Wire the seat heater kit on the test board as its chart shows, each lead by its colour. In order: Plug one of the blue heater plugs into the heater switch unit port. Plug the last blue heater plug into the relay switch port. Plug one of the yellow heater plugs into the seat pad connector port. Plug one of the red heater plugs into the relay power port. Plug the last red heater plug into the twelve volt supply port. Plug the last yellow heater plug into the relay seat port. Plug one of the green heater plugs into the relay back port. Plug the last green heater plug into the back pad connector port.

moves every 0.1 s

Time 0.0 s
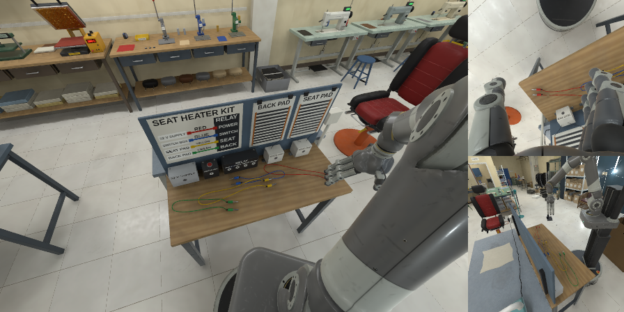C550 R616649344500600500404500528153t500408676i530590678m500590678r470590678e560527282

hold
B505500495
B518500483
B533499469
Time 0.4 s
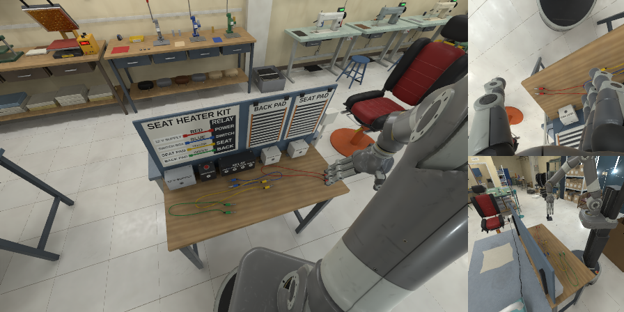C550 R616648345500600501404500528153t500408676i530590678m500590678r470590678e560527282

R502502503 B544498458
B547498456
R501500499 B542499462
B530499473
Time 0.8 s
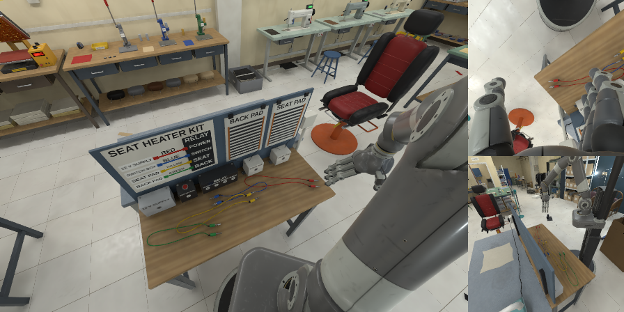C550 R616649344500600500404500528153t500408676i530590678m500590678r470590678e560527282

B514500486
hold
R498498498
R499499500
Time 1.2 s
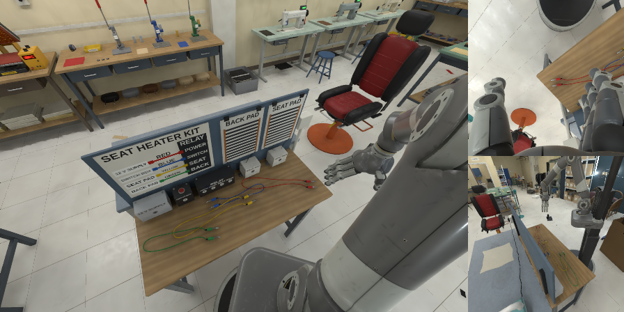C550 R616649345500600500404500528153t500408676i530590678m500590678r470590678e560527283

hold
hold
hold
hold
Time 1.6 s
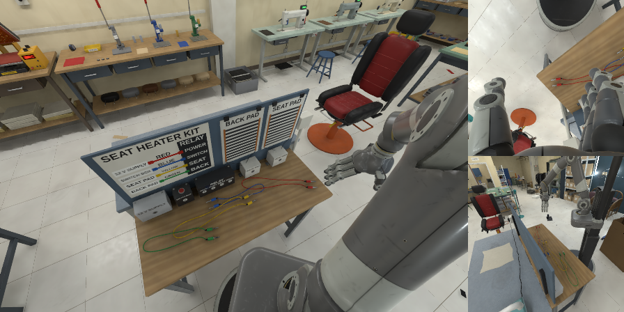C550 R616649344500600500404500528153t500408676i530590678m500590678r470590678e560527282

hold
Ri500502499r500502499
Ri500510495r500510495
Ri500520490r500520490
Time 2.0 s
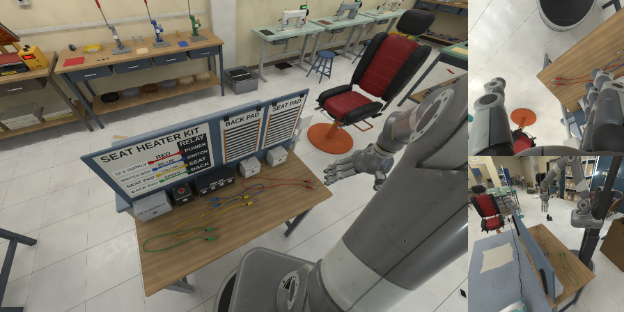C550 R616649344500600500404500528153t500408676i530593677m500590678r470593677e560527282

Ri500523487r500523487
Ri500525484r500525484
Ri500516489r500516489
Ri500511491r500511491
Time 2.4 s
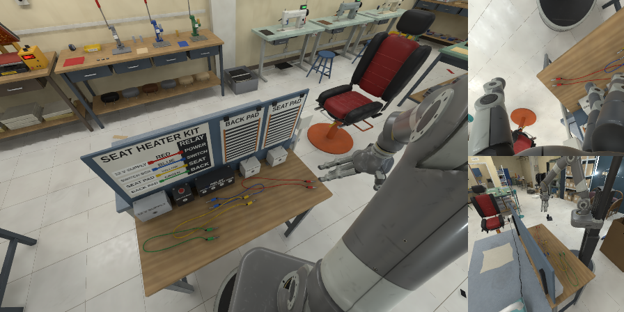C550 R616649344500600500404500528153t500407676i530623659m500590678r470623659e560527282

hold
hold
R485501499499497500500t500508500m500493500
R469503498499495500500t500512500i500503497m500488500r500503497
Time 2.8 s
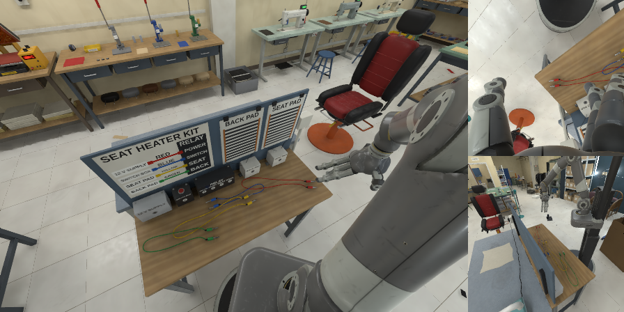C550 R611649344500600499403500525152t500411677i530622660m500586679r470622660e559526281

R455504497498493500500t500511500m500489500
R446504497498491501500t500509499m500490499
R441505497498490501500t500508499m500490499
R439505496497489501500t500507500m500489500
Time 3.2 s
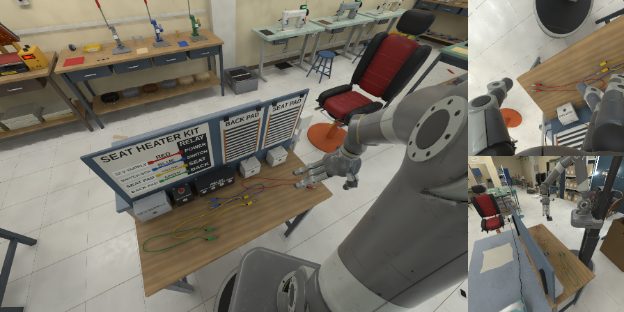C550 R587651343500600496401500511125t500423676i530621660m500571678r470621660e552524275

R438505496497489500500t500507500m500488500
R438505496497489500500t500507500m500488500
R439505496497489501500t500507500m500488500
R439505497497490501500t500508500m500488500
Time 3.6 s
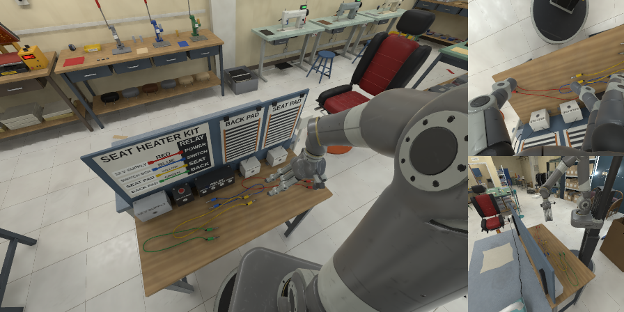C550 R563653341501600493400501496106t500430676i530621660m500559678r470621660e547522271

R439505496497490501500t500508499m500488500
R438505496497489501500t500509499m500488496
R438506496497489501500t500509500m500488491
R438506497498490501500t500509500m500487484
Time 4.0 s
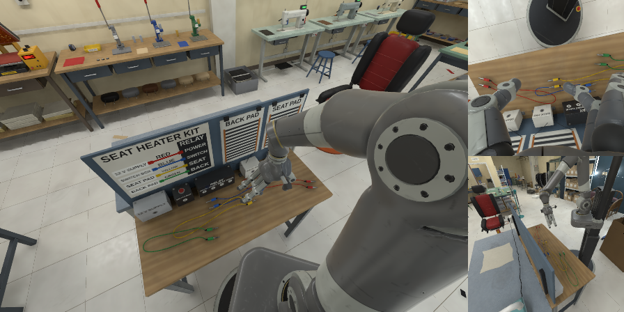C550 R532656339504599488402501478079t500440676i530621660m500542672r470621660e542523273

R438505497498490500500t500510500m500488486
R439505496497489500500t500510500m500489491
R440506496497490500500t500511494m500490496
R444507497498491501500t500512489m500490499
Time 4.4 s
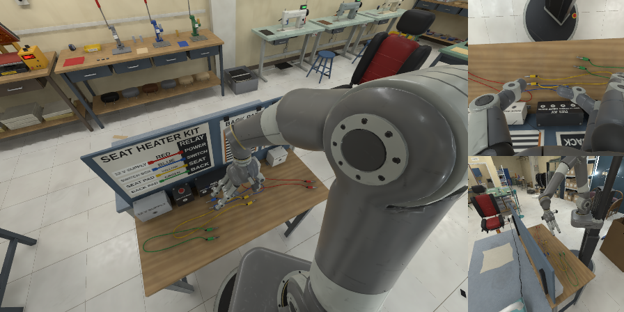C550 R505659338507599485407501463053t500452674i530621660m500528660r470621660e536525281

R458510498499493501500t500512485m500488499
R475512498499495501500t500513486m500495500
R488509499t500510491m500495500
R495504500500499501500t500508496m500497500
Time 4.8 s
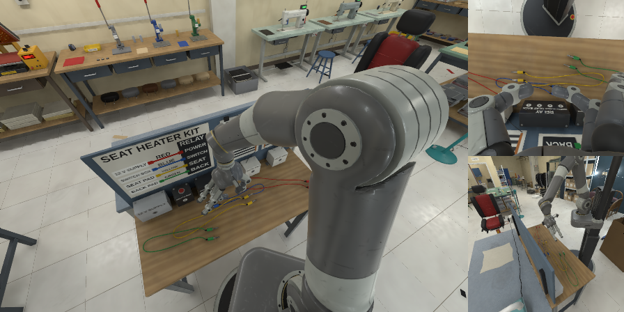C550 R495663337508598484410500457030t500467658i530621660m500520660r470621660e531528287

R498501500t500506499
Rt500505501
R500500500t500508501
Rt500506500
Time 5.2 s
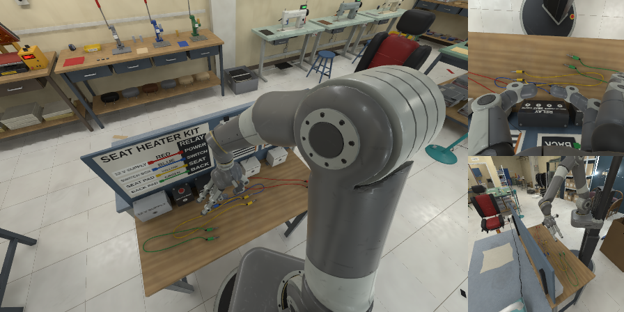C550 R494663337507598484410500457022t500473658i530621660m500518660r470621660e530528288

R500500500t500505500
Rt500505500
R500502501t500500499
R495509505501500501500t500503498i500502498m500494497r500502498e493504506
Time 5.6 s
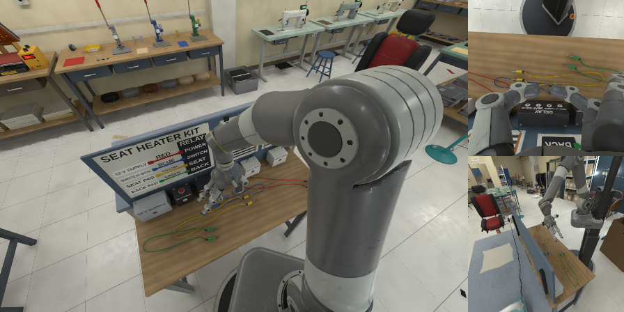C550 R494664338507599484410500457017t500478658i530621660m500518660r470621660e530529288

R489519509502501502500t500502500i500504497m500500501r500504497
R484529514503502502500t500503499i500503498m500496498r500503498
R481535518504502503500t500502501i500504496m500503502r500504496
R478540520505502504500m500502501
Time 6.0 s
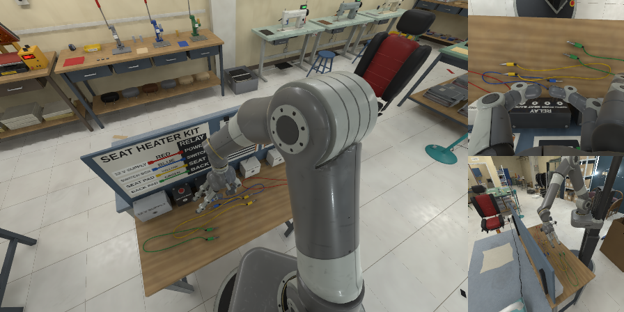C550 R486678344503599488409498459012t500480657i530623659m500516659r470623659e525534297

R476543521506502505500i500502498r500502498
R476542520506502505500i500503497r500504496
R477539519505502504500
R482531515504502504500i500504496
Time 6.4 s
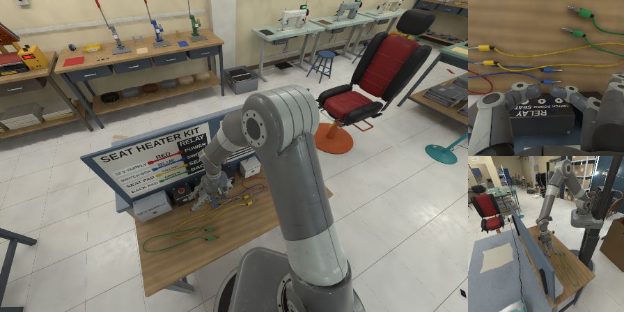C550 R476696353498600495407496462014t500480658i530621660m500517660r470622659e517546311

R488522511504501503500r500503497
R493512507
R496505503502500501500r500503497
R499502501
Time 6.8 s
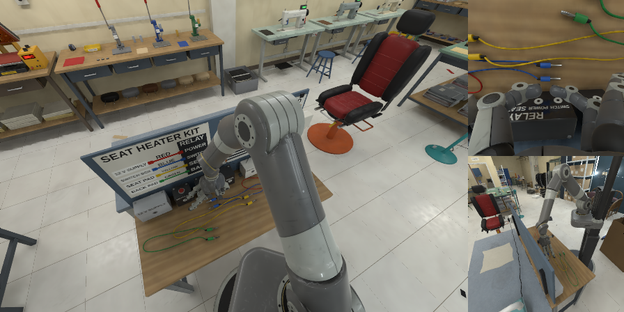C550 R473701356496600498407496463014t500480658i530621660m500517660r470621660e513550315

hold
Rr500503497
hold
hold
R499510500500500501500r500503497
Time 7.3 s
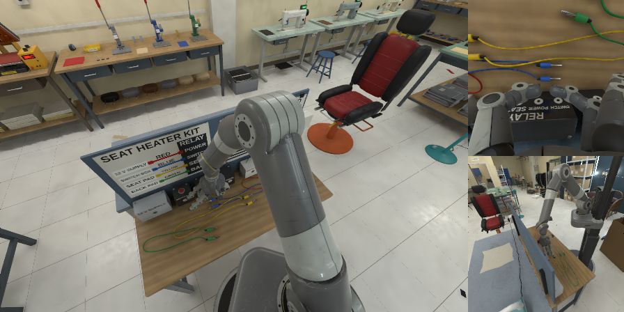C550 R473701356496600498407495463014t500480658i530621660m500517660r470620661e513550315

R499522500500499501500
R499530500
R499532499500499500500r500503497
R500527499
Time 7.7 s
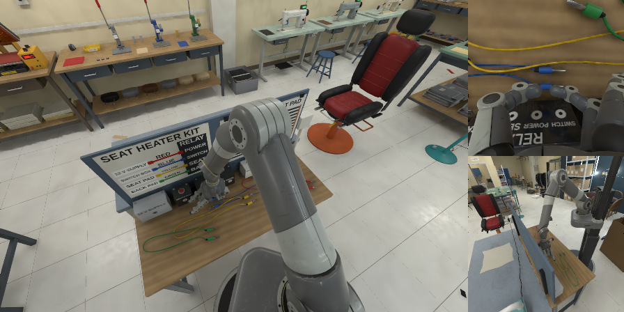C550 R473713356495600498408495462014t500480658i530621660m500517660r470619662e510558321

R501519498500499501500r500506494
R503510493r500507494
R506503487
R507499483r500503497
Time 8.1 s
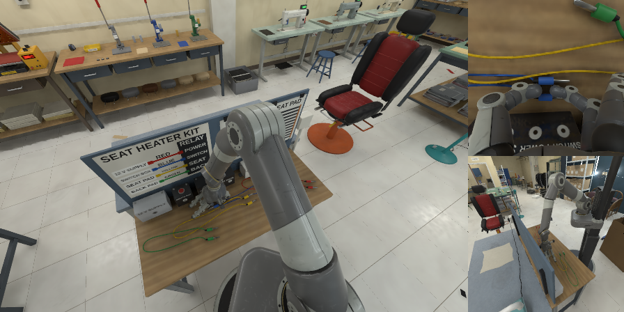C550 R474718353495600497408494461014t500480658i530621660m500517660r470622660e509561322

R508499482r500503497
R507500484
R505498488r500503497
R503487494500499500500r500505496
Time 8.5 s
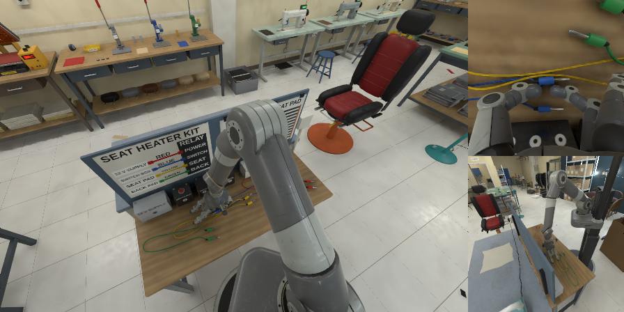C550 R477718346494600498408494461014t500480658i530621660m500517660r470621660e510558320

R501475499500496500500e506481486
R501472500500485499500e511482488
R501476499500473499500e517486495
R503484499500466500500e518492500
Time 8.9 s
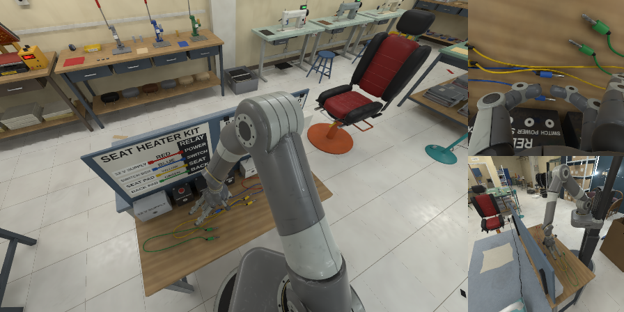C550 R477707346496600497420495441014t500480658i530621660m500517660r470623658e515551316

R503492498500464500500
R503496497499463500500
R503496497499463500500
R503495498500463500500
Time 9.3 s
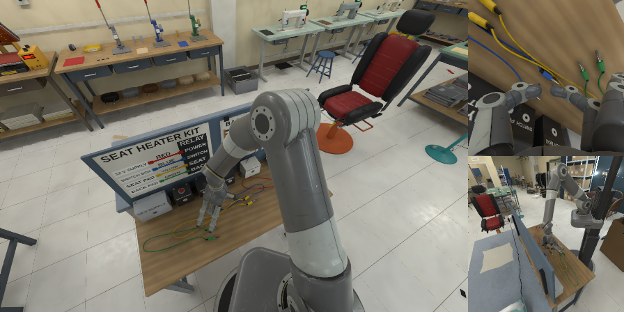C550 R479704344498600495465494407014t500480658i530621660m500517660r470623658e522550318

R503495497500464500500
R503495497500465500500
R503496497500467500500
R502497497500473500500
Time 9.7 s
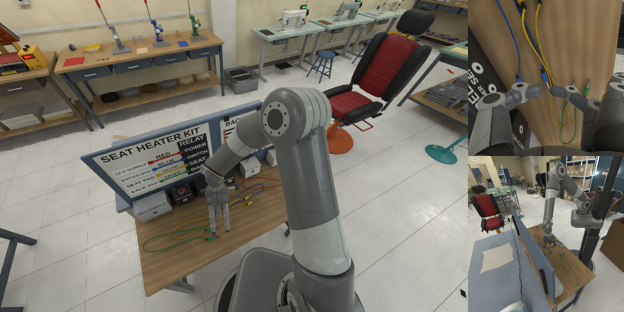C550 R480702343500600495513495401014t500480658i530621660m500517660r470623658e527550319

R501498498500481500500
R501498499500489500500
R501499500500495500500e498498498
Re496498497
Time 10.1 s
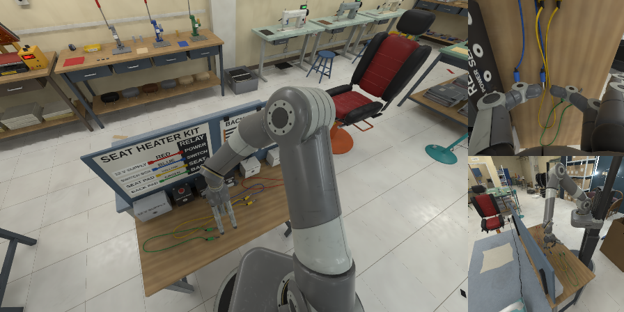C550 R480701342501600495539495408014t500480658i530621660m500517660r470623658e528550319

R500500499500500500500
hold
hold
hold
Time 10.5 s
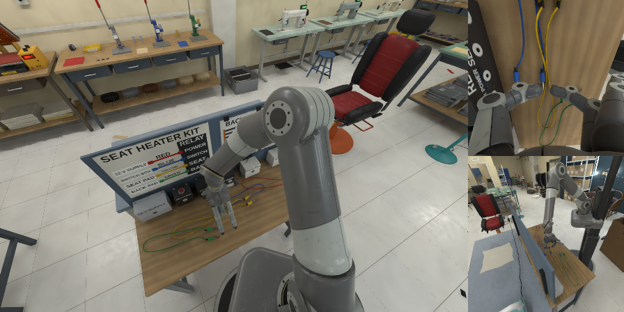C550 R481701342501600495539495408014t500480658i530621660m500517660r470623658e527550319

hold
R499507501500498500500t500502499i500503497m500497499r500501499
R499514501500496500500t500506497i500501499m500490495r500499501
R498521502500494499500t500503499i500503497m500496498r500501499
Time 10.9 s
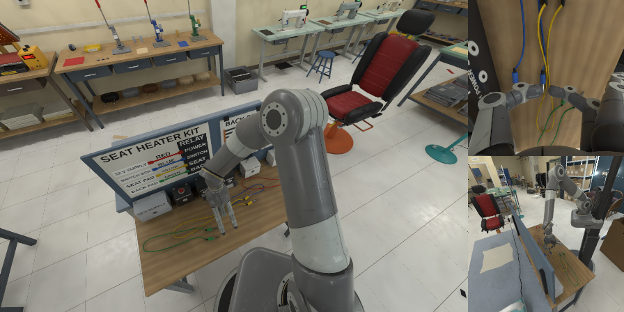C550 R480705343502600495543494410006t500483657i530620661m500512658r470622659e526552321

R498525502501493499500t500507497i500501499m500490495r500499501
R498526501501495500500t500500501i500504496m500500501r500502498
R499523500500497500500t500499502i500505496m500504503r500503497
R500517501i500503497r500503497
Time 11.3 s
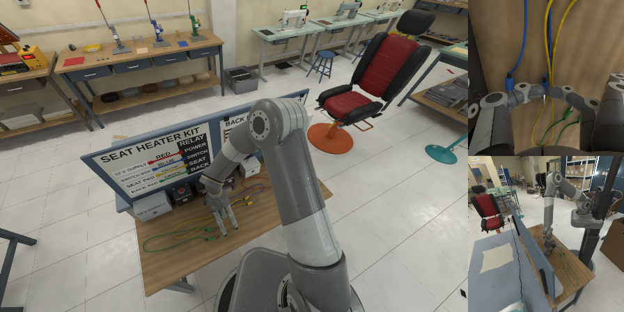C550 R480716343503600495549494413004t500485657i530620661m500512658r470622659e521560326

R500512500t500498501i500503497r500504497
Ri500505496
R501502500i500503497r500502498
R501501500r500501499
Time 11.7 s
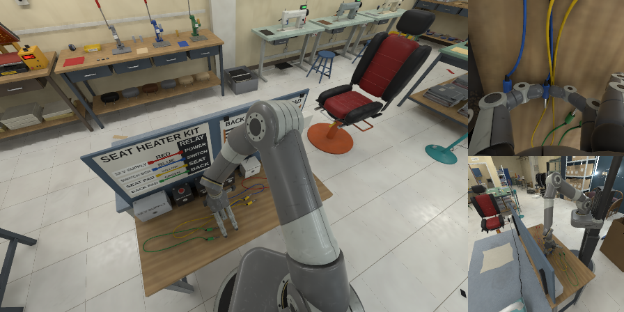C550 R480718343503600495549494413008t500483657i530620661m500514659r470625657e520562327

Ri500505496m500500501
Ri500503497
Rt500502499i500506495m500497499r500499501
Rt500503499i500503497m500496498r500496503
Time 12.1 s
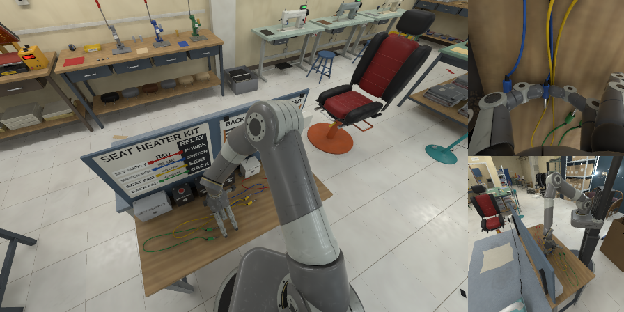C550 R480718343503600495549494413008t500483657i530619662m500514659r470625657e520562327

Ri500502498r500495505
Rr500495505
Ri500496503r500496503
Rr500499501
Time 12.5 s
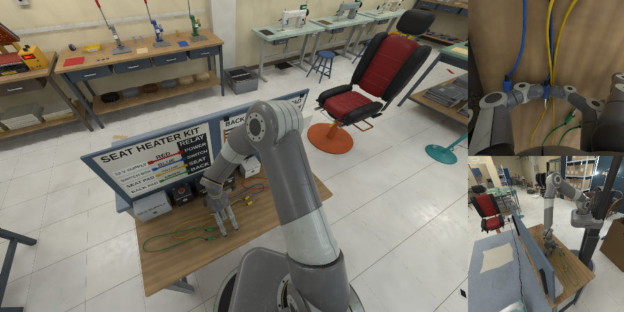C550 R480718343503600495549494413007t500484657i530621660m500514659r470619662e520562327

Ri500496503r500501499
R500498500
R500489500
R499478500500502500500
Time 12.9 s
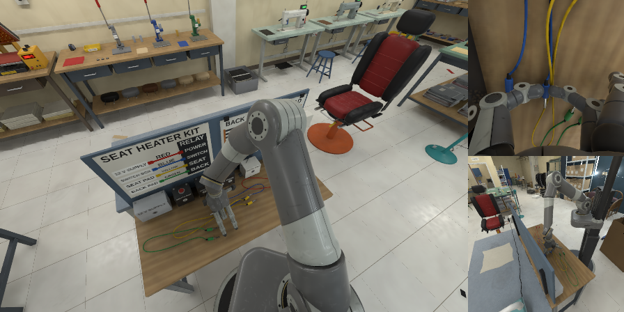C550 R480716343503600495549494413007t500484657i530617663m500514659r470617663e521561326

R492473498497511499500
R485473496494521498500
R480483495491527497500
R478492494489530498500
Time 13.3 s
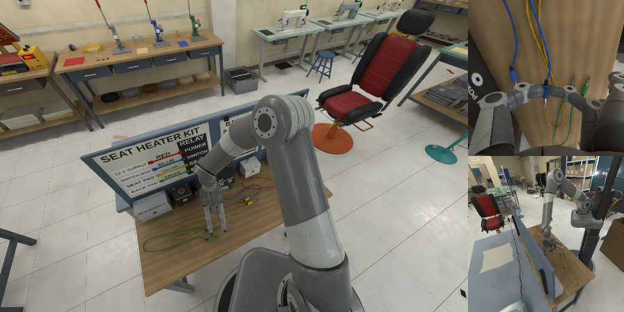C550 R473706341503599484517484403007t500484657i530617663m500514659r470617663e523557325

R477497494489532499500
R478498494489532500500
R479498493489531502500
R479498494489532504500t500503499i500499501m500495498r500502498
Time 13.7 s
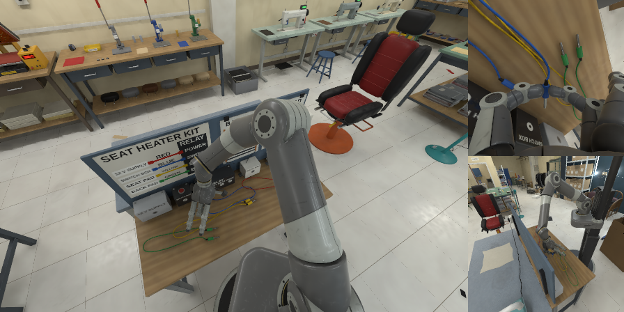C550 R462704338490595470470468410007t500484657i530617663m500514659r470617663e524562329

R480498494490532505500i500498502m500494498
R480498493491532506500t500504498i500497502m500493497r500502499e516504506
R479498492492532508500t500505498i500497502m500492497e519504506
R479499493493531509500t500506497i500497502m500492496r500502498
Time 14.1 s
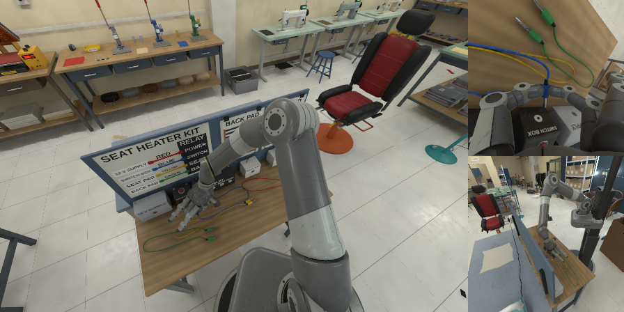C550 R452703335466589468435453440006t500484658i530614665m500513660r470617663e530564332

R480503498494528508500m500491495r500499500
R482507503495524508500t500507497i500498502m500490495r500496503
R485511508498515506500t500507496i500497502m500489494r500494504
R491512511500506503500t500508496m500488494r500494504
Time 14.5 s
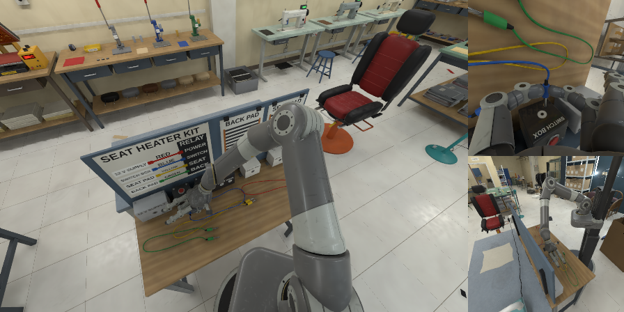C550 R444707337450583475425445463006t500485658i530611667m500514660r470613666e537570336

R496508508m500487493r500495503
R499503502t500509495i500498501m500486492r500496502
hold
Ri500497502m500485491r500497502
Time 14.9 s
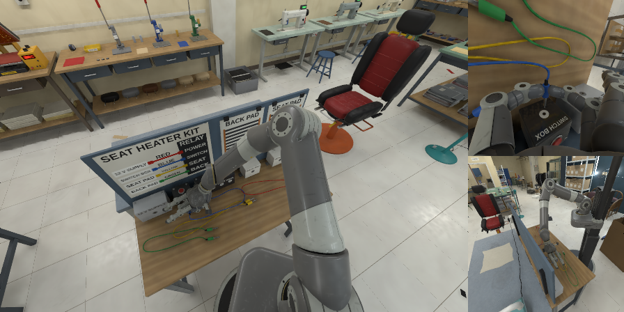C550 R444708338450583476425444464006t500485658i530609669m500514660r470608669e537573337

hold
Rt500510494i500508495m500484490r500506496
Ri500514490r500514490
R500500500i500514489r500514490
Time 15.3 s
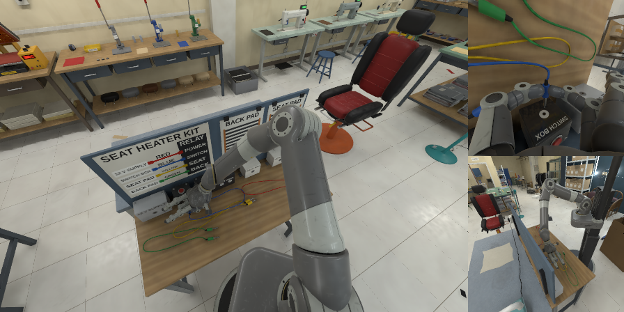C550 R444708338450583476425444464006t500485658i530617663m500514660r470616664e537573337

Ri500511491r500511492
Ri500507494r500507494
Rr500505496
hold
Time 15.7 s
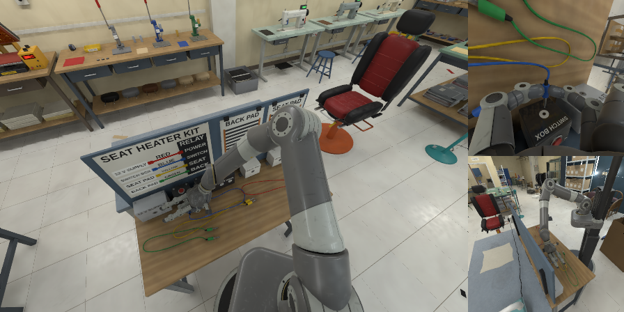C550 R444708338450583476425444464006t500485658i530626656m500514660r470625657e537573337

hold
hold
hold
R499500503
R497500507499500500500
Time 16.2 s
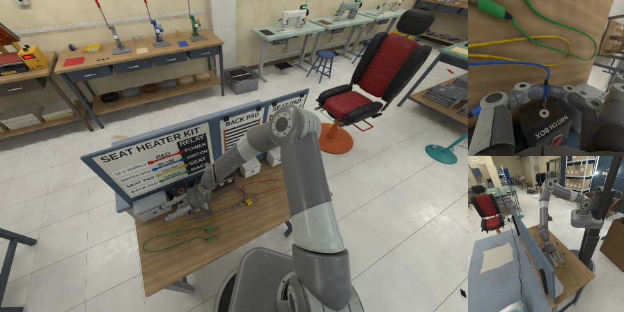C550 R443708340450583476425444464006t500485658i530625657m500514660r470626655e537573337

R496500508
R495500509
R496499508
R496499508
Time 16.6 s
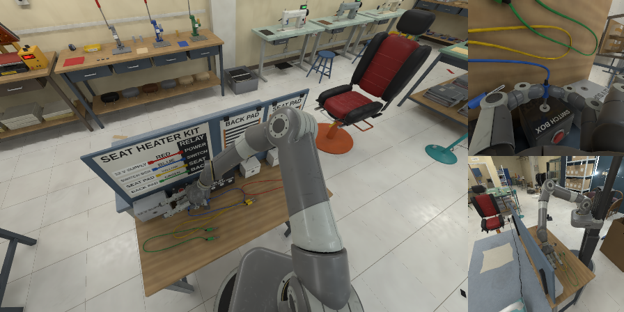C550 R442708343450583475425444464006t500485658i530625657m500514660r470626655e535575338

R496500508
R497500507
hold
R500500501
hold
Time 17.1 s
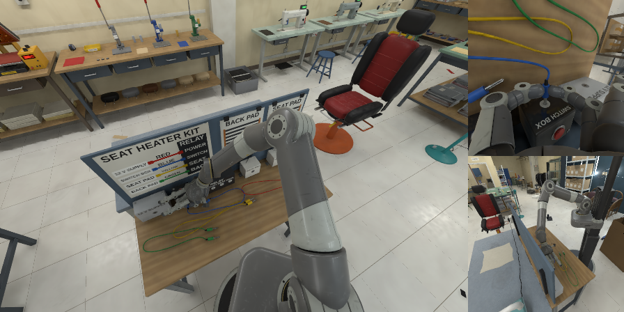C550 R440708346450583475425444464006t500485658i530625657m500514660r470626655e534576338

hold
hold
R498500505
R496500509
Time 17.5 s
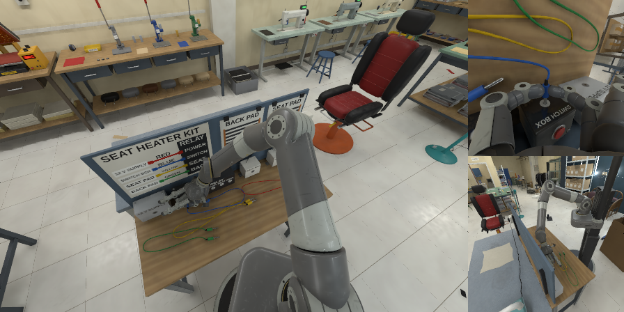C550 R440708347450583475425444464006t500485658i530625657m500514660r470626655e534576339

R495500512
R495500512500501500500
R495499513
R495500512
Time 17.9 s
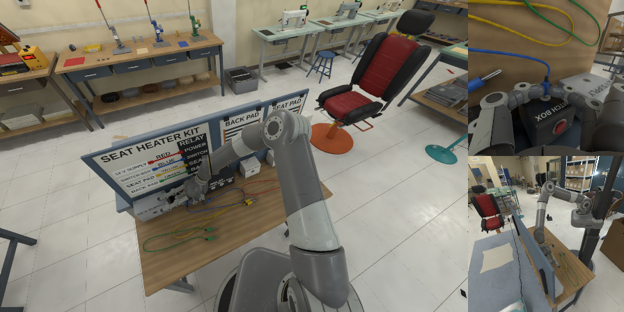C550 R438708350450583475425444465006t500485658i530625657m500514660r470626655e532577339

R496500509
hold
hold
hold
R500500502
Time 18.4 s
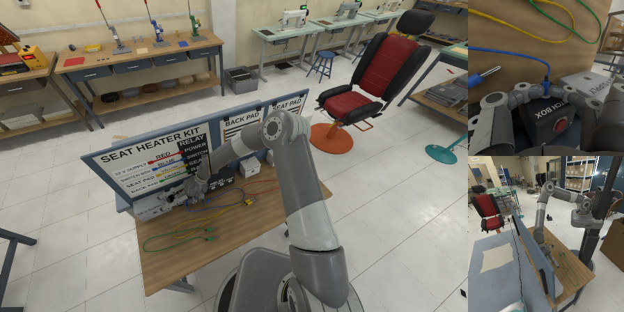C550 R438708351450583475425444465006t500485658i530625657m500514660r470626655e532578339

R501500500
R501500499
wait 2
Rt500505497m500491495
Rt500501500i500501500m500499500
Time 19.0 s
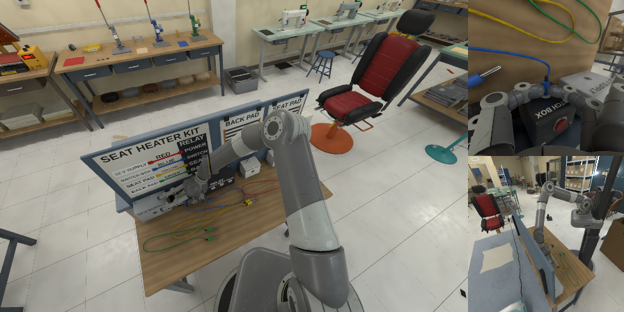C550 R438708351450583476425444464006t500485658i530625657m500514660r470626655e532578339

Rt500498500m500501500
Rt500497500m500503500
Rt500496500m500503500
hold
hold
Rr500499501
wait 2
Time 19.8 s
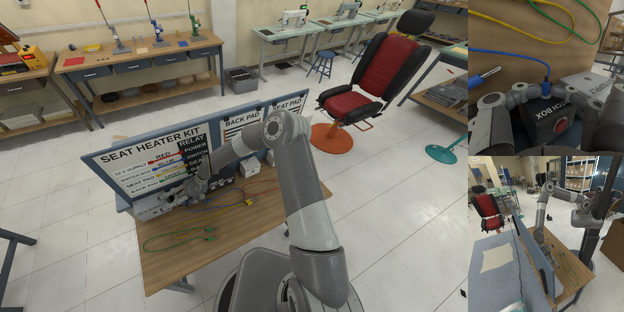C550 R438708350450583476425444465013t500481658i530625657m500517660r470626656e533578339

R502500497r500499501
R504500493
R504500490
R504500489
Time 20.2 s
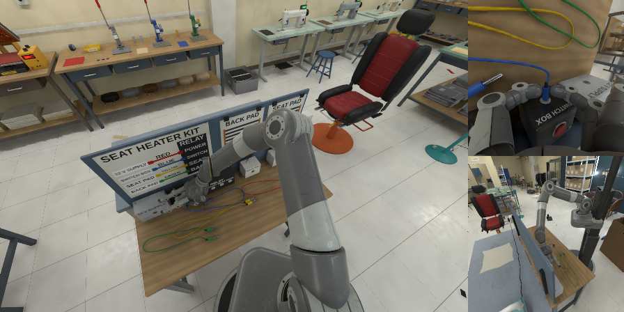C550 R439709347450583476425444465014t500481658i530625657m500517660r470625657e533577339

R504500490
R503500493
R502500496
hold
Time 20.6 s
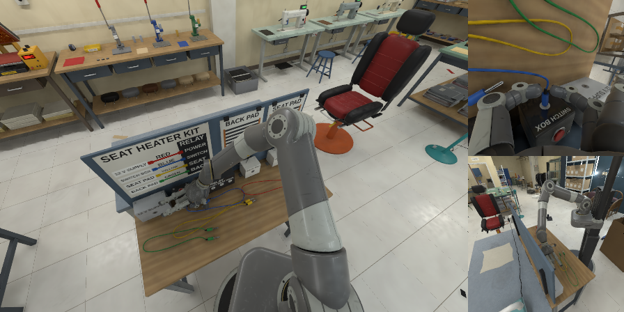C550 R440709344449583476425444465014t500481658i530625657m500517660r470625657e535576338

R500500500
hold
Rt500504500m500495500
Rt500505500
Rm500495500
Rt500504500m500494500
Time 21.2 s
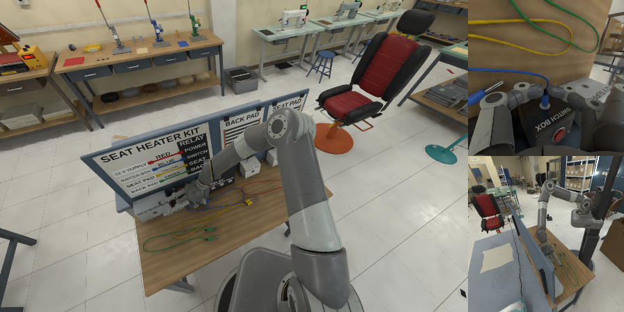C550 R440709345450583476425444465005t500484658i530625657m500513660r470625657e535576338

Rt500504500m500495500
Rt500504500m500495500
Rt500501500m500494499
Rt500503498i500498501m500493496r500498501
Ri500497503r500497502
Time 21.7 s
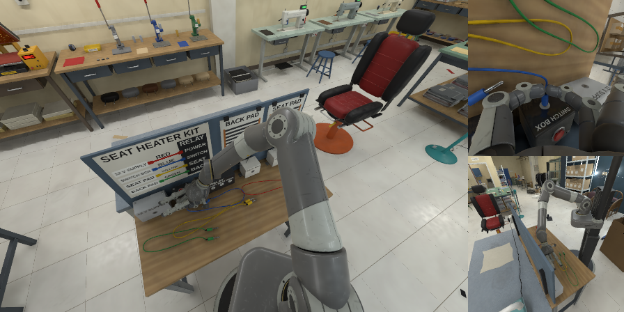C550 R440708345449583476425444465000t500487659i530624657m500509661r470624657e535576338

Ri500496503r500497502
Ri500495504r500495504
Ri500497502
hold
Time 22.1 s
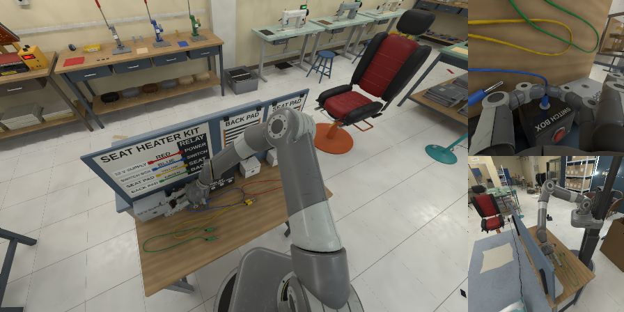C550 R440709345450583476425444465000t500487658i530616664m500509661r470620660e535576338

R499500503i500505496r500498502
R497500506
R496500509t500503498
R495500511
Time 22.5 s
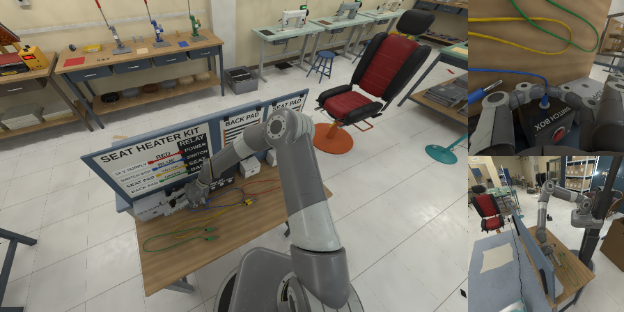C550 R440709346450583475425444465000t500487658i530618663m500509661r470618663e534576339

R496500510501500500500
hold
hold
hold
R499500503t500502499i500503497m500495497
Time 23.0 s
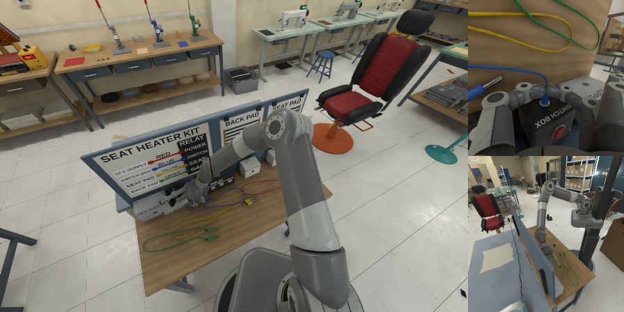C550 R439709347450583475425444464000t500487658i530618663m500509661r470617663e533577339

R501500500t500499499i500505496m500500498r500503497
R501500499t500495500m500506499r500506495
Rt500493500i500508493m500508499r500507494
Ri500505496m500508501
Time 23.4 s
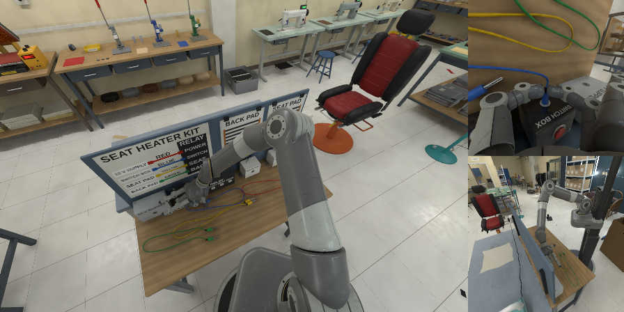C550 R440709346450583476425444464004t500485657i530620661m500512659r470621660e534576338

Ri500503497m500505501
Rm500502500
Ri500501499
hold
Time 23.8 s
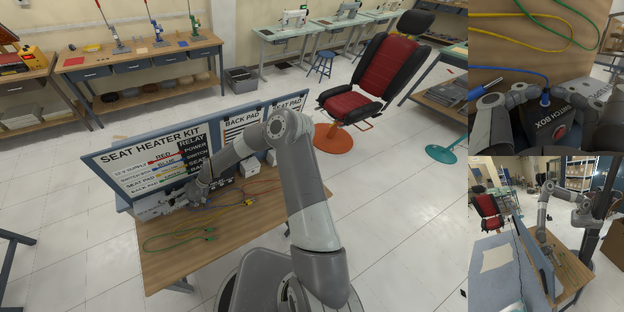C550 R440709346450583476425444464015t500480657i530624657m500518660r470624657e534576338

hold
R508491500500500499500
R518482500501502497500
R529477499502507491500
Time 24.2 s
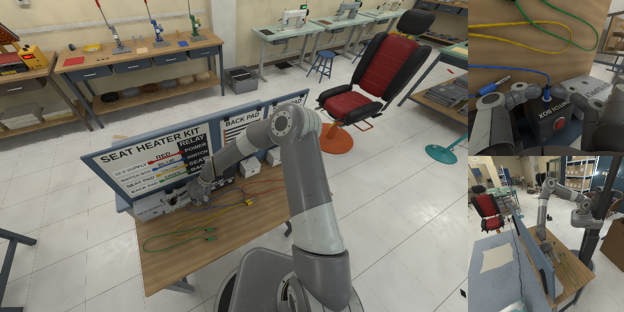C550 R445704346452585478422448466015t500480657i530625657m500518660r470624657e536571336

R538477498502511483500
R542479499501515477500e470449456
R544482500500518473500e467459457
R546483502498519471500e464471461
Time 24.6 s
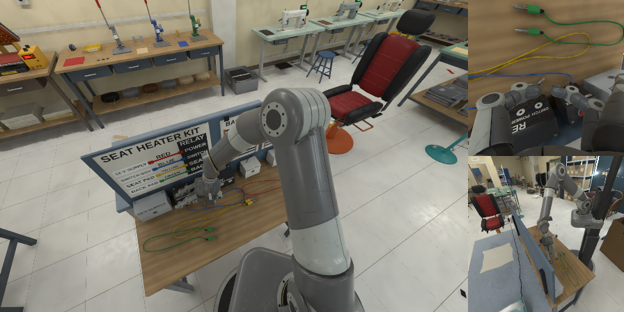C550 R465695346480597487403478487015t500480657i530625657m500518660r470624657e526550319

R546484503496520471500
R544485503494520472500
R541487503493519474500
R532495502493515480500
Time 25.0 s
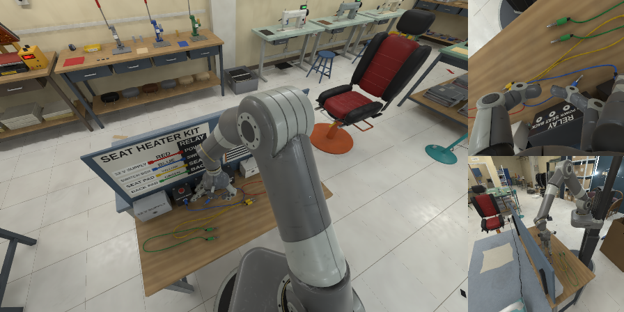C550 R484689347512597479403515517015t500480657i530625657m500518660r470624657e515546310

R521503501495510487500
R512506501497506492500
R505503501498502496500
R502501500499501498500
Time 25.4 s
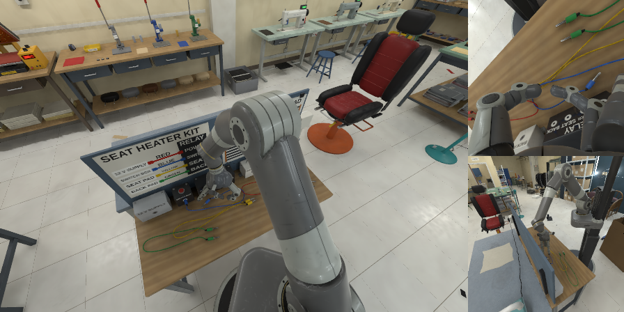C550 R489691347519595473406525524015t500480657i530625657m500518660r470624657e511549312

hold
hold
R501511499
R502522499
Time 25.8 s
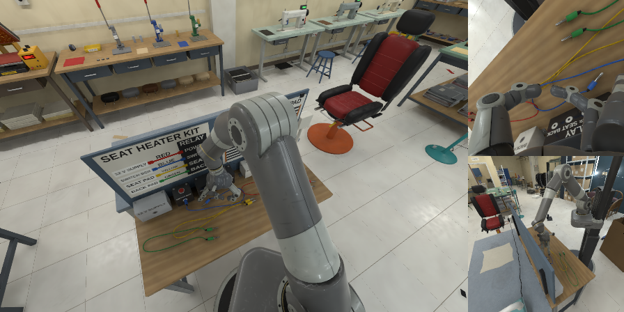C550 R489692347519594473406526524015t500480657i530625657m500518660r470624657e510551314

R502530499
R501531499501499500500
R501527499
R502519498
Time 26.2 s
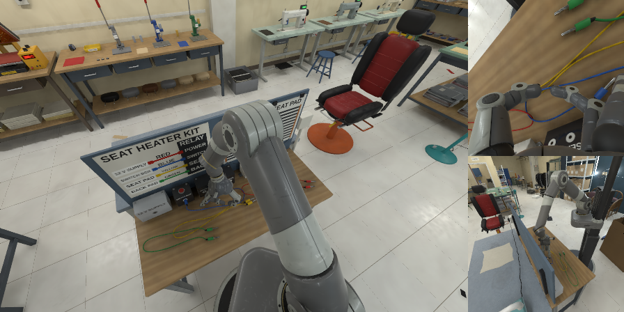C550 R490707347520594474406526523015t500480657i530625657m500518660r470624657e507558319

R508510493
R516503487
R521499483
R522499482
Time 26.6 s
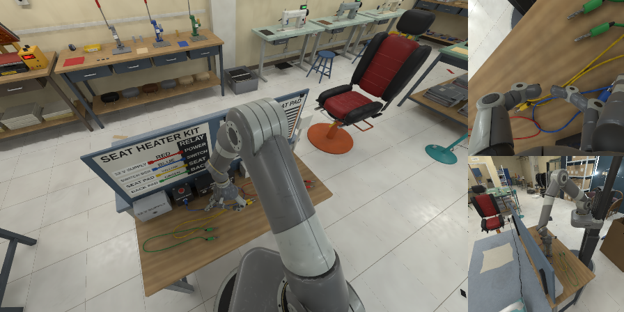C550 R496708342520595474406526523015t500480657i530625657m500518660r470625656e509557319

R519500484
R514498488
R507487494499499500500
R500476499500496500500
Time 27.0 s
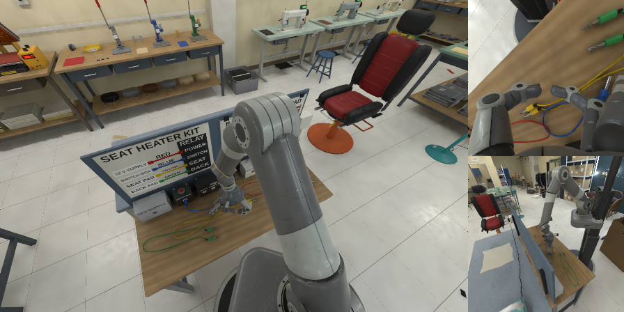C550 R502704336519595474406525522015t500480657i530625657m500518660r470625657e513552316

R494474502501485501500e499482481
R489480503502473502500
R488490504502467503500
R488498505502464504500
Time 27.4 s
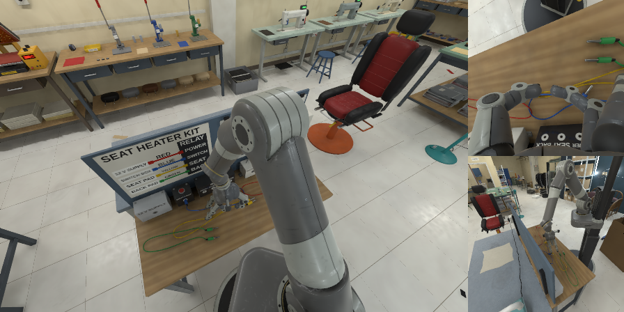C550 R497697338524596487404521482015t500480657i530625657m500518660r470625657e512546309

R489502505501463505500
R489502503501463505500
R489501504501464505500
R489501504500464505500
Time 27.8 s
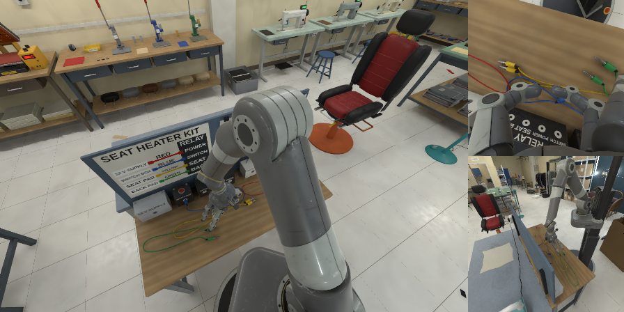C550 R492698341520598500428515432015t500480657i530625657m500518660r470625657e513544307

R490502505499464505500
R490502505498464505500
R490501504497464505500
R489501505497464504500
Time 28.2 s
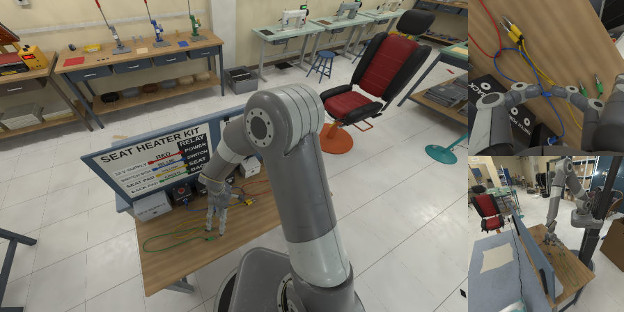C550 R487699343511599505475508403015t500480657i530625657m500518660r470625657e518544309

R489502505496464504500
R489502506495464504500
R490502506495464503500e515509515
R490502506495464502500e513510515
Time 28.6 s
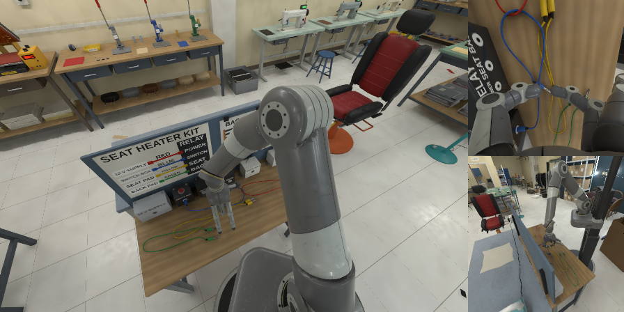C550 R483700345505600503524501403015t500480657i530625657m500518660r470625657e524547315

R489502505495464501500e514513517
R489502505495467501500
R492501504496474500500
R494500503498481500500
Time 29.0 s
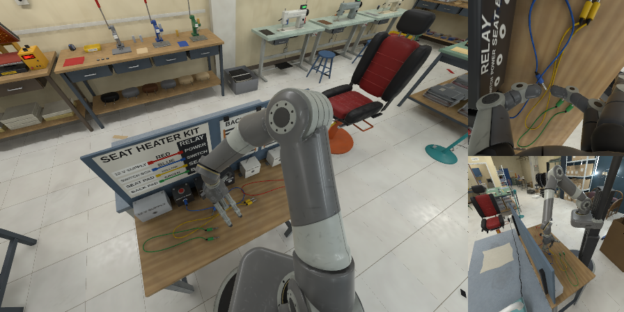C550 R478701347504600497568495426015t500480657i530625657m500518660r470625657e529553322

R496500502499489500500
R499501500499495500500
R500501500
R500500500500499500500
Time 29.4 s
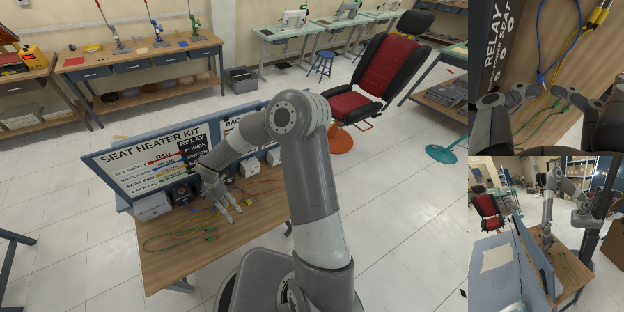C550 R477701347504600497576494435015t500480657i530625657m500518660r470625657e530554324

hold
hold
hold
R496504497500497500500t500498500m500502500
R493510493500492501500
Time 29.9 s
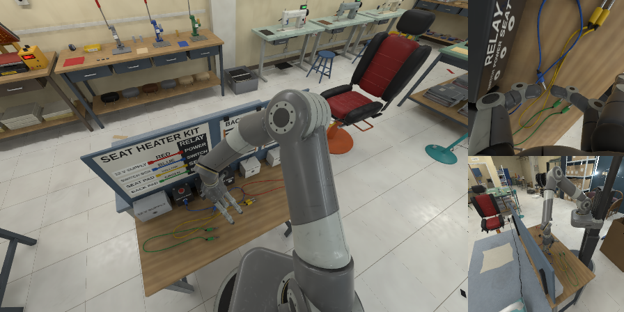C550 R476701347505600497577494437015t500480657i530625657m500518660r470625657e529555324

R490517489500489501500
R490522488500489500500
R492525491500491500500
R495525495500495500500
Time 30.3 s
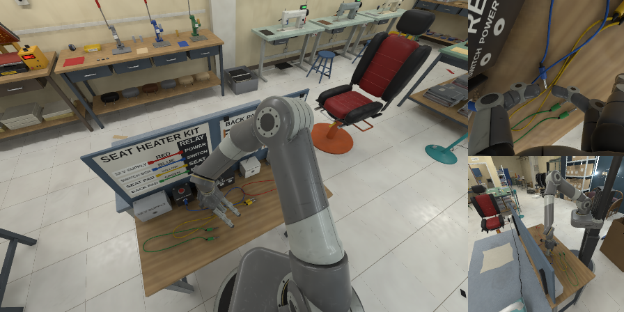C550 R473709343505600497586495449018t500478657i530625657m500520660r470625657e524561328

R498521498
R501515501
R503508506
R505502512
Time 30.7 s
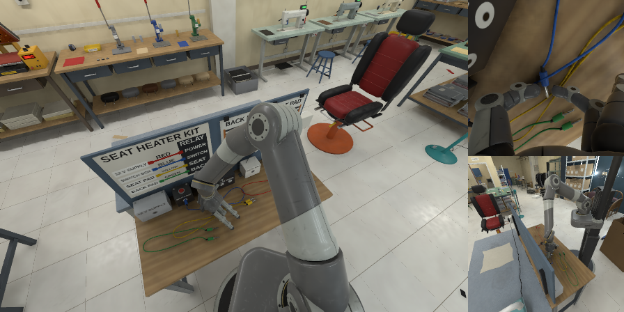C550 R472718343505600497587495451019t500478657i530625657m500520660r470625657e521566330

R506500515
R505500514e511505506
R504500508e509504505
R502500503
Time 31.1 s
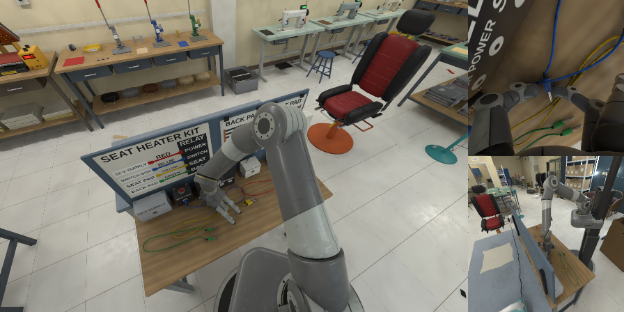C550 R474718348504600497587495451019t500477658i530625657m500520660r470625657e525568332

R501500501501500500500t500501500
hold
Rt500502500
R501500501
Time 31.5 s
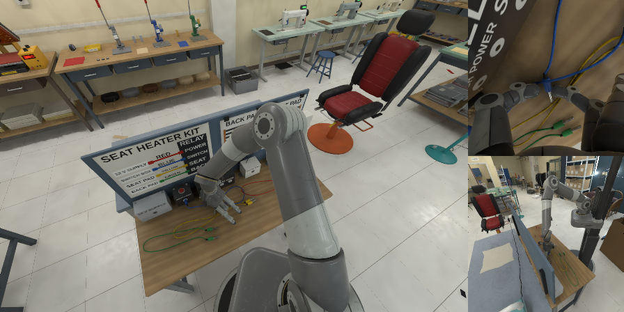C550 R474718349504600498587495451020t500477658i530625657m500520660r470625657e525568332

R504500506t500502500e514507507
R507501511e525513512
R506501509t500502500e518510509
Re507505504
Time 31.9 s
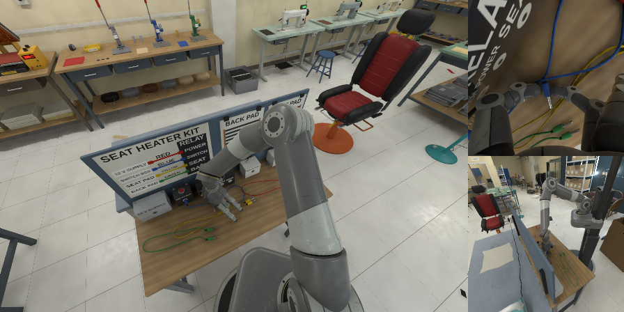C550 R476718352504600498587495451019t500478658i530625657m500520660r470625657e531571335

hold
hold
hold
R501500500
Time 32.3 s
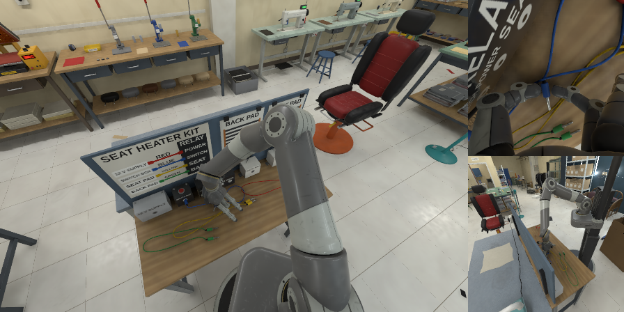C550 R476718352504600498587495451018t500479658i530625657m500520660r470625657e532571336

Rt500505500m500496500
Rm500495500
hold
Rt500504499m500495500
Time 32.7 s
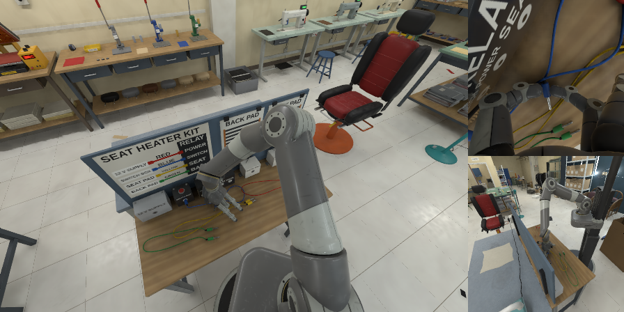C550 R476718352504600498587495451011t500482658i530625657m500516660r470625657e532571336

Rt500499499m500499500
Rt500506496i500496503m500490495r500496503
Rt500508495i500493506m500488493r500493506
Rt500506497i500493506m500491495r500493506
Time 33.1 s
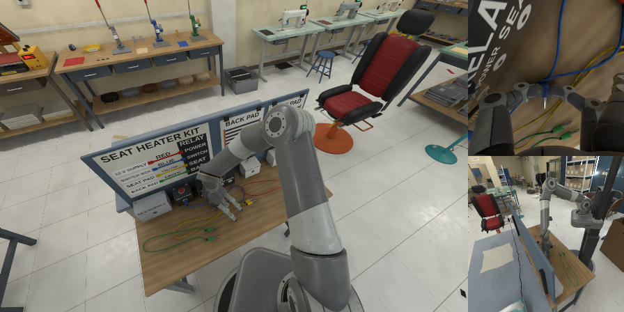C550 R476718352504600498587495451007t500483657i530622659m500513659r470622659e532571336

Rt500507497i500492506m500491496r500494505
R500498500i500493505m500490495r500493506
R500489500t500508496i500494504m500489495r500493505e511497500
R501478499499502500500t500508496i500495504m500488494e521496500
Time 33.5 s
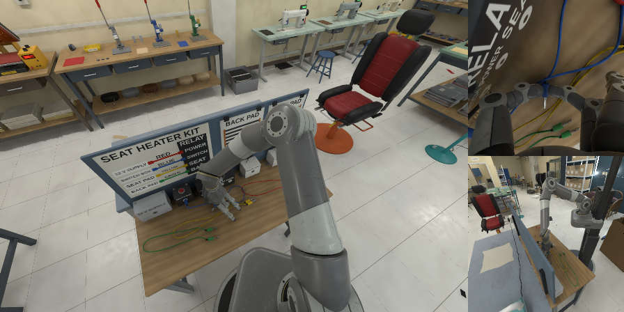C550 R476716352505600498587495451006t500483658i530613666m500513659r470614666e534571336

R502471495498511498500t500509495i500495503m500487493r500499501e517490496
R501471490497521496500t500510495i500496503m500486492r500497502
R500479488496528496500
R500489488495531496500t500511494i500497501m500484491r500499500
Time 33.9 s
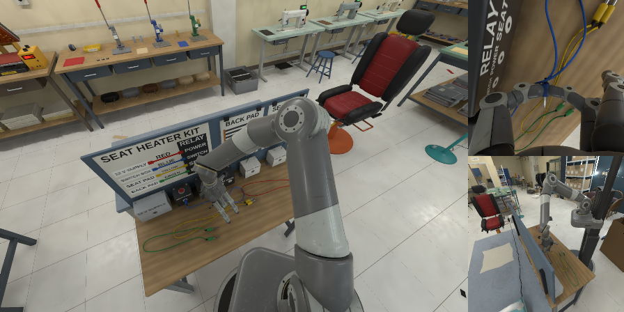C550 R477704348507599492569490429006t500484658i530609669m500513660r470609669e539565333

R501494490494532496500i500497501r500499500
R500496491493533496500t500512493i500497501m500482490r500497501
R499497493492533497500i500498501m500482489r500495503
R499498496492532498500
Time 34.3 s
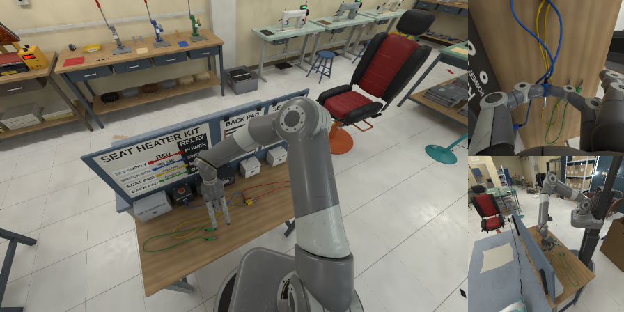C550 R476702344505598479525478406006t500484658i530605671m500513660r470607670e539566333

R498498498492532499500t500513492i500498502m500480488r500496502
R497499497493533500500
R498499497493533502500t500514492i500497502m500479487r500497502
R499499497493532503500t500514491i500496502m500478486r500497502
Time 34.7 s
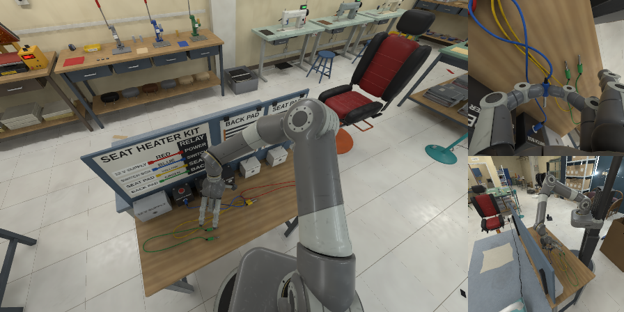C550 R475701342495595470482469407006t500484658i530604672m500513660r470603672e546568334

R498499498493532503500
R496500500493532504500t500515491i500497501m500477485r500497501
R494502503494533505500
R494504505495532506500t500516490i500497501m500475484r500497501
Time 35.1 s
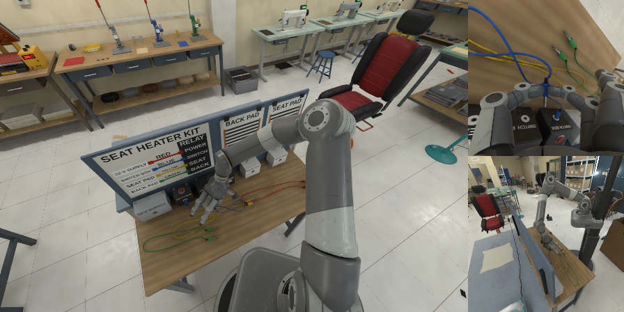C550 R472701342471591469438457434006t500484659i530599674m500513660r470599674e555568334

R492507510496529506500
R490511514497524505500t500517489i500498501m500474482r500497502
R490514515499515504500
R493513514i500498501r500498501
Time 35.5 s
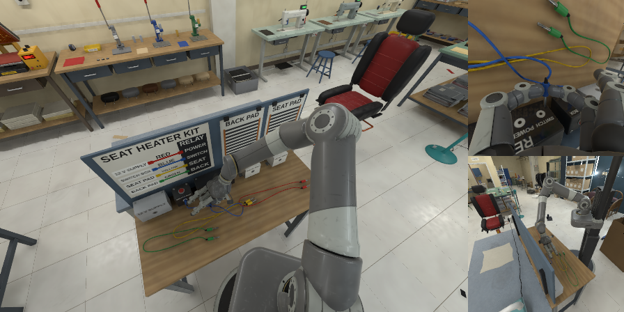C550 R468706348455587478422450462006t500484659i530597675m500513661r470597675e560573336

R496508508
hold
hold
hold
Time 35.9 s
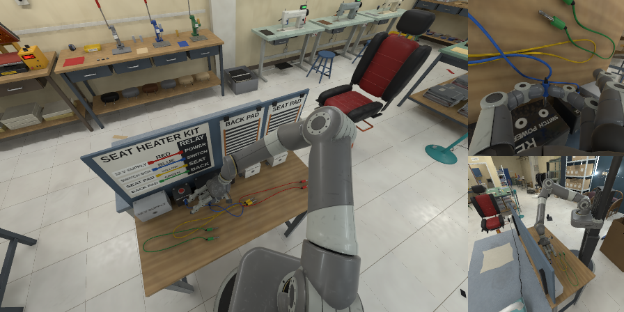C550 R467708350455586478422450462006t500484659i530596675m500513661r470595676e559575337

hold
R500500500500501500500
Ri500512494r500513493
R500500500500500500500i500515491r500515492
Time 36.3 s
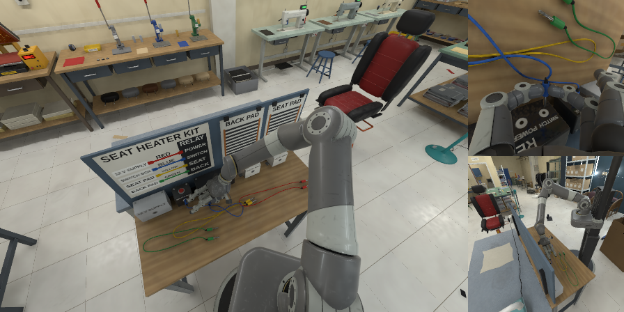C550 R467708350455587479422450463006t500484659i530601673m500513661r470601673e559575337

Ri500515491r500515491
Ri500515490r500515490
Ri500512491r500514490
Ri500510493r500511492
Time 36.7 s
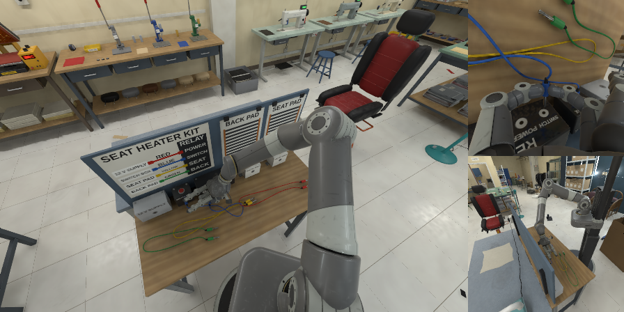C550 R467708350455586479422450463006t500484659i530618662m500513661r470619661e559575337

Ri500508494r500509493
hold
hold
hold
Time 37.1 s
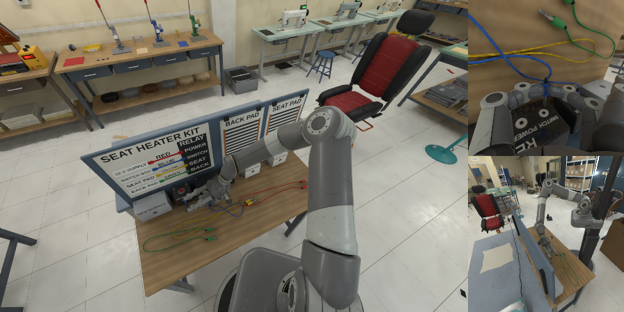C550 R467708350455586479422450463006t500484659i530625657m500513661r470626656e559575337

R497500503
R495501506500499500500
R495501508
R496501509
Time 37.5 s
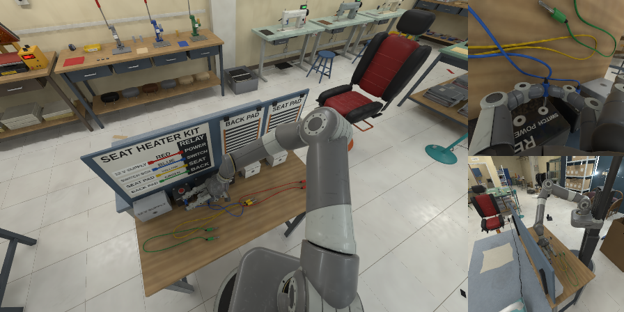C550 R465708352455586478422450462006t500484659i530625657m500513661r470626656e558577338

R496500509
R496500508
R496499508
R497499507
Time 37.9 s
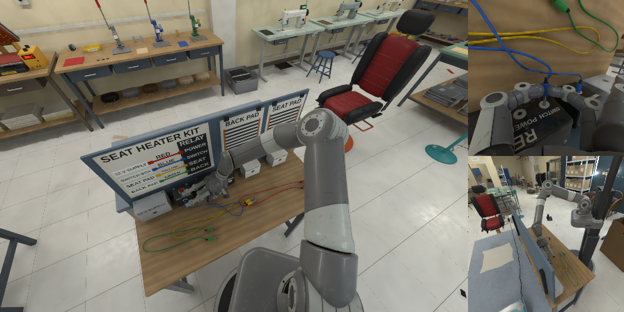C550 R463708357455586478422450462006t500484659i530625657m500513661r470626656e557578339

R497500504
hold
hold
R497499504
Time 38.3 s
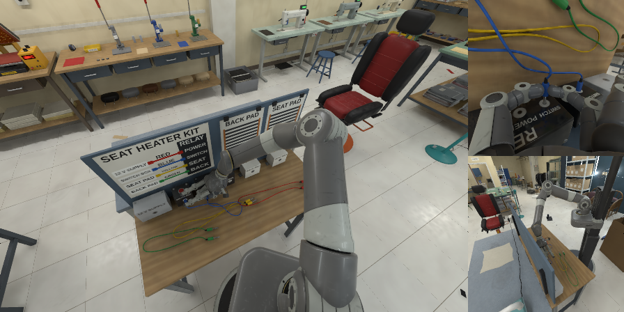C550 R463708357455586478422450463006t500484659i530625657m500513661r470626656e556579340

R496499508
R494499511
R493499513
R494500511
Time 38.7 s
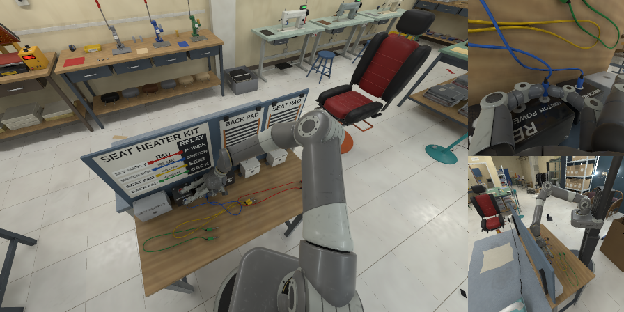C550 R462708360455586477422450462005t500484659i530625657m500513661r470626656e555580340

R494500512
R494500511
R495500508
R496500506
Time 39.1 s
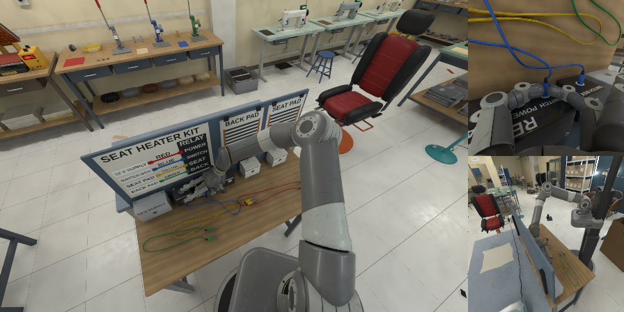C550 R461708362455586478422450462005t500484659i530625657m500513661r470626656e554581341

hold
R498500502
R499500499
R500500499
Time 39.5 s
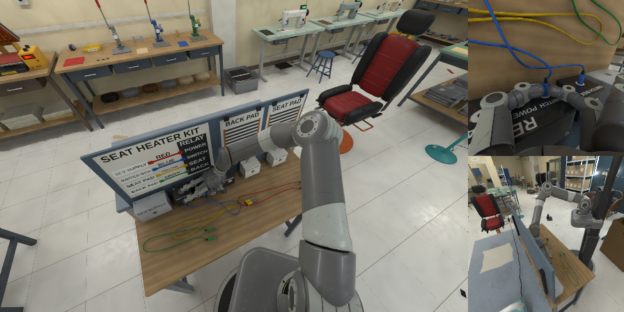C550 R461708362455587478422450462005t500484659i530625657m500513661r470626656e555581340

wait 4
R499500498
hold
hold
Rt500509495i500501499m500486492
Rt500499500i500501500m500499500
Rt500498500m500501500
Rt500497500i500499501m500503500
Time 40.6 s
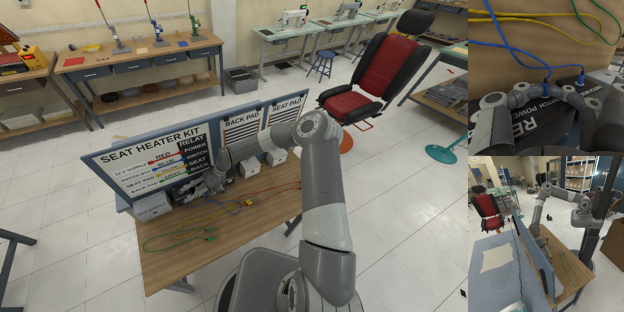C550 R461708362455586478422450462006t500483659i530625657m500513661r470626656e555581340

Rt500496500m500505500
Rt500496500i500501499m500505500
Rt500496500
hold
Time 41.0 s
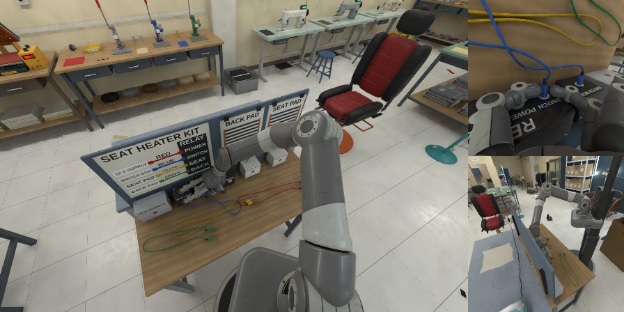C550 R461708361455586478422450462017t500478659i530623658m500518661r470626656e555581340

Rt500499500
Rt500501500r500499500
Rr500499501
Rm500499500
Rt500501499
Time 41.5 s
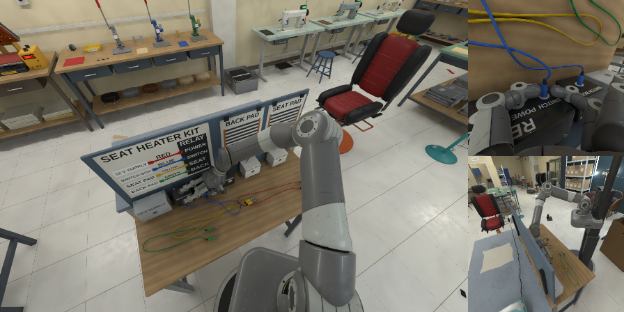C550 R461708361455587478422450462016t500479659i530623659m500518661r470626656e555581340

hold
Ri500502498
R501500501t500501500
hold
Ri500503497
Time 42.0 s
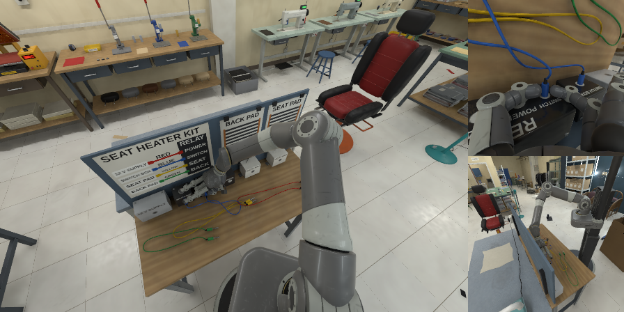C550 R461708362455587478422450462014t500480658i530623659m500517661r470625657e555581340

hold
hold
R509489499500502499500
R521479498500506498500
R535479497502517496500
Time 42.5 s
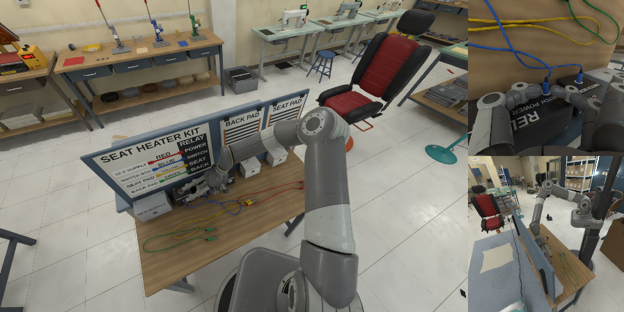C550 R466704361455587480420451465014t500480658i530623659m500517661r470625657e558575337

R545485495502528493500
R548490494501534490500
R548493494500536489500
R548495495499537489500
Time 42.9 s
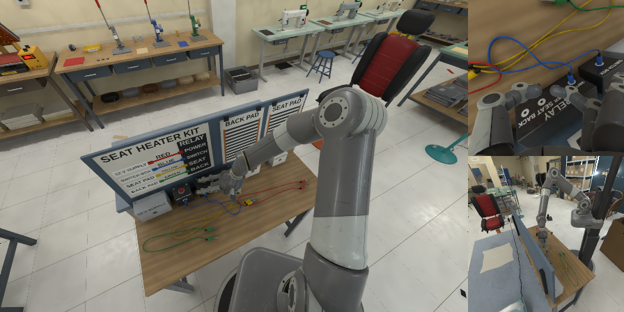C550 R486699360463593503407463508014t500480658i530623659m500517661r470625657e556553323

R548495496498537489500
R547495497496537490500
R546495497494537490500
R546496497493536490500
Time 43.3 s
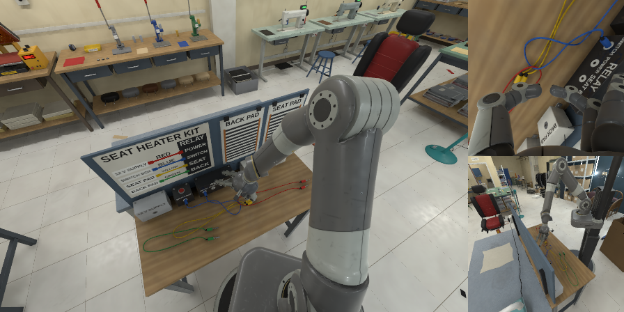C550 R508697358482598513424478561014t500480658i530623659m500517661r470625657e543541311

R544498498493534492500
R533503498494526494500
R522508499496517496500
R511508500497509497500
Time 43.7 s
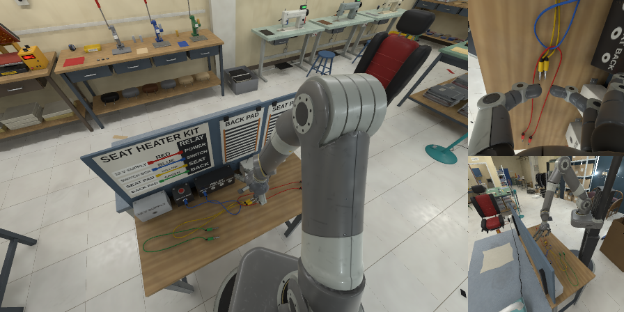C550 R523698357494599509454489588014t500480658i530623659m500517661r470625657e536540309

R505505500498504498500
hold
hold
R500500500
hold
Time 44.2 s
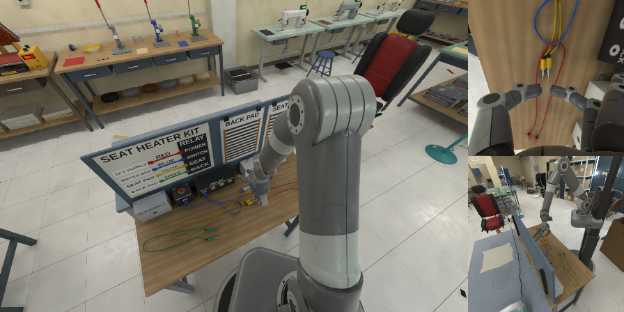C550 R525699357496600508457491590014t500480658i530623659m500517661r470625657e535541310

hold
R498500501500492500500
R496500502500483500500
R495501503499476500500
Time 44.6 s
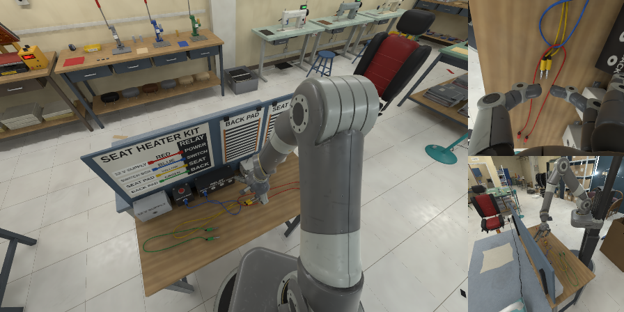C550 R524699357495600507442491581014t500480658i530623659m500517661r470625657e536541311

R494501503499472499500
R494501504500470499500e507504505
R493501503500469500500e508504506
R492500504499469500500r500500499
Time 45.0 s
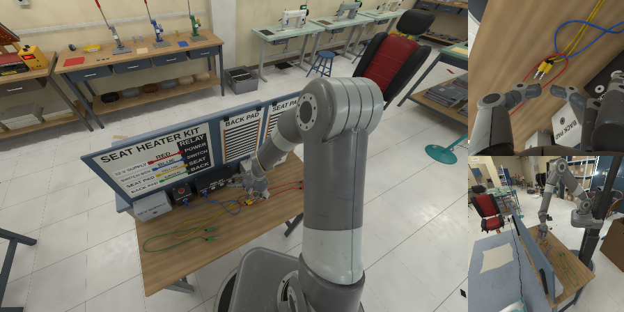C550 R520700359493600504411493545014t500480658i530623659m500517661r470624658e540543313

R493500504499469499500r500502498
R493501503500469499500r500501499
R493501504500469500500
R493501504500469500500
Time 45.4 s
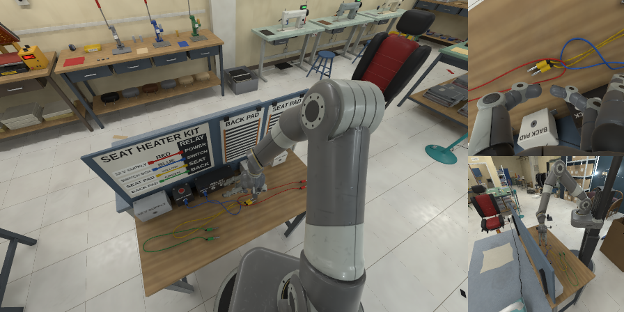C550 R517700361494600500400494498014t500480658i530623659m500517661r470625657e544545316

R493504504500470499500
R493514502500472499500
R494524502500477500500
R497530502500486500500
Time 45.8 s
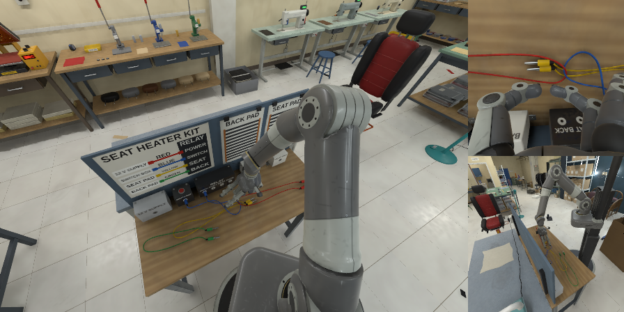C550 R515708362495600497409495460014t500480658i530623659m500517661r470625657e545551322

R499530501501494500500
R499524500501498500500
R501518498
R504509492
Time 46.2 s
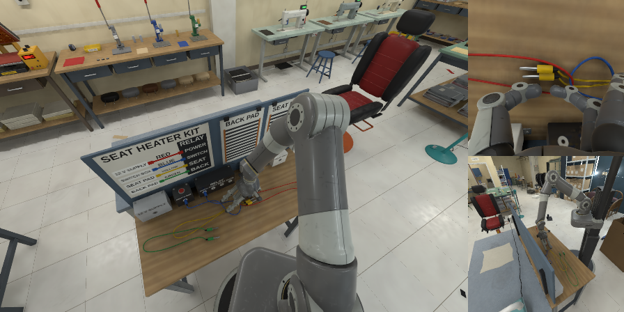C550 R515717362496600498410495457014t500480658i530623659m500517661r470625657e543559329

R508502485
R511499478
R512500477
R510500480
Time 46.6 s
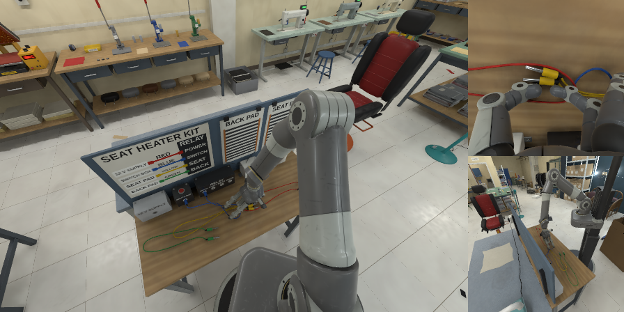C550 R519718353495600498410495457014t500480658i530623659m500517661r470625657e543556327

R507498485
R503486493500501500500m500500499
R501475499500504500500
R503472500499516500500
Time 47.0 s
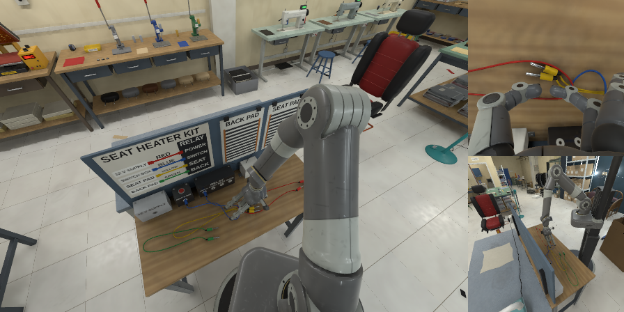C550 R521710349495600499407495462014t500480658i530623659m500517660r470625657e544551322

R504475501499527500500
R505484501500533500500
R506491499500536500500
R506494499500537500500
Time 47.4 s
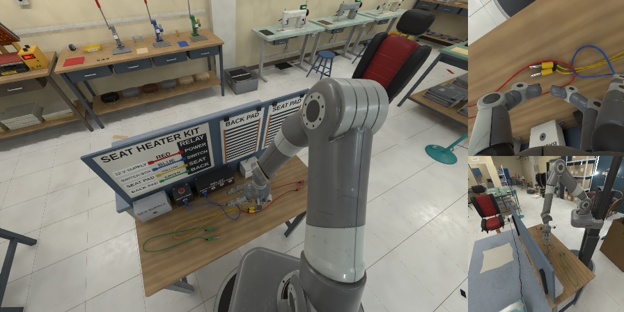C550 R523704350495600501401495514014t500480658i530623659m500517660r470625657e543544315

R506494499500537500500
R506494499499537500500
R506494500500536500500
R506495499500535500500
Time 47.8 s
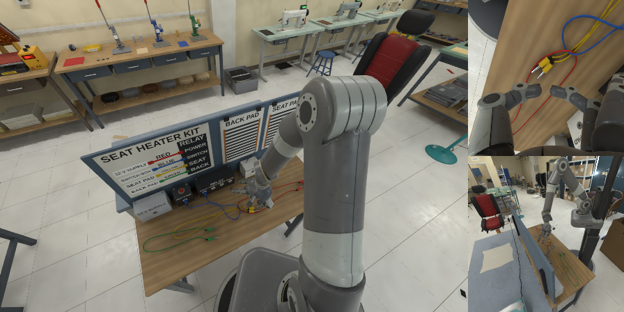C550 R526701349496600504425495566014t500480658i530623659m500517660r470625657e539541311

R505495499500533500500
R505495499500527500500
R504497499500519500500
R502498500500511500500
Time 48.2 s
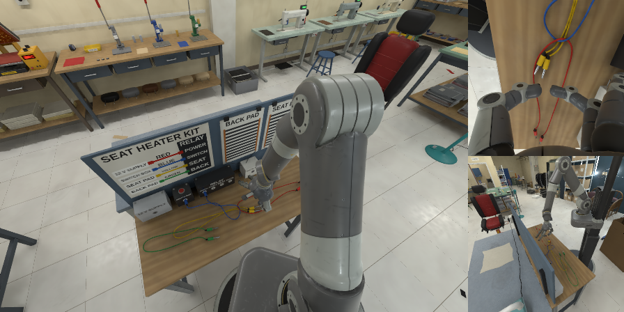C550 R528700349497600505454495589014t500480658i530623659m500517660r470625657e535539308

R500499500500505500500
hold
R501500500500500499500
hold
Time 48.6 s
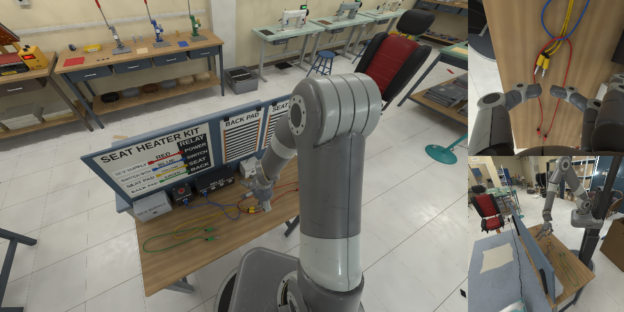C550 R528700349498600505457495590014t500480658i530623659m500517660r470625657e534539308

R500500500500500500500
hold
hold
R502506501500504500500
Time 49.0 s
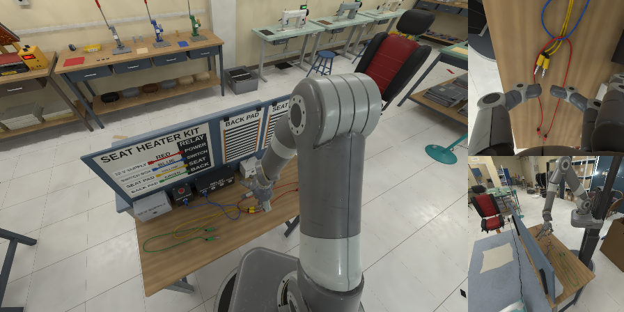C550 R528700349498600505458495590014t500480658i530623659m500517660r470625657e534539308

R504513502500508500500
R506520503500509500500
R507524503500510500500
R505525501500507500500
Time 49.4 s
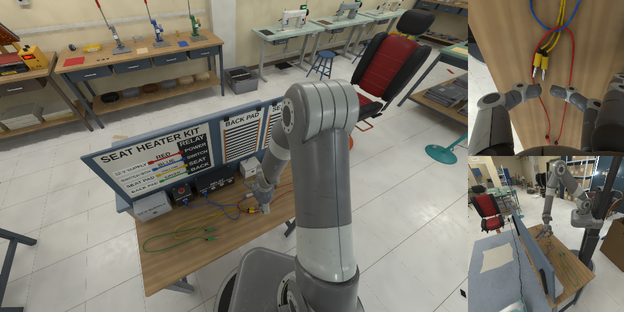C550 R530709350499600504471495596014t500480658i530623659m500517660r470625657e534545315

R502524501500504500500
R500519500
R499514499
R492508497
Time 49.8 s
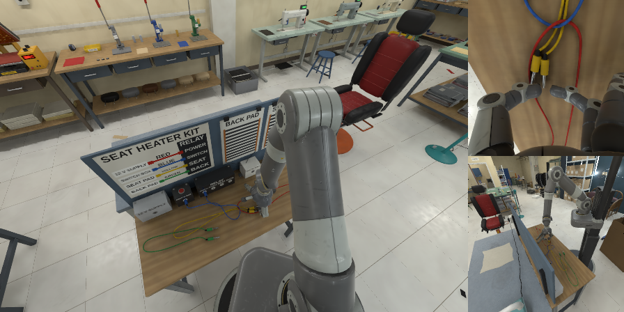C550 R530717350499600504473496596014t500480658i530623659m500517660r470625657e533552322

R484502495
R479500492
R478500491
R477500491
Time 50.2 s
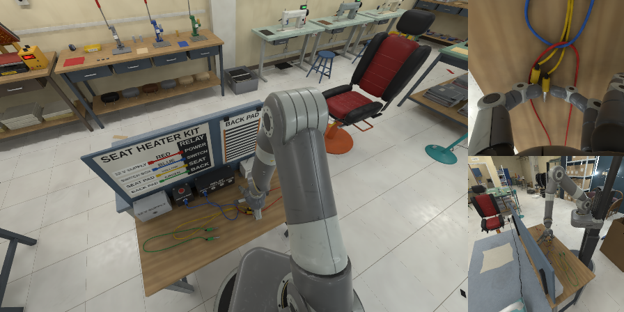C550 R522717347499600505473495596013t500481657i530623659m500517660r470625657e527552321

R477500492
R480501493t500499501
R485501495
R498500499
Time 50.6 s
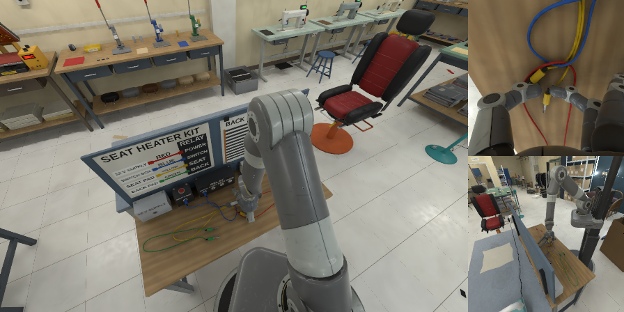C550 R514717344499600505473495596013t500481658i530623659m500517660r470625657e519552319

R510500504t500499500
R515500505
R514500505
R509502503
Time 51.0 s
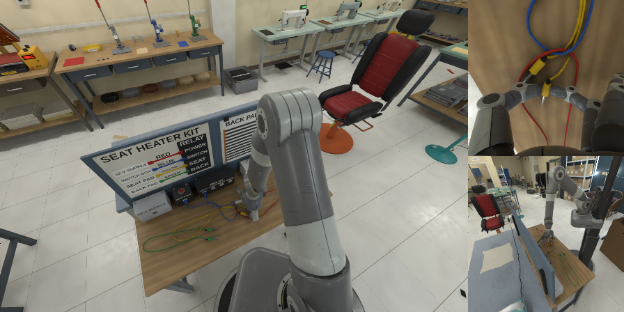C550 R519717346499600505473495596014t500480658i530623659m500517660r470625657e523552320

R504504501
R502503500
R501501500
R500500500
hold
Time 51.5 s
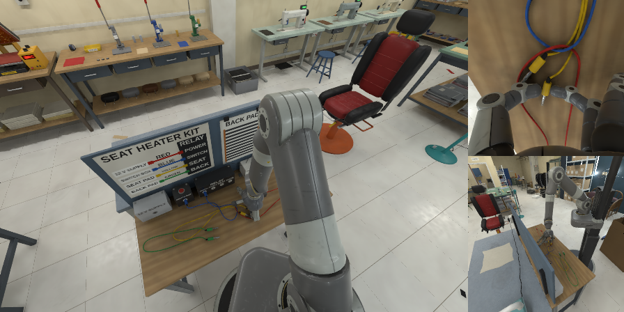C550 R520718347499600505473495596014t500480658i530623659m500517660r470625657e525553321

hold
R497500499
R494500498
hold
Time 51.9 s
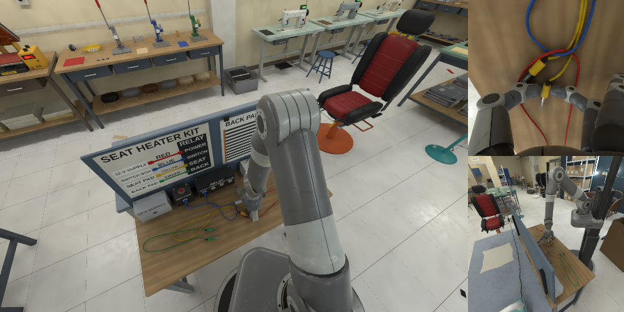C550 R518718346499600505473495596014t500480658i530623659m500517660r470625657e523553321

hold
hold
Rt500505500i500502498m500496501
hold
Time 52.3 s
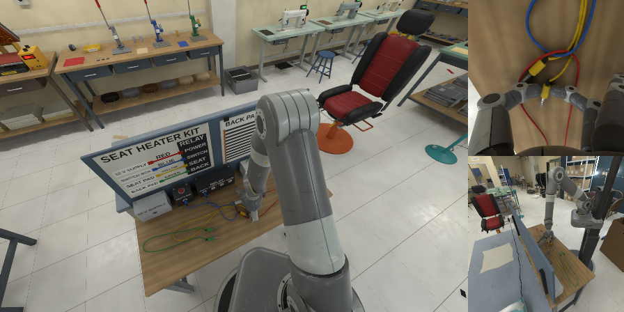C550 R518718346499600505473495596011t500481658i530622659m500516660r470625657e523553321

Rt500505500m500495500
Rt500500499m500499499
Rt500505496i500501499m500490494r500496503
Rt500511493i500498502m500481488r500493506
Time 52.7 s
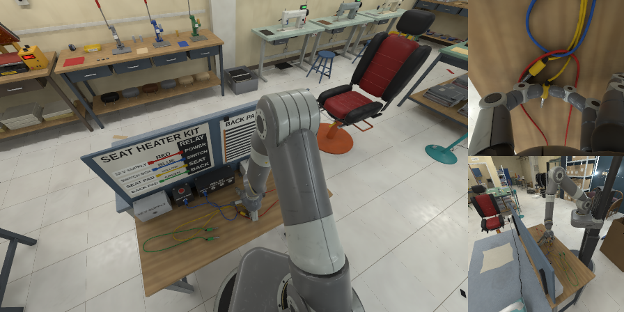C550 R518718346499600505473495596007t500483657i530621660m500514659r470623658e523553321

Rt500515491i500494505m500476484r500493506
Ri500492506r500492506
Rt500515491i500491506m500476485r500492506
Ri500493505r500492506
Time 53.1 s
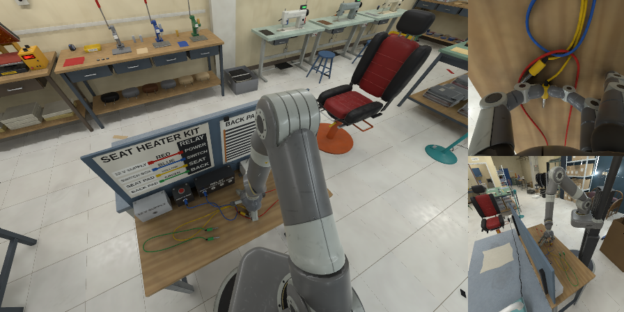C550 R518719346499600505473495596005t500484657i530611667m500513659r470614666e523553321

Ri500492505r500492505
R500498500i500492505r500492505
R501488500r500492505
R503477502500497501500i500493504r500492505
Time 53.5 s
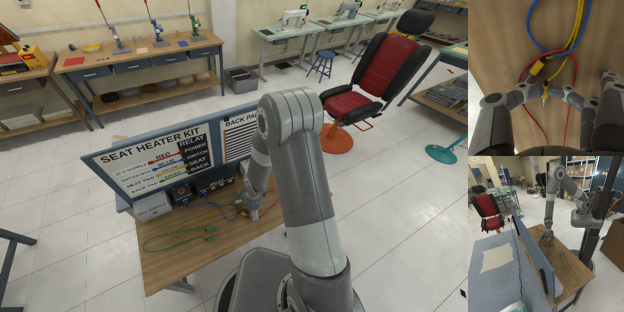C550 R519715346499600505472495596005t500484657i530604672m500513660r470605672e524551319

R514472511502488501500i500495503r500492504
R526475521503479501500e532484489
R533484527503474502500e542493498
R536493530503471503500r500496502e549501506
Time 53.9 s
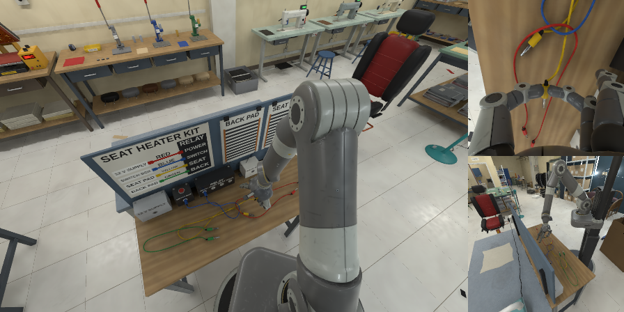C550 R530705356494599508443490581005t500484657i530600675m500513660r470598675e537544315

R536497530503471503500e550506508
R534498528503473503500e550509506
R532498527503473503500
R534498528503472504500
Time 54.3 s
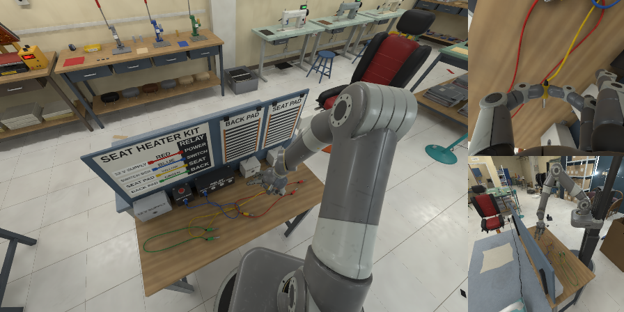C550 R545705368486599508414484549005t500484657i530600675m500513660r470595677e559548317

R536498530502471505500
R539498533501469505500
R541499535501467505500
R541499536501467506500
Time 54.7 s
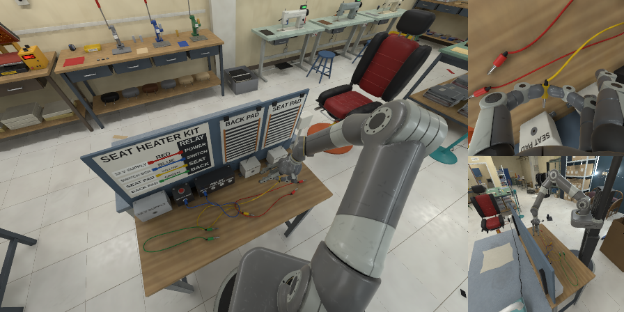C550 R562704383476597500403476502005t500484657i530600675m500513660r470594677e582559319

R541499536500467506500
R536502536500469505500e518543518
R527507535499474504500e506545523
R513510528499483502500
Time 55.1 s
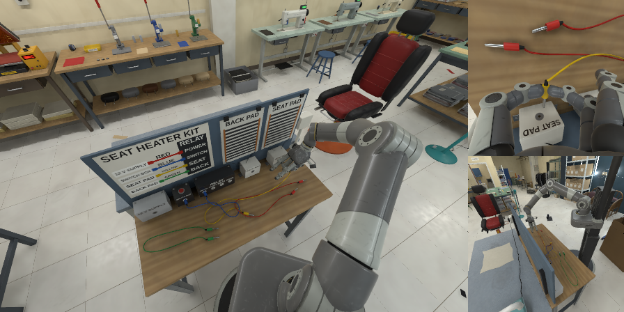C550 R577705398471595487413469462005t500484657i530600675m500512660r470594677e592579326

R501511519500493500500
R497508510
R497504505
R499502503
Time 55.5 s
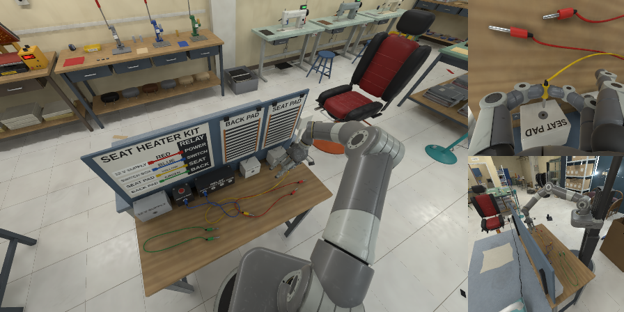C550 R576708402472595486414469459005t500484657i530600675m500512660r470594677e591586330

hold
hold
hold
hold
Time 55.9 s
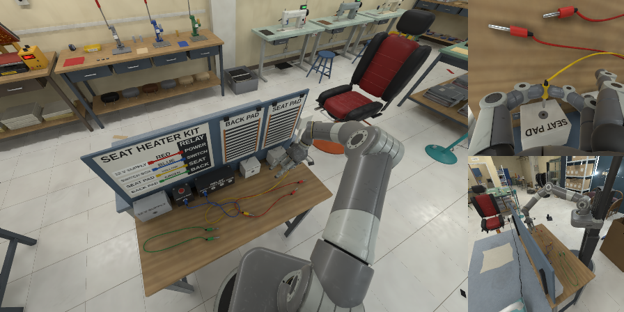C550 R576708402472595487414469459005t500484657i530600675m500512660r470594677e590586330

R498500503500499500500
R497499506
R496500508500499500500
R496500509
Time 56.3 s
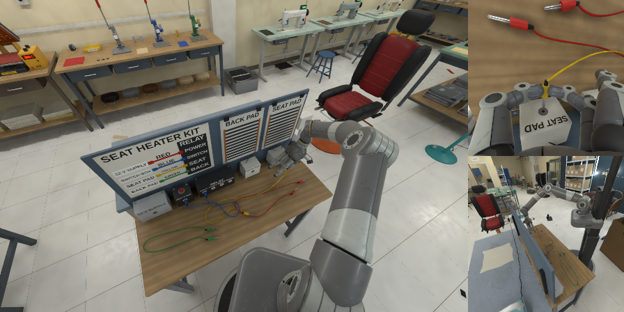C550 R575708405472595486415469458005t500484657i530600675m500512660r470594677e589588332

R495500509
R496500509
R495500510
R495500511
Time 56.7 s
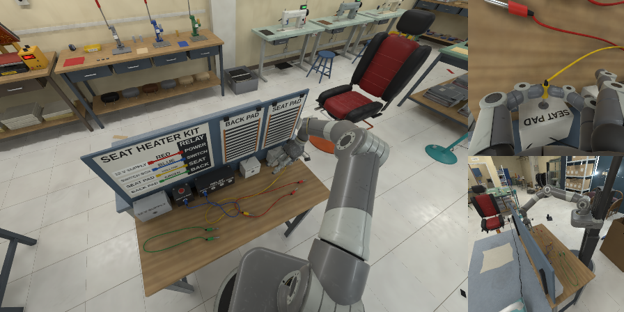C550 R572708409472595486415469458005t500484657i530600675m500512660r470594677e586591334

R495500511
R495499511
R494499511
R495499511
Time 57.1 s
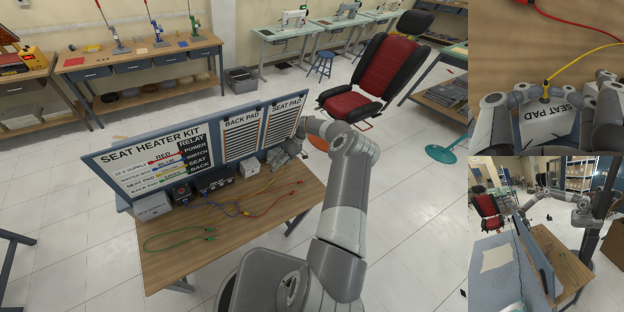C550 R571709413472595486415469458005t500485657i530600675m500513660r470594677e584595337

R495499510
R495499508
R497498506
hold
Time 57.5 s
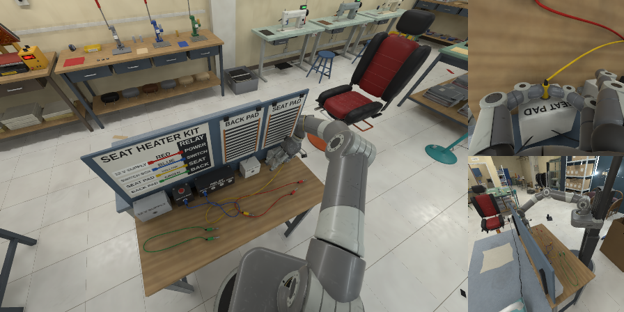C550 R570709415472595486415469458005t500485657i530600675m500513660r470594677e583596338

R499499500
R501499497
hold
hold
Rt500511493m500482488
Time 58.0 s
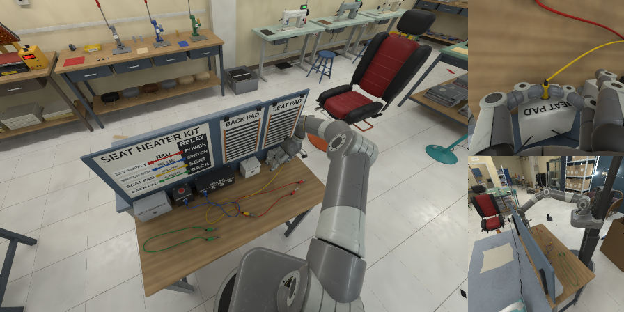C550 R571709414472595486415469458005t500484657i530600675m500513660r470594677e583595337

Rt500504498m500493497
Rt500499500m500501500
Rt500498500m500502500
Rt500497500m500503500
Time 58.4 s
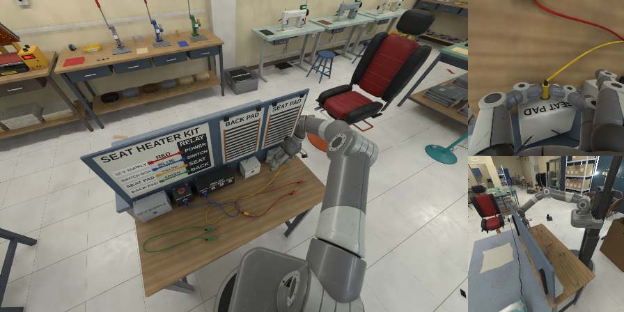C550 R571708414472595486415469458008t500483658i530600675m500514660r470594677e583595337

Rt500497500m500503500
Rt500497500
Rt500499500i500507496m500502500r500509496
Ri500514491r500517491
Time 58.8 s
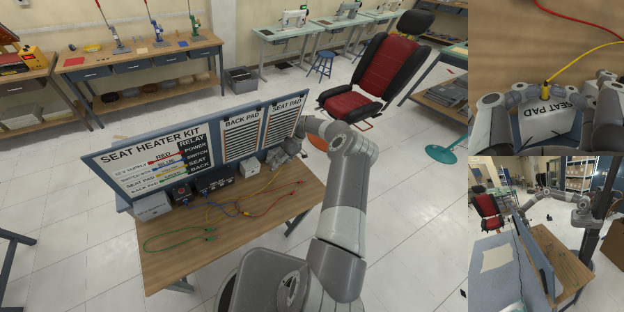C550 R571709414472595486415469458013t500480658i530603673m500517660r470599675e584595337

Ri500518487r500518489
Ri500517488r500515490
Ri500512491r500513490
Ri500507494r500512491
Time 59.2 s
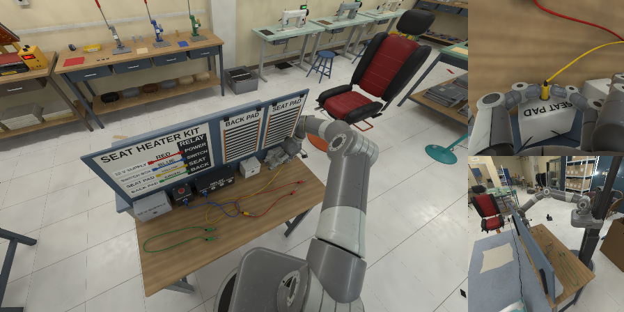C550 R571709414472595486415469458014t500480658i530622659m500517660r470618663e584595337

R501498499i500503497
R505489497500501500500r500505496
R511479493501504500500i500505496
R518476483501514498500i500505496
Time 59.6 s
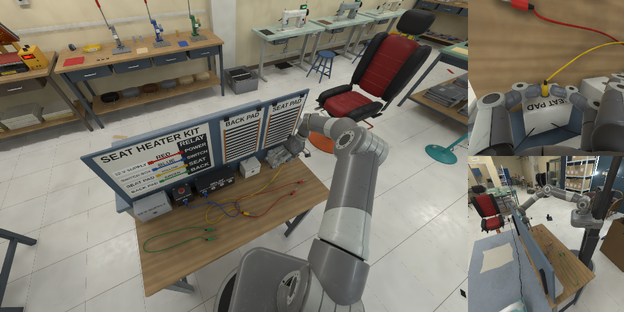C550 R574703411472595489412470463014t500480658i530621660m500517660r470625657e586590334

R523479472501525496500
R523485469501532496500
R520491470500534496500
R517495474499535495500
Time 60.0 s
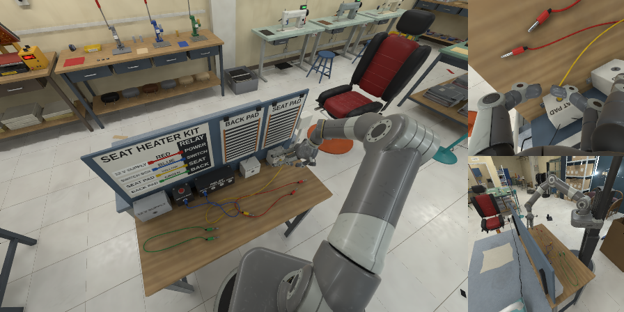C550 R584697399477597502403477509014t500480658i530625657m500517660r470625657e590570322

R516496478499535495500
R515497480498535495500
R514498480497535495500
R513499483496534495500
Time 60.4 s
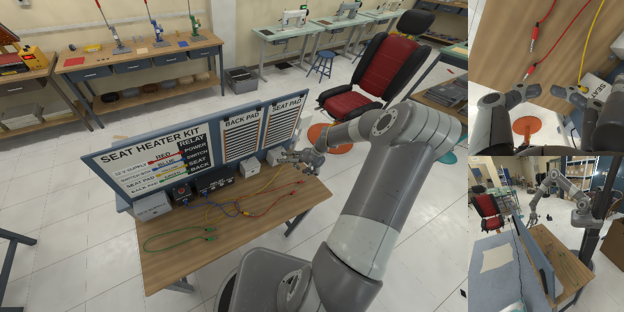C550 R590696390488599509421485560014t500480658i530625657m500517660r470625657e585558316

R512499486496534496500
R509502491496534497500
R508504495495531497500
R505509497496523498500
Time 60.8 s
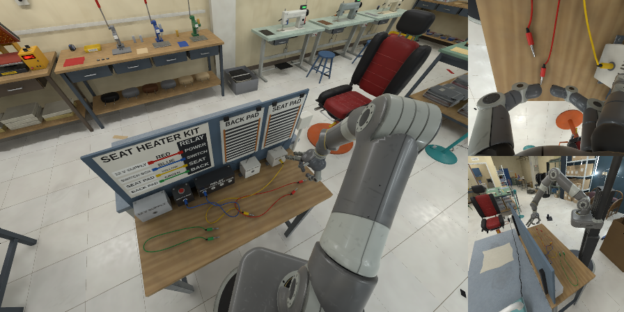C550 R594697386496600507455492589014t500480658i530625657m500517660r470625657e575555318

R502512499498515498500
R502510499498508499500
R501504500499503500500
R500502500500501500500
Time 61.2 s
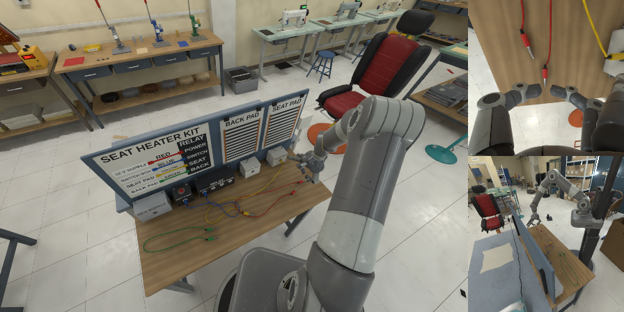C550 R595701386498600505469494595014t500480658i530625657m500517660r470625657e573557321

hold
hold
hold
R499507499500502499500t500499500m500501500
R498515499500505499500
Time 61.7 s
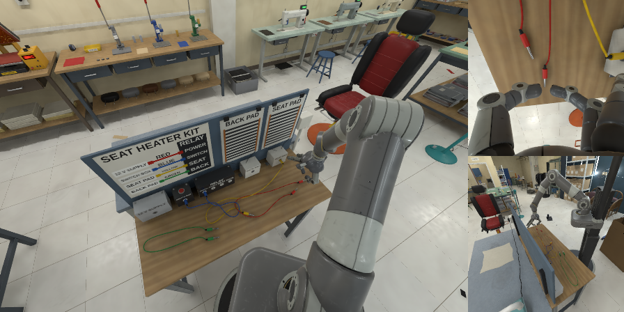C550 R595702386498600505471495595014t500480658i530625657m500517660r470625657e573558322

R496523500500507500500
R496526500500508500500t500499500
R496527499500506499500
R498524499501504499500
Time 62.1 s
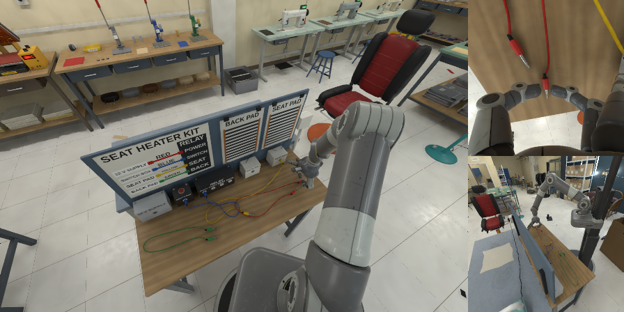C550 R593713385499600505481495598016t500480658i530625657m500518660r470625657e572565328

R498519500
R500513500500501500500
R500507500
hold
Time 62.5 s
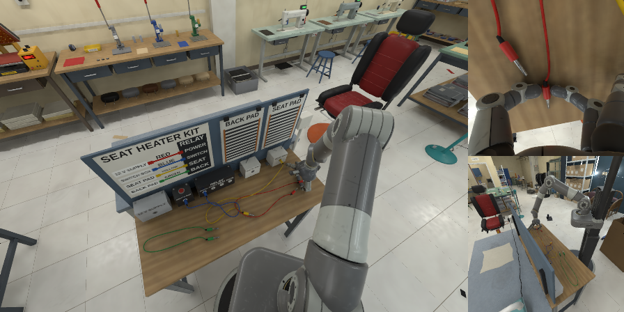C550 R593719386500600505483495598015t500480657i530625657m500518660r470625657e572569330

Rt500499501
hold
Rt500503502m500495500
R499501500t500504501
R499500500m500495500
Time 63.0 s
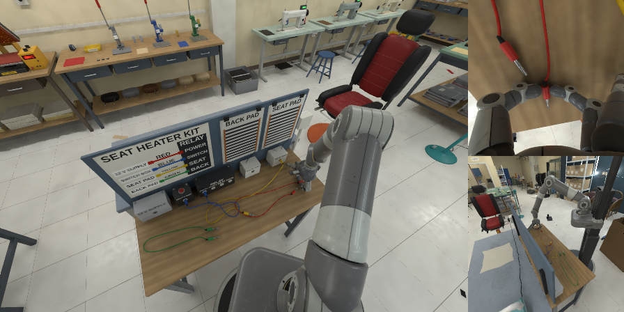C550 R593719386500600505483495598011t500481657i530625657m500515661r470625657e572569330

Rt500499500m500499499
Rt500504497i500498502m500490494r500498502
Rt500510494i500494505m500481488r500495505
Rt500515492i500493506m500475484r500491508
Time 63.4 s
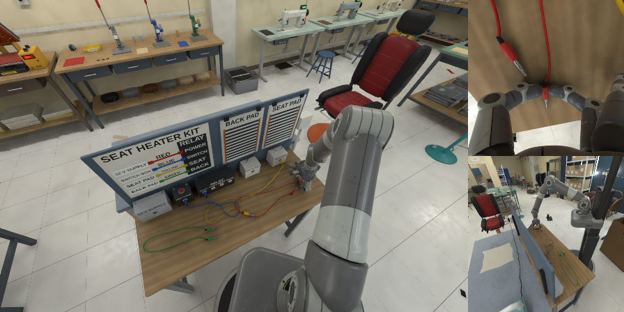C550 R593719385500600505483495598007t500482657i530623659m500513659r470623659e572569330

Rt500514492i500492506m500478485r500491507
Rt500515492i500492506m500477486r500492506
Ri500492506r500492506
Ri500492505r500492505
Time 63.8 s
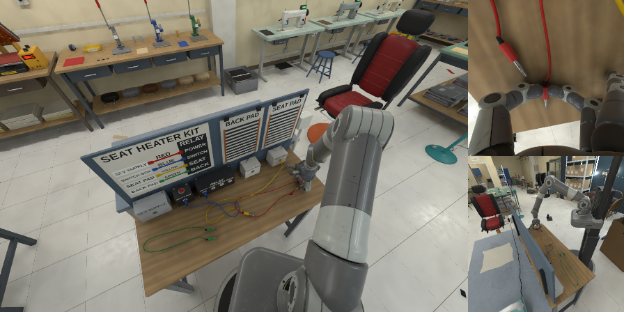C550 R593719385500600505483495598006t500483657i530614666m500512659r470613666e572568330

R500498500i500492505m500477485r500492505
R500487498i500492505
R499475495500498500500i500492505r500492505
R494465486501494500500i500492505r500493504
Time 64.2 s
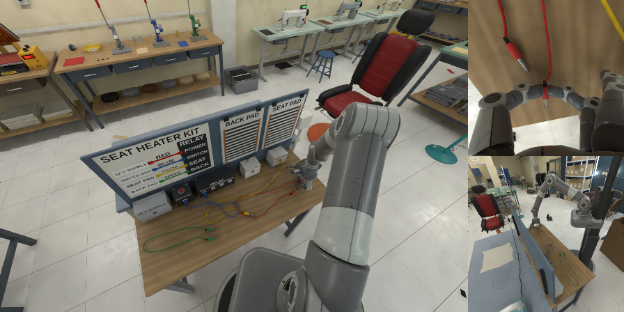C550 R593715385500600506483495598006t500484657i530606671m500512659r470606671e572564327

R489462473502490501500
R485464462503487501500
R483469455503484502500i500498501r500497501
R481472452503482502500
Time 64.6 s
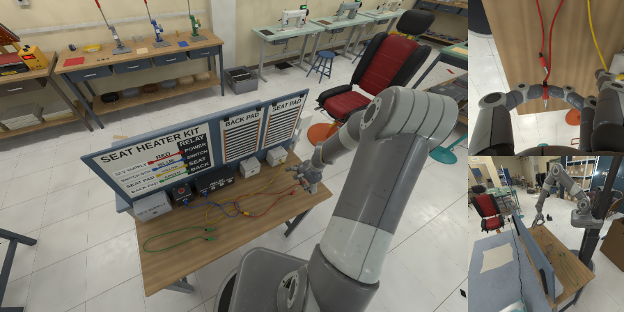C550 R586698369497599510463489592006t500484657i530599675m500512659r470600674e572546311

R478474452503481503500r500497501
R471477455504480504500i500499500r500497501
R464482460504478504500e501479460
R456489468503475505500
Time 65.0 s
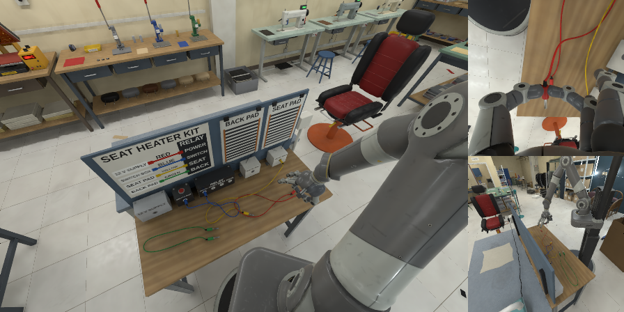C550 R573687350489598515437481575006t500484657i530598675m500512659r470596676e573534291

R449494475503473506500i500497501r500499501
R447497479503473506500
R445498481503474507500
R444499483503474508500
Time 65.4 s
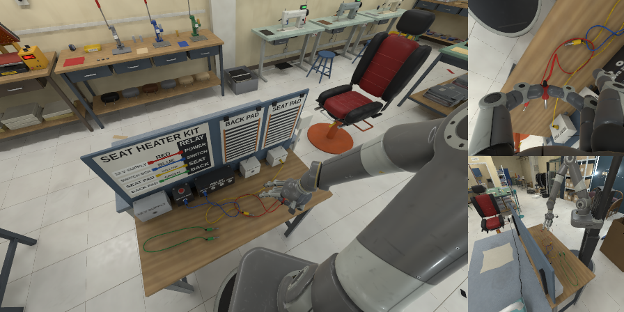C550 R550685339476596513414473543005t500484657i530595676m500512659r470595677e575532285

R445500485502473508500
R444502488501473508500
R442505493501475508500
R443510502500477507500
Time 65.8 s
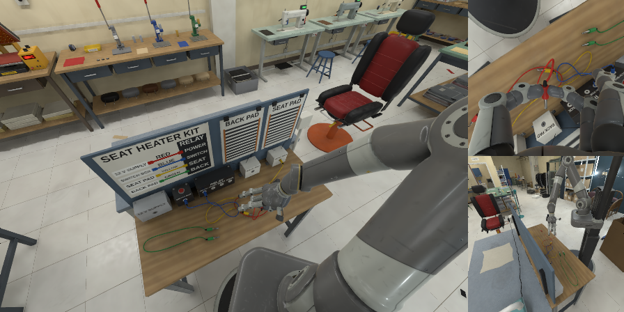C550 R528686334465593504407464510005t500484657i530595676m500512659r470595677e579536291

R445516510499479506500
R447520517499482506500
R449522521499484505500
R450523522499484504500e478537549
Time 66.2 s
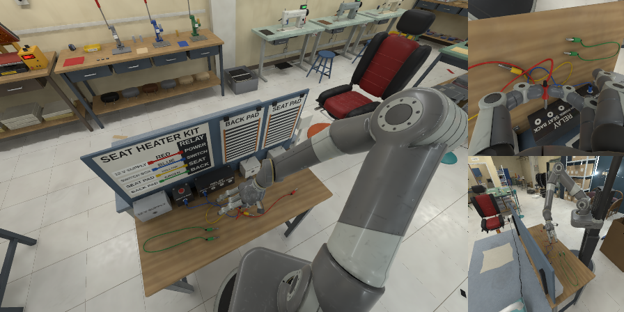C550 R504693339457590491412456483005t500484657i530595676m500512659r470595677e575551314

R451524523499485504500e475539545
R457524523500487504500e476537538
R465523522500490503500e478535531
R476519520500495502500
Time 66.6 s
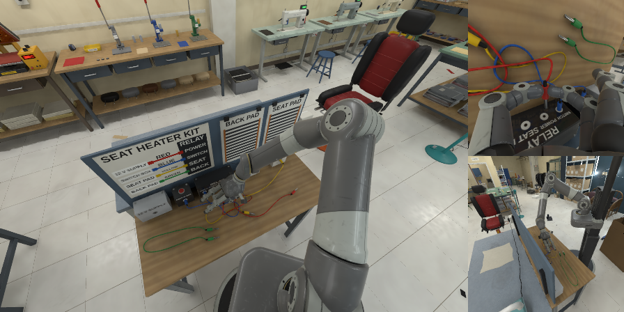C550 R484704349456587479420451465005t500484657i530595676m500512659r470595677e565568332

R486515516
R495508509501500500500
hold
hold
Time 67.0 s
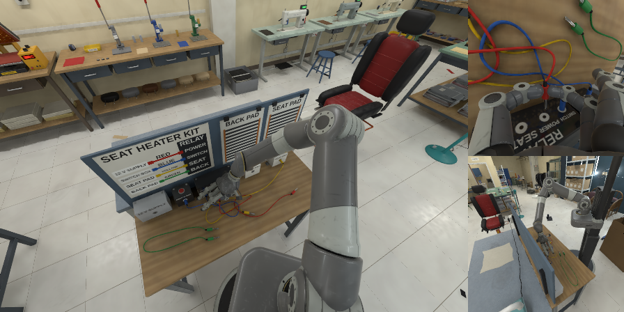C550 R478710355456587478422450462005t500484657i530595676m500512659r470595677e562573336

hold
R500500500t500515491i500508496r500508495
Ri500515492r500515491
Ri500515491r500515491
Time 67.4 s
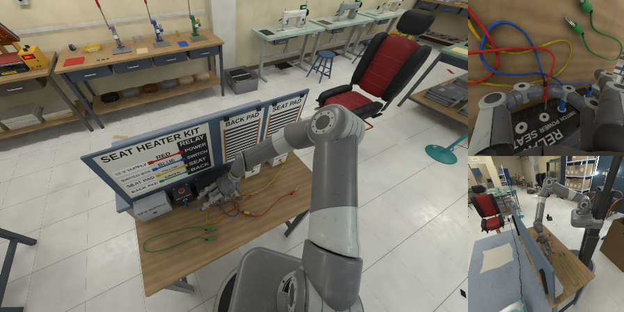C550 R478710354456587478422451462005t500484657i530601673m500512659r470601673e562573336

Ri500515491r500515491
Ri500514490r500514490
Ri500513490r500513491
Ri500511491r500511491
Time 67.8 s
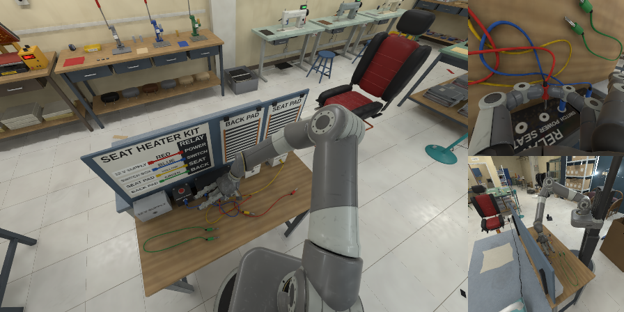C550 R478710354456587478422451462005t500484657i530617663m500512659r470617663e562573336

Rr500507494
hold
hold
R499499504
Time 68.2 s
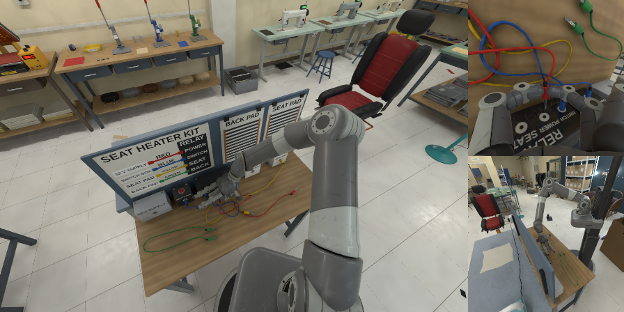C550 R478710354456587478422451462005t500484657i530627655m500512659r470623659e562573336

R498498508500500501500
R497498510
R497499510
R495500509
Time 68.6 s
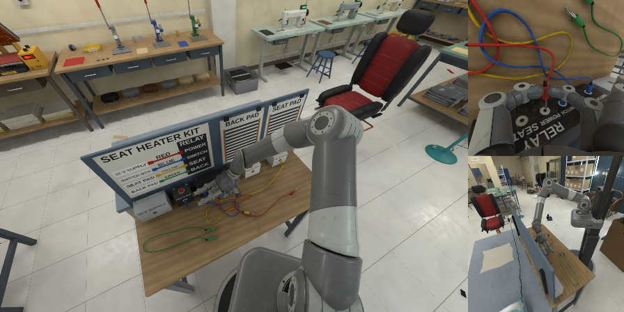C550 R477709358455586478422450462005t500484657i530626655m500512659r470623659e561574336

R495500509
R495500510
R494499510
R494499510
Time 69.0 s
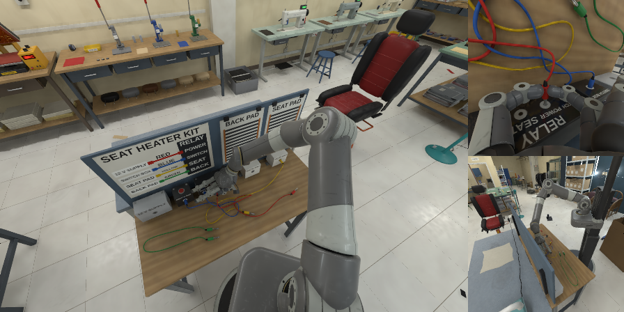C550 R475709362455586478422450462005t500484657i530626655m500512659r470623659e559576338

R494499512
R494499512
R495499512
R495498511
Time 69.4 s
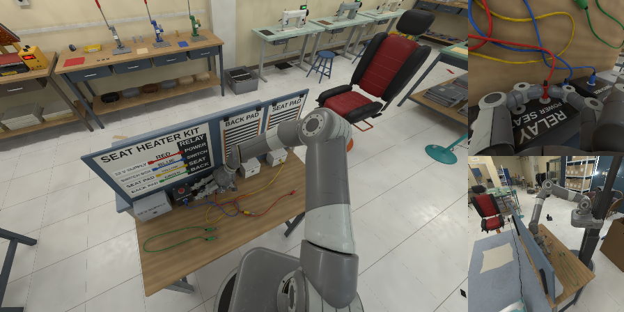C550 R473709365455586478422450463005t500484657i530626655m500512660r470623659e557578339

R496499509
R497499507
hold
R500498501
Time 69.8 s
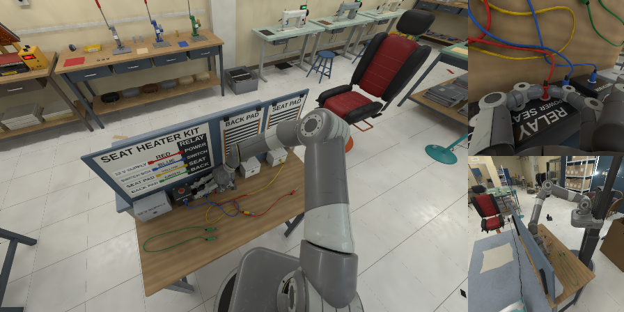C550 R472709367455586478422450462005t500484657i530626655m500512659r470623659e557578339

R501498498
R501499498
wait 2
Rt500508496m500487493
Rt500499500m500499500r500501500
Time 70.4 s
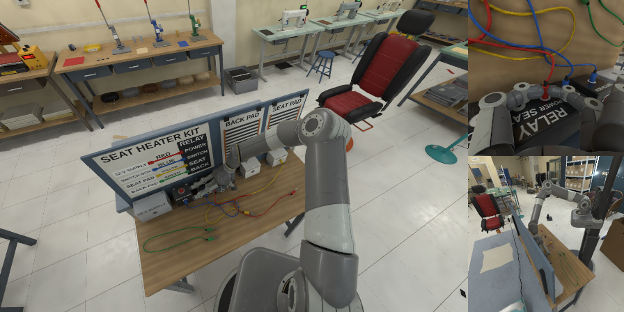C550 R473709366455587478422450462005t500484657i530626655m500512660r470623659e558578339

Rt500498500m500501500
Rt500497499m500502499
Rm500502499r500500501
Rt500498500r500501500
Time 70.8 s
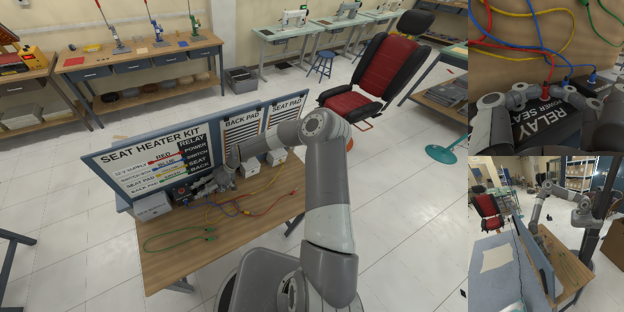C550 R473709366455587478422450462011t500481657i530626655m500515660r470623658e558578339

hold
Rt500500501m500502500
Ri500499501r500501499
hold
Rr500501499
Ri500499501r500501499
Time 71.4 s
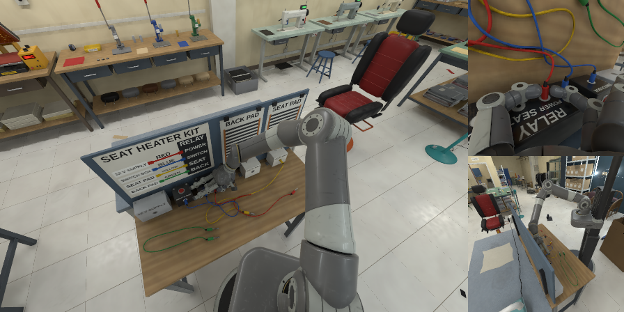C550 R473709366455587478422450462014t500480657i530626656m500517660r470624658e558578339

hold
R505494500
R514485499500501499500
R529481499500506498500
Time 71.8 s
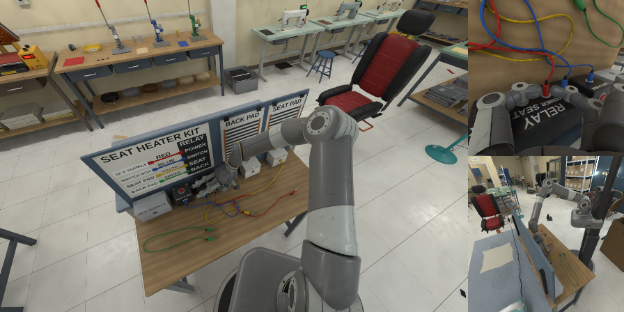C550 R477705366455587479421451463014t500481657i530625657m500517660r470624657e560574337

R544484499501513496500
R555489500502519494500
R560493500502522493500
R561496501501523492500
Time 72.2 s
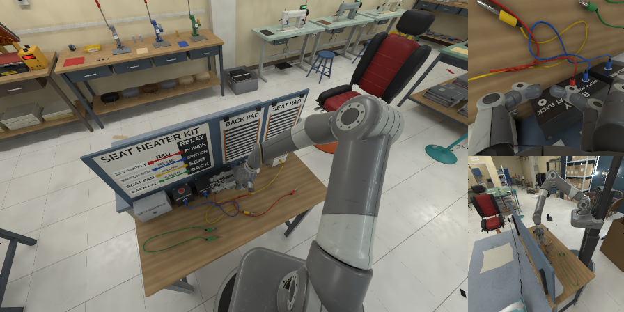C550 R502700366460591495409459488014t500481657i530625657m500517660r470624657e569561326

R562497501500524491500
R562497501499524491500
R561497501499523491500
R561498502498523491500e490482484
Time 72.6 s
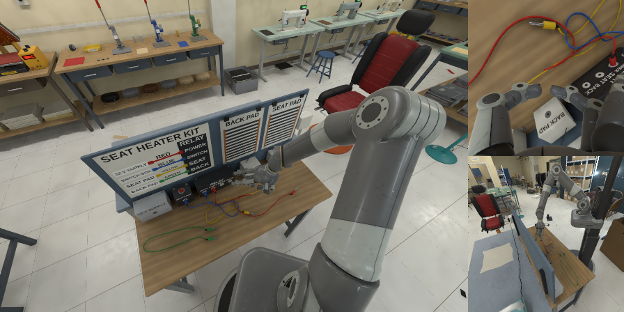C550 R526699367470595506407470519014t500481657i530625657m500517660r470624657e571550316

R561498502497524491500
R561497503497524491500
R561497503496523492500
R560498503495523492500
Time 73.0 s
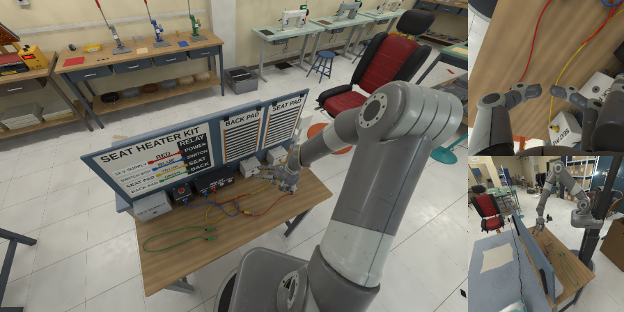C550 R554698368484598509417482553014t500481657i530625657m500517660r470624657e568545311

R559499503494523492500
R549502503495519494500
R534507502497513496500
R520509502498507497500
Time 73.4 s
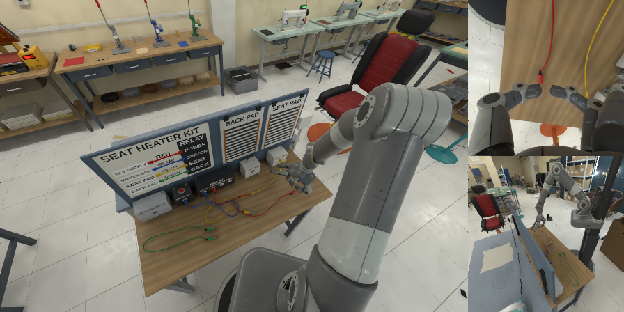C550 R576700368495600505436493577014t500481657i530625657m500517660r470624657e567547313

R509506501498503498500
R503502500
R502501500500501499500
hold
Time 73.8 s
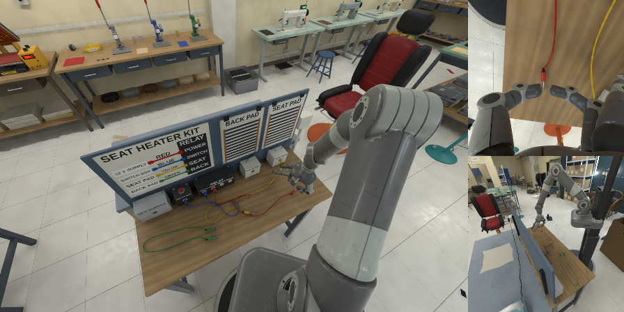C550 R579701369496600504438495578014t500481657i530625657m500517660r470624657e567548315

hold
hold
hold
R500507500500499500500
R500515500500498500500
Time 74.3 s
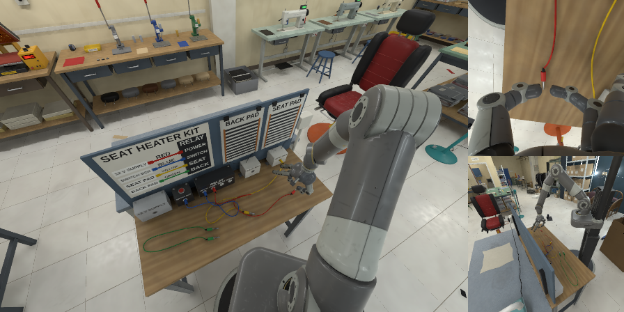C550 R579702369496600504438495578014t500481657i530625657m500517660r470624657e567549316

R501521499500498500500
R502525499500498500500
R501526499
R500523499501499499500
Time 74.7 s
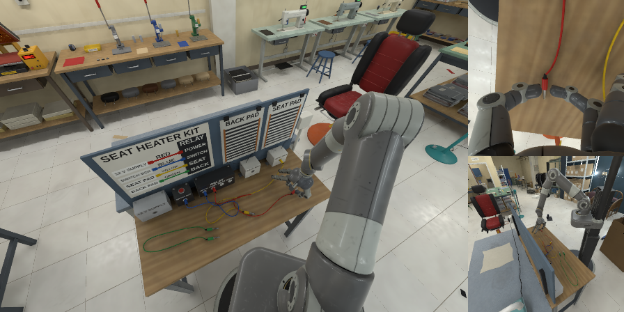C550 R579713368496600503436495576014t500481657i530625657m500517660r470624657e570556322

R500517499501499499500
R500512499
R501506500
hold
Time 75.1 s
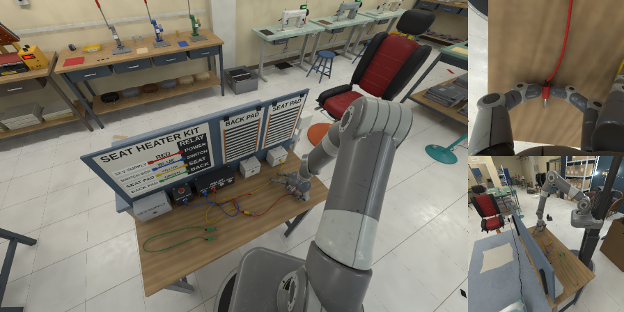C550 R579718368497600504435495576014t500481657i530625657m500517660r470625657e571560324

hold
hold
hold
Rt500505500m500495500
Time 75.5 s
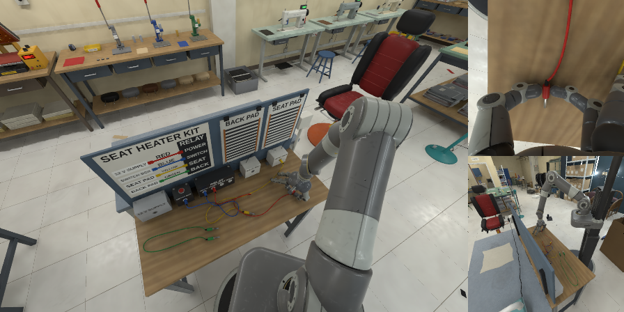C550 R579718368497600504435495576013t500481657i530625657m500517660r470625657e571560324

hold
hold
Rt500502499m500496498
Rt500508496i500496503m500486492r500494505
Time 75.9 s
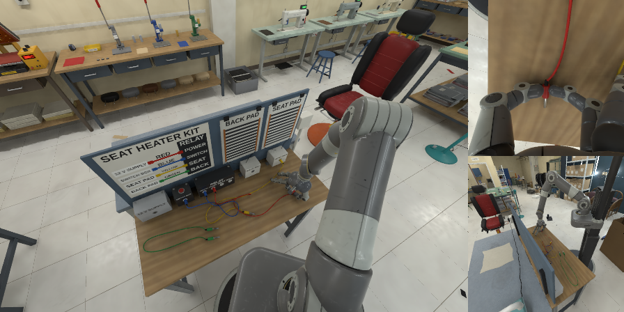C550 R579718368497600504435495576008t500484658i530625657m500515660r470624657e571560324

Rt500513492i500493506m500477485r500493506
Rt500515491i500492507m500475484r500493506
Rt500514492i500492506m500478487r500492506
Rt500514492i500492506m500477486r500492506
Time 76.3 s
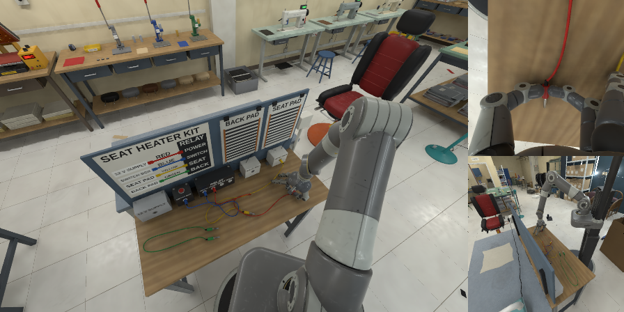C550 R579718368497600504435495576005t500485657i530615665m500513660r470616664e571560324

Ri500492506m500477485r500492506
Rt500515491i500492505m500475484r500492505
R499494500i500492505m500475483r500492505
R498482500t500516490i500496503r500492505
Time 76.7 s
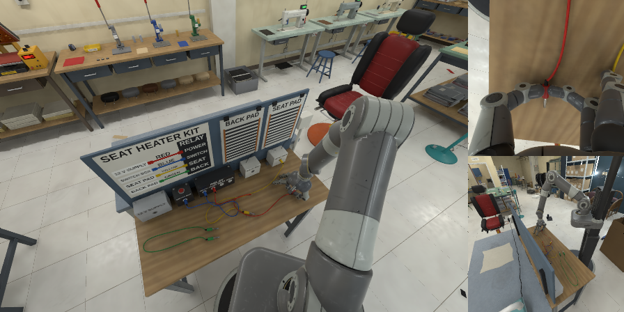C550 R579717368497600504435495576005t500485658i530607670m500513660r470607670e571559324

R491471496500498501500i500494503r500492505
R479465491501495501500i500496502r500493504
R468467487502492502500i500499500
R457472483502490503500i500497501
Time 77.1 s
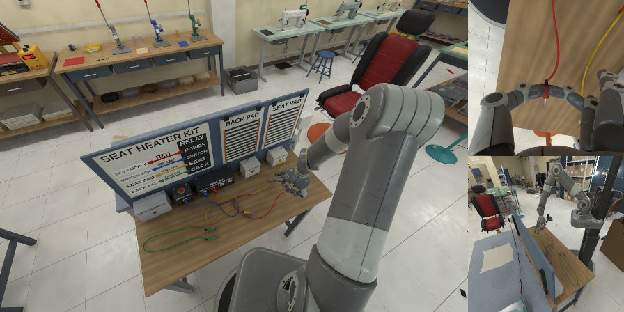C550 R570703365495600506430492571005t500485657i530602673m500513660r470599675e567547314

R453477481502489503500
R451479481502488503500i500495502r500498501
R451480480502488504500i500495502
R451480480502489504500i500495502
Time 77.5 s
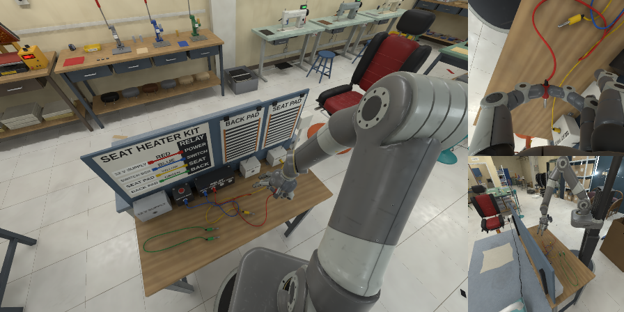C550 R546692355489599509418486555005t500485657i530597675m500513660r470597676e560538304

R451480481501489504500
R450482481501488505500
R450485481501488505500
R449488481501488505500e489492490
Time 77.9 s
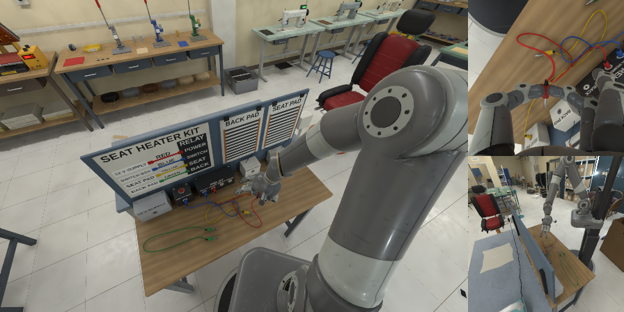C550 R523685347481598509410480539005t500485657i530595676m500513660r470597676e555532296

R448492481501488505500
R447495481501487505500
R447496483501487505500
R447496483501488505500
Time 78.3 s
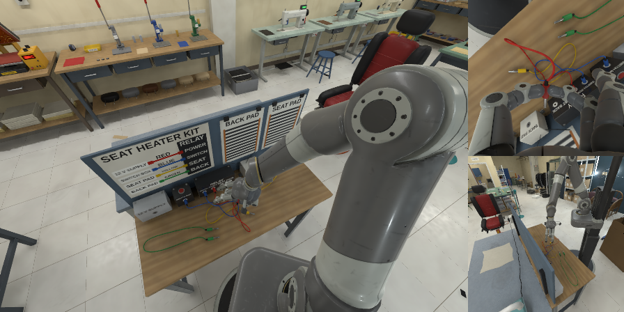C550 R500682339474596506406473520005t500485657i530595676m500513660r470597676e549531294

R446497482500488506500
R446497482500488506500
R447499483500488505500
R446502484500487505500
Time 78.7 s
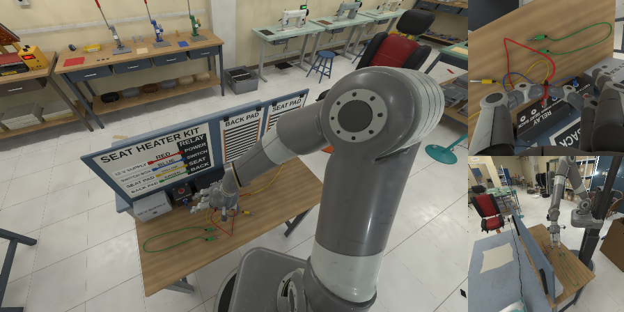C550 R478681332468595502406468505005t500485657i530595676m500513660r470597676e543533298

R446507484500488506500
R447511486500488506500
R448515488499488505500
R448519489499489505500
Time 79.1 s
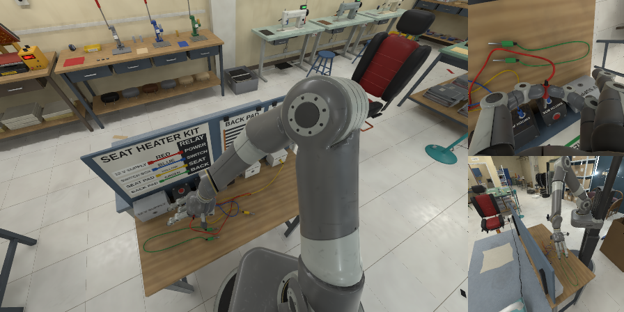C550 R452687324461592493409460485005t500485657i530595676m500513660r470597676e533541310

R449521489499489505500
R450522489499489505500
R450521490500489505500
R449521491500489505500
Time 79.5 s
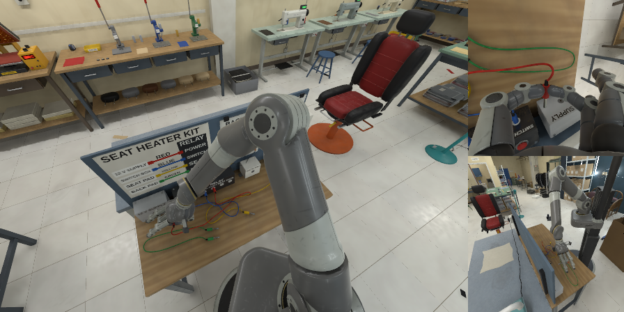C550 R429697319457589484416454471005t500485657i530595676m500513660r470597676e519554321

R451523493499490504500
R457524499499492503500e471537514
R468522506499494503500e479531511
R481518511e488525510
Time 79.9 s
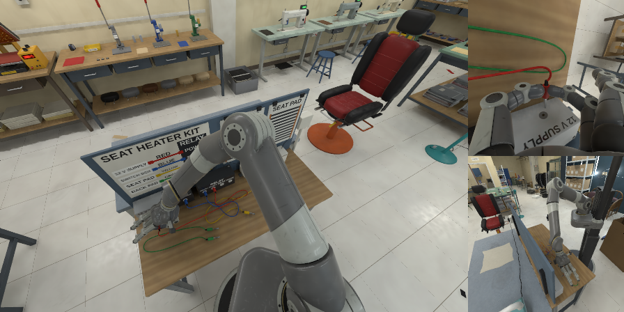C550 R412706319456587477422451462005t500485657i530595676m500513660r470597676e507570327

R491512511e495517508
hold
hold
hold
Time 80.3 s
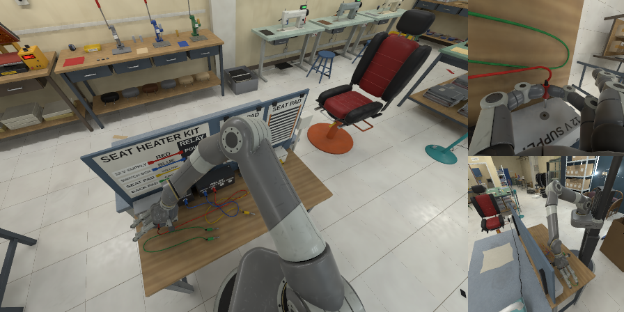C550 R410709321455587478422450462005t500485657i530595676m500513660r470597676e505574329

hold
Ri500513493m500474483r500513492
R500500500i500515492r500515491
Ri500515491r500515491
Ri500515490r500514490
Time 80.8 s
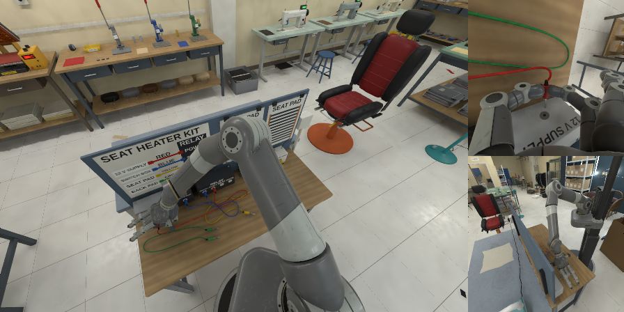C550 R410709321455587478422450462005t500485657i530608669m500513660r470610668e505574329

Ri500514490r500514489
Rr500513489
Ri500508494
Ri500506495
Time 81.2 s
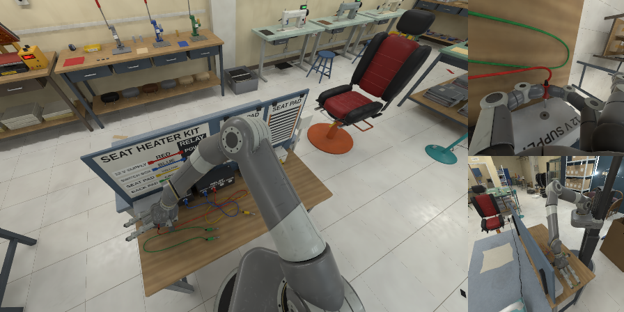C550 R410709321455587478422450462005t500485657i530622659m500513660r470625656e505574329

hold
hold
R498500505
R496499510
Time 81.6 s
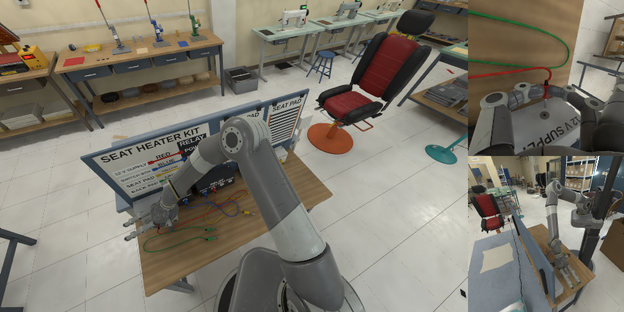C550 R410709322455587478422450462005t500485657i530626656m500513660r470626655e505574329

R495499511
R496499509
R496499509
R496500509
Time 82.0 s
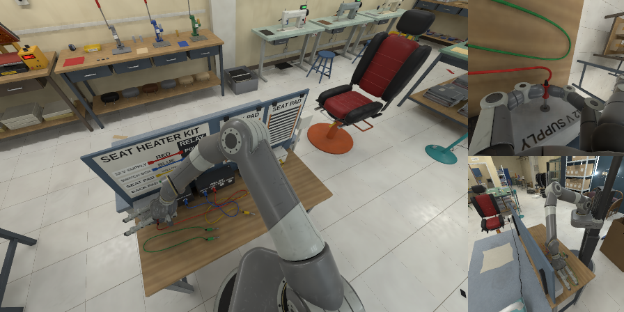C550 R408708327455587478422450462005t500485658i530626656m500513660r470626655e505576330

R495500510
R494499511
R495499511
R495499512501500501500
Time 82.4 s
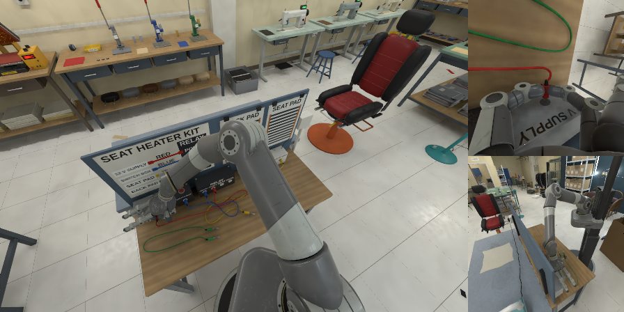C550 R406709331456587477422450462005t500485658i530626656m500513660r470626655e504578331

R495499512
R494499513
R495499511
R496499509
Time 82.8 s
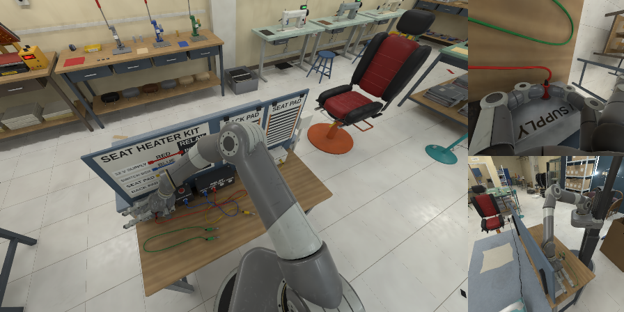C550 R404709334455587478422450462005t500485658i530626656m500513661r470626655e504580331

hold
hold
R499499503
R500499501
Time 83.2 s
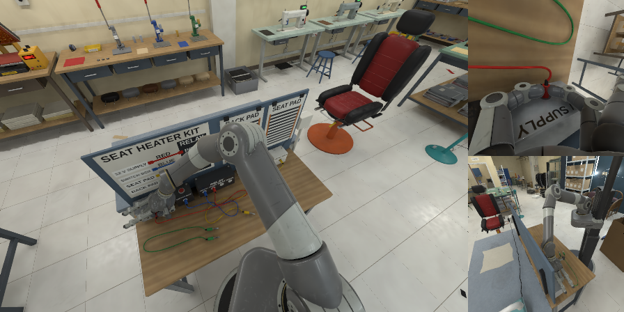C550 R404709334455587478422450462005t500485658i530626656m500513661r470626655e504580331

R500499500
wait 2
Rt500508495m500486492
Rt500500499m500499500
Rt500498500m500501500
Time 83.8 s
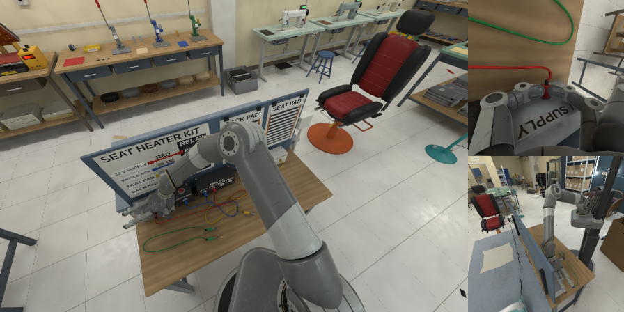C550 R404708334455587478422450462006t500485658i530626656m500513661r470626655e504579331

Rt500497500m500503500
Rt500496500m500504499
hold
hold
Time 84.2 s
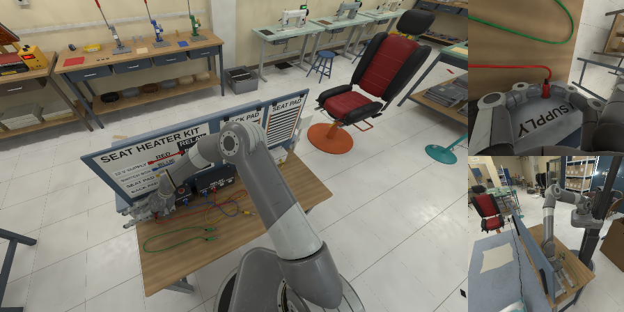C550 R404708334455587478422450462014t500481658i530626656m500517660r470626655e504579331

Ri500499501r500499501
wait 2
R510490499500502500500r500499501
R521480498500505499500
R536478496501514497500
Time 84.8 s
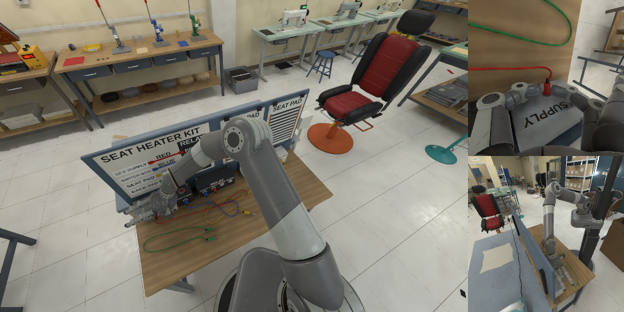C550 R409704333455587480421450465015t500480657i530625657m500518660r470625656e508574330

R548483493501523495500
R556488492501530494500
R560491493501534493500
R561494495500536492500
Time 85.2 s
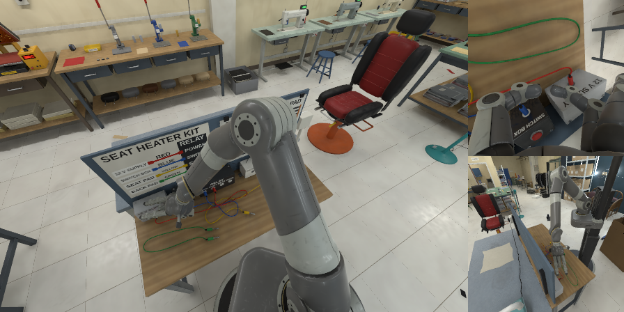C550 R432698331458591501410457502015t500480658i530625657m500518660r470625657e512552316

R559495498499537492500
R557496502498538492500
R556497504496537492500
R556498505495537492500
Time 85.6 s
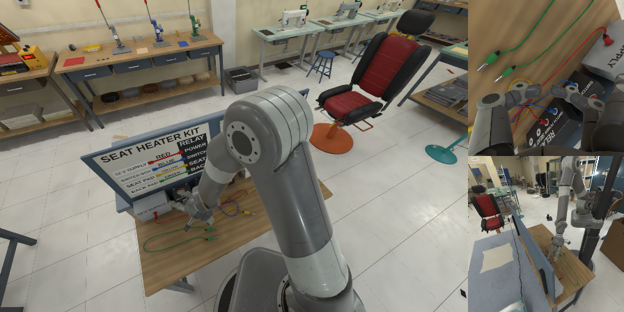C550 R459697331473595517422468554015t500480658i530625657m500518660r470625657e510540299

R556498505495537493500
R555498506494537494500
R555499507493537494500
R554501510493537495500e480503484
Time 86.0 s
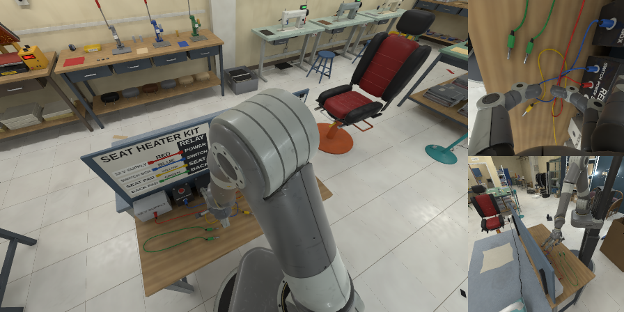C550 R484696334491598518463480591015t500480658i530625657m500518660r470625657e505536288

R552502513493537497500e484506495
R550504516493536498500e488509506
R546505517493533499500e491511515
R535509513495525499500e494512519
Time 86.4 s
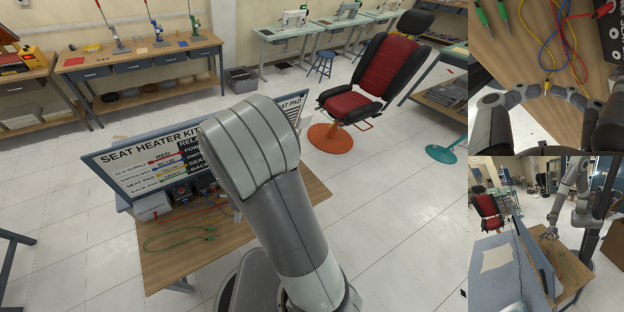C550 R504696339500599510510490599015t500480658i530625657m500518660r470625657e502539291

R522512509497516500500e497512519
R513509505498509500500e498509513
R506504502499504499500e499504506
R502502501e500501502
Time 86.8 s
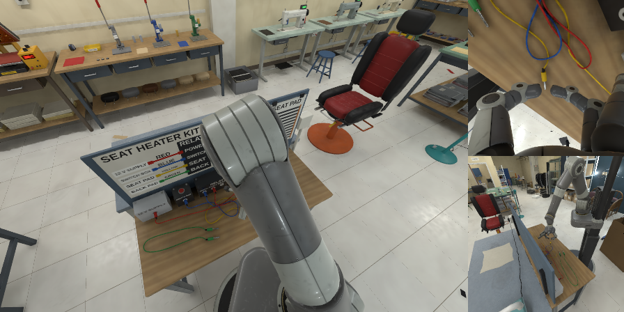C550 R513701342502600505533495594015t500480658i530625657m500518660r470625657e501543296

Re500501501
hold
hold
hold
R500507499500498501500
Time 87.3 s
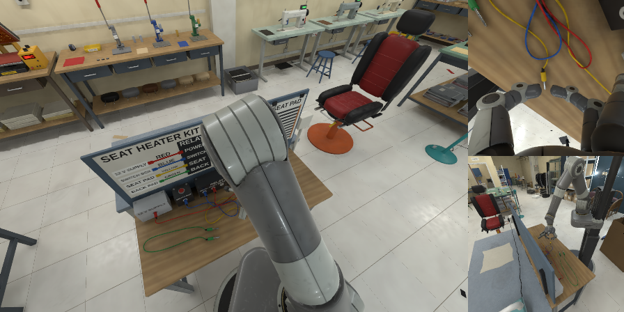C550 R513701342502600505533495594015t500480658i530625657m500518660r470625657e502543297

R500515499500495501500
R501521500500493500500
R500525499500493500500
R500525498500494500500
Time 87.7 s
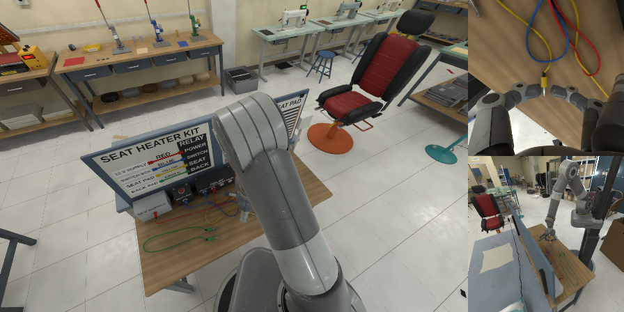C550 R513710341501600505524495597015t500480658i530625657m500518660r470625657e505548306

R500522500500496500500
R500517500501498501500
R500512500
R500505500
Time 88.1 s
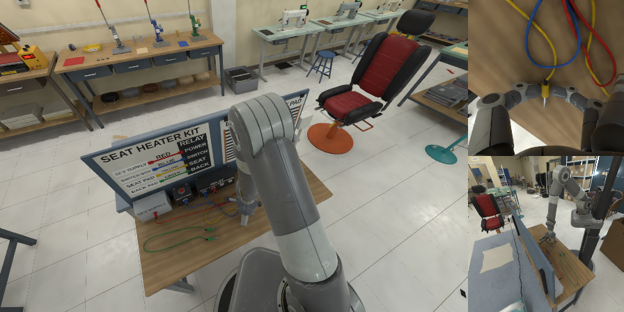C550 R513718341501600505520495598015t500480658i530625657m500518660r470625657e511553315

R500501500500500500500
hold
R500500500
Rt500504500m500496500
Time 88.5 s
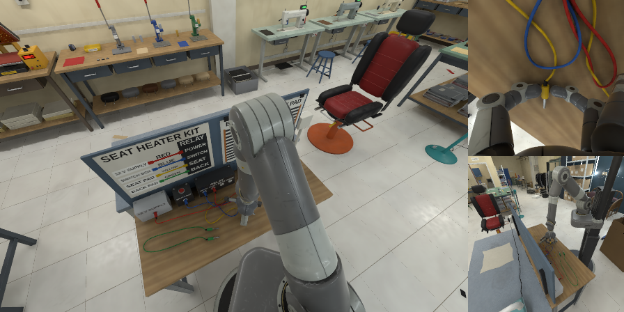C550 R513718341501600505520495598015t500480658i530625657m500518660r470625657e511553316

Rt500505500m500495500
Rm500495500
Rt500501500m500498500
Rt500505497i500497503m500490494r500497503
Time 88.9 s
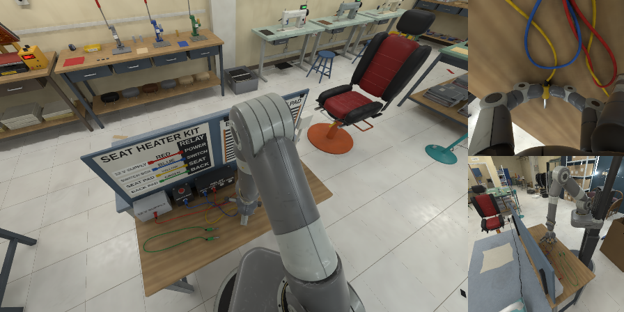C550 R513718341501600505520495598009t500483658i530625657m500515661r470625657e511553316

Rt500511493i500493506m500481488r500493506
Rt500516490i500493506m500474482r500493506
Rt500515491i500492506m500476484r500492506
Rt500514492i500492506m500477485r500492506
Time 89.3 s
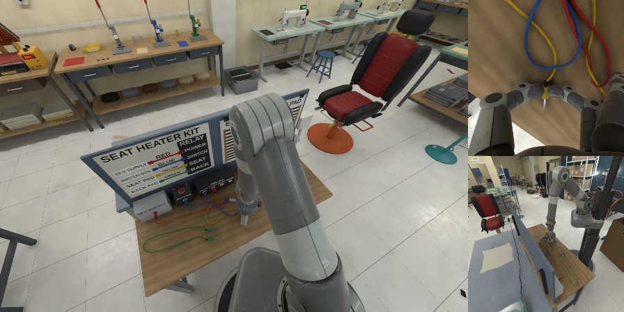C550 R513718341501600505520495598005t500484657i530619662m500513659r470619662e511553316

Rt500515491i500492506m500476484r500492506
Ri500492505m500475484r500492505
Ri500492505r500492505
Ri500492505r500492505
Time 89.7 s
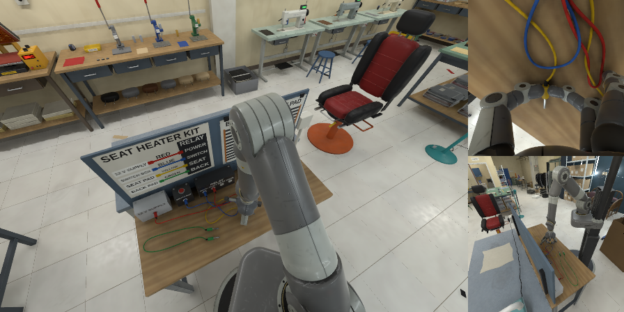C550 R513718342501600506520494598005t500485657i530609668m500513660r470609669e511553316

R500500499i500492505r500492505
R500499499i500492505r500492505
R500489499t500516491i500492505r500492504
R499479499500497500500
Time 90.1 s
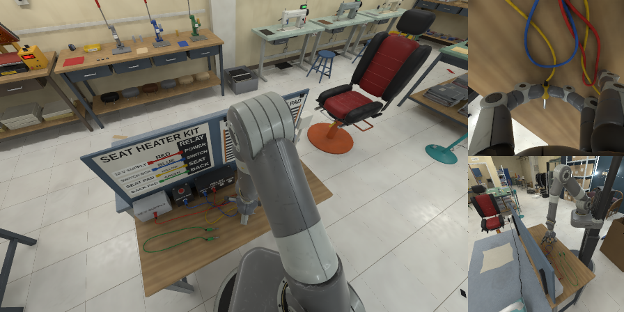C550 R513715341501600506519494598005t500485657i530602674m500513660r470600674e510551313

R496473502502488500500
R494475503504479500500m500474483r500496502
R492484505506474500500
R491493505506472500500
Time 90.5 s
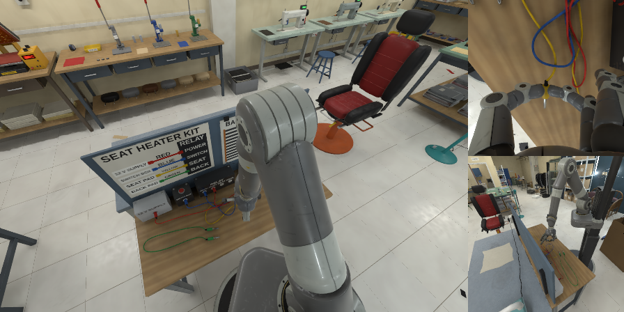C550 R511706343498599512492488599005t500485658i530599675m500513660r470596676e513543306

R492498505506473501500
R493499505505475502500
R493498505505476503500
R492498505506473504500
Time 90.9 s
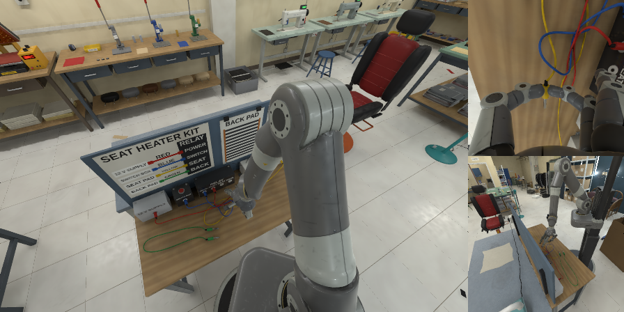C550 R507705345490598518454479586005t500485658i530599675m500513660r470595676e527542311

R491498506506469505500
R491498508505468506500
R491498508504469506500
R490498507504468507500
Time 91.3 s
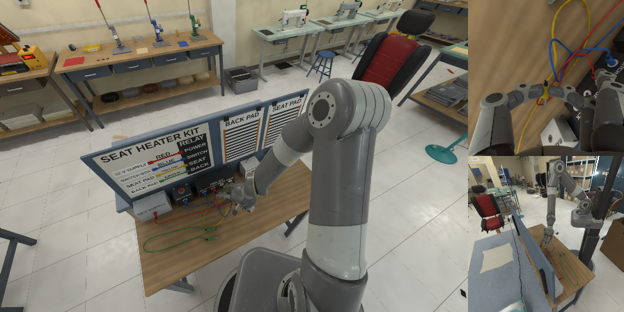C550 R502704348473595517418468548005t500485658i530599675m500513660r470595676e546545316

R490499507503467508500
R491499508502468509500
R491499509501468509500
R490499510500467509500
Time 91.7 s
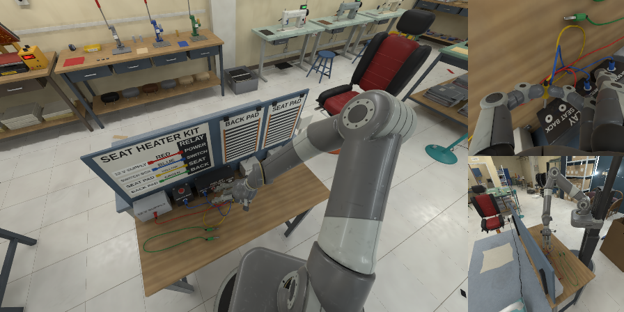C550 R497704352457590501410457501005t500485658i530599675m500513660r470595676e568556322

R490499510499467508500
R490502513498470507500
R488507515497474507500
R488511516497483505500
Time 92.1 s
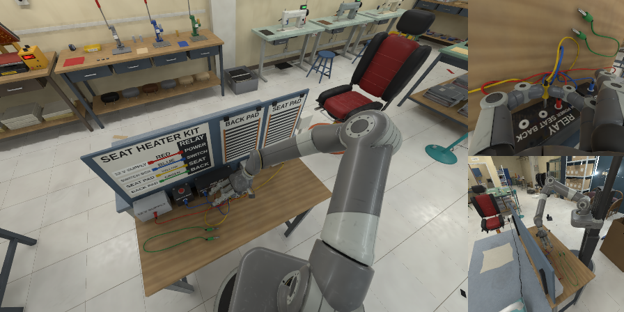C550 R492705357452585479422447465005t500485658i530599675m500513660r470595676e580573329

R490513515499493502500
R494510509
hold
hold
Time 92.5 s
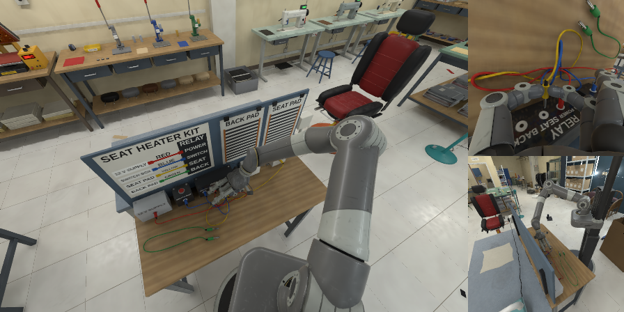C550 R490708360452585477424447463005t500485658i530599675m500513660r470595676e579580334

Rt500516490i500505496r500506497
Ri500513492r500515491
Ri500515491r500515491
Ri500515490r500515491
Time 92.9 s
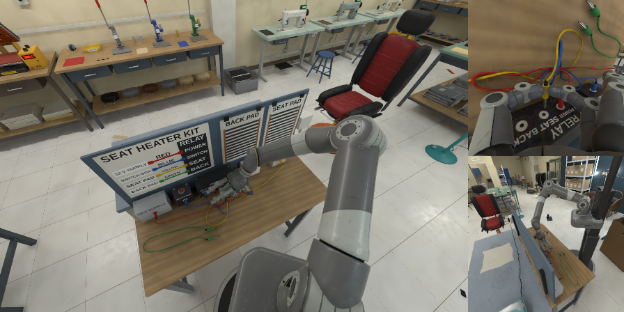C550 R490708360452585477424447463005t500485658i530613667m500513660r470608669e579580334

Ri500513490r500514490
Ri500506495r500513490
Rr500511491
Ri500505495
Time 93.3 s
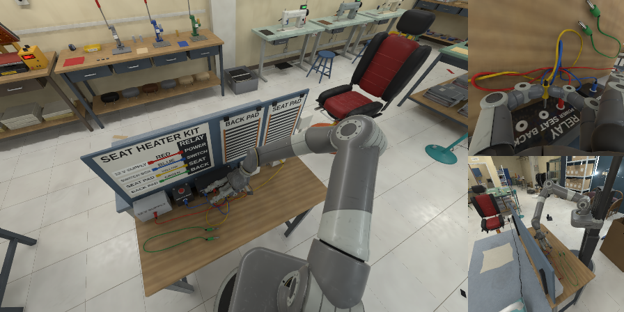C550 R490708360452585477424447463005t500485658i530619662m500513660r470621659e579580334

Ri500505495r500504497
hold
hold
R498500504
R496499508499499500500
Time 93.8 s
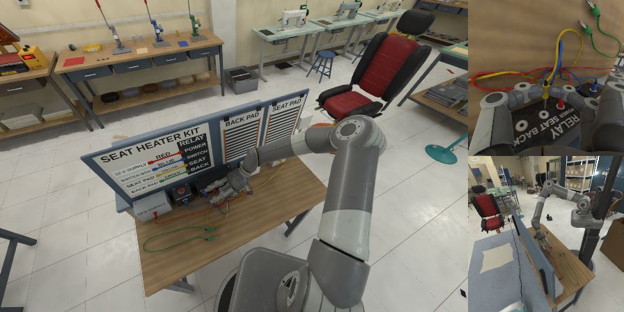C550 R490708361452585477424447463005t500485658i530618662m500513660r470626656e578580334

R495500509
R495500509
R496500509
R496500509
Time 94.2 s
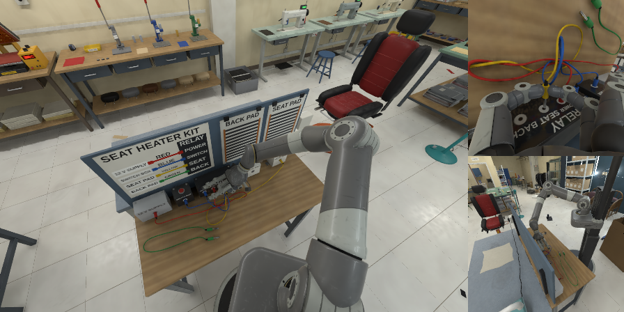C550 R487708365452584476424446463005t500485658i530618662m500513660r470626656e576582336

R496500510
R495500511
R495500511
R495500512
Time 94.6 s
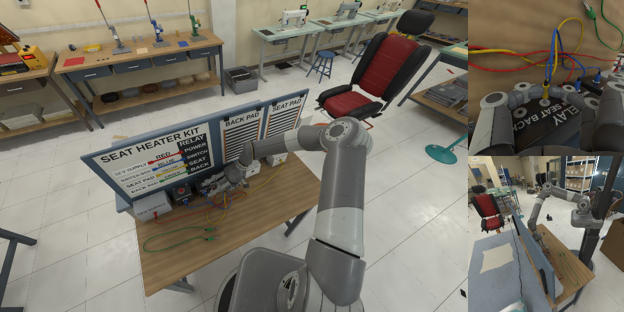C550 R485708369452584476424446463005t500485658i530618662m500513660r470626656e574584337

R495500511
R495499512
R495499510
R497499508
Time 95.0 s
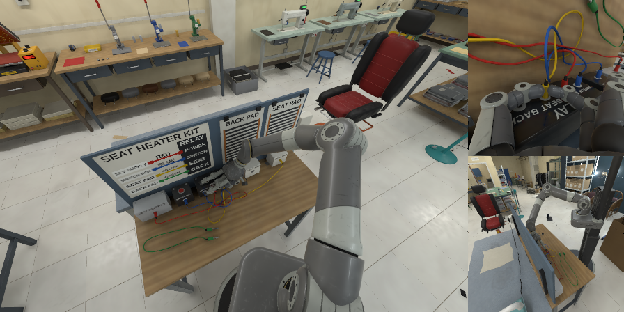C550 R484708372452584476424446463005t500485658i530618662m500513660r470626656e572586339

R498499506
hold
R499499503
R501499500
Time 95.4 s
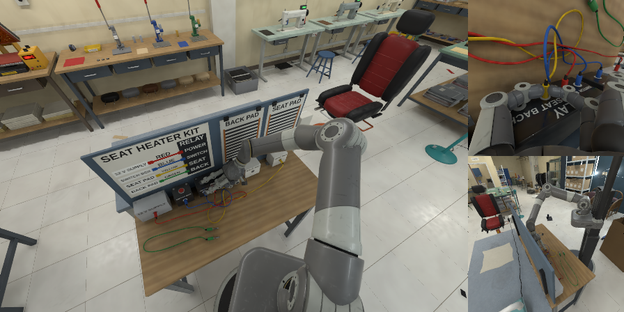C550 R484708372452584476424446463005t500485658i530618662m500513660r470626656e572586339

hold
hold
Rt500512493i500504496m500480488r500501499
Rt500504498i500502499m500492497r500500499
Rt500499500i500501500m500501500r500499500
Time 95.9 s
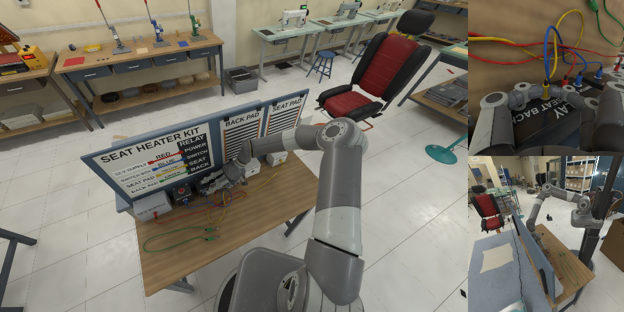C550 R484708372452584476424446463005t500485658i530618663m500513661r470626656e573585338

R500500500t500498500m500502500r500500501
Rt500496499m500503499
Rt500496500m500504500r500500501
Rt500496500m500503500r500500501
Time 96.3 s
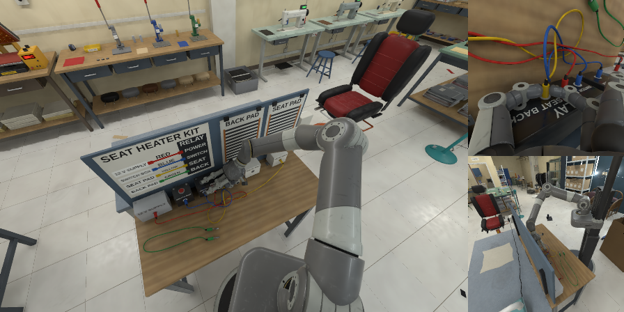C550 R484708372452584476424446463010t500482658i530618663m500515661r470625656e573585338

Rt500498500i500502498m500502500
Ri500505496
Ri500506495
Rt500501500i500505496
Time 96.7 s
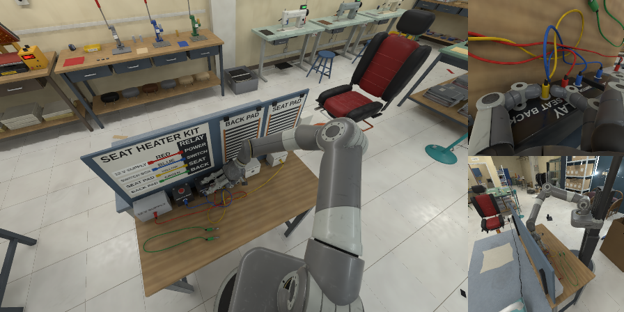C550 R484708372452584476424446463015t500480658i530620662m500518661r470623658e573585338

Ri500505496
hold
R502498500i500502498
R508489499i500502498
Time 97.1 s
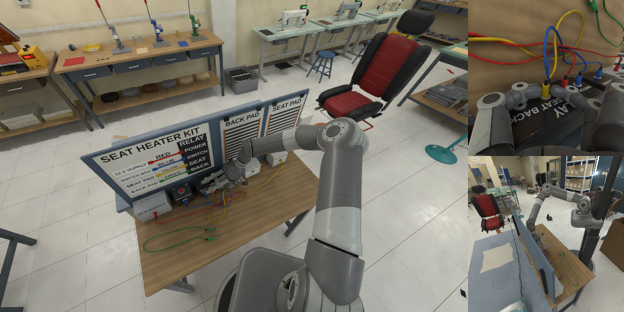C550 R485707372452584476424446463014t500481658i530622659m500518661r470623658e573585338

R513478497500501499500
R514469490501505498500i500503497
R511466481501511497500
R503476473501521495500
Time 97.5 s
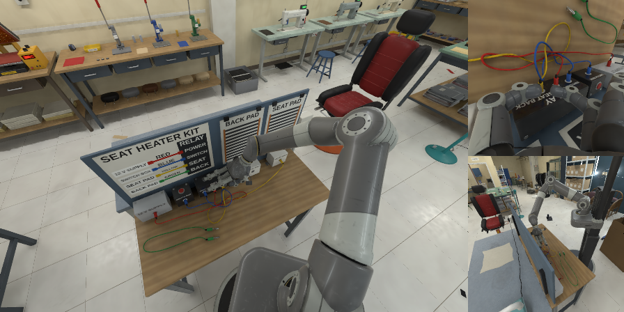C550 R490695367453587484418450473014t500481658i530622659m500518661r470623658e577571330

R497491470502529492500i500504496
R495499470501530491500
R495501472500529492500
R496501476499526493500
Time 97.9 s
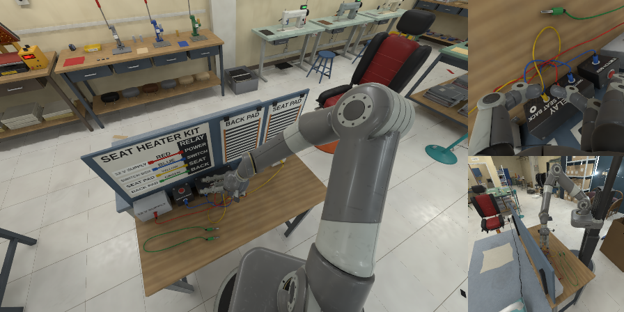C550 R488694354461592505409461513014t500481658i530622659m500518661r470623658e562550319

R497500480499522493500
R497500482499520494500
R496500482499519494500
R497500483498518494500e457486480
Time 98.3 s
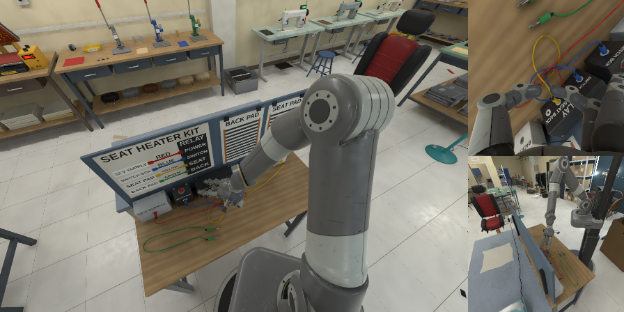C550 R487694346472595513414469542014t500481658i530622659m500518661r470623658e541540310

R496500484497518495500e461490480
R497501483497519495500e460492479
R496500483497520495500e461493477
R496500481496521495500e463495477
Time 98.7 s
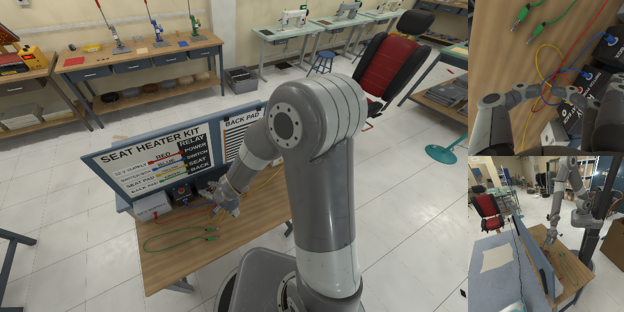C550 R486695339483597515429477567014t500481658i530622659m500518661r470623658e525536302

R496501480495523494500e467497478
R496502478494525494500e470499480
R495502476494528495500e473500482
R495504476493528496500e476502486
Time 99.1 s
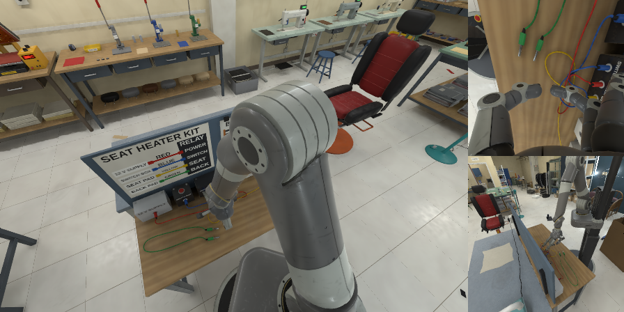C550 R484695330494599511456488589014t500481658i530622659m500518661r470623658e512535293

R497508482494521497500e481506495
R498510489496513498500e487507502
R500508494498507499500
R500504497499503500500
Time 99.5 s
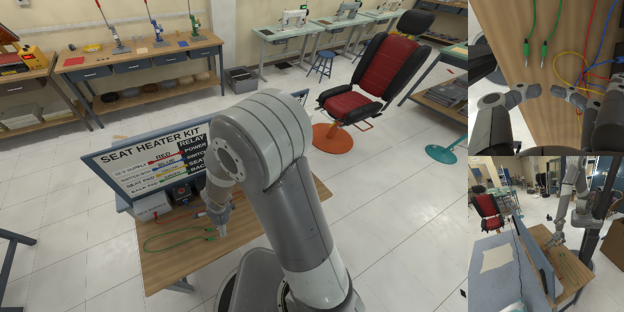C550 R483699324499600505479495598014t500481658i530622659m500518661r470623658e506538292

R500501498
R500500499500500500500
R500500500
hold
hold
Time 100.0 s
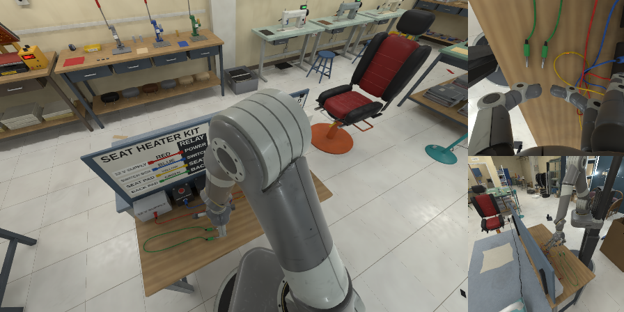C550 R483699324499600505479495598014t500481658i530622659m500518661r470623658e506538292

R497506498500502500500t500498500m500501499
R493513496500505500500t500497500m500503499
R490519496500506500500m500503500
R489523496500506500500
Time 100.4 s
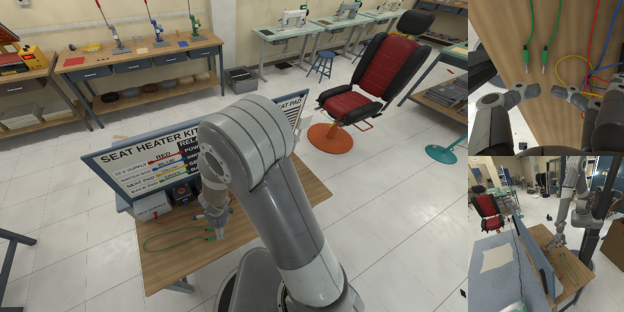C550 R480705323499600505485495599018t500478658i530622659m500520660r470623658e500542294

R492526496500504500500
R496526498500502500500
R498521499i500503497
R499515499i500503497
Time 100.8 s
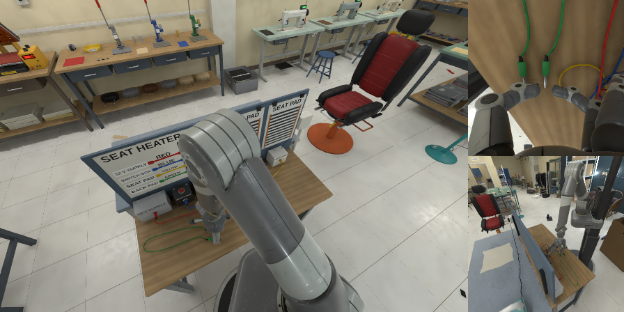C550 R478715322500600505490495599020t500478658i530623659m500521660r470623658e492550299

R492508499i500503496
R484502498i500504496
R480500497500500500500i500504495
R478501497i500505495
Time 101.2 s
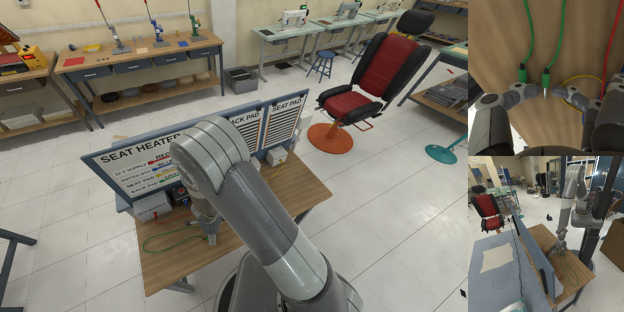C550 R472717321500600505490495599020t500478658i530624658m500521660r470623658e488553298

R477501498i500504495
R476500497i500502496
R477500497i500501497
R480501496i500500498r500502498
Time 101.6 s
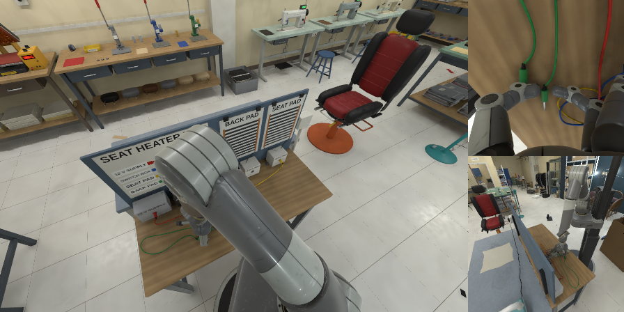C550 R464717320499600506493494600020t500478658i530627655m500521660r470624658e483554294

R490501498i500500498r500502498
R501501499i500501496r500502498
R508501499i500503495r500502497
R511500500i500504493
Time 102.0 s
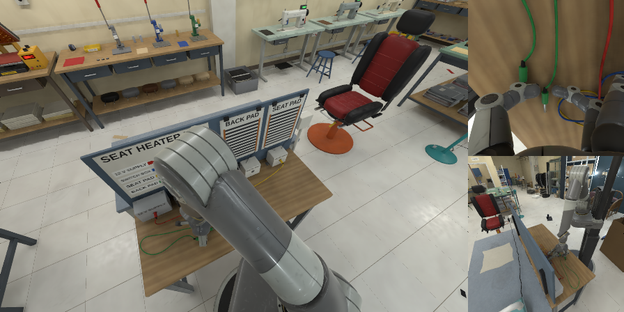C550 R464717320499600506493494600020t500478658i530626656m500521660r470624657e484554294

R511501501i500505492
R509501502i500506492r500503496
R506502501i500501499r500503497
R503503500i500499501r500503497
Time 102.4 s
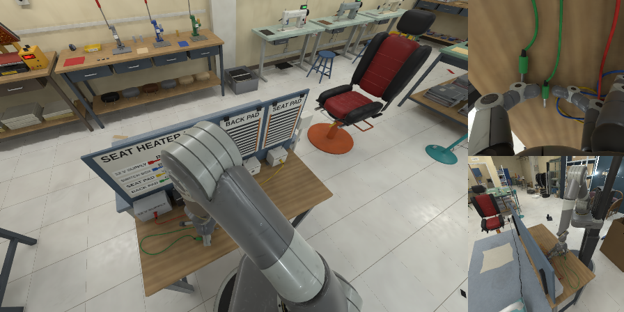C550 R468718321499600505490495599020t500478658i530627655m500521660r470622659e486554296

R502503500i500498502r500503497
Ri500501499
Rr500504496
Ri500502498r500505495
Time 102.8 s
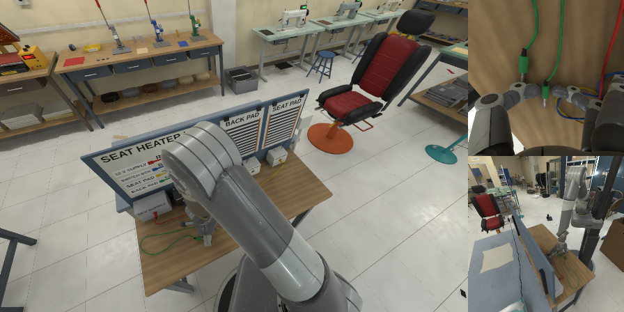C550 R468719321500600505489495599020t500478658i530623658m500521660r470621660e485554297

hold
Rt500504500m500496500
Rt500505500i500502498m500495500r500503497
Rm500495500
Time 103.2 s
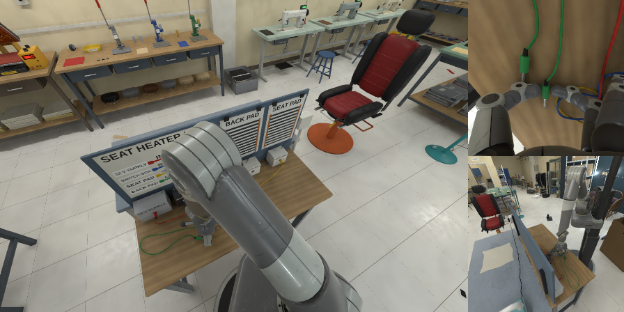C550 R468719321500600505489495599017t500479658i530623659m500519660r470622659e485554297

Rt500504500m500495500
Rt500503500m500495500r500503497
Rt500500501m500499500
Rt500505497i500501499m500490494r500502499
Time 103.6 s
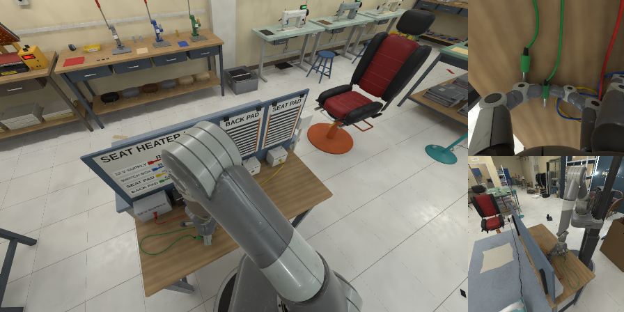C550 R468719321500600505489495599009t500482658i530622659m500515661r470621660e486554297

Rt500511493i500497502m500481488r500498501
Rt500514492i500494505m500477486r500494505
Rt500510495i500491507m500483491r500492506
Rt500507497i500492506m500489495r500492506
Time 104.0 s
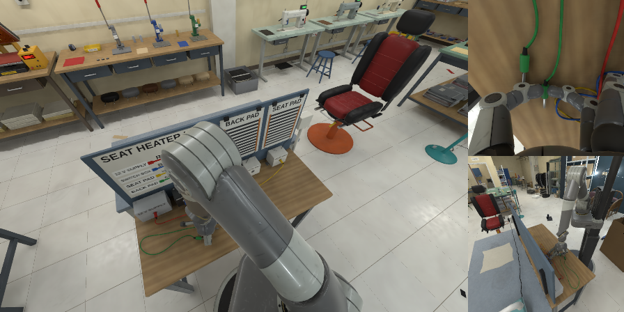C550 R468719321500600505490495599005t500484657i530614666m500512659r470619662e485554297

Rt500508496m500487493r500492506
Rt500510495m500484491r500492506
Rt500512494m500481489
Rt500513492i500497502m500479487r500492506
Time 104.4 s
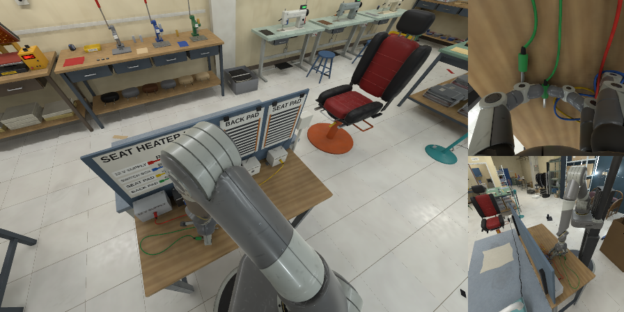C550 R468719321500600506490494599005t500484658i530610669m500512660r470615665e485554296

Rt500515491m500477485
Rt500516490m500475483r500492505
Rr500493505
hold
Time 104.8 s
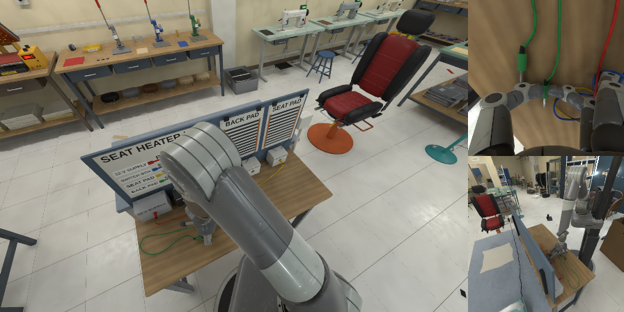C550 R468718321499600506490494599005t500484657i530609670m500512660r470614666e485554296

Rr500492505
Rr500494504
R500497498
R500486498r500492505
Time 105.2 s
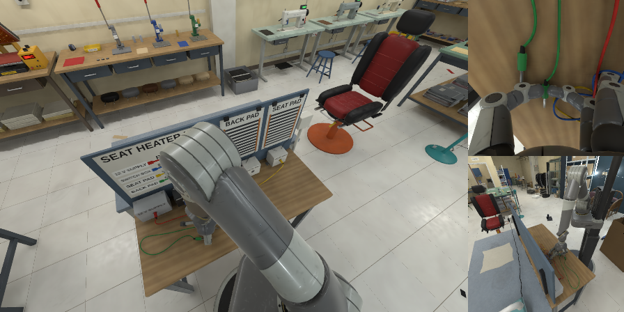C550 R468718321500600506490494599005t500484657i530608671m500512660r470613667e485554295

R502475501500496500500
R509466507503487501500r500494504
R516464511505479501500t500514492m500477486r500494503
R520468516506473502500t500516490m500475483
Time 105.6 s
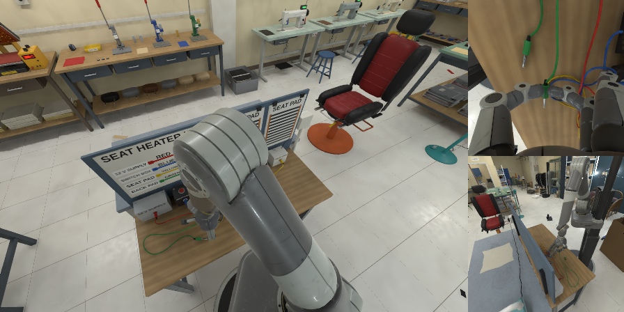C550 R472704324497599510472490595005t500484657i530606672m500512660r470604672e496543290

R520476516506471503500r500497501
R518483515506474503500m500474483r500496502
R516486513505478503500r500495502
R514488511504481503500
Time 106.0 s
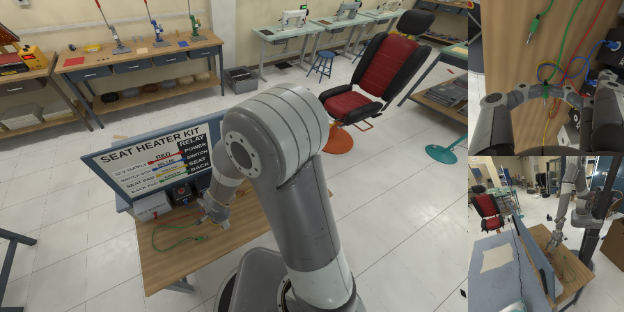C550 R480695330487598516438480576005t500484657i530606672m500512660r470599675e512535293

R513491511503484503500
R511494509502486503500r500498501
R510495509502486503500
R510494509502487503500
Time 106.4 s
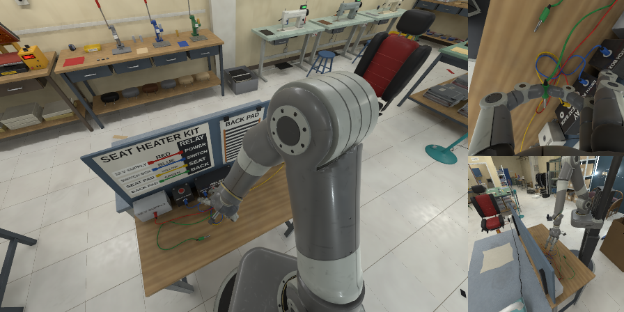C550 R484692334480597516424474560005t500484657i530606672m500512660r470595676e526534298

R510495509501487504500
R509497510501487504500e538505515
R509498511501487504500e536507514
R509498511501485504500e541509516
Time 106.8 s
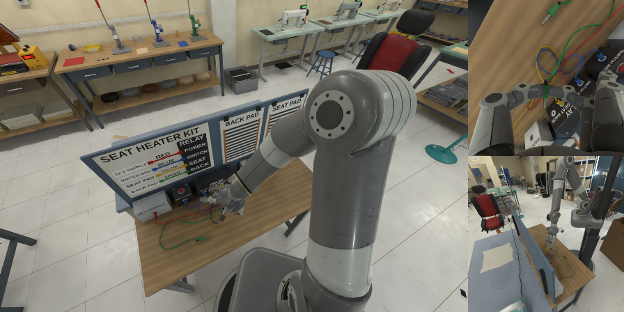C550 R488691338473595514415470544005t500484657i530606672m500512660r470595676e541535303

R510498512501485504500e543511515
R511499512501485504500
R511500513501483505500
R512500515501482506500e550522514
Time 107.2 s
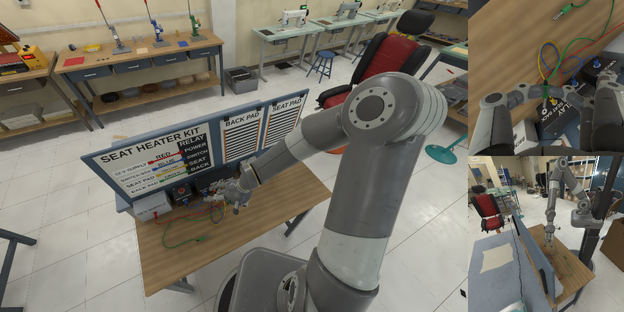C550 R493690344464593507409463519005t500484657i530606672m500512660r470595676e561541309

R514500517500480506500
R515501520500475507500
R518503524499472508500
R519513527498472508500e542553523
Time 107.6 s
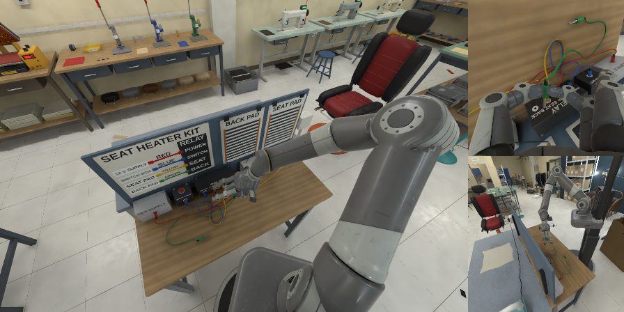C550 R499690352455589492413454485005t500484657i530606672m500512660r470595676e584557315

R515526527498474507500e524557529
R505535523498483505500e507551530
R497537519499492502500e495540526
R493529516e491528520
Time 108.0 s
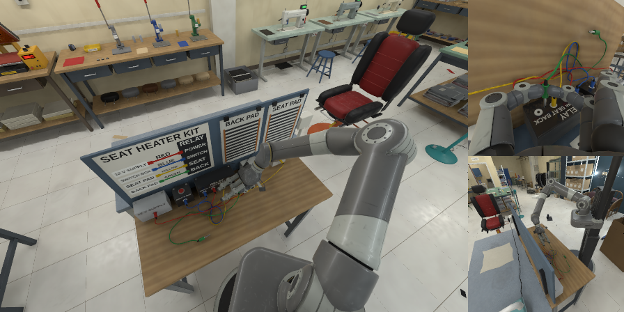C550 R503703362452584476424446464005t500484657i530606672m500512660r470595676e590579327

R493519513
R496509508
R499503502t500515491m500476484r500499500
Rt500513492m500478486
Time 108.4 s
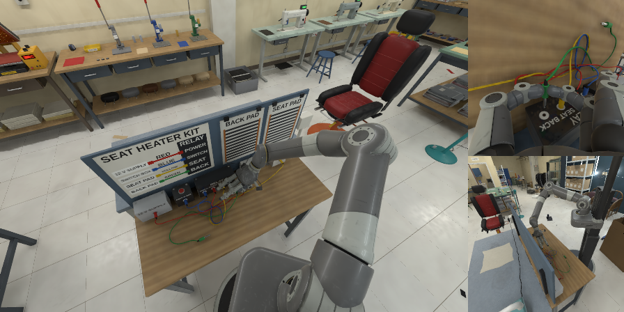C550 R501709366452585476424447464005t500484657i530606672m500512660r470594677e588585331

Rt500510495i500500499m500483490r500497501
Rt500508496i500506496m500486492r500507497
Ri500506496r500515492
Ri500506496r500515492
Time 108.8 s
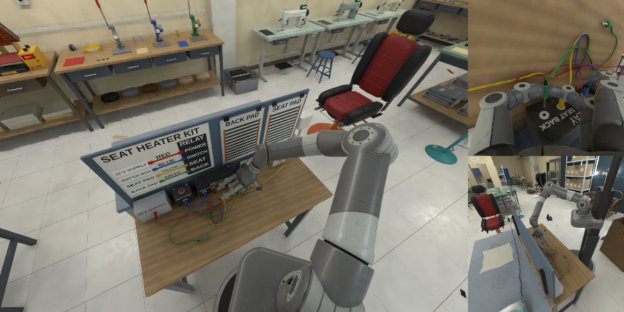C550 R501709366452585477424447463005t500484658i530608671m500512660r470599674e588584331

Ri500506496r500515491
Ri500506495r500514490
Ri500508494r500514490
Ri500508493r500511491
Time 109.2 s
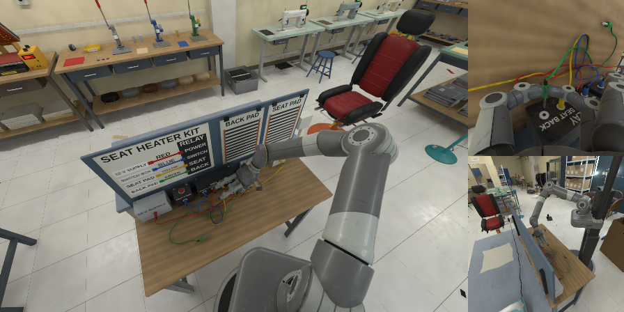C550 R501709366452585477424447463005t500484658i530614665m500512660r470617663e588584331

Ri500510492r500507494
hold
hold
R498499504
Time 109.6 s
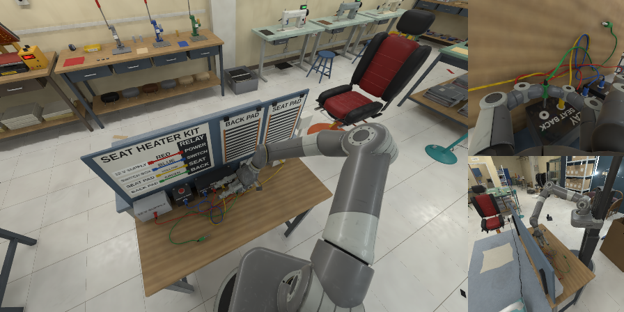C550 R501709366452585477424447463005t500484658i530624658m500512660r470624657e588584331

R496498509500499500500
R495499510
R495500509
R496500509
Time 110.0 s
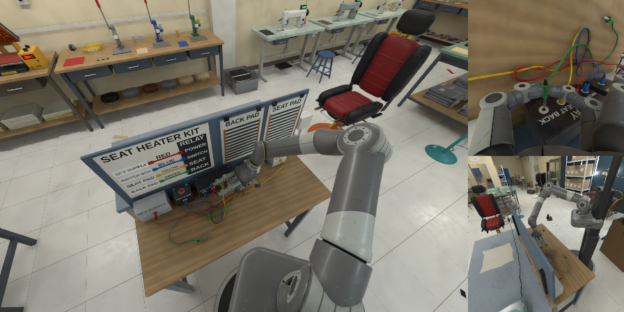C550 R499708369452585476424447463005t500484658i530624658m500512660r470624657e585586333

R496500509
R495500510
R494500511
R495500511
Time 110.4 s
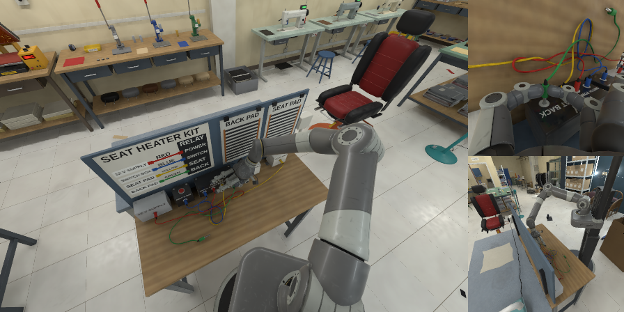C550 R497708374452585476424447463005t500484658i530624658m500512660r470624657e583588335

R495499512
R495499511
R495499511
R495500510
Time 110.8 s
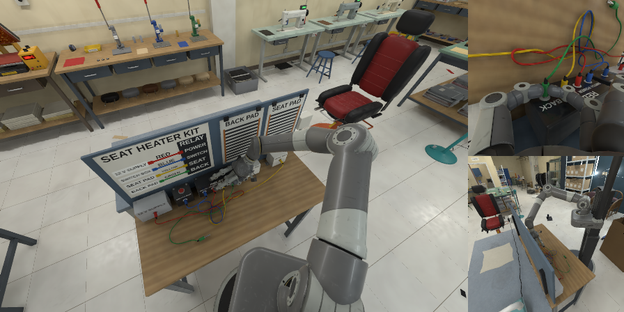C550 R495708378452585476424447463005t500484658i530624658m500512661r470624657e580589337

R496500508501500500500
hold
hold
R499499502
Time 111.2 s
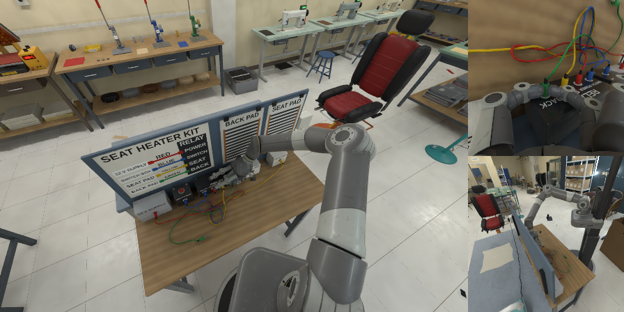C550 R495709379452585476424447463005t500484658i530624658m500512661r470624657e580590337

R501499499
hold
hold
R500500499t500506497i500502498m500489494r500501500
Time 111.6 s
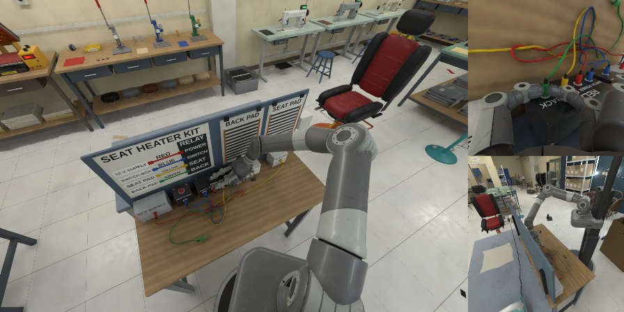C550 R495708378452585477424447463005t500484658i530624658m500512661r470624657e581589336

Rt500502499i500501499m500496498
Rt500499500i500500501m500501500r500499500
Rt500498500m500502500r500498501
Rt500496500m500504500
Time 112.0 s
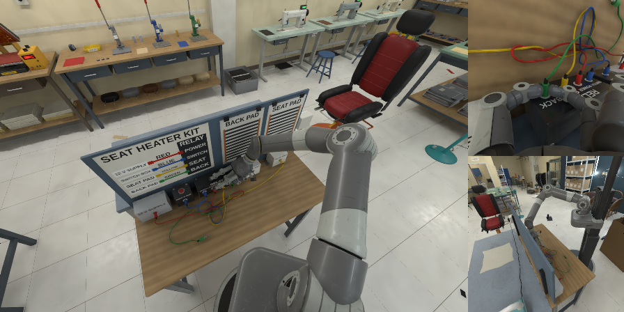C550 R495708378452585477424447463008t500482658i530623659m500514661r470623658e580589336

Rt500496500i500501499m500504500
Rt500496500
Rt500499500r500501500
Rm500501499
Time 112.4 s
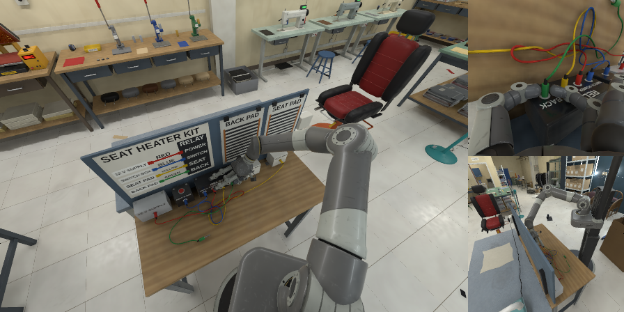C550 R495708378452585477424447463015t500479658i530622659m500517661r470625657e581589336

Rt500501500i500502498
hold
Ri500503497
hold
R501498499i500504496
R506490497500502499500
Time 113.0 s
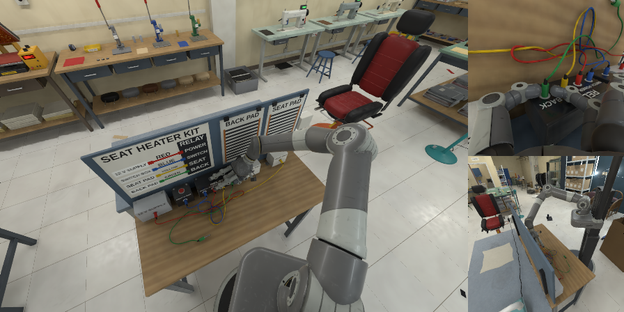C550 R495708378452585477424447463015t500480658i530622660m500518660r470625657e581589336

R508482492501505498500
R500481479502513496500
R488486465502522493500i500503497
R481491460502525492500
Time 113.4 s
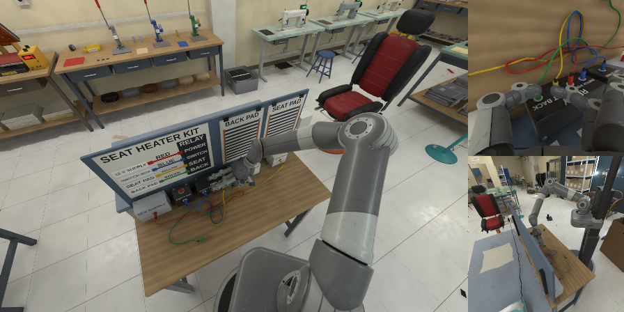C550 R494701369455588488414453478015t500480658i530622660m500518660r470625657e579573329

R479495462501523493500
R480497465500522493500
R483498471500519494500
R484498475500516495500i500503497
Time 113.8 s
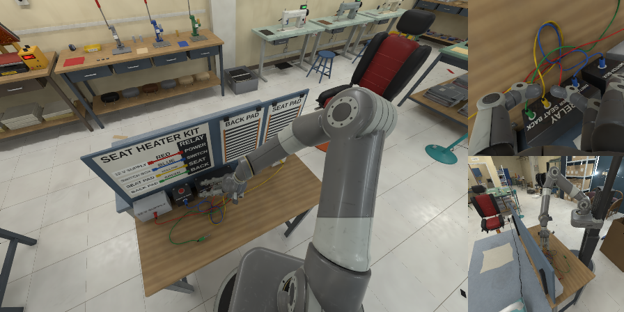C550 R486700354463593503408462508015t500480658i530621660m500518660r470625657e558553323

R486498477499515495500
R487498477499514494500
R486498477499514495500i500503497e452483478
R486498478499514495500e456487477
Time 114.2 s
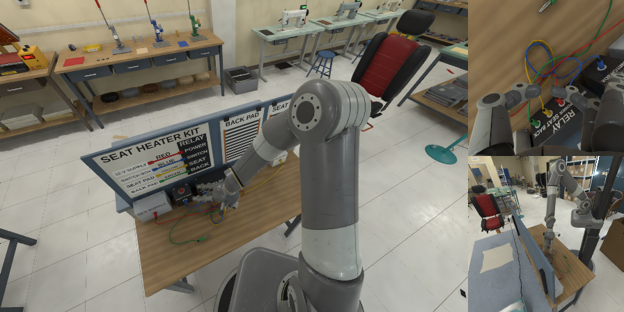C550 R480699344471595509410469530015t500480658i530620661m500518660r470625657e536544315

R487498479498514495500i500503497
R487498479498514495500i500503497
R486498479498514495500i500503497
R485498477498515496500i500503497
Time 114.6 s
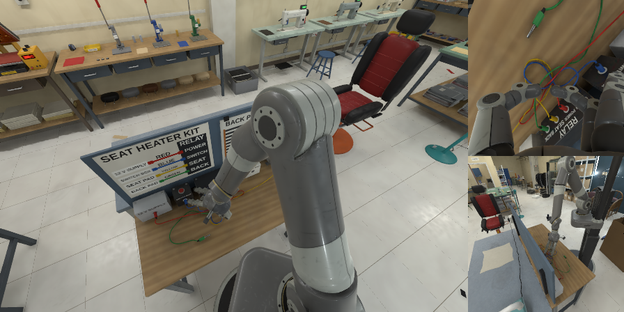C550 R474698335480597512417477550015t500480658i530617663m500518660r470625657e518540304

R485499475497516496500i500503497e466495472
R484498474497517495500e471497474
R481498471496519494500i500505496e473499475
R477499465494524494500i500506495e472501474
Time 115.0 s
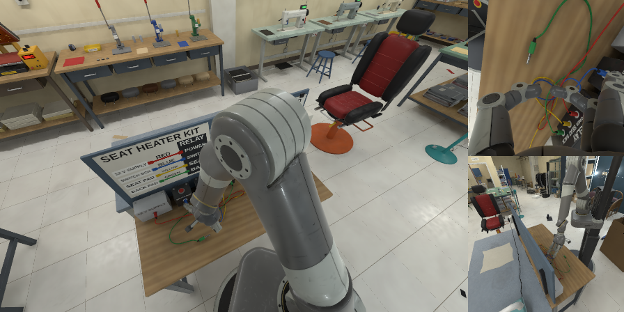C550 R467698323489599511432485572015t500480658i530616665m500518660r470625657e505538292

R478502465494524495500e473504478
R484507473496517496500i500505496e478507488
R491509484497510498500i500505496e485507496
R496506493498505499500i500505496e492505500
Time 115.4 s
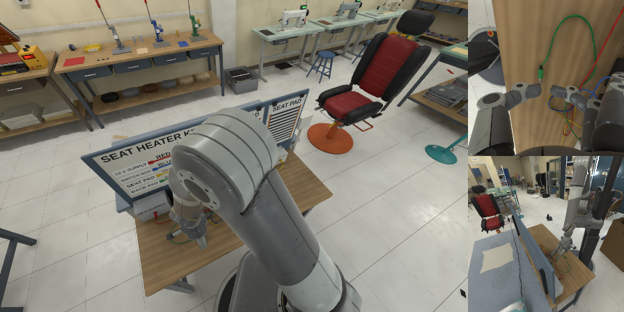C550 R460700311498600506454494589015t500480658i530621660m500518660r470625657e495541286

R498502497499502500500i500503497
hold
R500500500i500502498
R500500500500500500500
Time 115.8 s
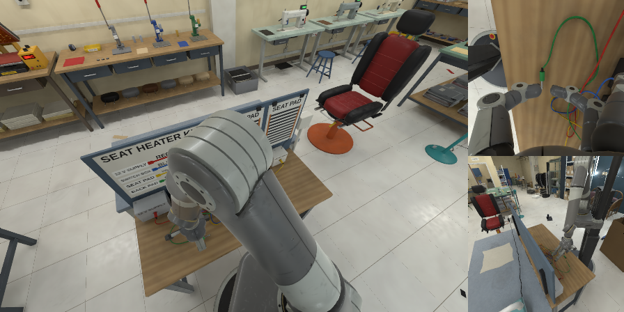C550 R459701311498600505456495590015t500480658i530624657m500518660r470625657e494541286

hold
hold
hold
R501507499
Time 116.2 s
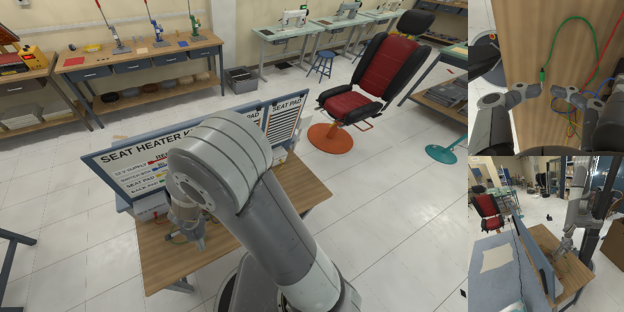C550 R459701311498600505456495590015t500480658i530625657m500518660r470625657e494541286

R501515499
R501522498
R501525498
R502526497500499501500
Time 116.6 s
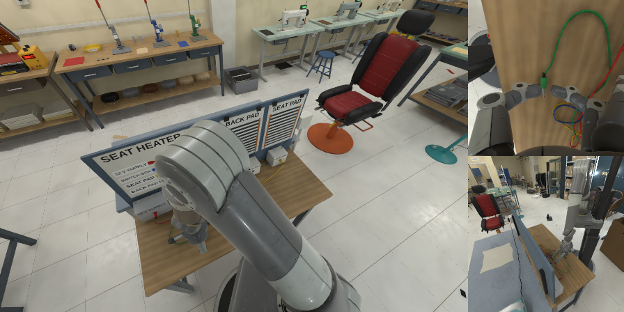C550 R459711310498600505456495590015t500480658i530625657m500518660r470625657e488547289

R501524498
R501518499
R501512500
R501506500
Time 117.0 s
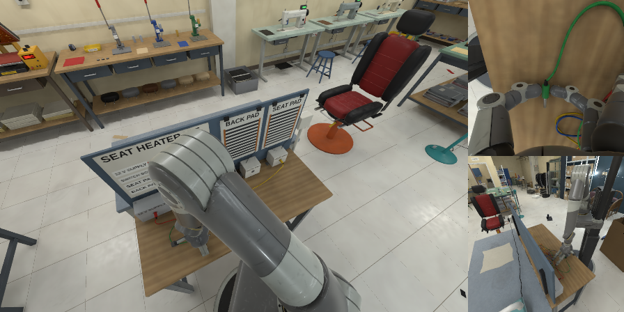C550 R460719309498600504455495589015t500480658i530625657m500518660r470625657e483554292

hold
hold
R498500499
R496500498
R496500498
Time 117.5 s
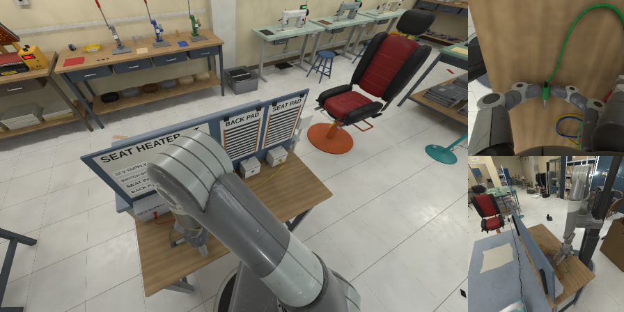C550 R459719309497600505456495589015t500480658i530625657m500518660r470625657e482554291

hold
hold
Rt500501500
Rt500504500m500496500
Rt500505500m500495500
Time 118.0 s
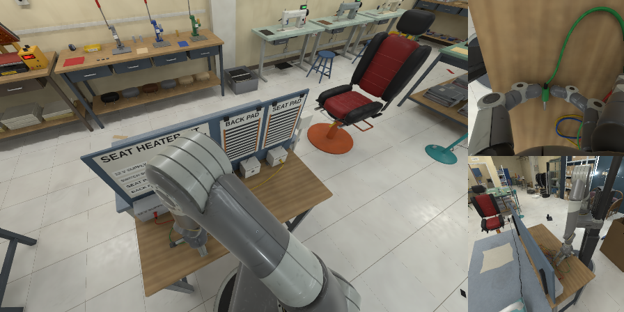C550 R458719309497600505456495589014t500480658i530625657m500518660r470625657e482554291

Rm500495500
Rt500500499m500499499
Rt500506496i500496503m500489494r500498502
Rt500512493i500493506m500480488r500495505
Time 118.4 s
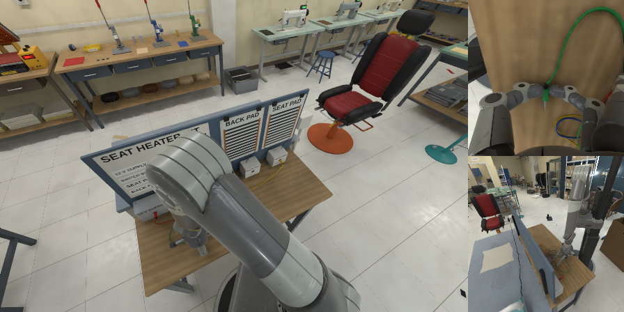C550 R458719309497600505456495589009t500483658i530625657m500515661r470625657e482554291

Rt500516490i500493506m500474483r500492507
Rt500515491i500492506m500476484r500492507
Rt500515491i500492506m500476484r500492506
Ri500492506r500491506
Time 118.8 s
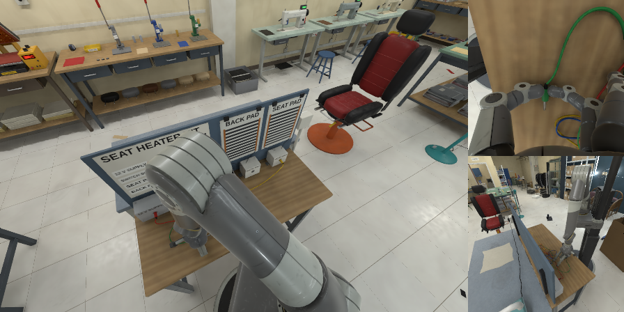C550 R458719309497600505456495589005t500485657i530615665m500513659r470616665e482554291

Ri500492505r500492505
Rt500515491i500492505r500492505
Ri500492505r500492505
Ri500492505r500492505
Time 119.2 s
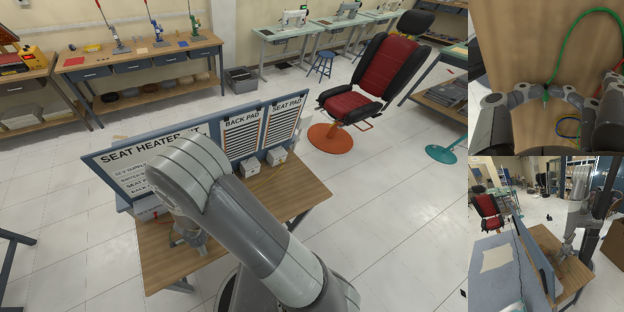C550 R458718309497600505455494589005t500485657i530608669m500513659r470610668e482554290

Ri500494503
Rt500511494i500499500m500482489r500499501
Rt500502498i500510493m500494496r500510493
Rt500496500i500510494m500503500r500514489
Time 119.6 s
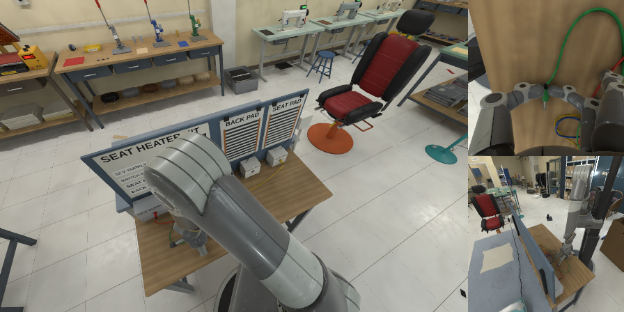C550 R458718309497600506455493589006t500485657i530607670m500513660r470610669e481554290

Rt500495501i500516489m500505501r500514489
Ri500512490r500510492
Rt500497501m500504501
Rt500499500m500501500
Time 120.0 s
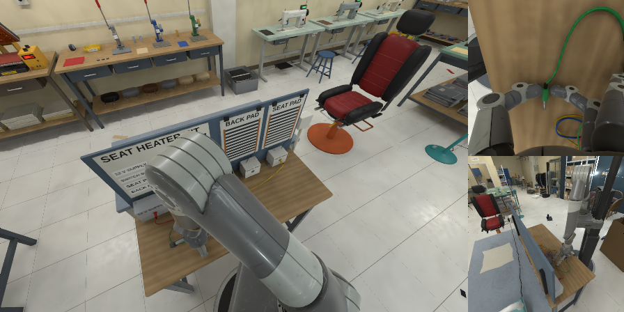C550 R458719309497600505456494589014t500480658i530622660m500517660r470624657e482554291

Ri500503497
Ri500503497
R501500500i500503497m500499500
R503500501i500503497
R505500503i500503497
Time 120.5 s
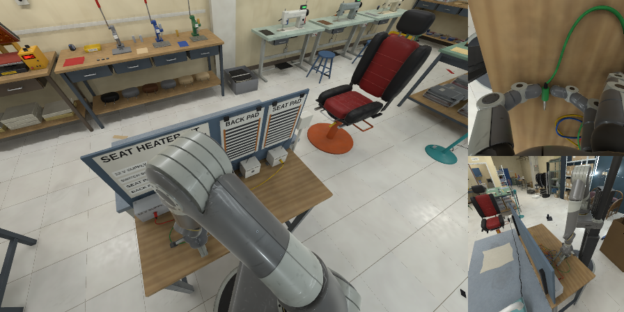C550 R459719309497600505456495589015t500480658i530618663m500518660r470625656e482554291

R504500502i500503497
R502500501
Rt500501500
hold
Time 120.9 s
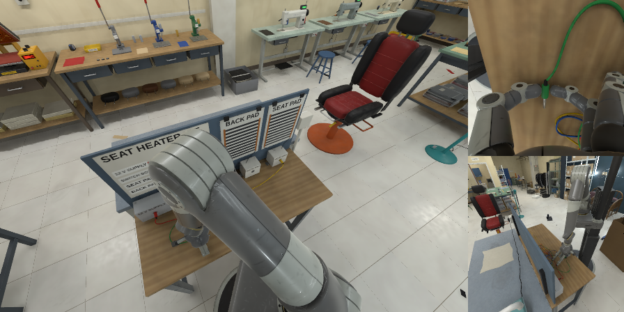C550 R460719310497600505455495589014t500480657i530616665m500518660r470625656e482554292

Rt500504501i500509492m500496500
Rt500505501m500495500
Rt500504500m500495500
Rt500502499m500495498r500499501
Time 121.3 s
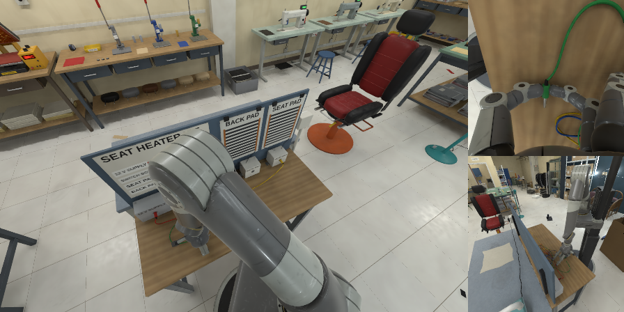C550 R460719310497600505455495589009t500483658i530620661m500515661r470625656e482554292

R500500500t500508495i500502498m500485491r500496503
Rt500514491i500498502m500477484r500492506
Rt500516490i500494505m500474483r500492507
Ri500494505r500492506
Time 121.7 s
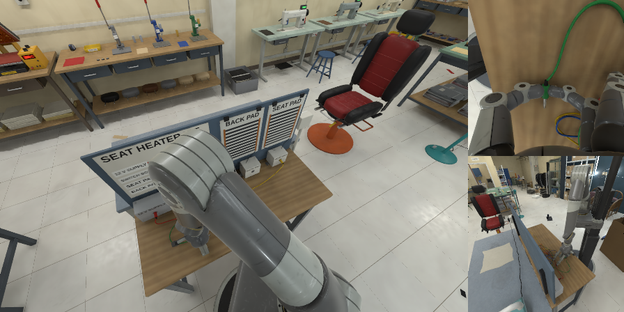C550 R460719309497600505455495589005t500484657i530616665m500513659r470619662e482554292

Ri500493505r500492506
Rr500492506
Ri500496503r500492505
Ri500496503r500492505
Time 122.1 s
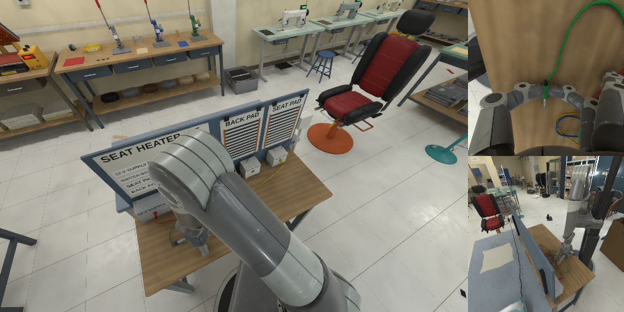C550 R460719310497600505456494589005t500485657i530610669m500513659r470610669e482554292

Rr500492505
Ri500498501r500492505
R501499499
R502490499
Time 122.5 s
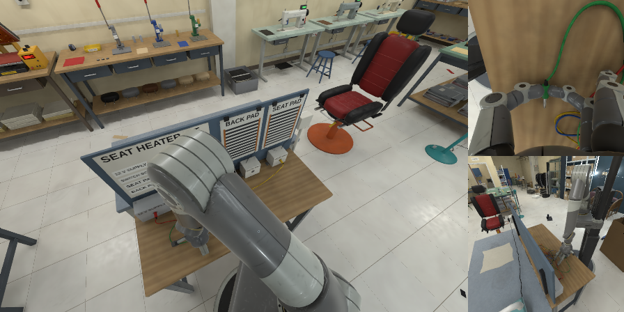C550 R460718310497600505456494589005t500485657i530607671m500513659r470606671e482553291

R504479501500499500500
R513474511501493501500
R524475521503486502500
R534483529505481503500r500498501
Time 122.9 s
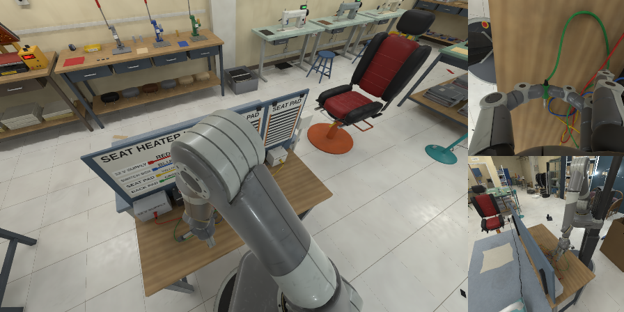C550 R467707316493599508443489581005t500485657i530603673m500513659r470601674e493545291

R538492533505478504500
R538497533505478505500
R537498532505479505500
R534499528504481505500e540500526
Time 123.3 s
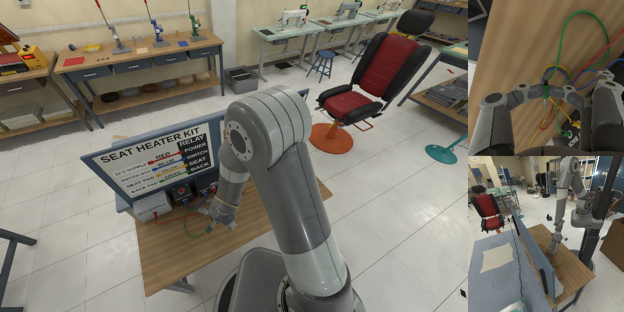C550 R484705330483598512420479557005t500485657i530603673m500513659r470600674e510542302

R529499525503484505500e539502523
R527499523502485504500e542503522
R524499520502487504500e543504520
R519500516501490503500e541505517
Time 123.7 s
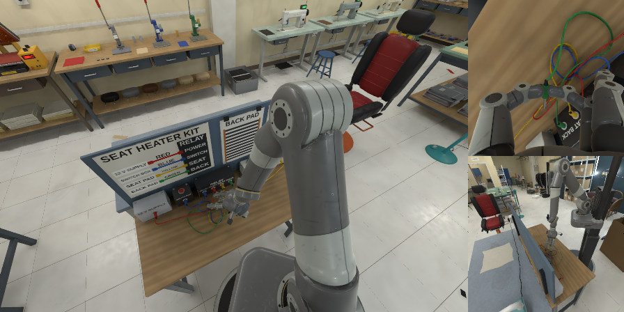C550 R495705339474596511412472538005t500485657i530603673m500513659r470600674e528543312

R516499514501491503500e539506514
R515499514501491503500e531505509
R515499514501492503500e517503505
R517499516501490503500e507503503
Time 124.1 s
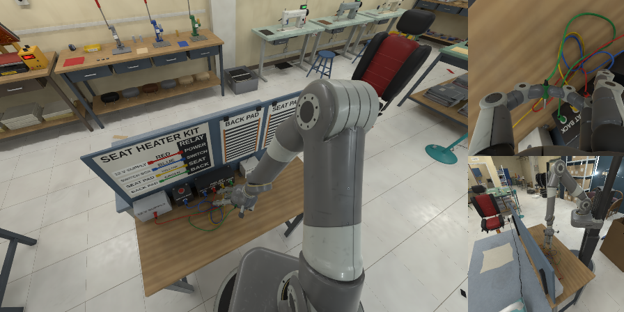C550 R501705346468595508409467525005t500485657i530603673m500513659r470600674e541545316

R526499524501485505500
R536499532501479507500
R542499536500476508500
R542499537500476508500
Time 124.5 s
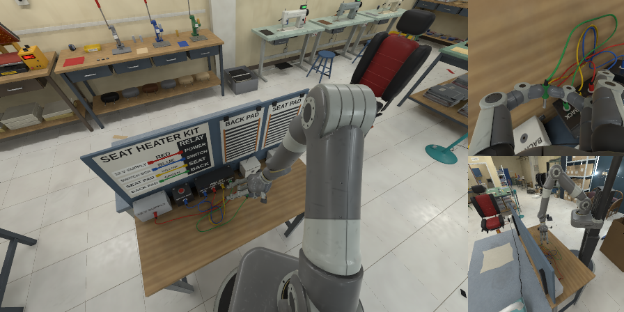C550 R517704359458590497410457494005t500484657i530603673m500513659r470600675e545549320

R541500538499477507500
R539501538498478507500
R532504537498480506500
R523508534498484505500
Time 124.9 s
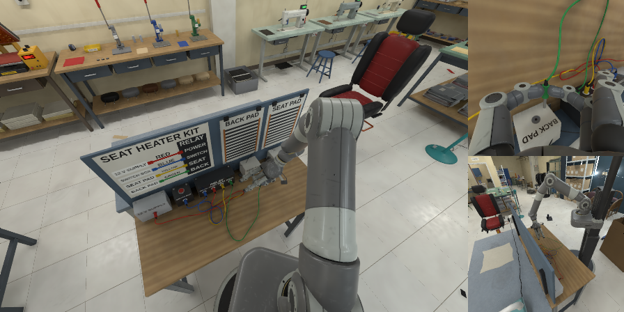C550 R533705375452586480421448467005t500484657i530603673m500513659r470600675e554563331

R510511526499491503500
R499512517500497501500
R496507508
R497502503501500500500
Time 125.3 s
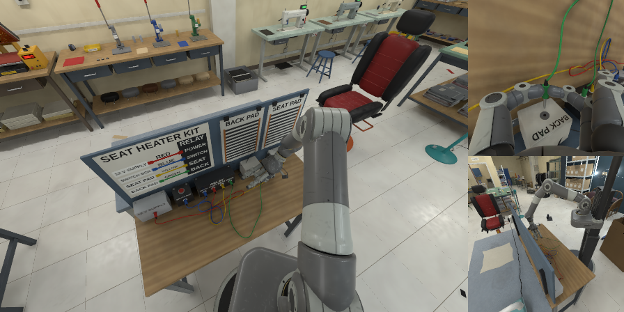C550 R534709382452584476424446464005t500484657i530603673m500513659r470600675e555573337

hold
hold
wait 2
Ri500506496r500512492
Rr500515491
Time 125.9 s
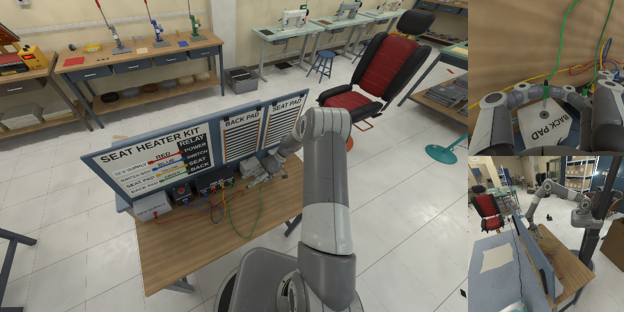C550 R533709382452585477424447463005t500484657i530603673m500513659r470602674e555573337

Rr500515490
Ri500506496r500514489
Ri500506496r500506495
Ri500506496
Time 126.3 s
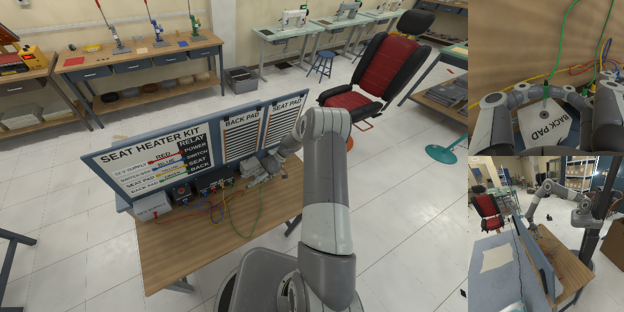C550 R533709382452585477424447463005t500484657i530606672m500513659r470616665e555573337

Ri500506496r500506495
hold
hold
R498499503
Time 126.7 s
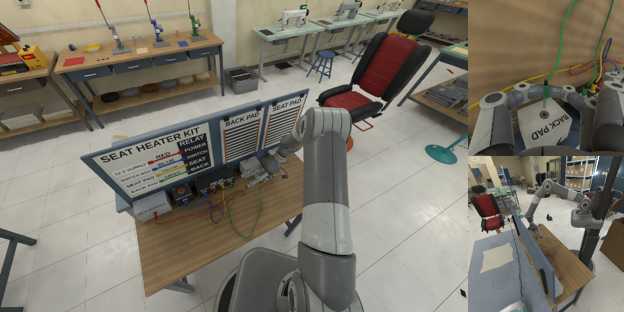C550 R533709382452585477424447463005t500484657i530611668m500513659r470619662e555573337

R496499507500500499500
R495499509
R495500509e501504502
R496500509
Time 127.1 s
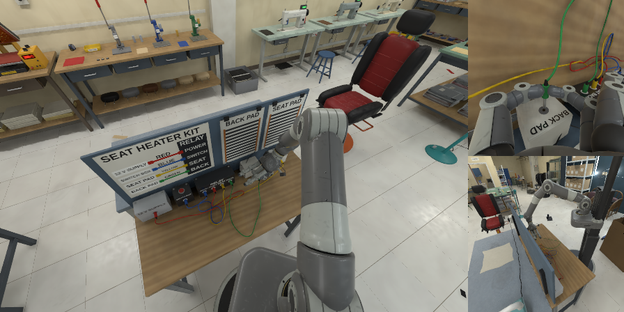C550 R531708386453585477423447463005t500484657i530612668m500513659r470619662e554575338

R497500509
R495500510
R495500511
R496500512
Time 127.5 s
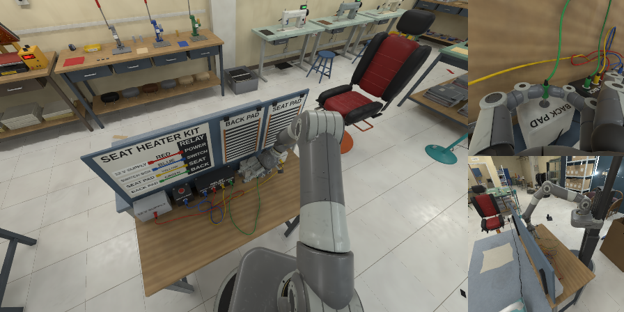C550 R530709389453585477423447463005t500484657i530612668m500513660r470619662e554578339

R495499512
R494499512
R495499512
R495499511
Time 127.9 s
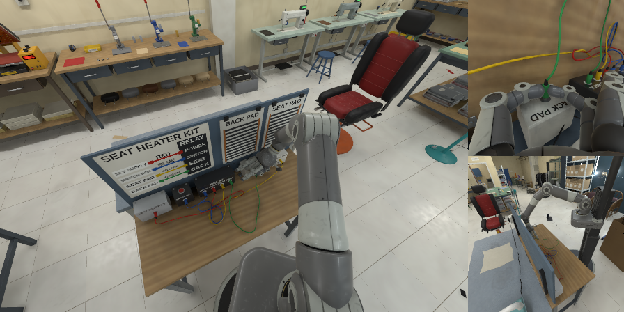C550 R528709393453585476423447463005t500485657i530612668m500513660r470619662e552580341

R496499509
R497499507
R498499505
R500499503
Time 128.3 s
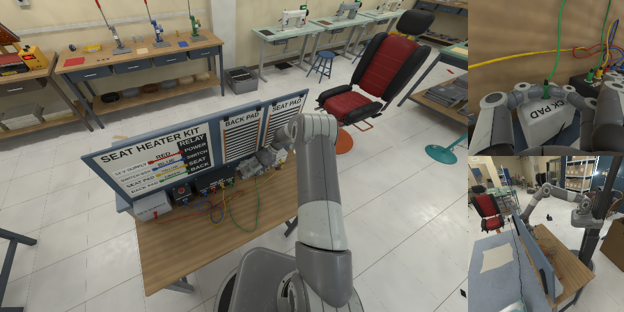C550 R527709394453585477423447463005t500485657i530612668m500513660r470619662e552581341

R501499500
R501499499
hold
hold
Rt500508496i500503498m500487493
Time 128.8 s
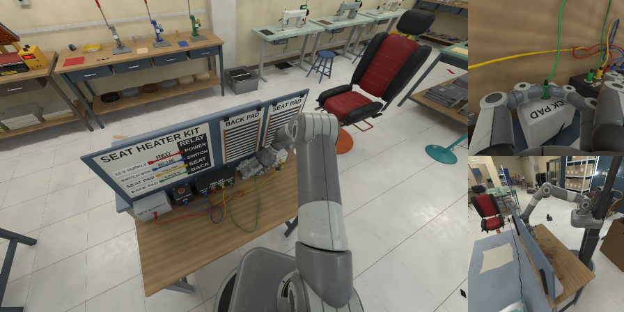C550 R528709394453585477423447463005t500485657i530612668m500513660r470619662e552580340

Rt500500499i500501500m500499500r500501500
Rt500498500i500499500m500501500
Rt500497500i500499501m500502500
Rt500497500m500503499r500500501
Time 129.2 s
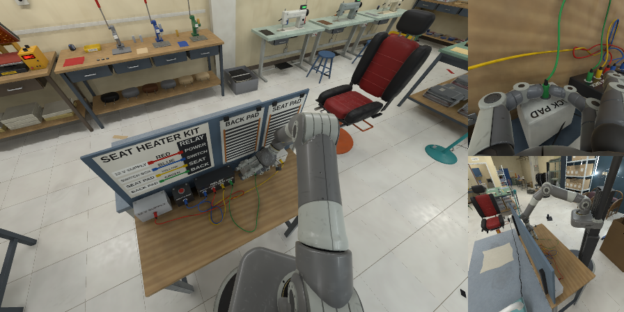C550 R528708394453585477423447463010t500483657i530612667m500515661r470619662e552580340

Rt500497500m500502499r500498502
Rt500499500r500498502
Rt500499500i500504497m500501500r500502498
Ri500508493r500505496
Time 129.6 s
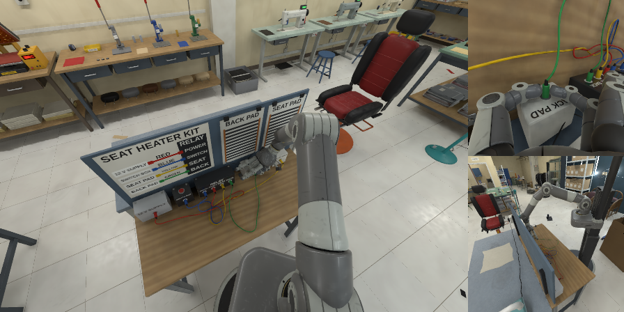C550 R528709394453585477423447463013t500481657i530613666m500517660r470618663e552580340

Rr500506495
Ri500509493r500505496
Rr500504496
Ri500505496
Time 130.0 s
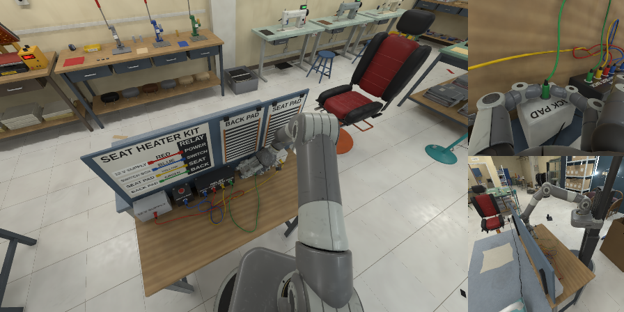C550 R528709394453585477423447463013t500481657i530623658m500517660r470622660e552580340

R503494499r500503497
R508483497501500500500r500503497
R506472491504501498500
R496466481507503496500
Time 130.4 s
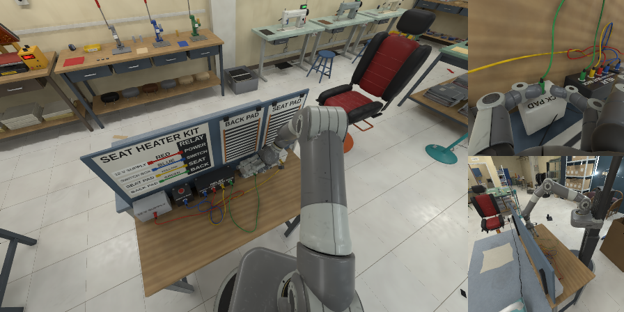C550 R529700391454587482422451462013t500481657i530624657m500517660r470620661e552572336

R486464474510503495500r500503497
R481465471512503494500e485443457
R478466469512504494500r500503497
R477466468512504494500r500503497
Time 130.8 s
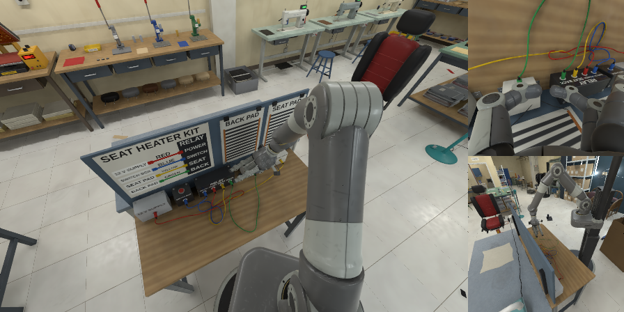C550 R522686380460592498416463460013t500481657i530624657m500517660r470619662e545547318

R475466467513503494500
R474466466514502494500r500506495
R474466466514502494500
R475467468513501494500r500508493
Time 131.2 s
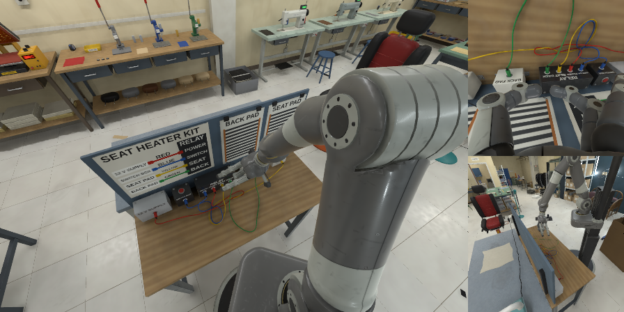C550 R510669364471593523411483457014t500481657i530624657m500517660r470623659e539529291

R478471472512501495500r500503497
R481476476510501495500
R484481479509500495500
R486489482508500496500
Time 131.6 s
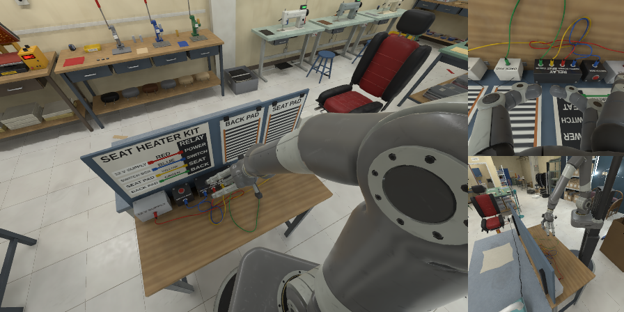C550 R503660355477590537410495456014t500481657i530624657m500517660r470624657e537522269

R489495486506500498500
R493498492503500499500
R497500496501500499500
hold
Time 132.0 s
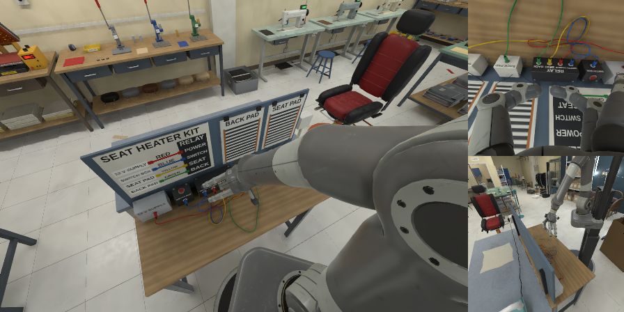C550 R499658351480588542410500456014t500481657i530624657m500517660r470624657e538521264

hold
R500500500
hold
hold
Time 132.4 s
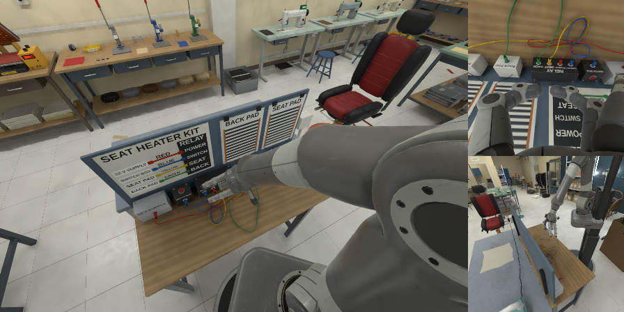C550 R499659351480588542410500456014t500481657i530624657m500517660r470624657e538521264

hold
hold
hold
hold
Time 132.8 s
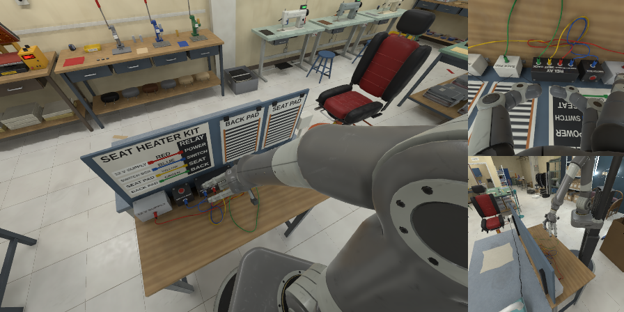C550 R499659351480588542410500456014t500481657i530624657m500517660r470624657e538521264

hold
hold
hold
hold
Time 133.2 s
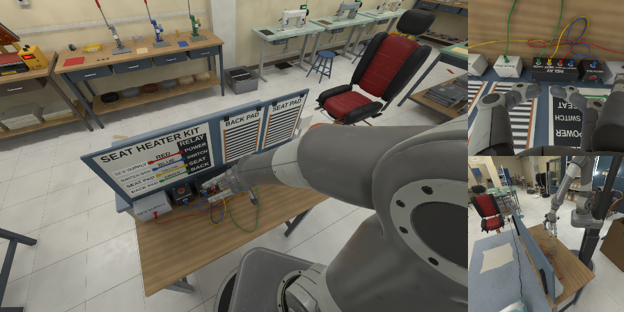C550 R499659351480588542410500456014t500481657i530624657m500517660r470624657e538521264

done
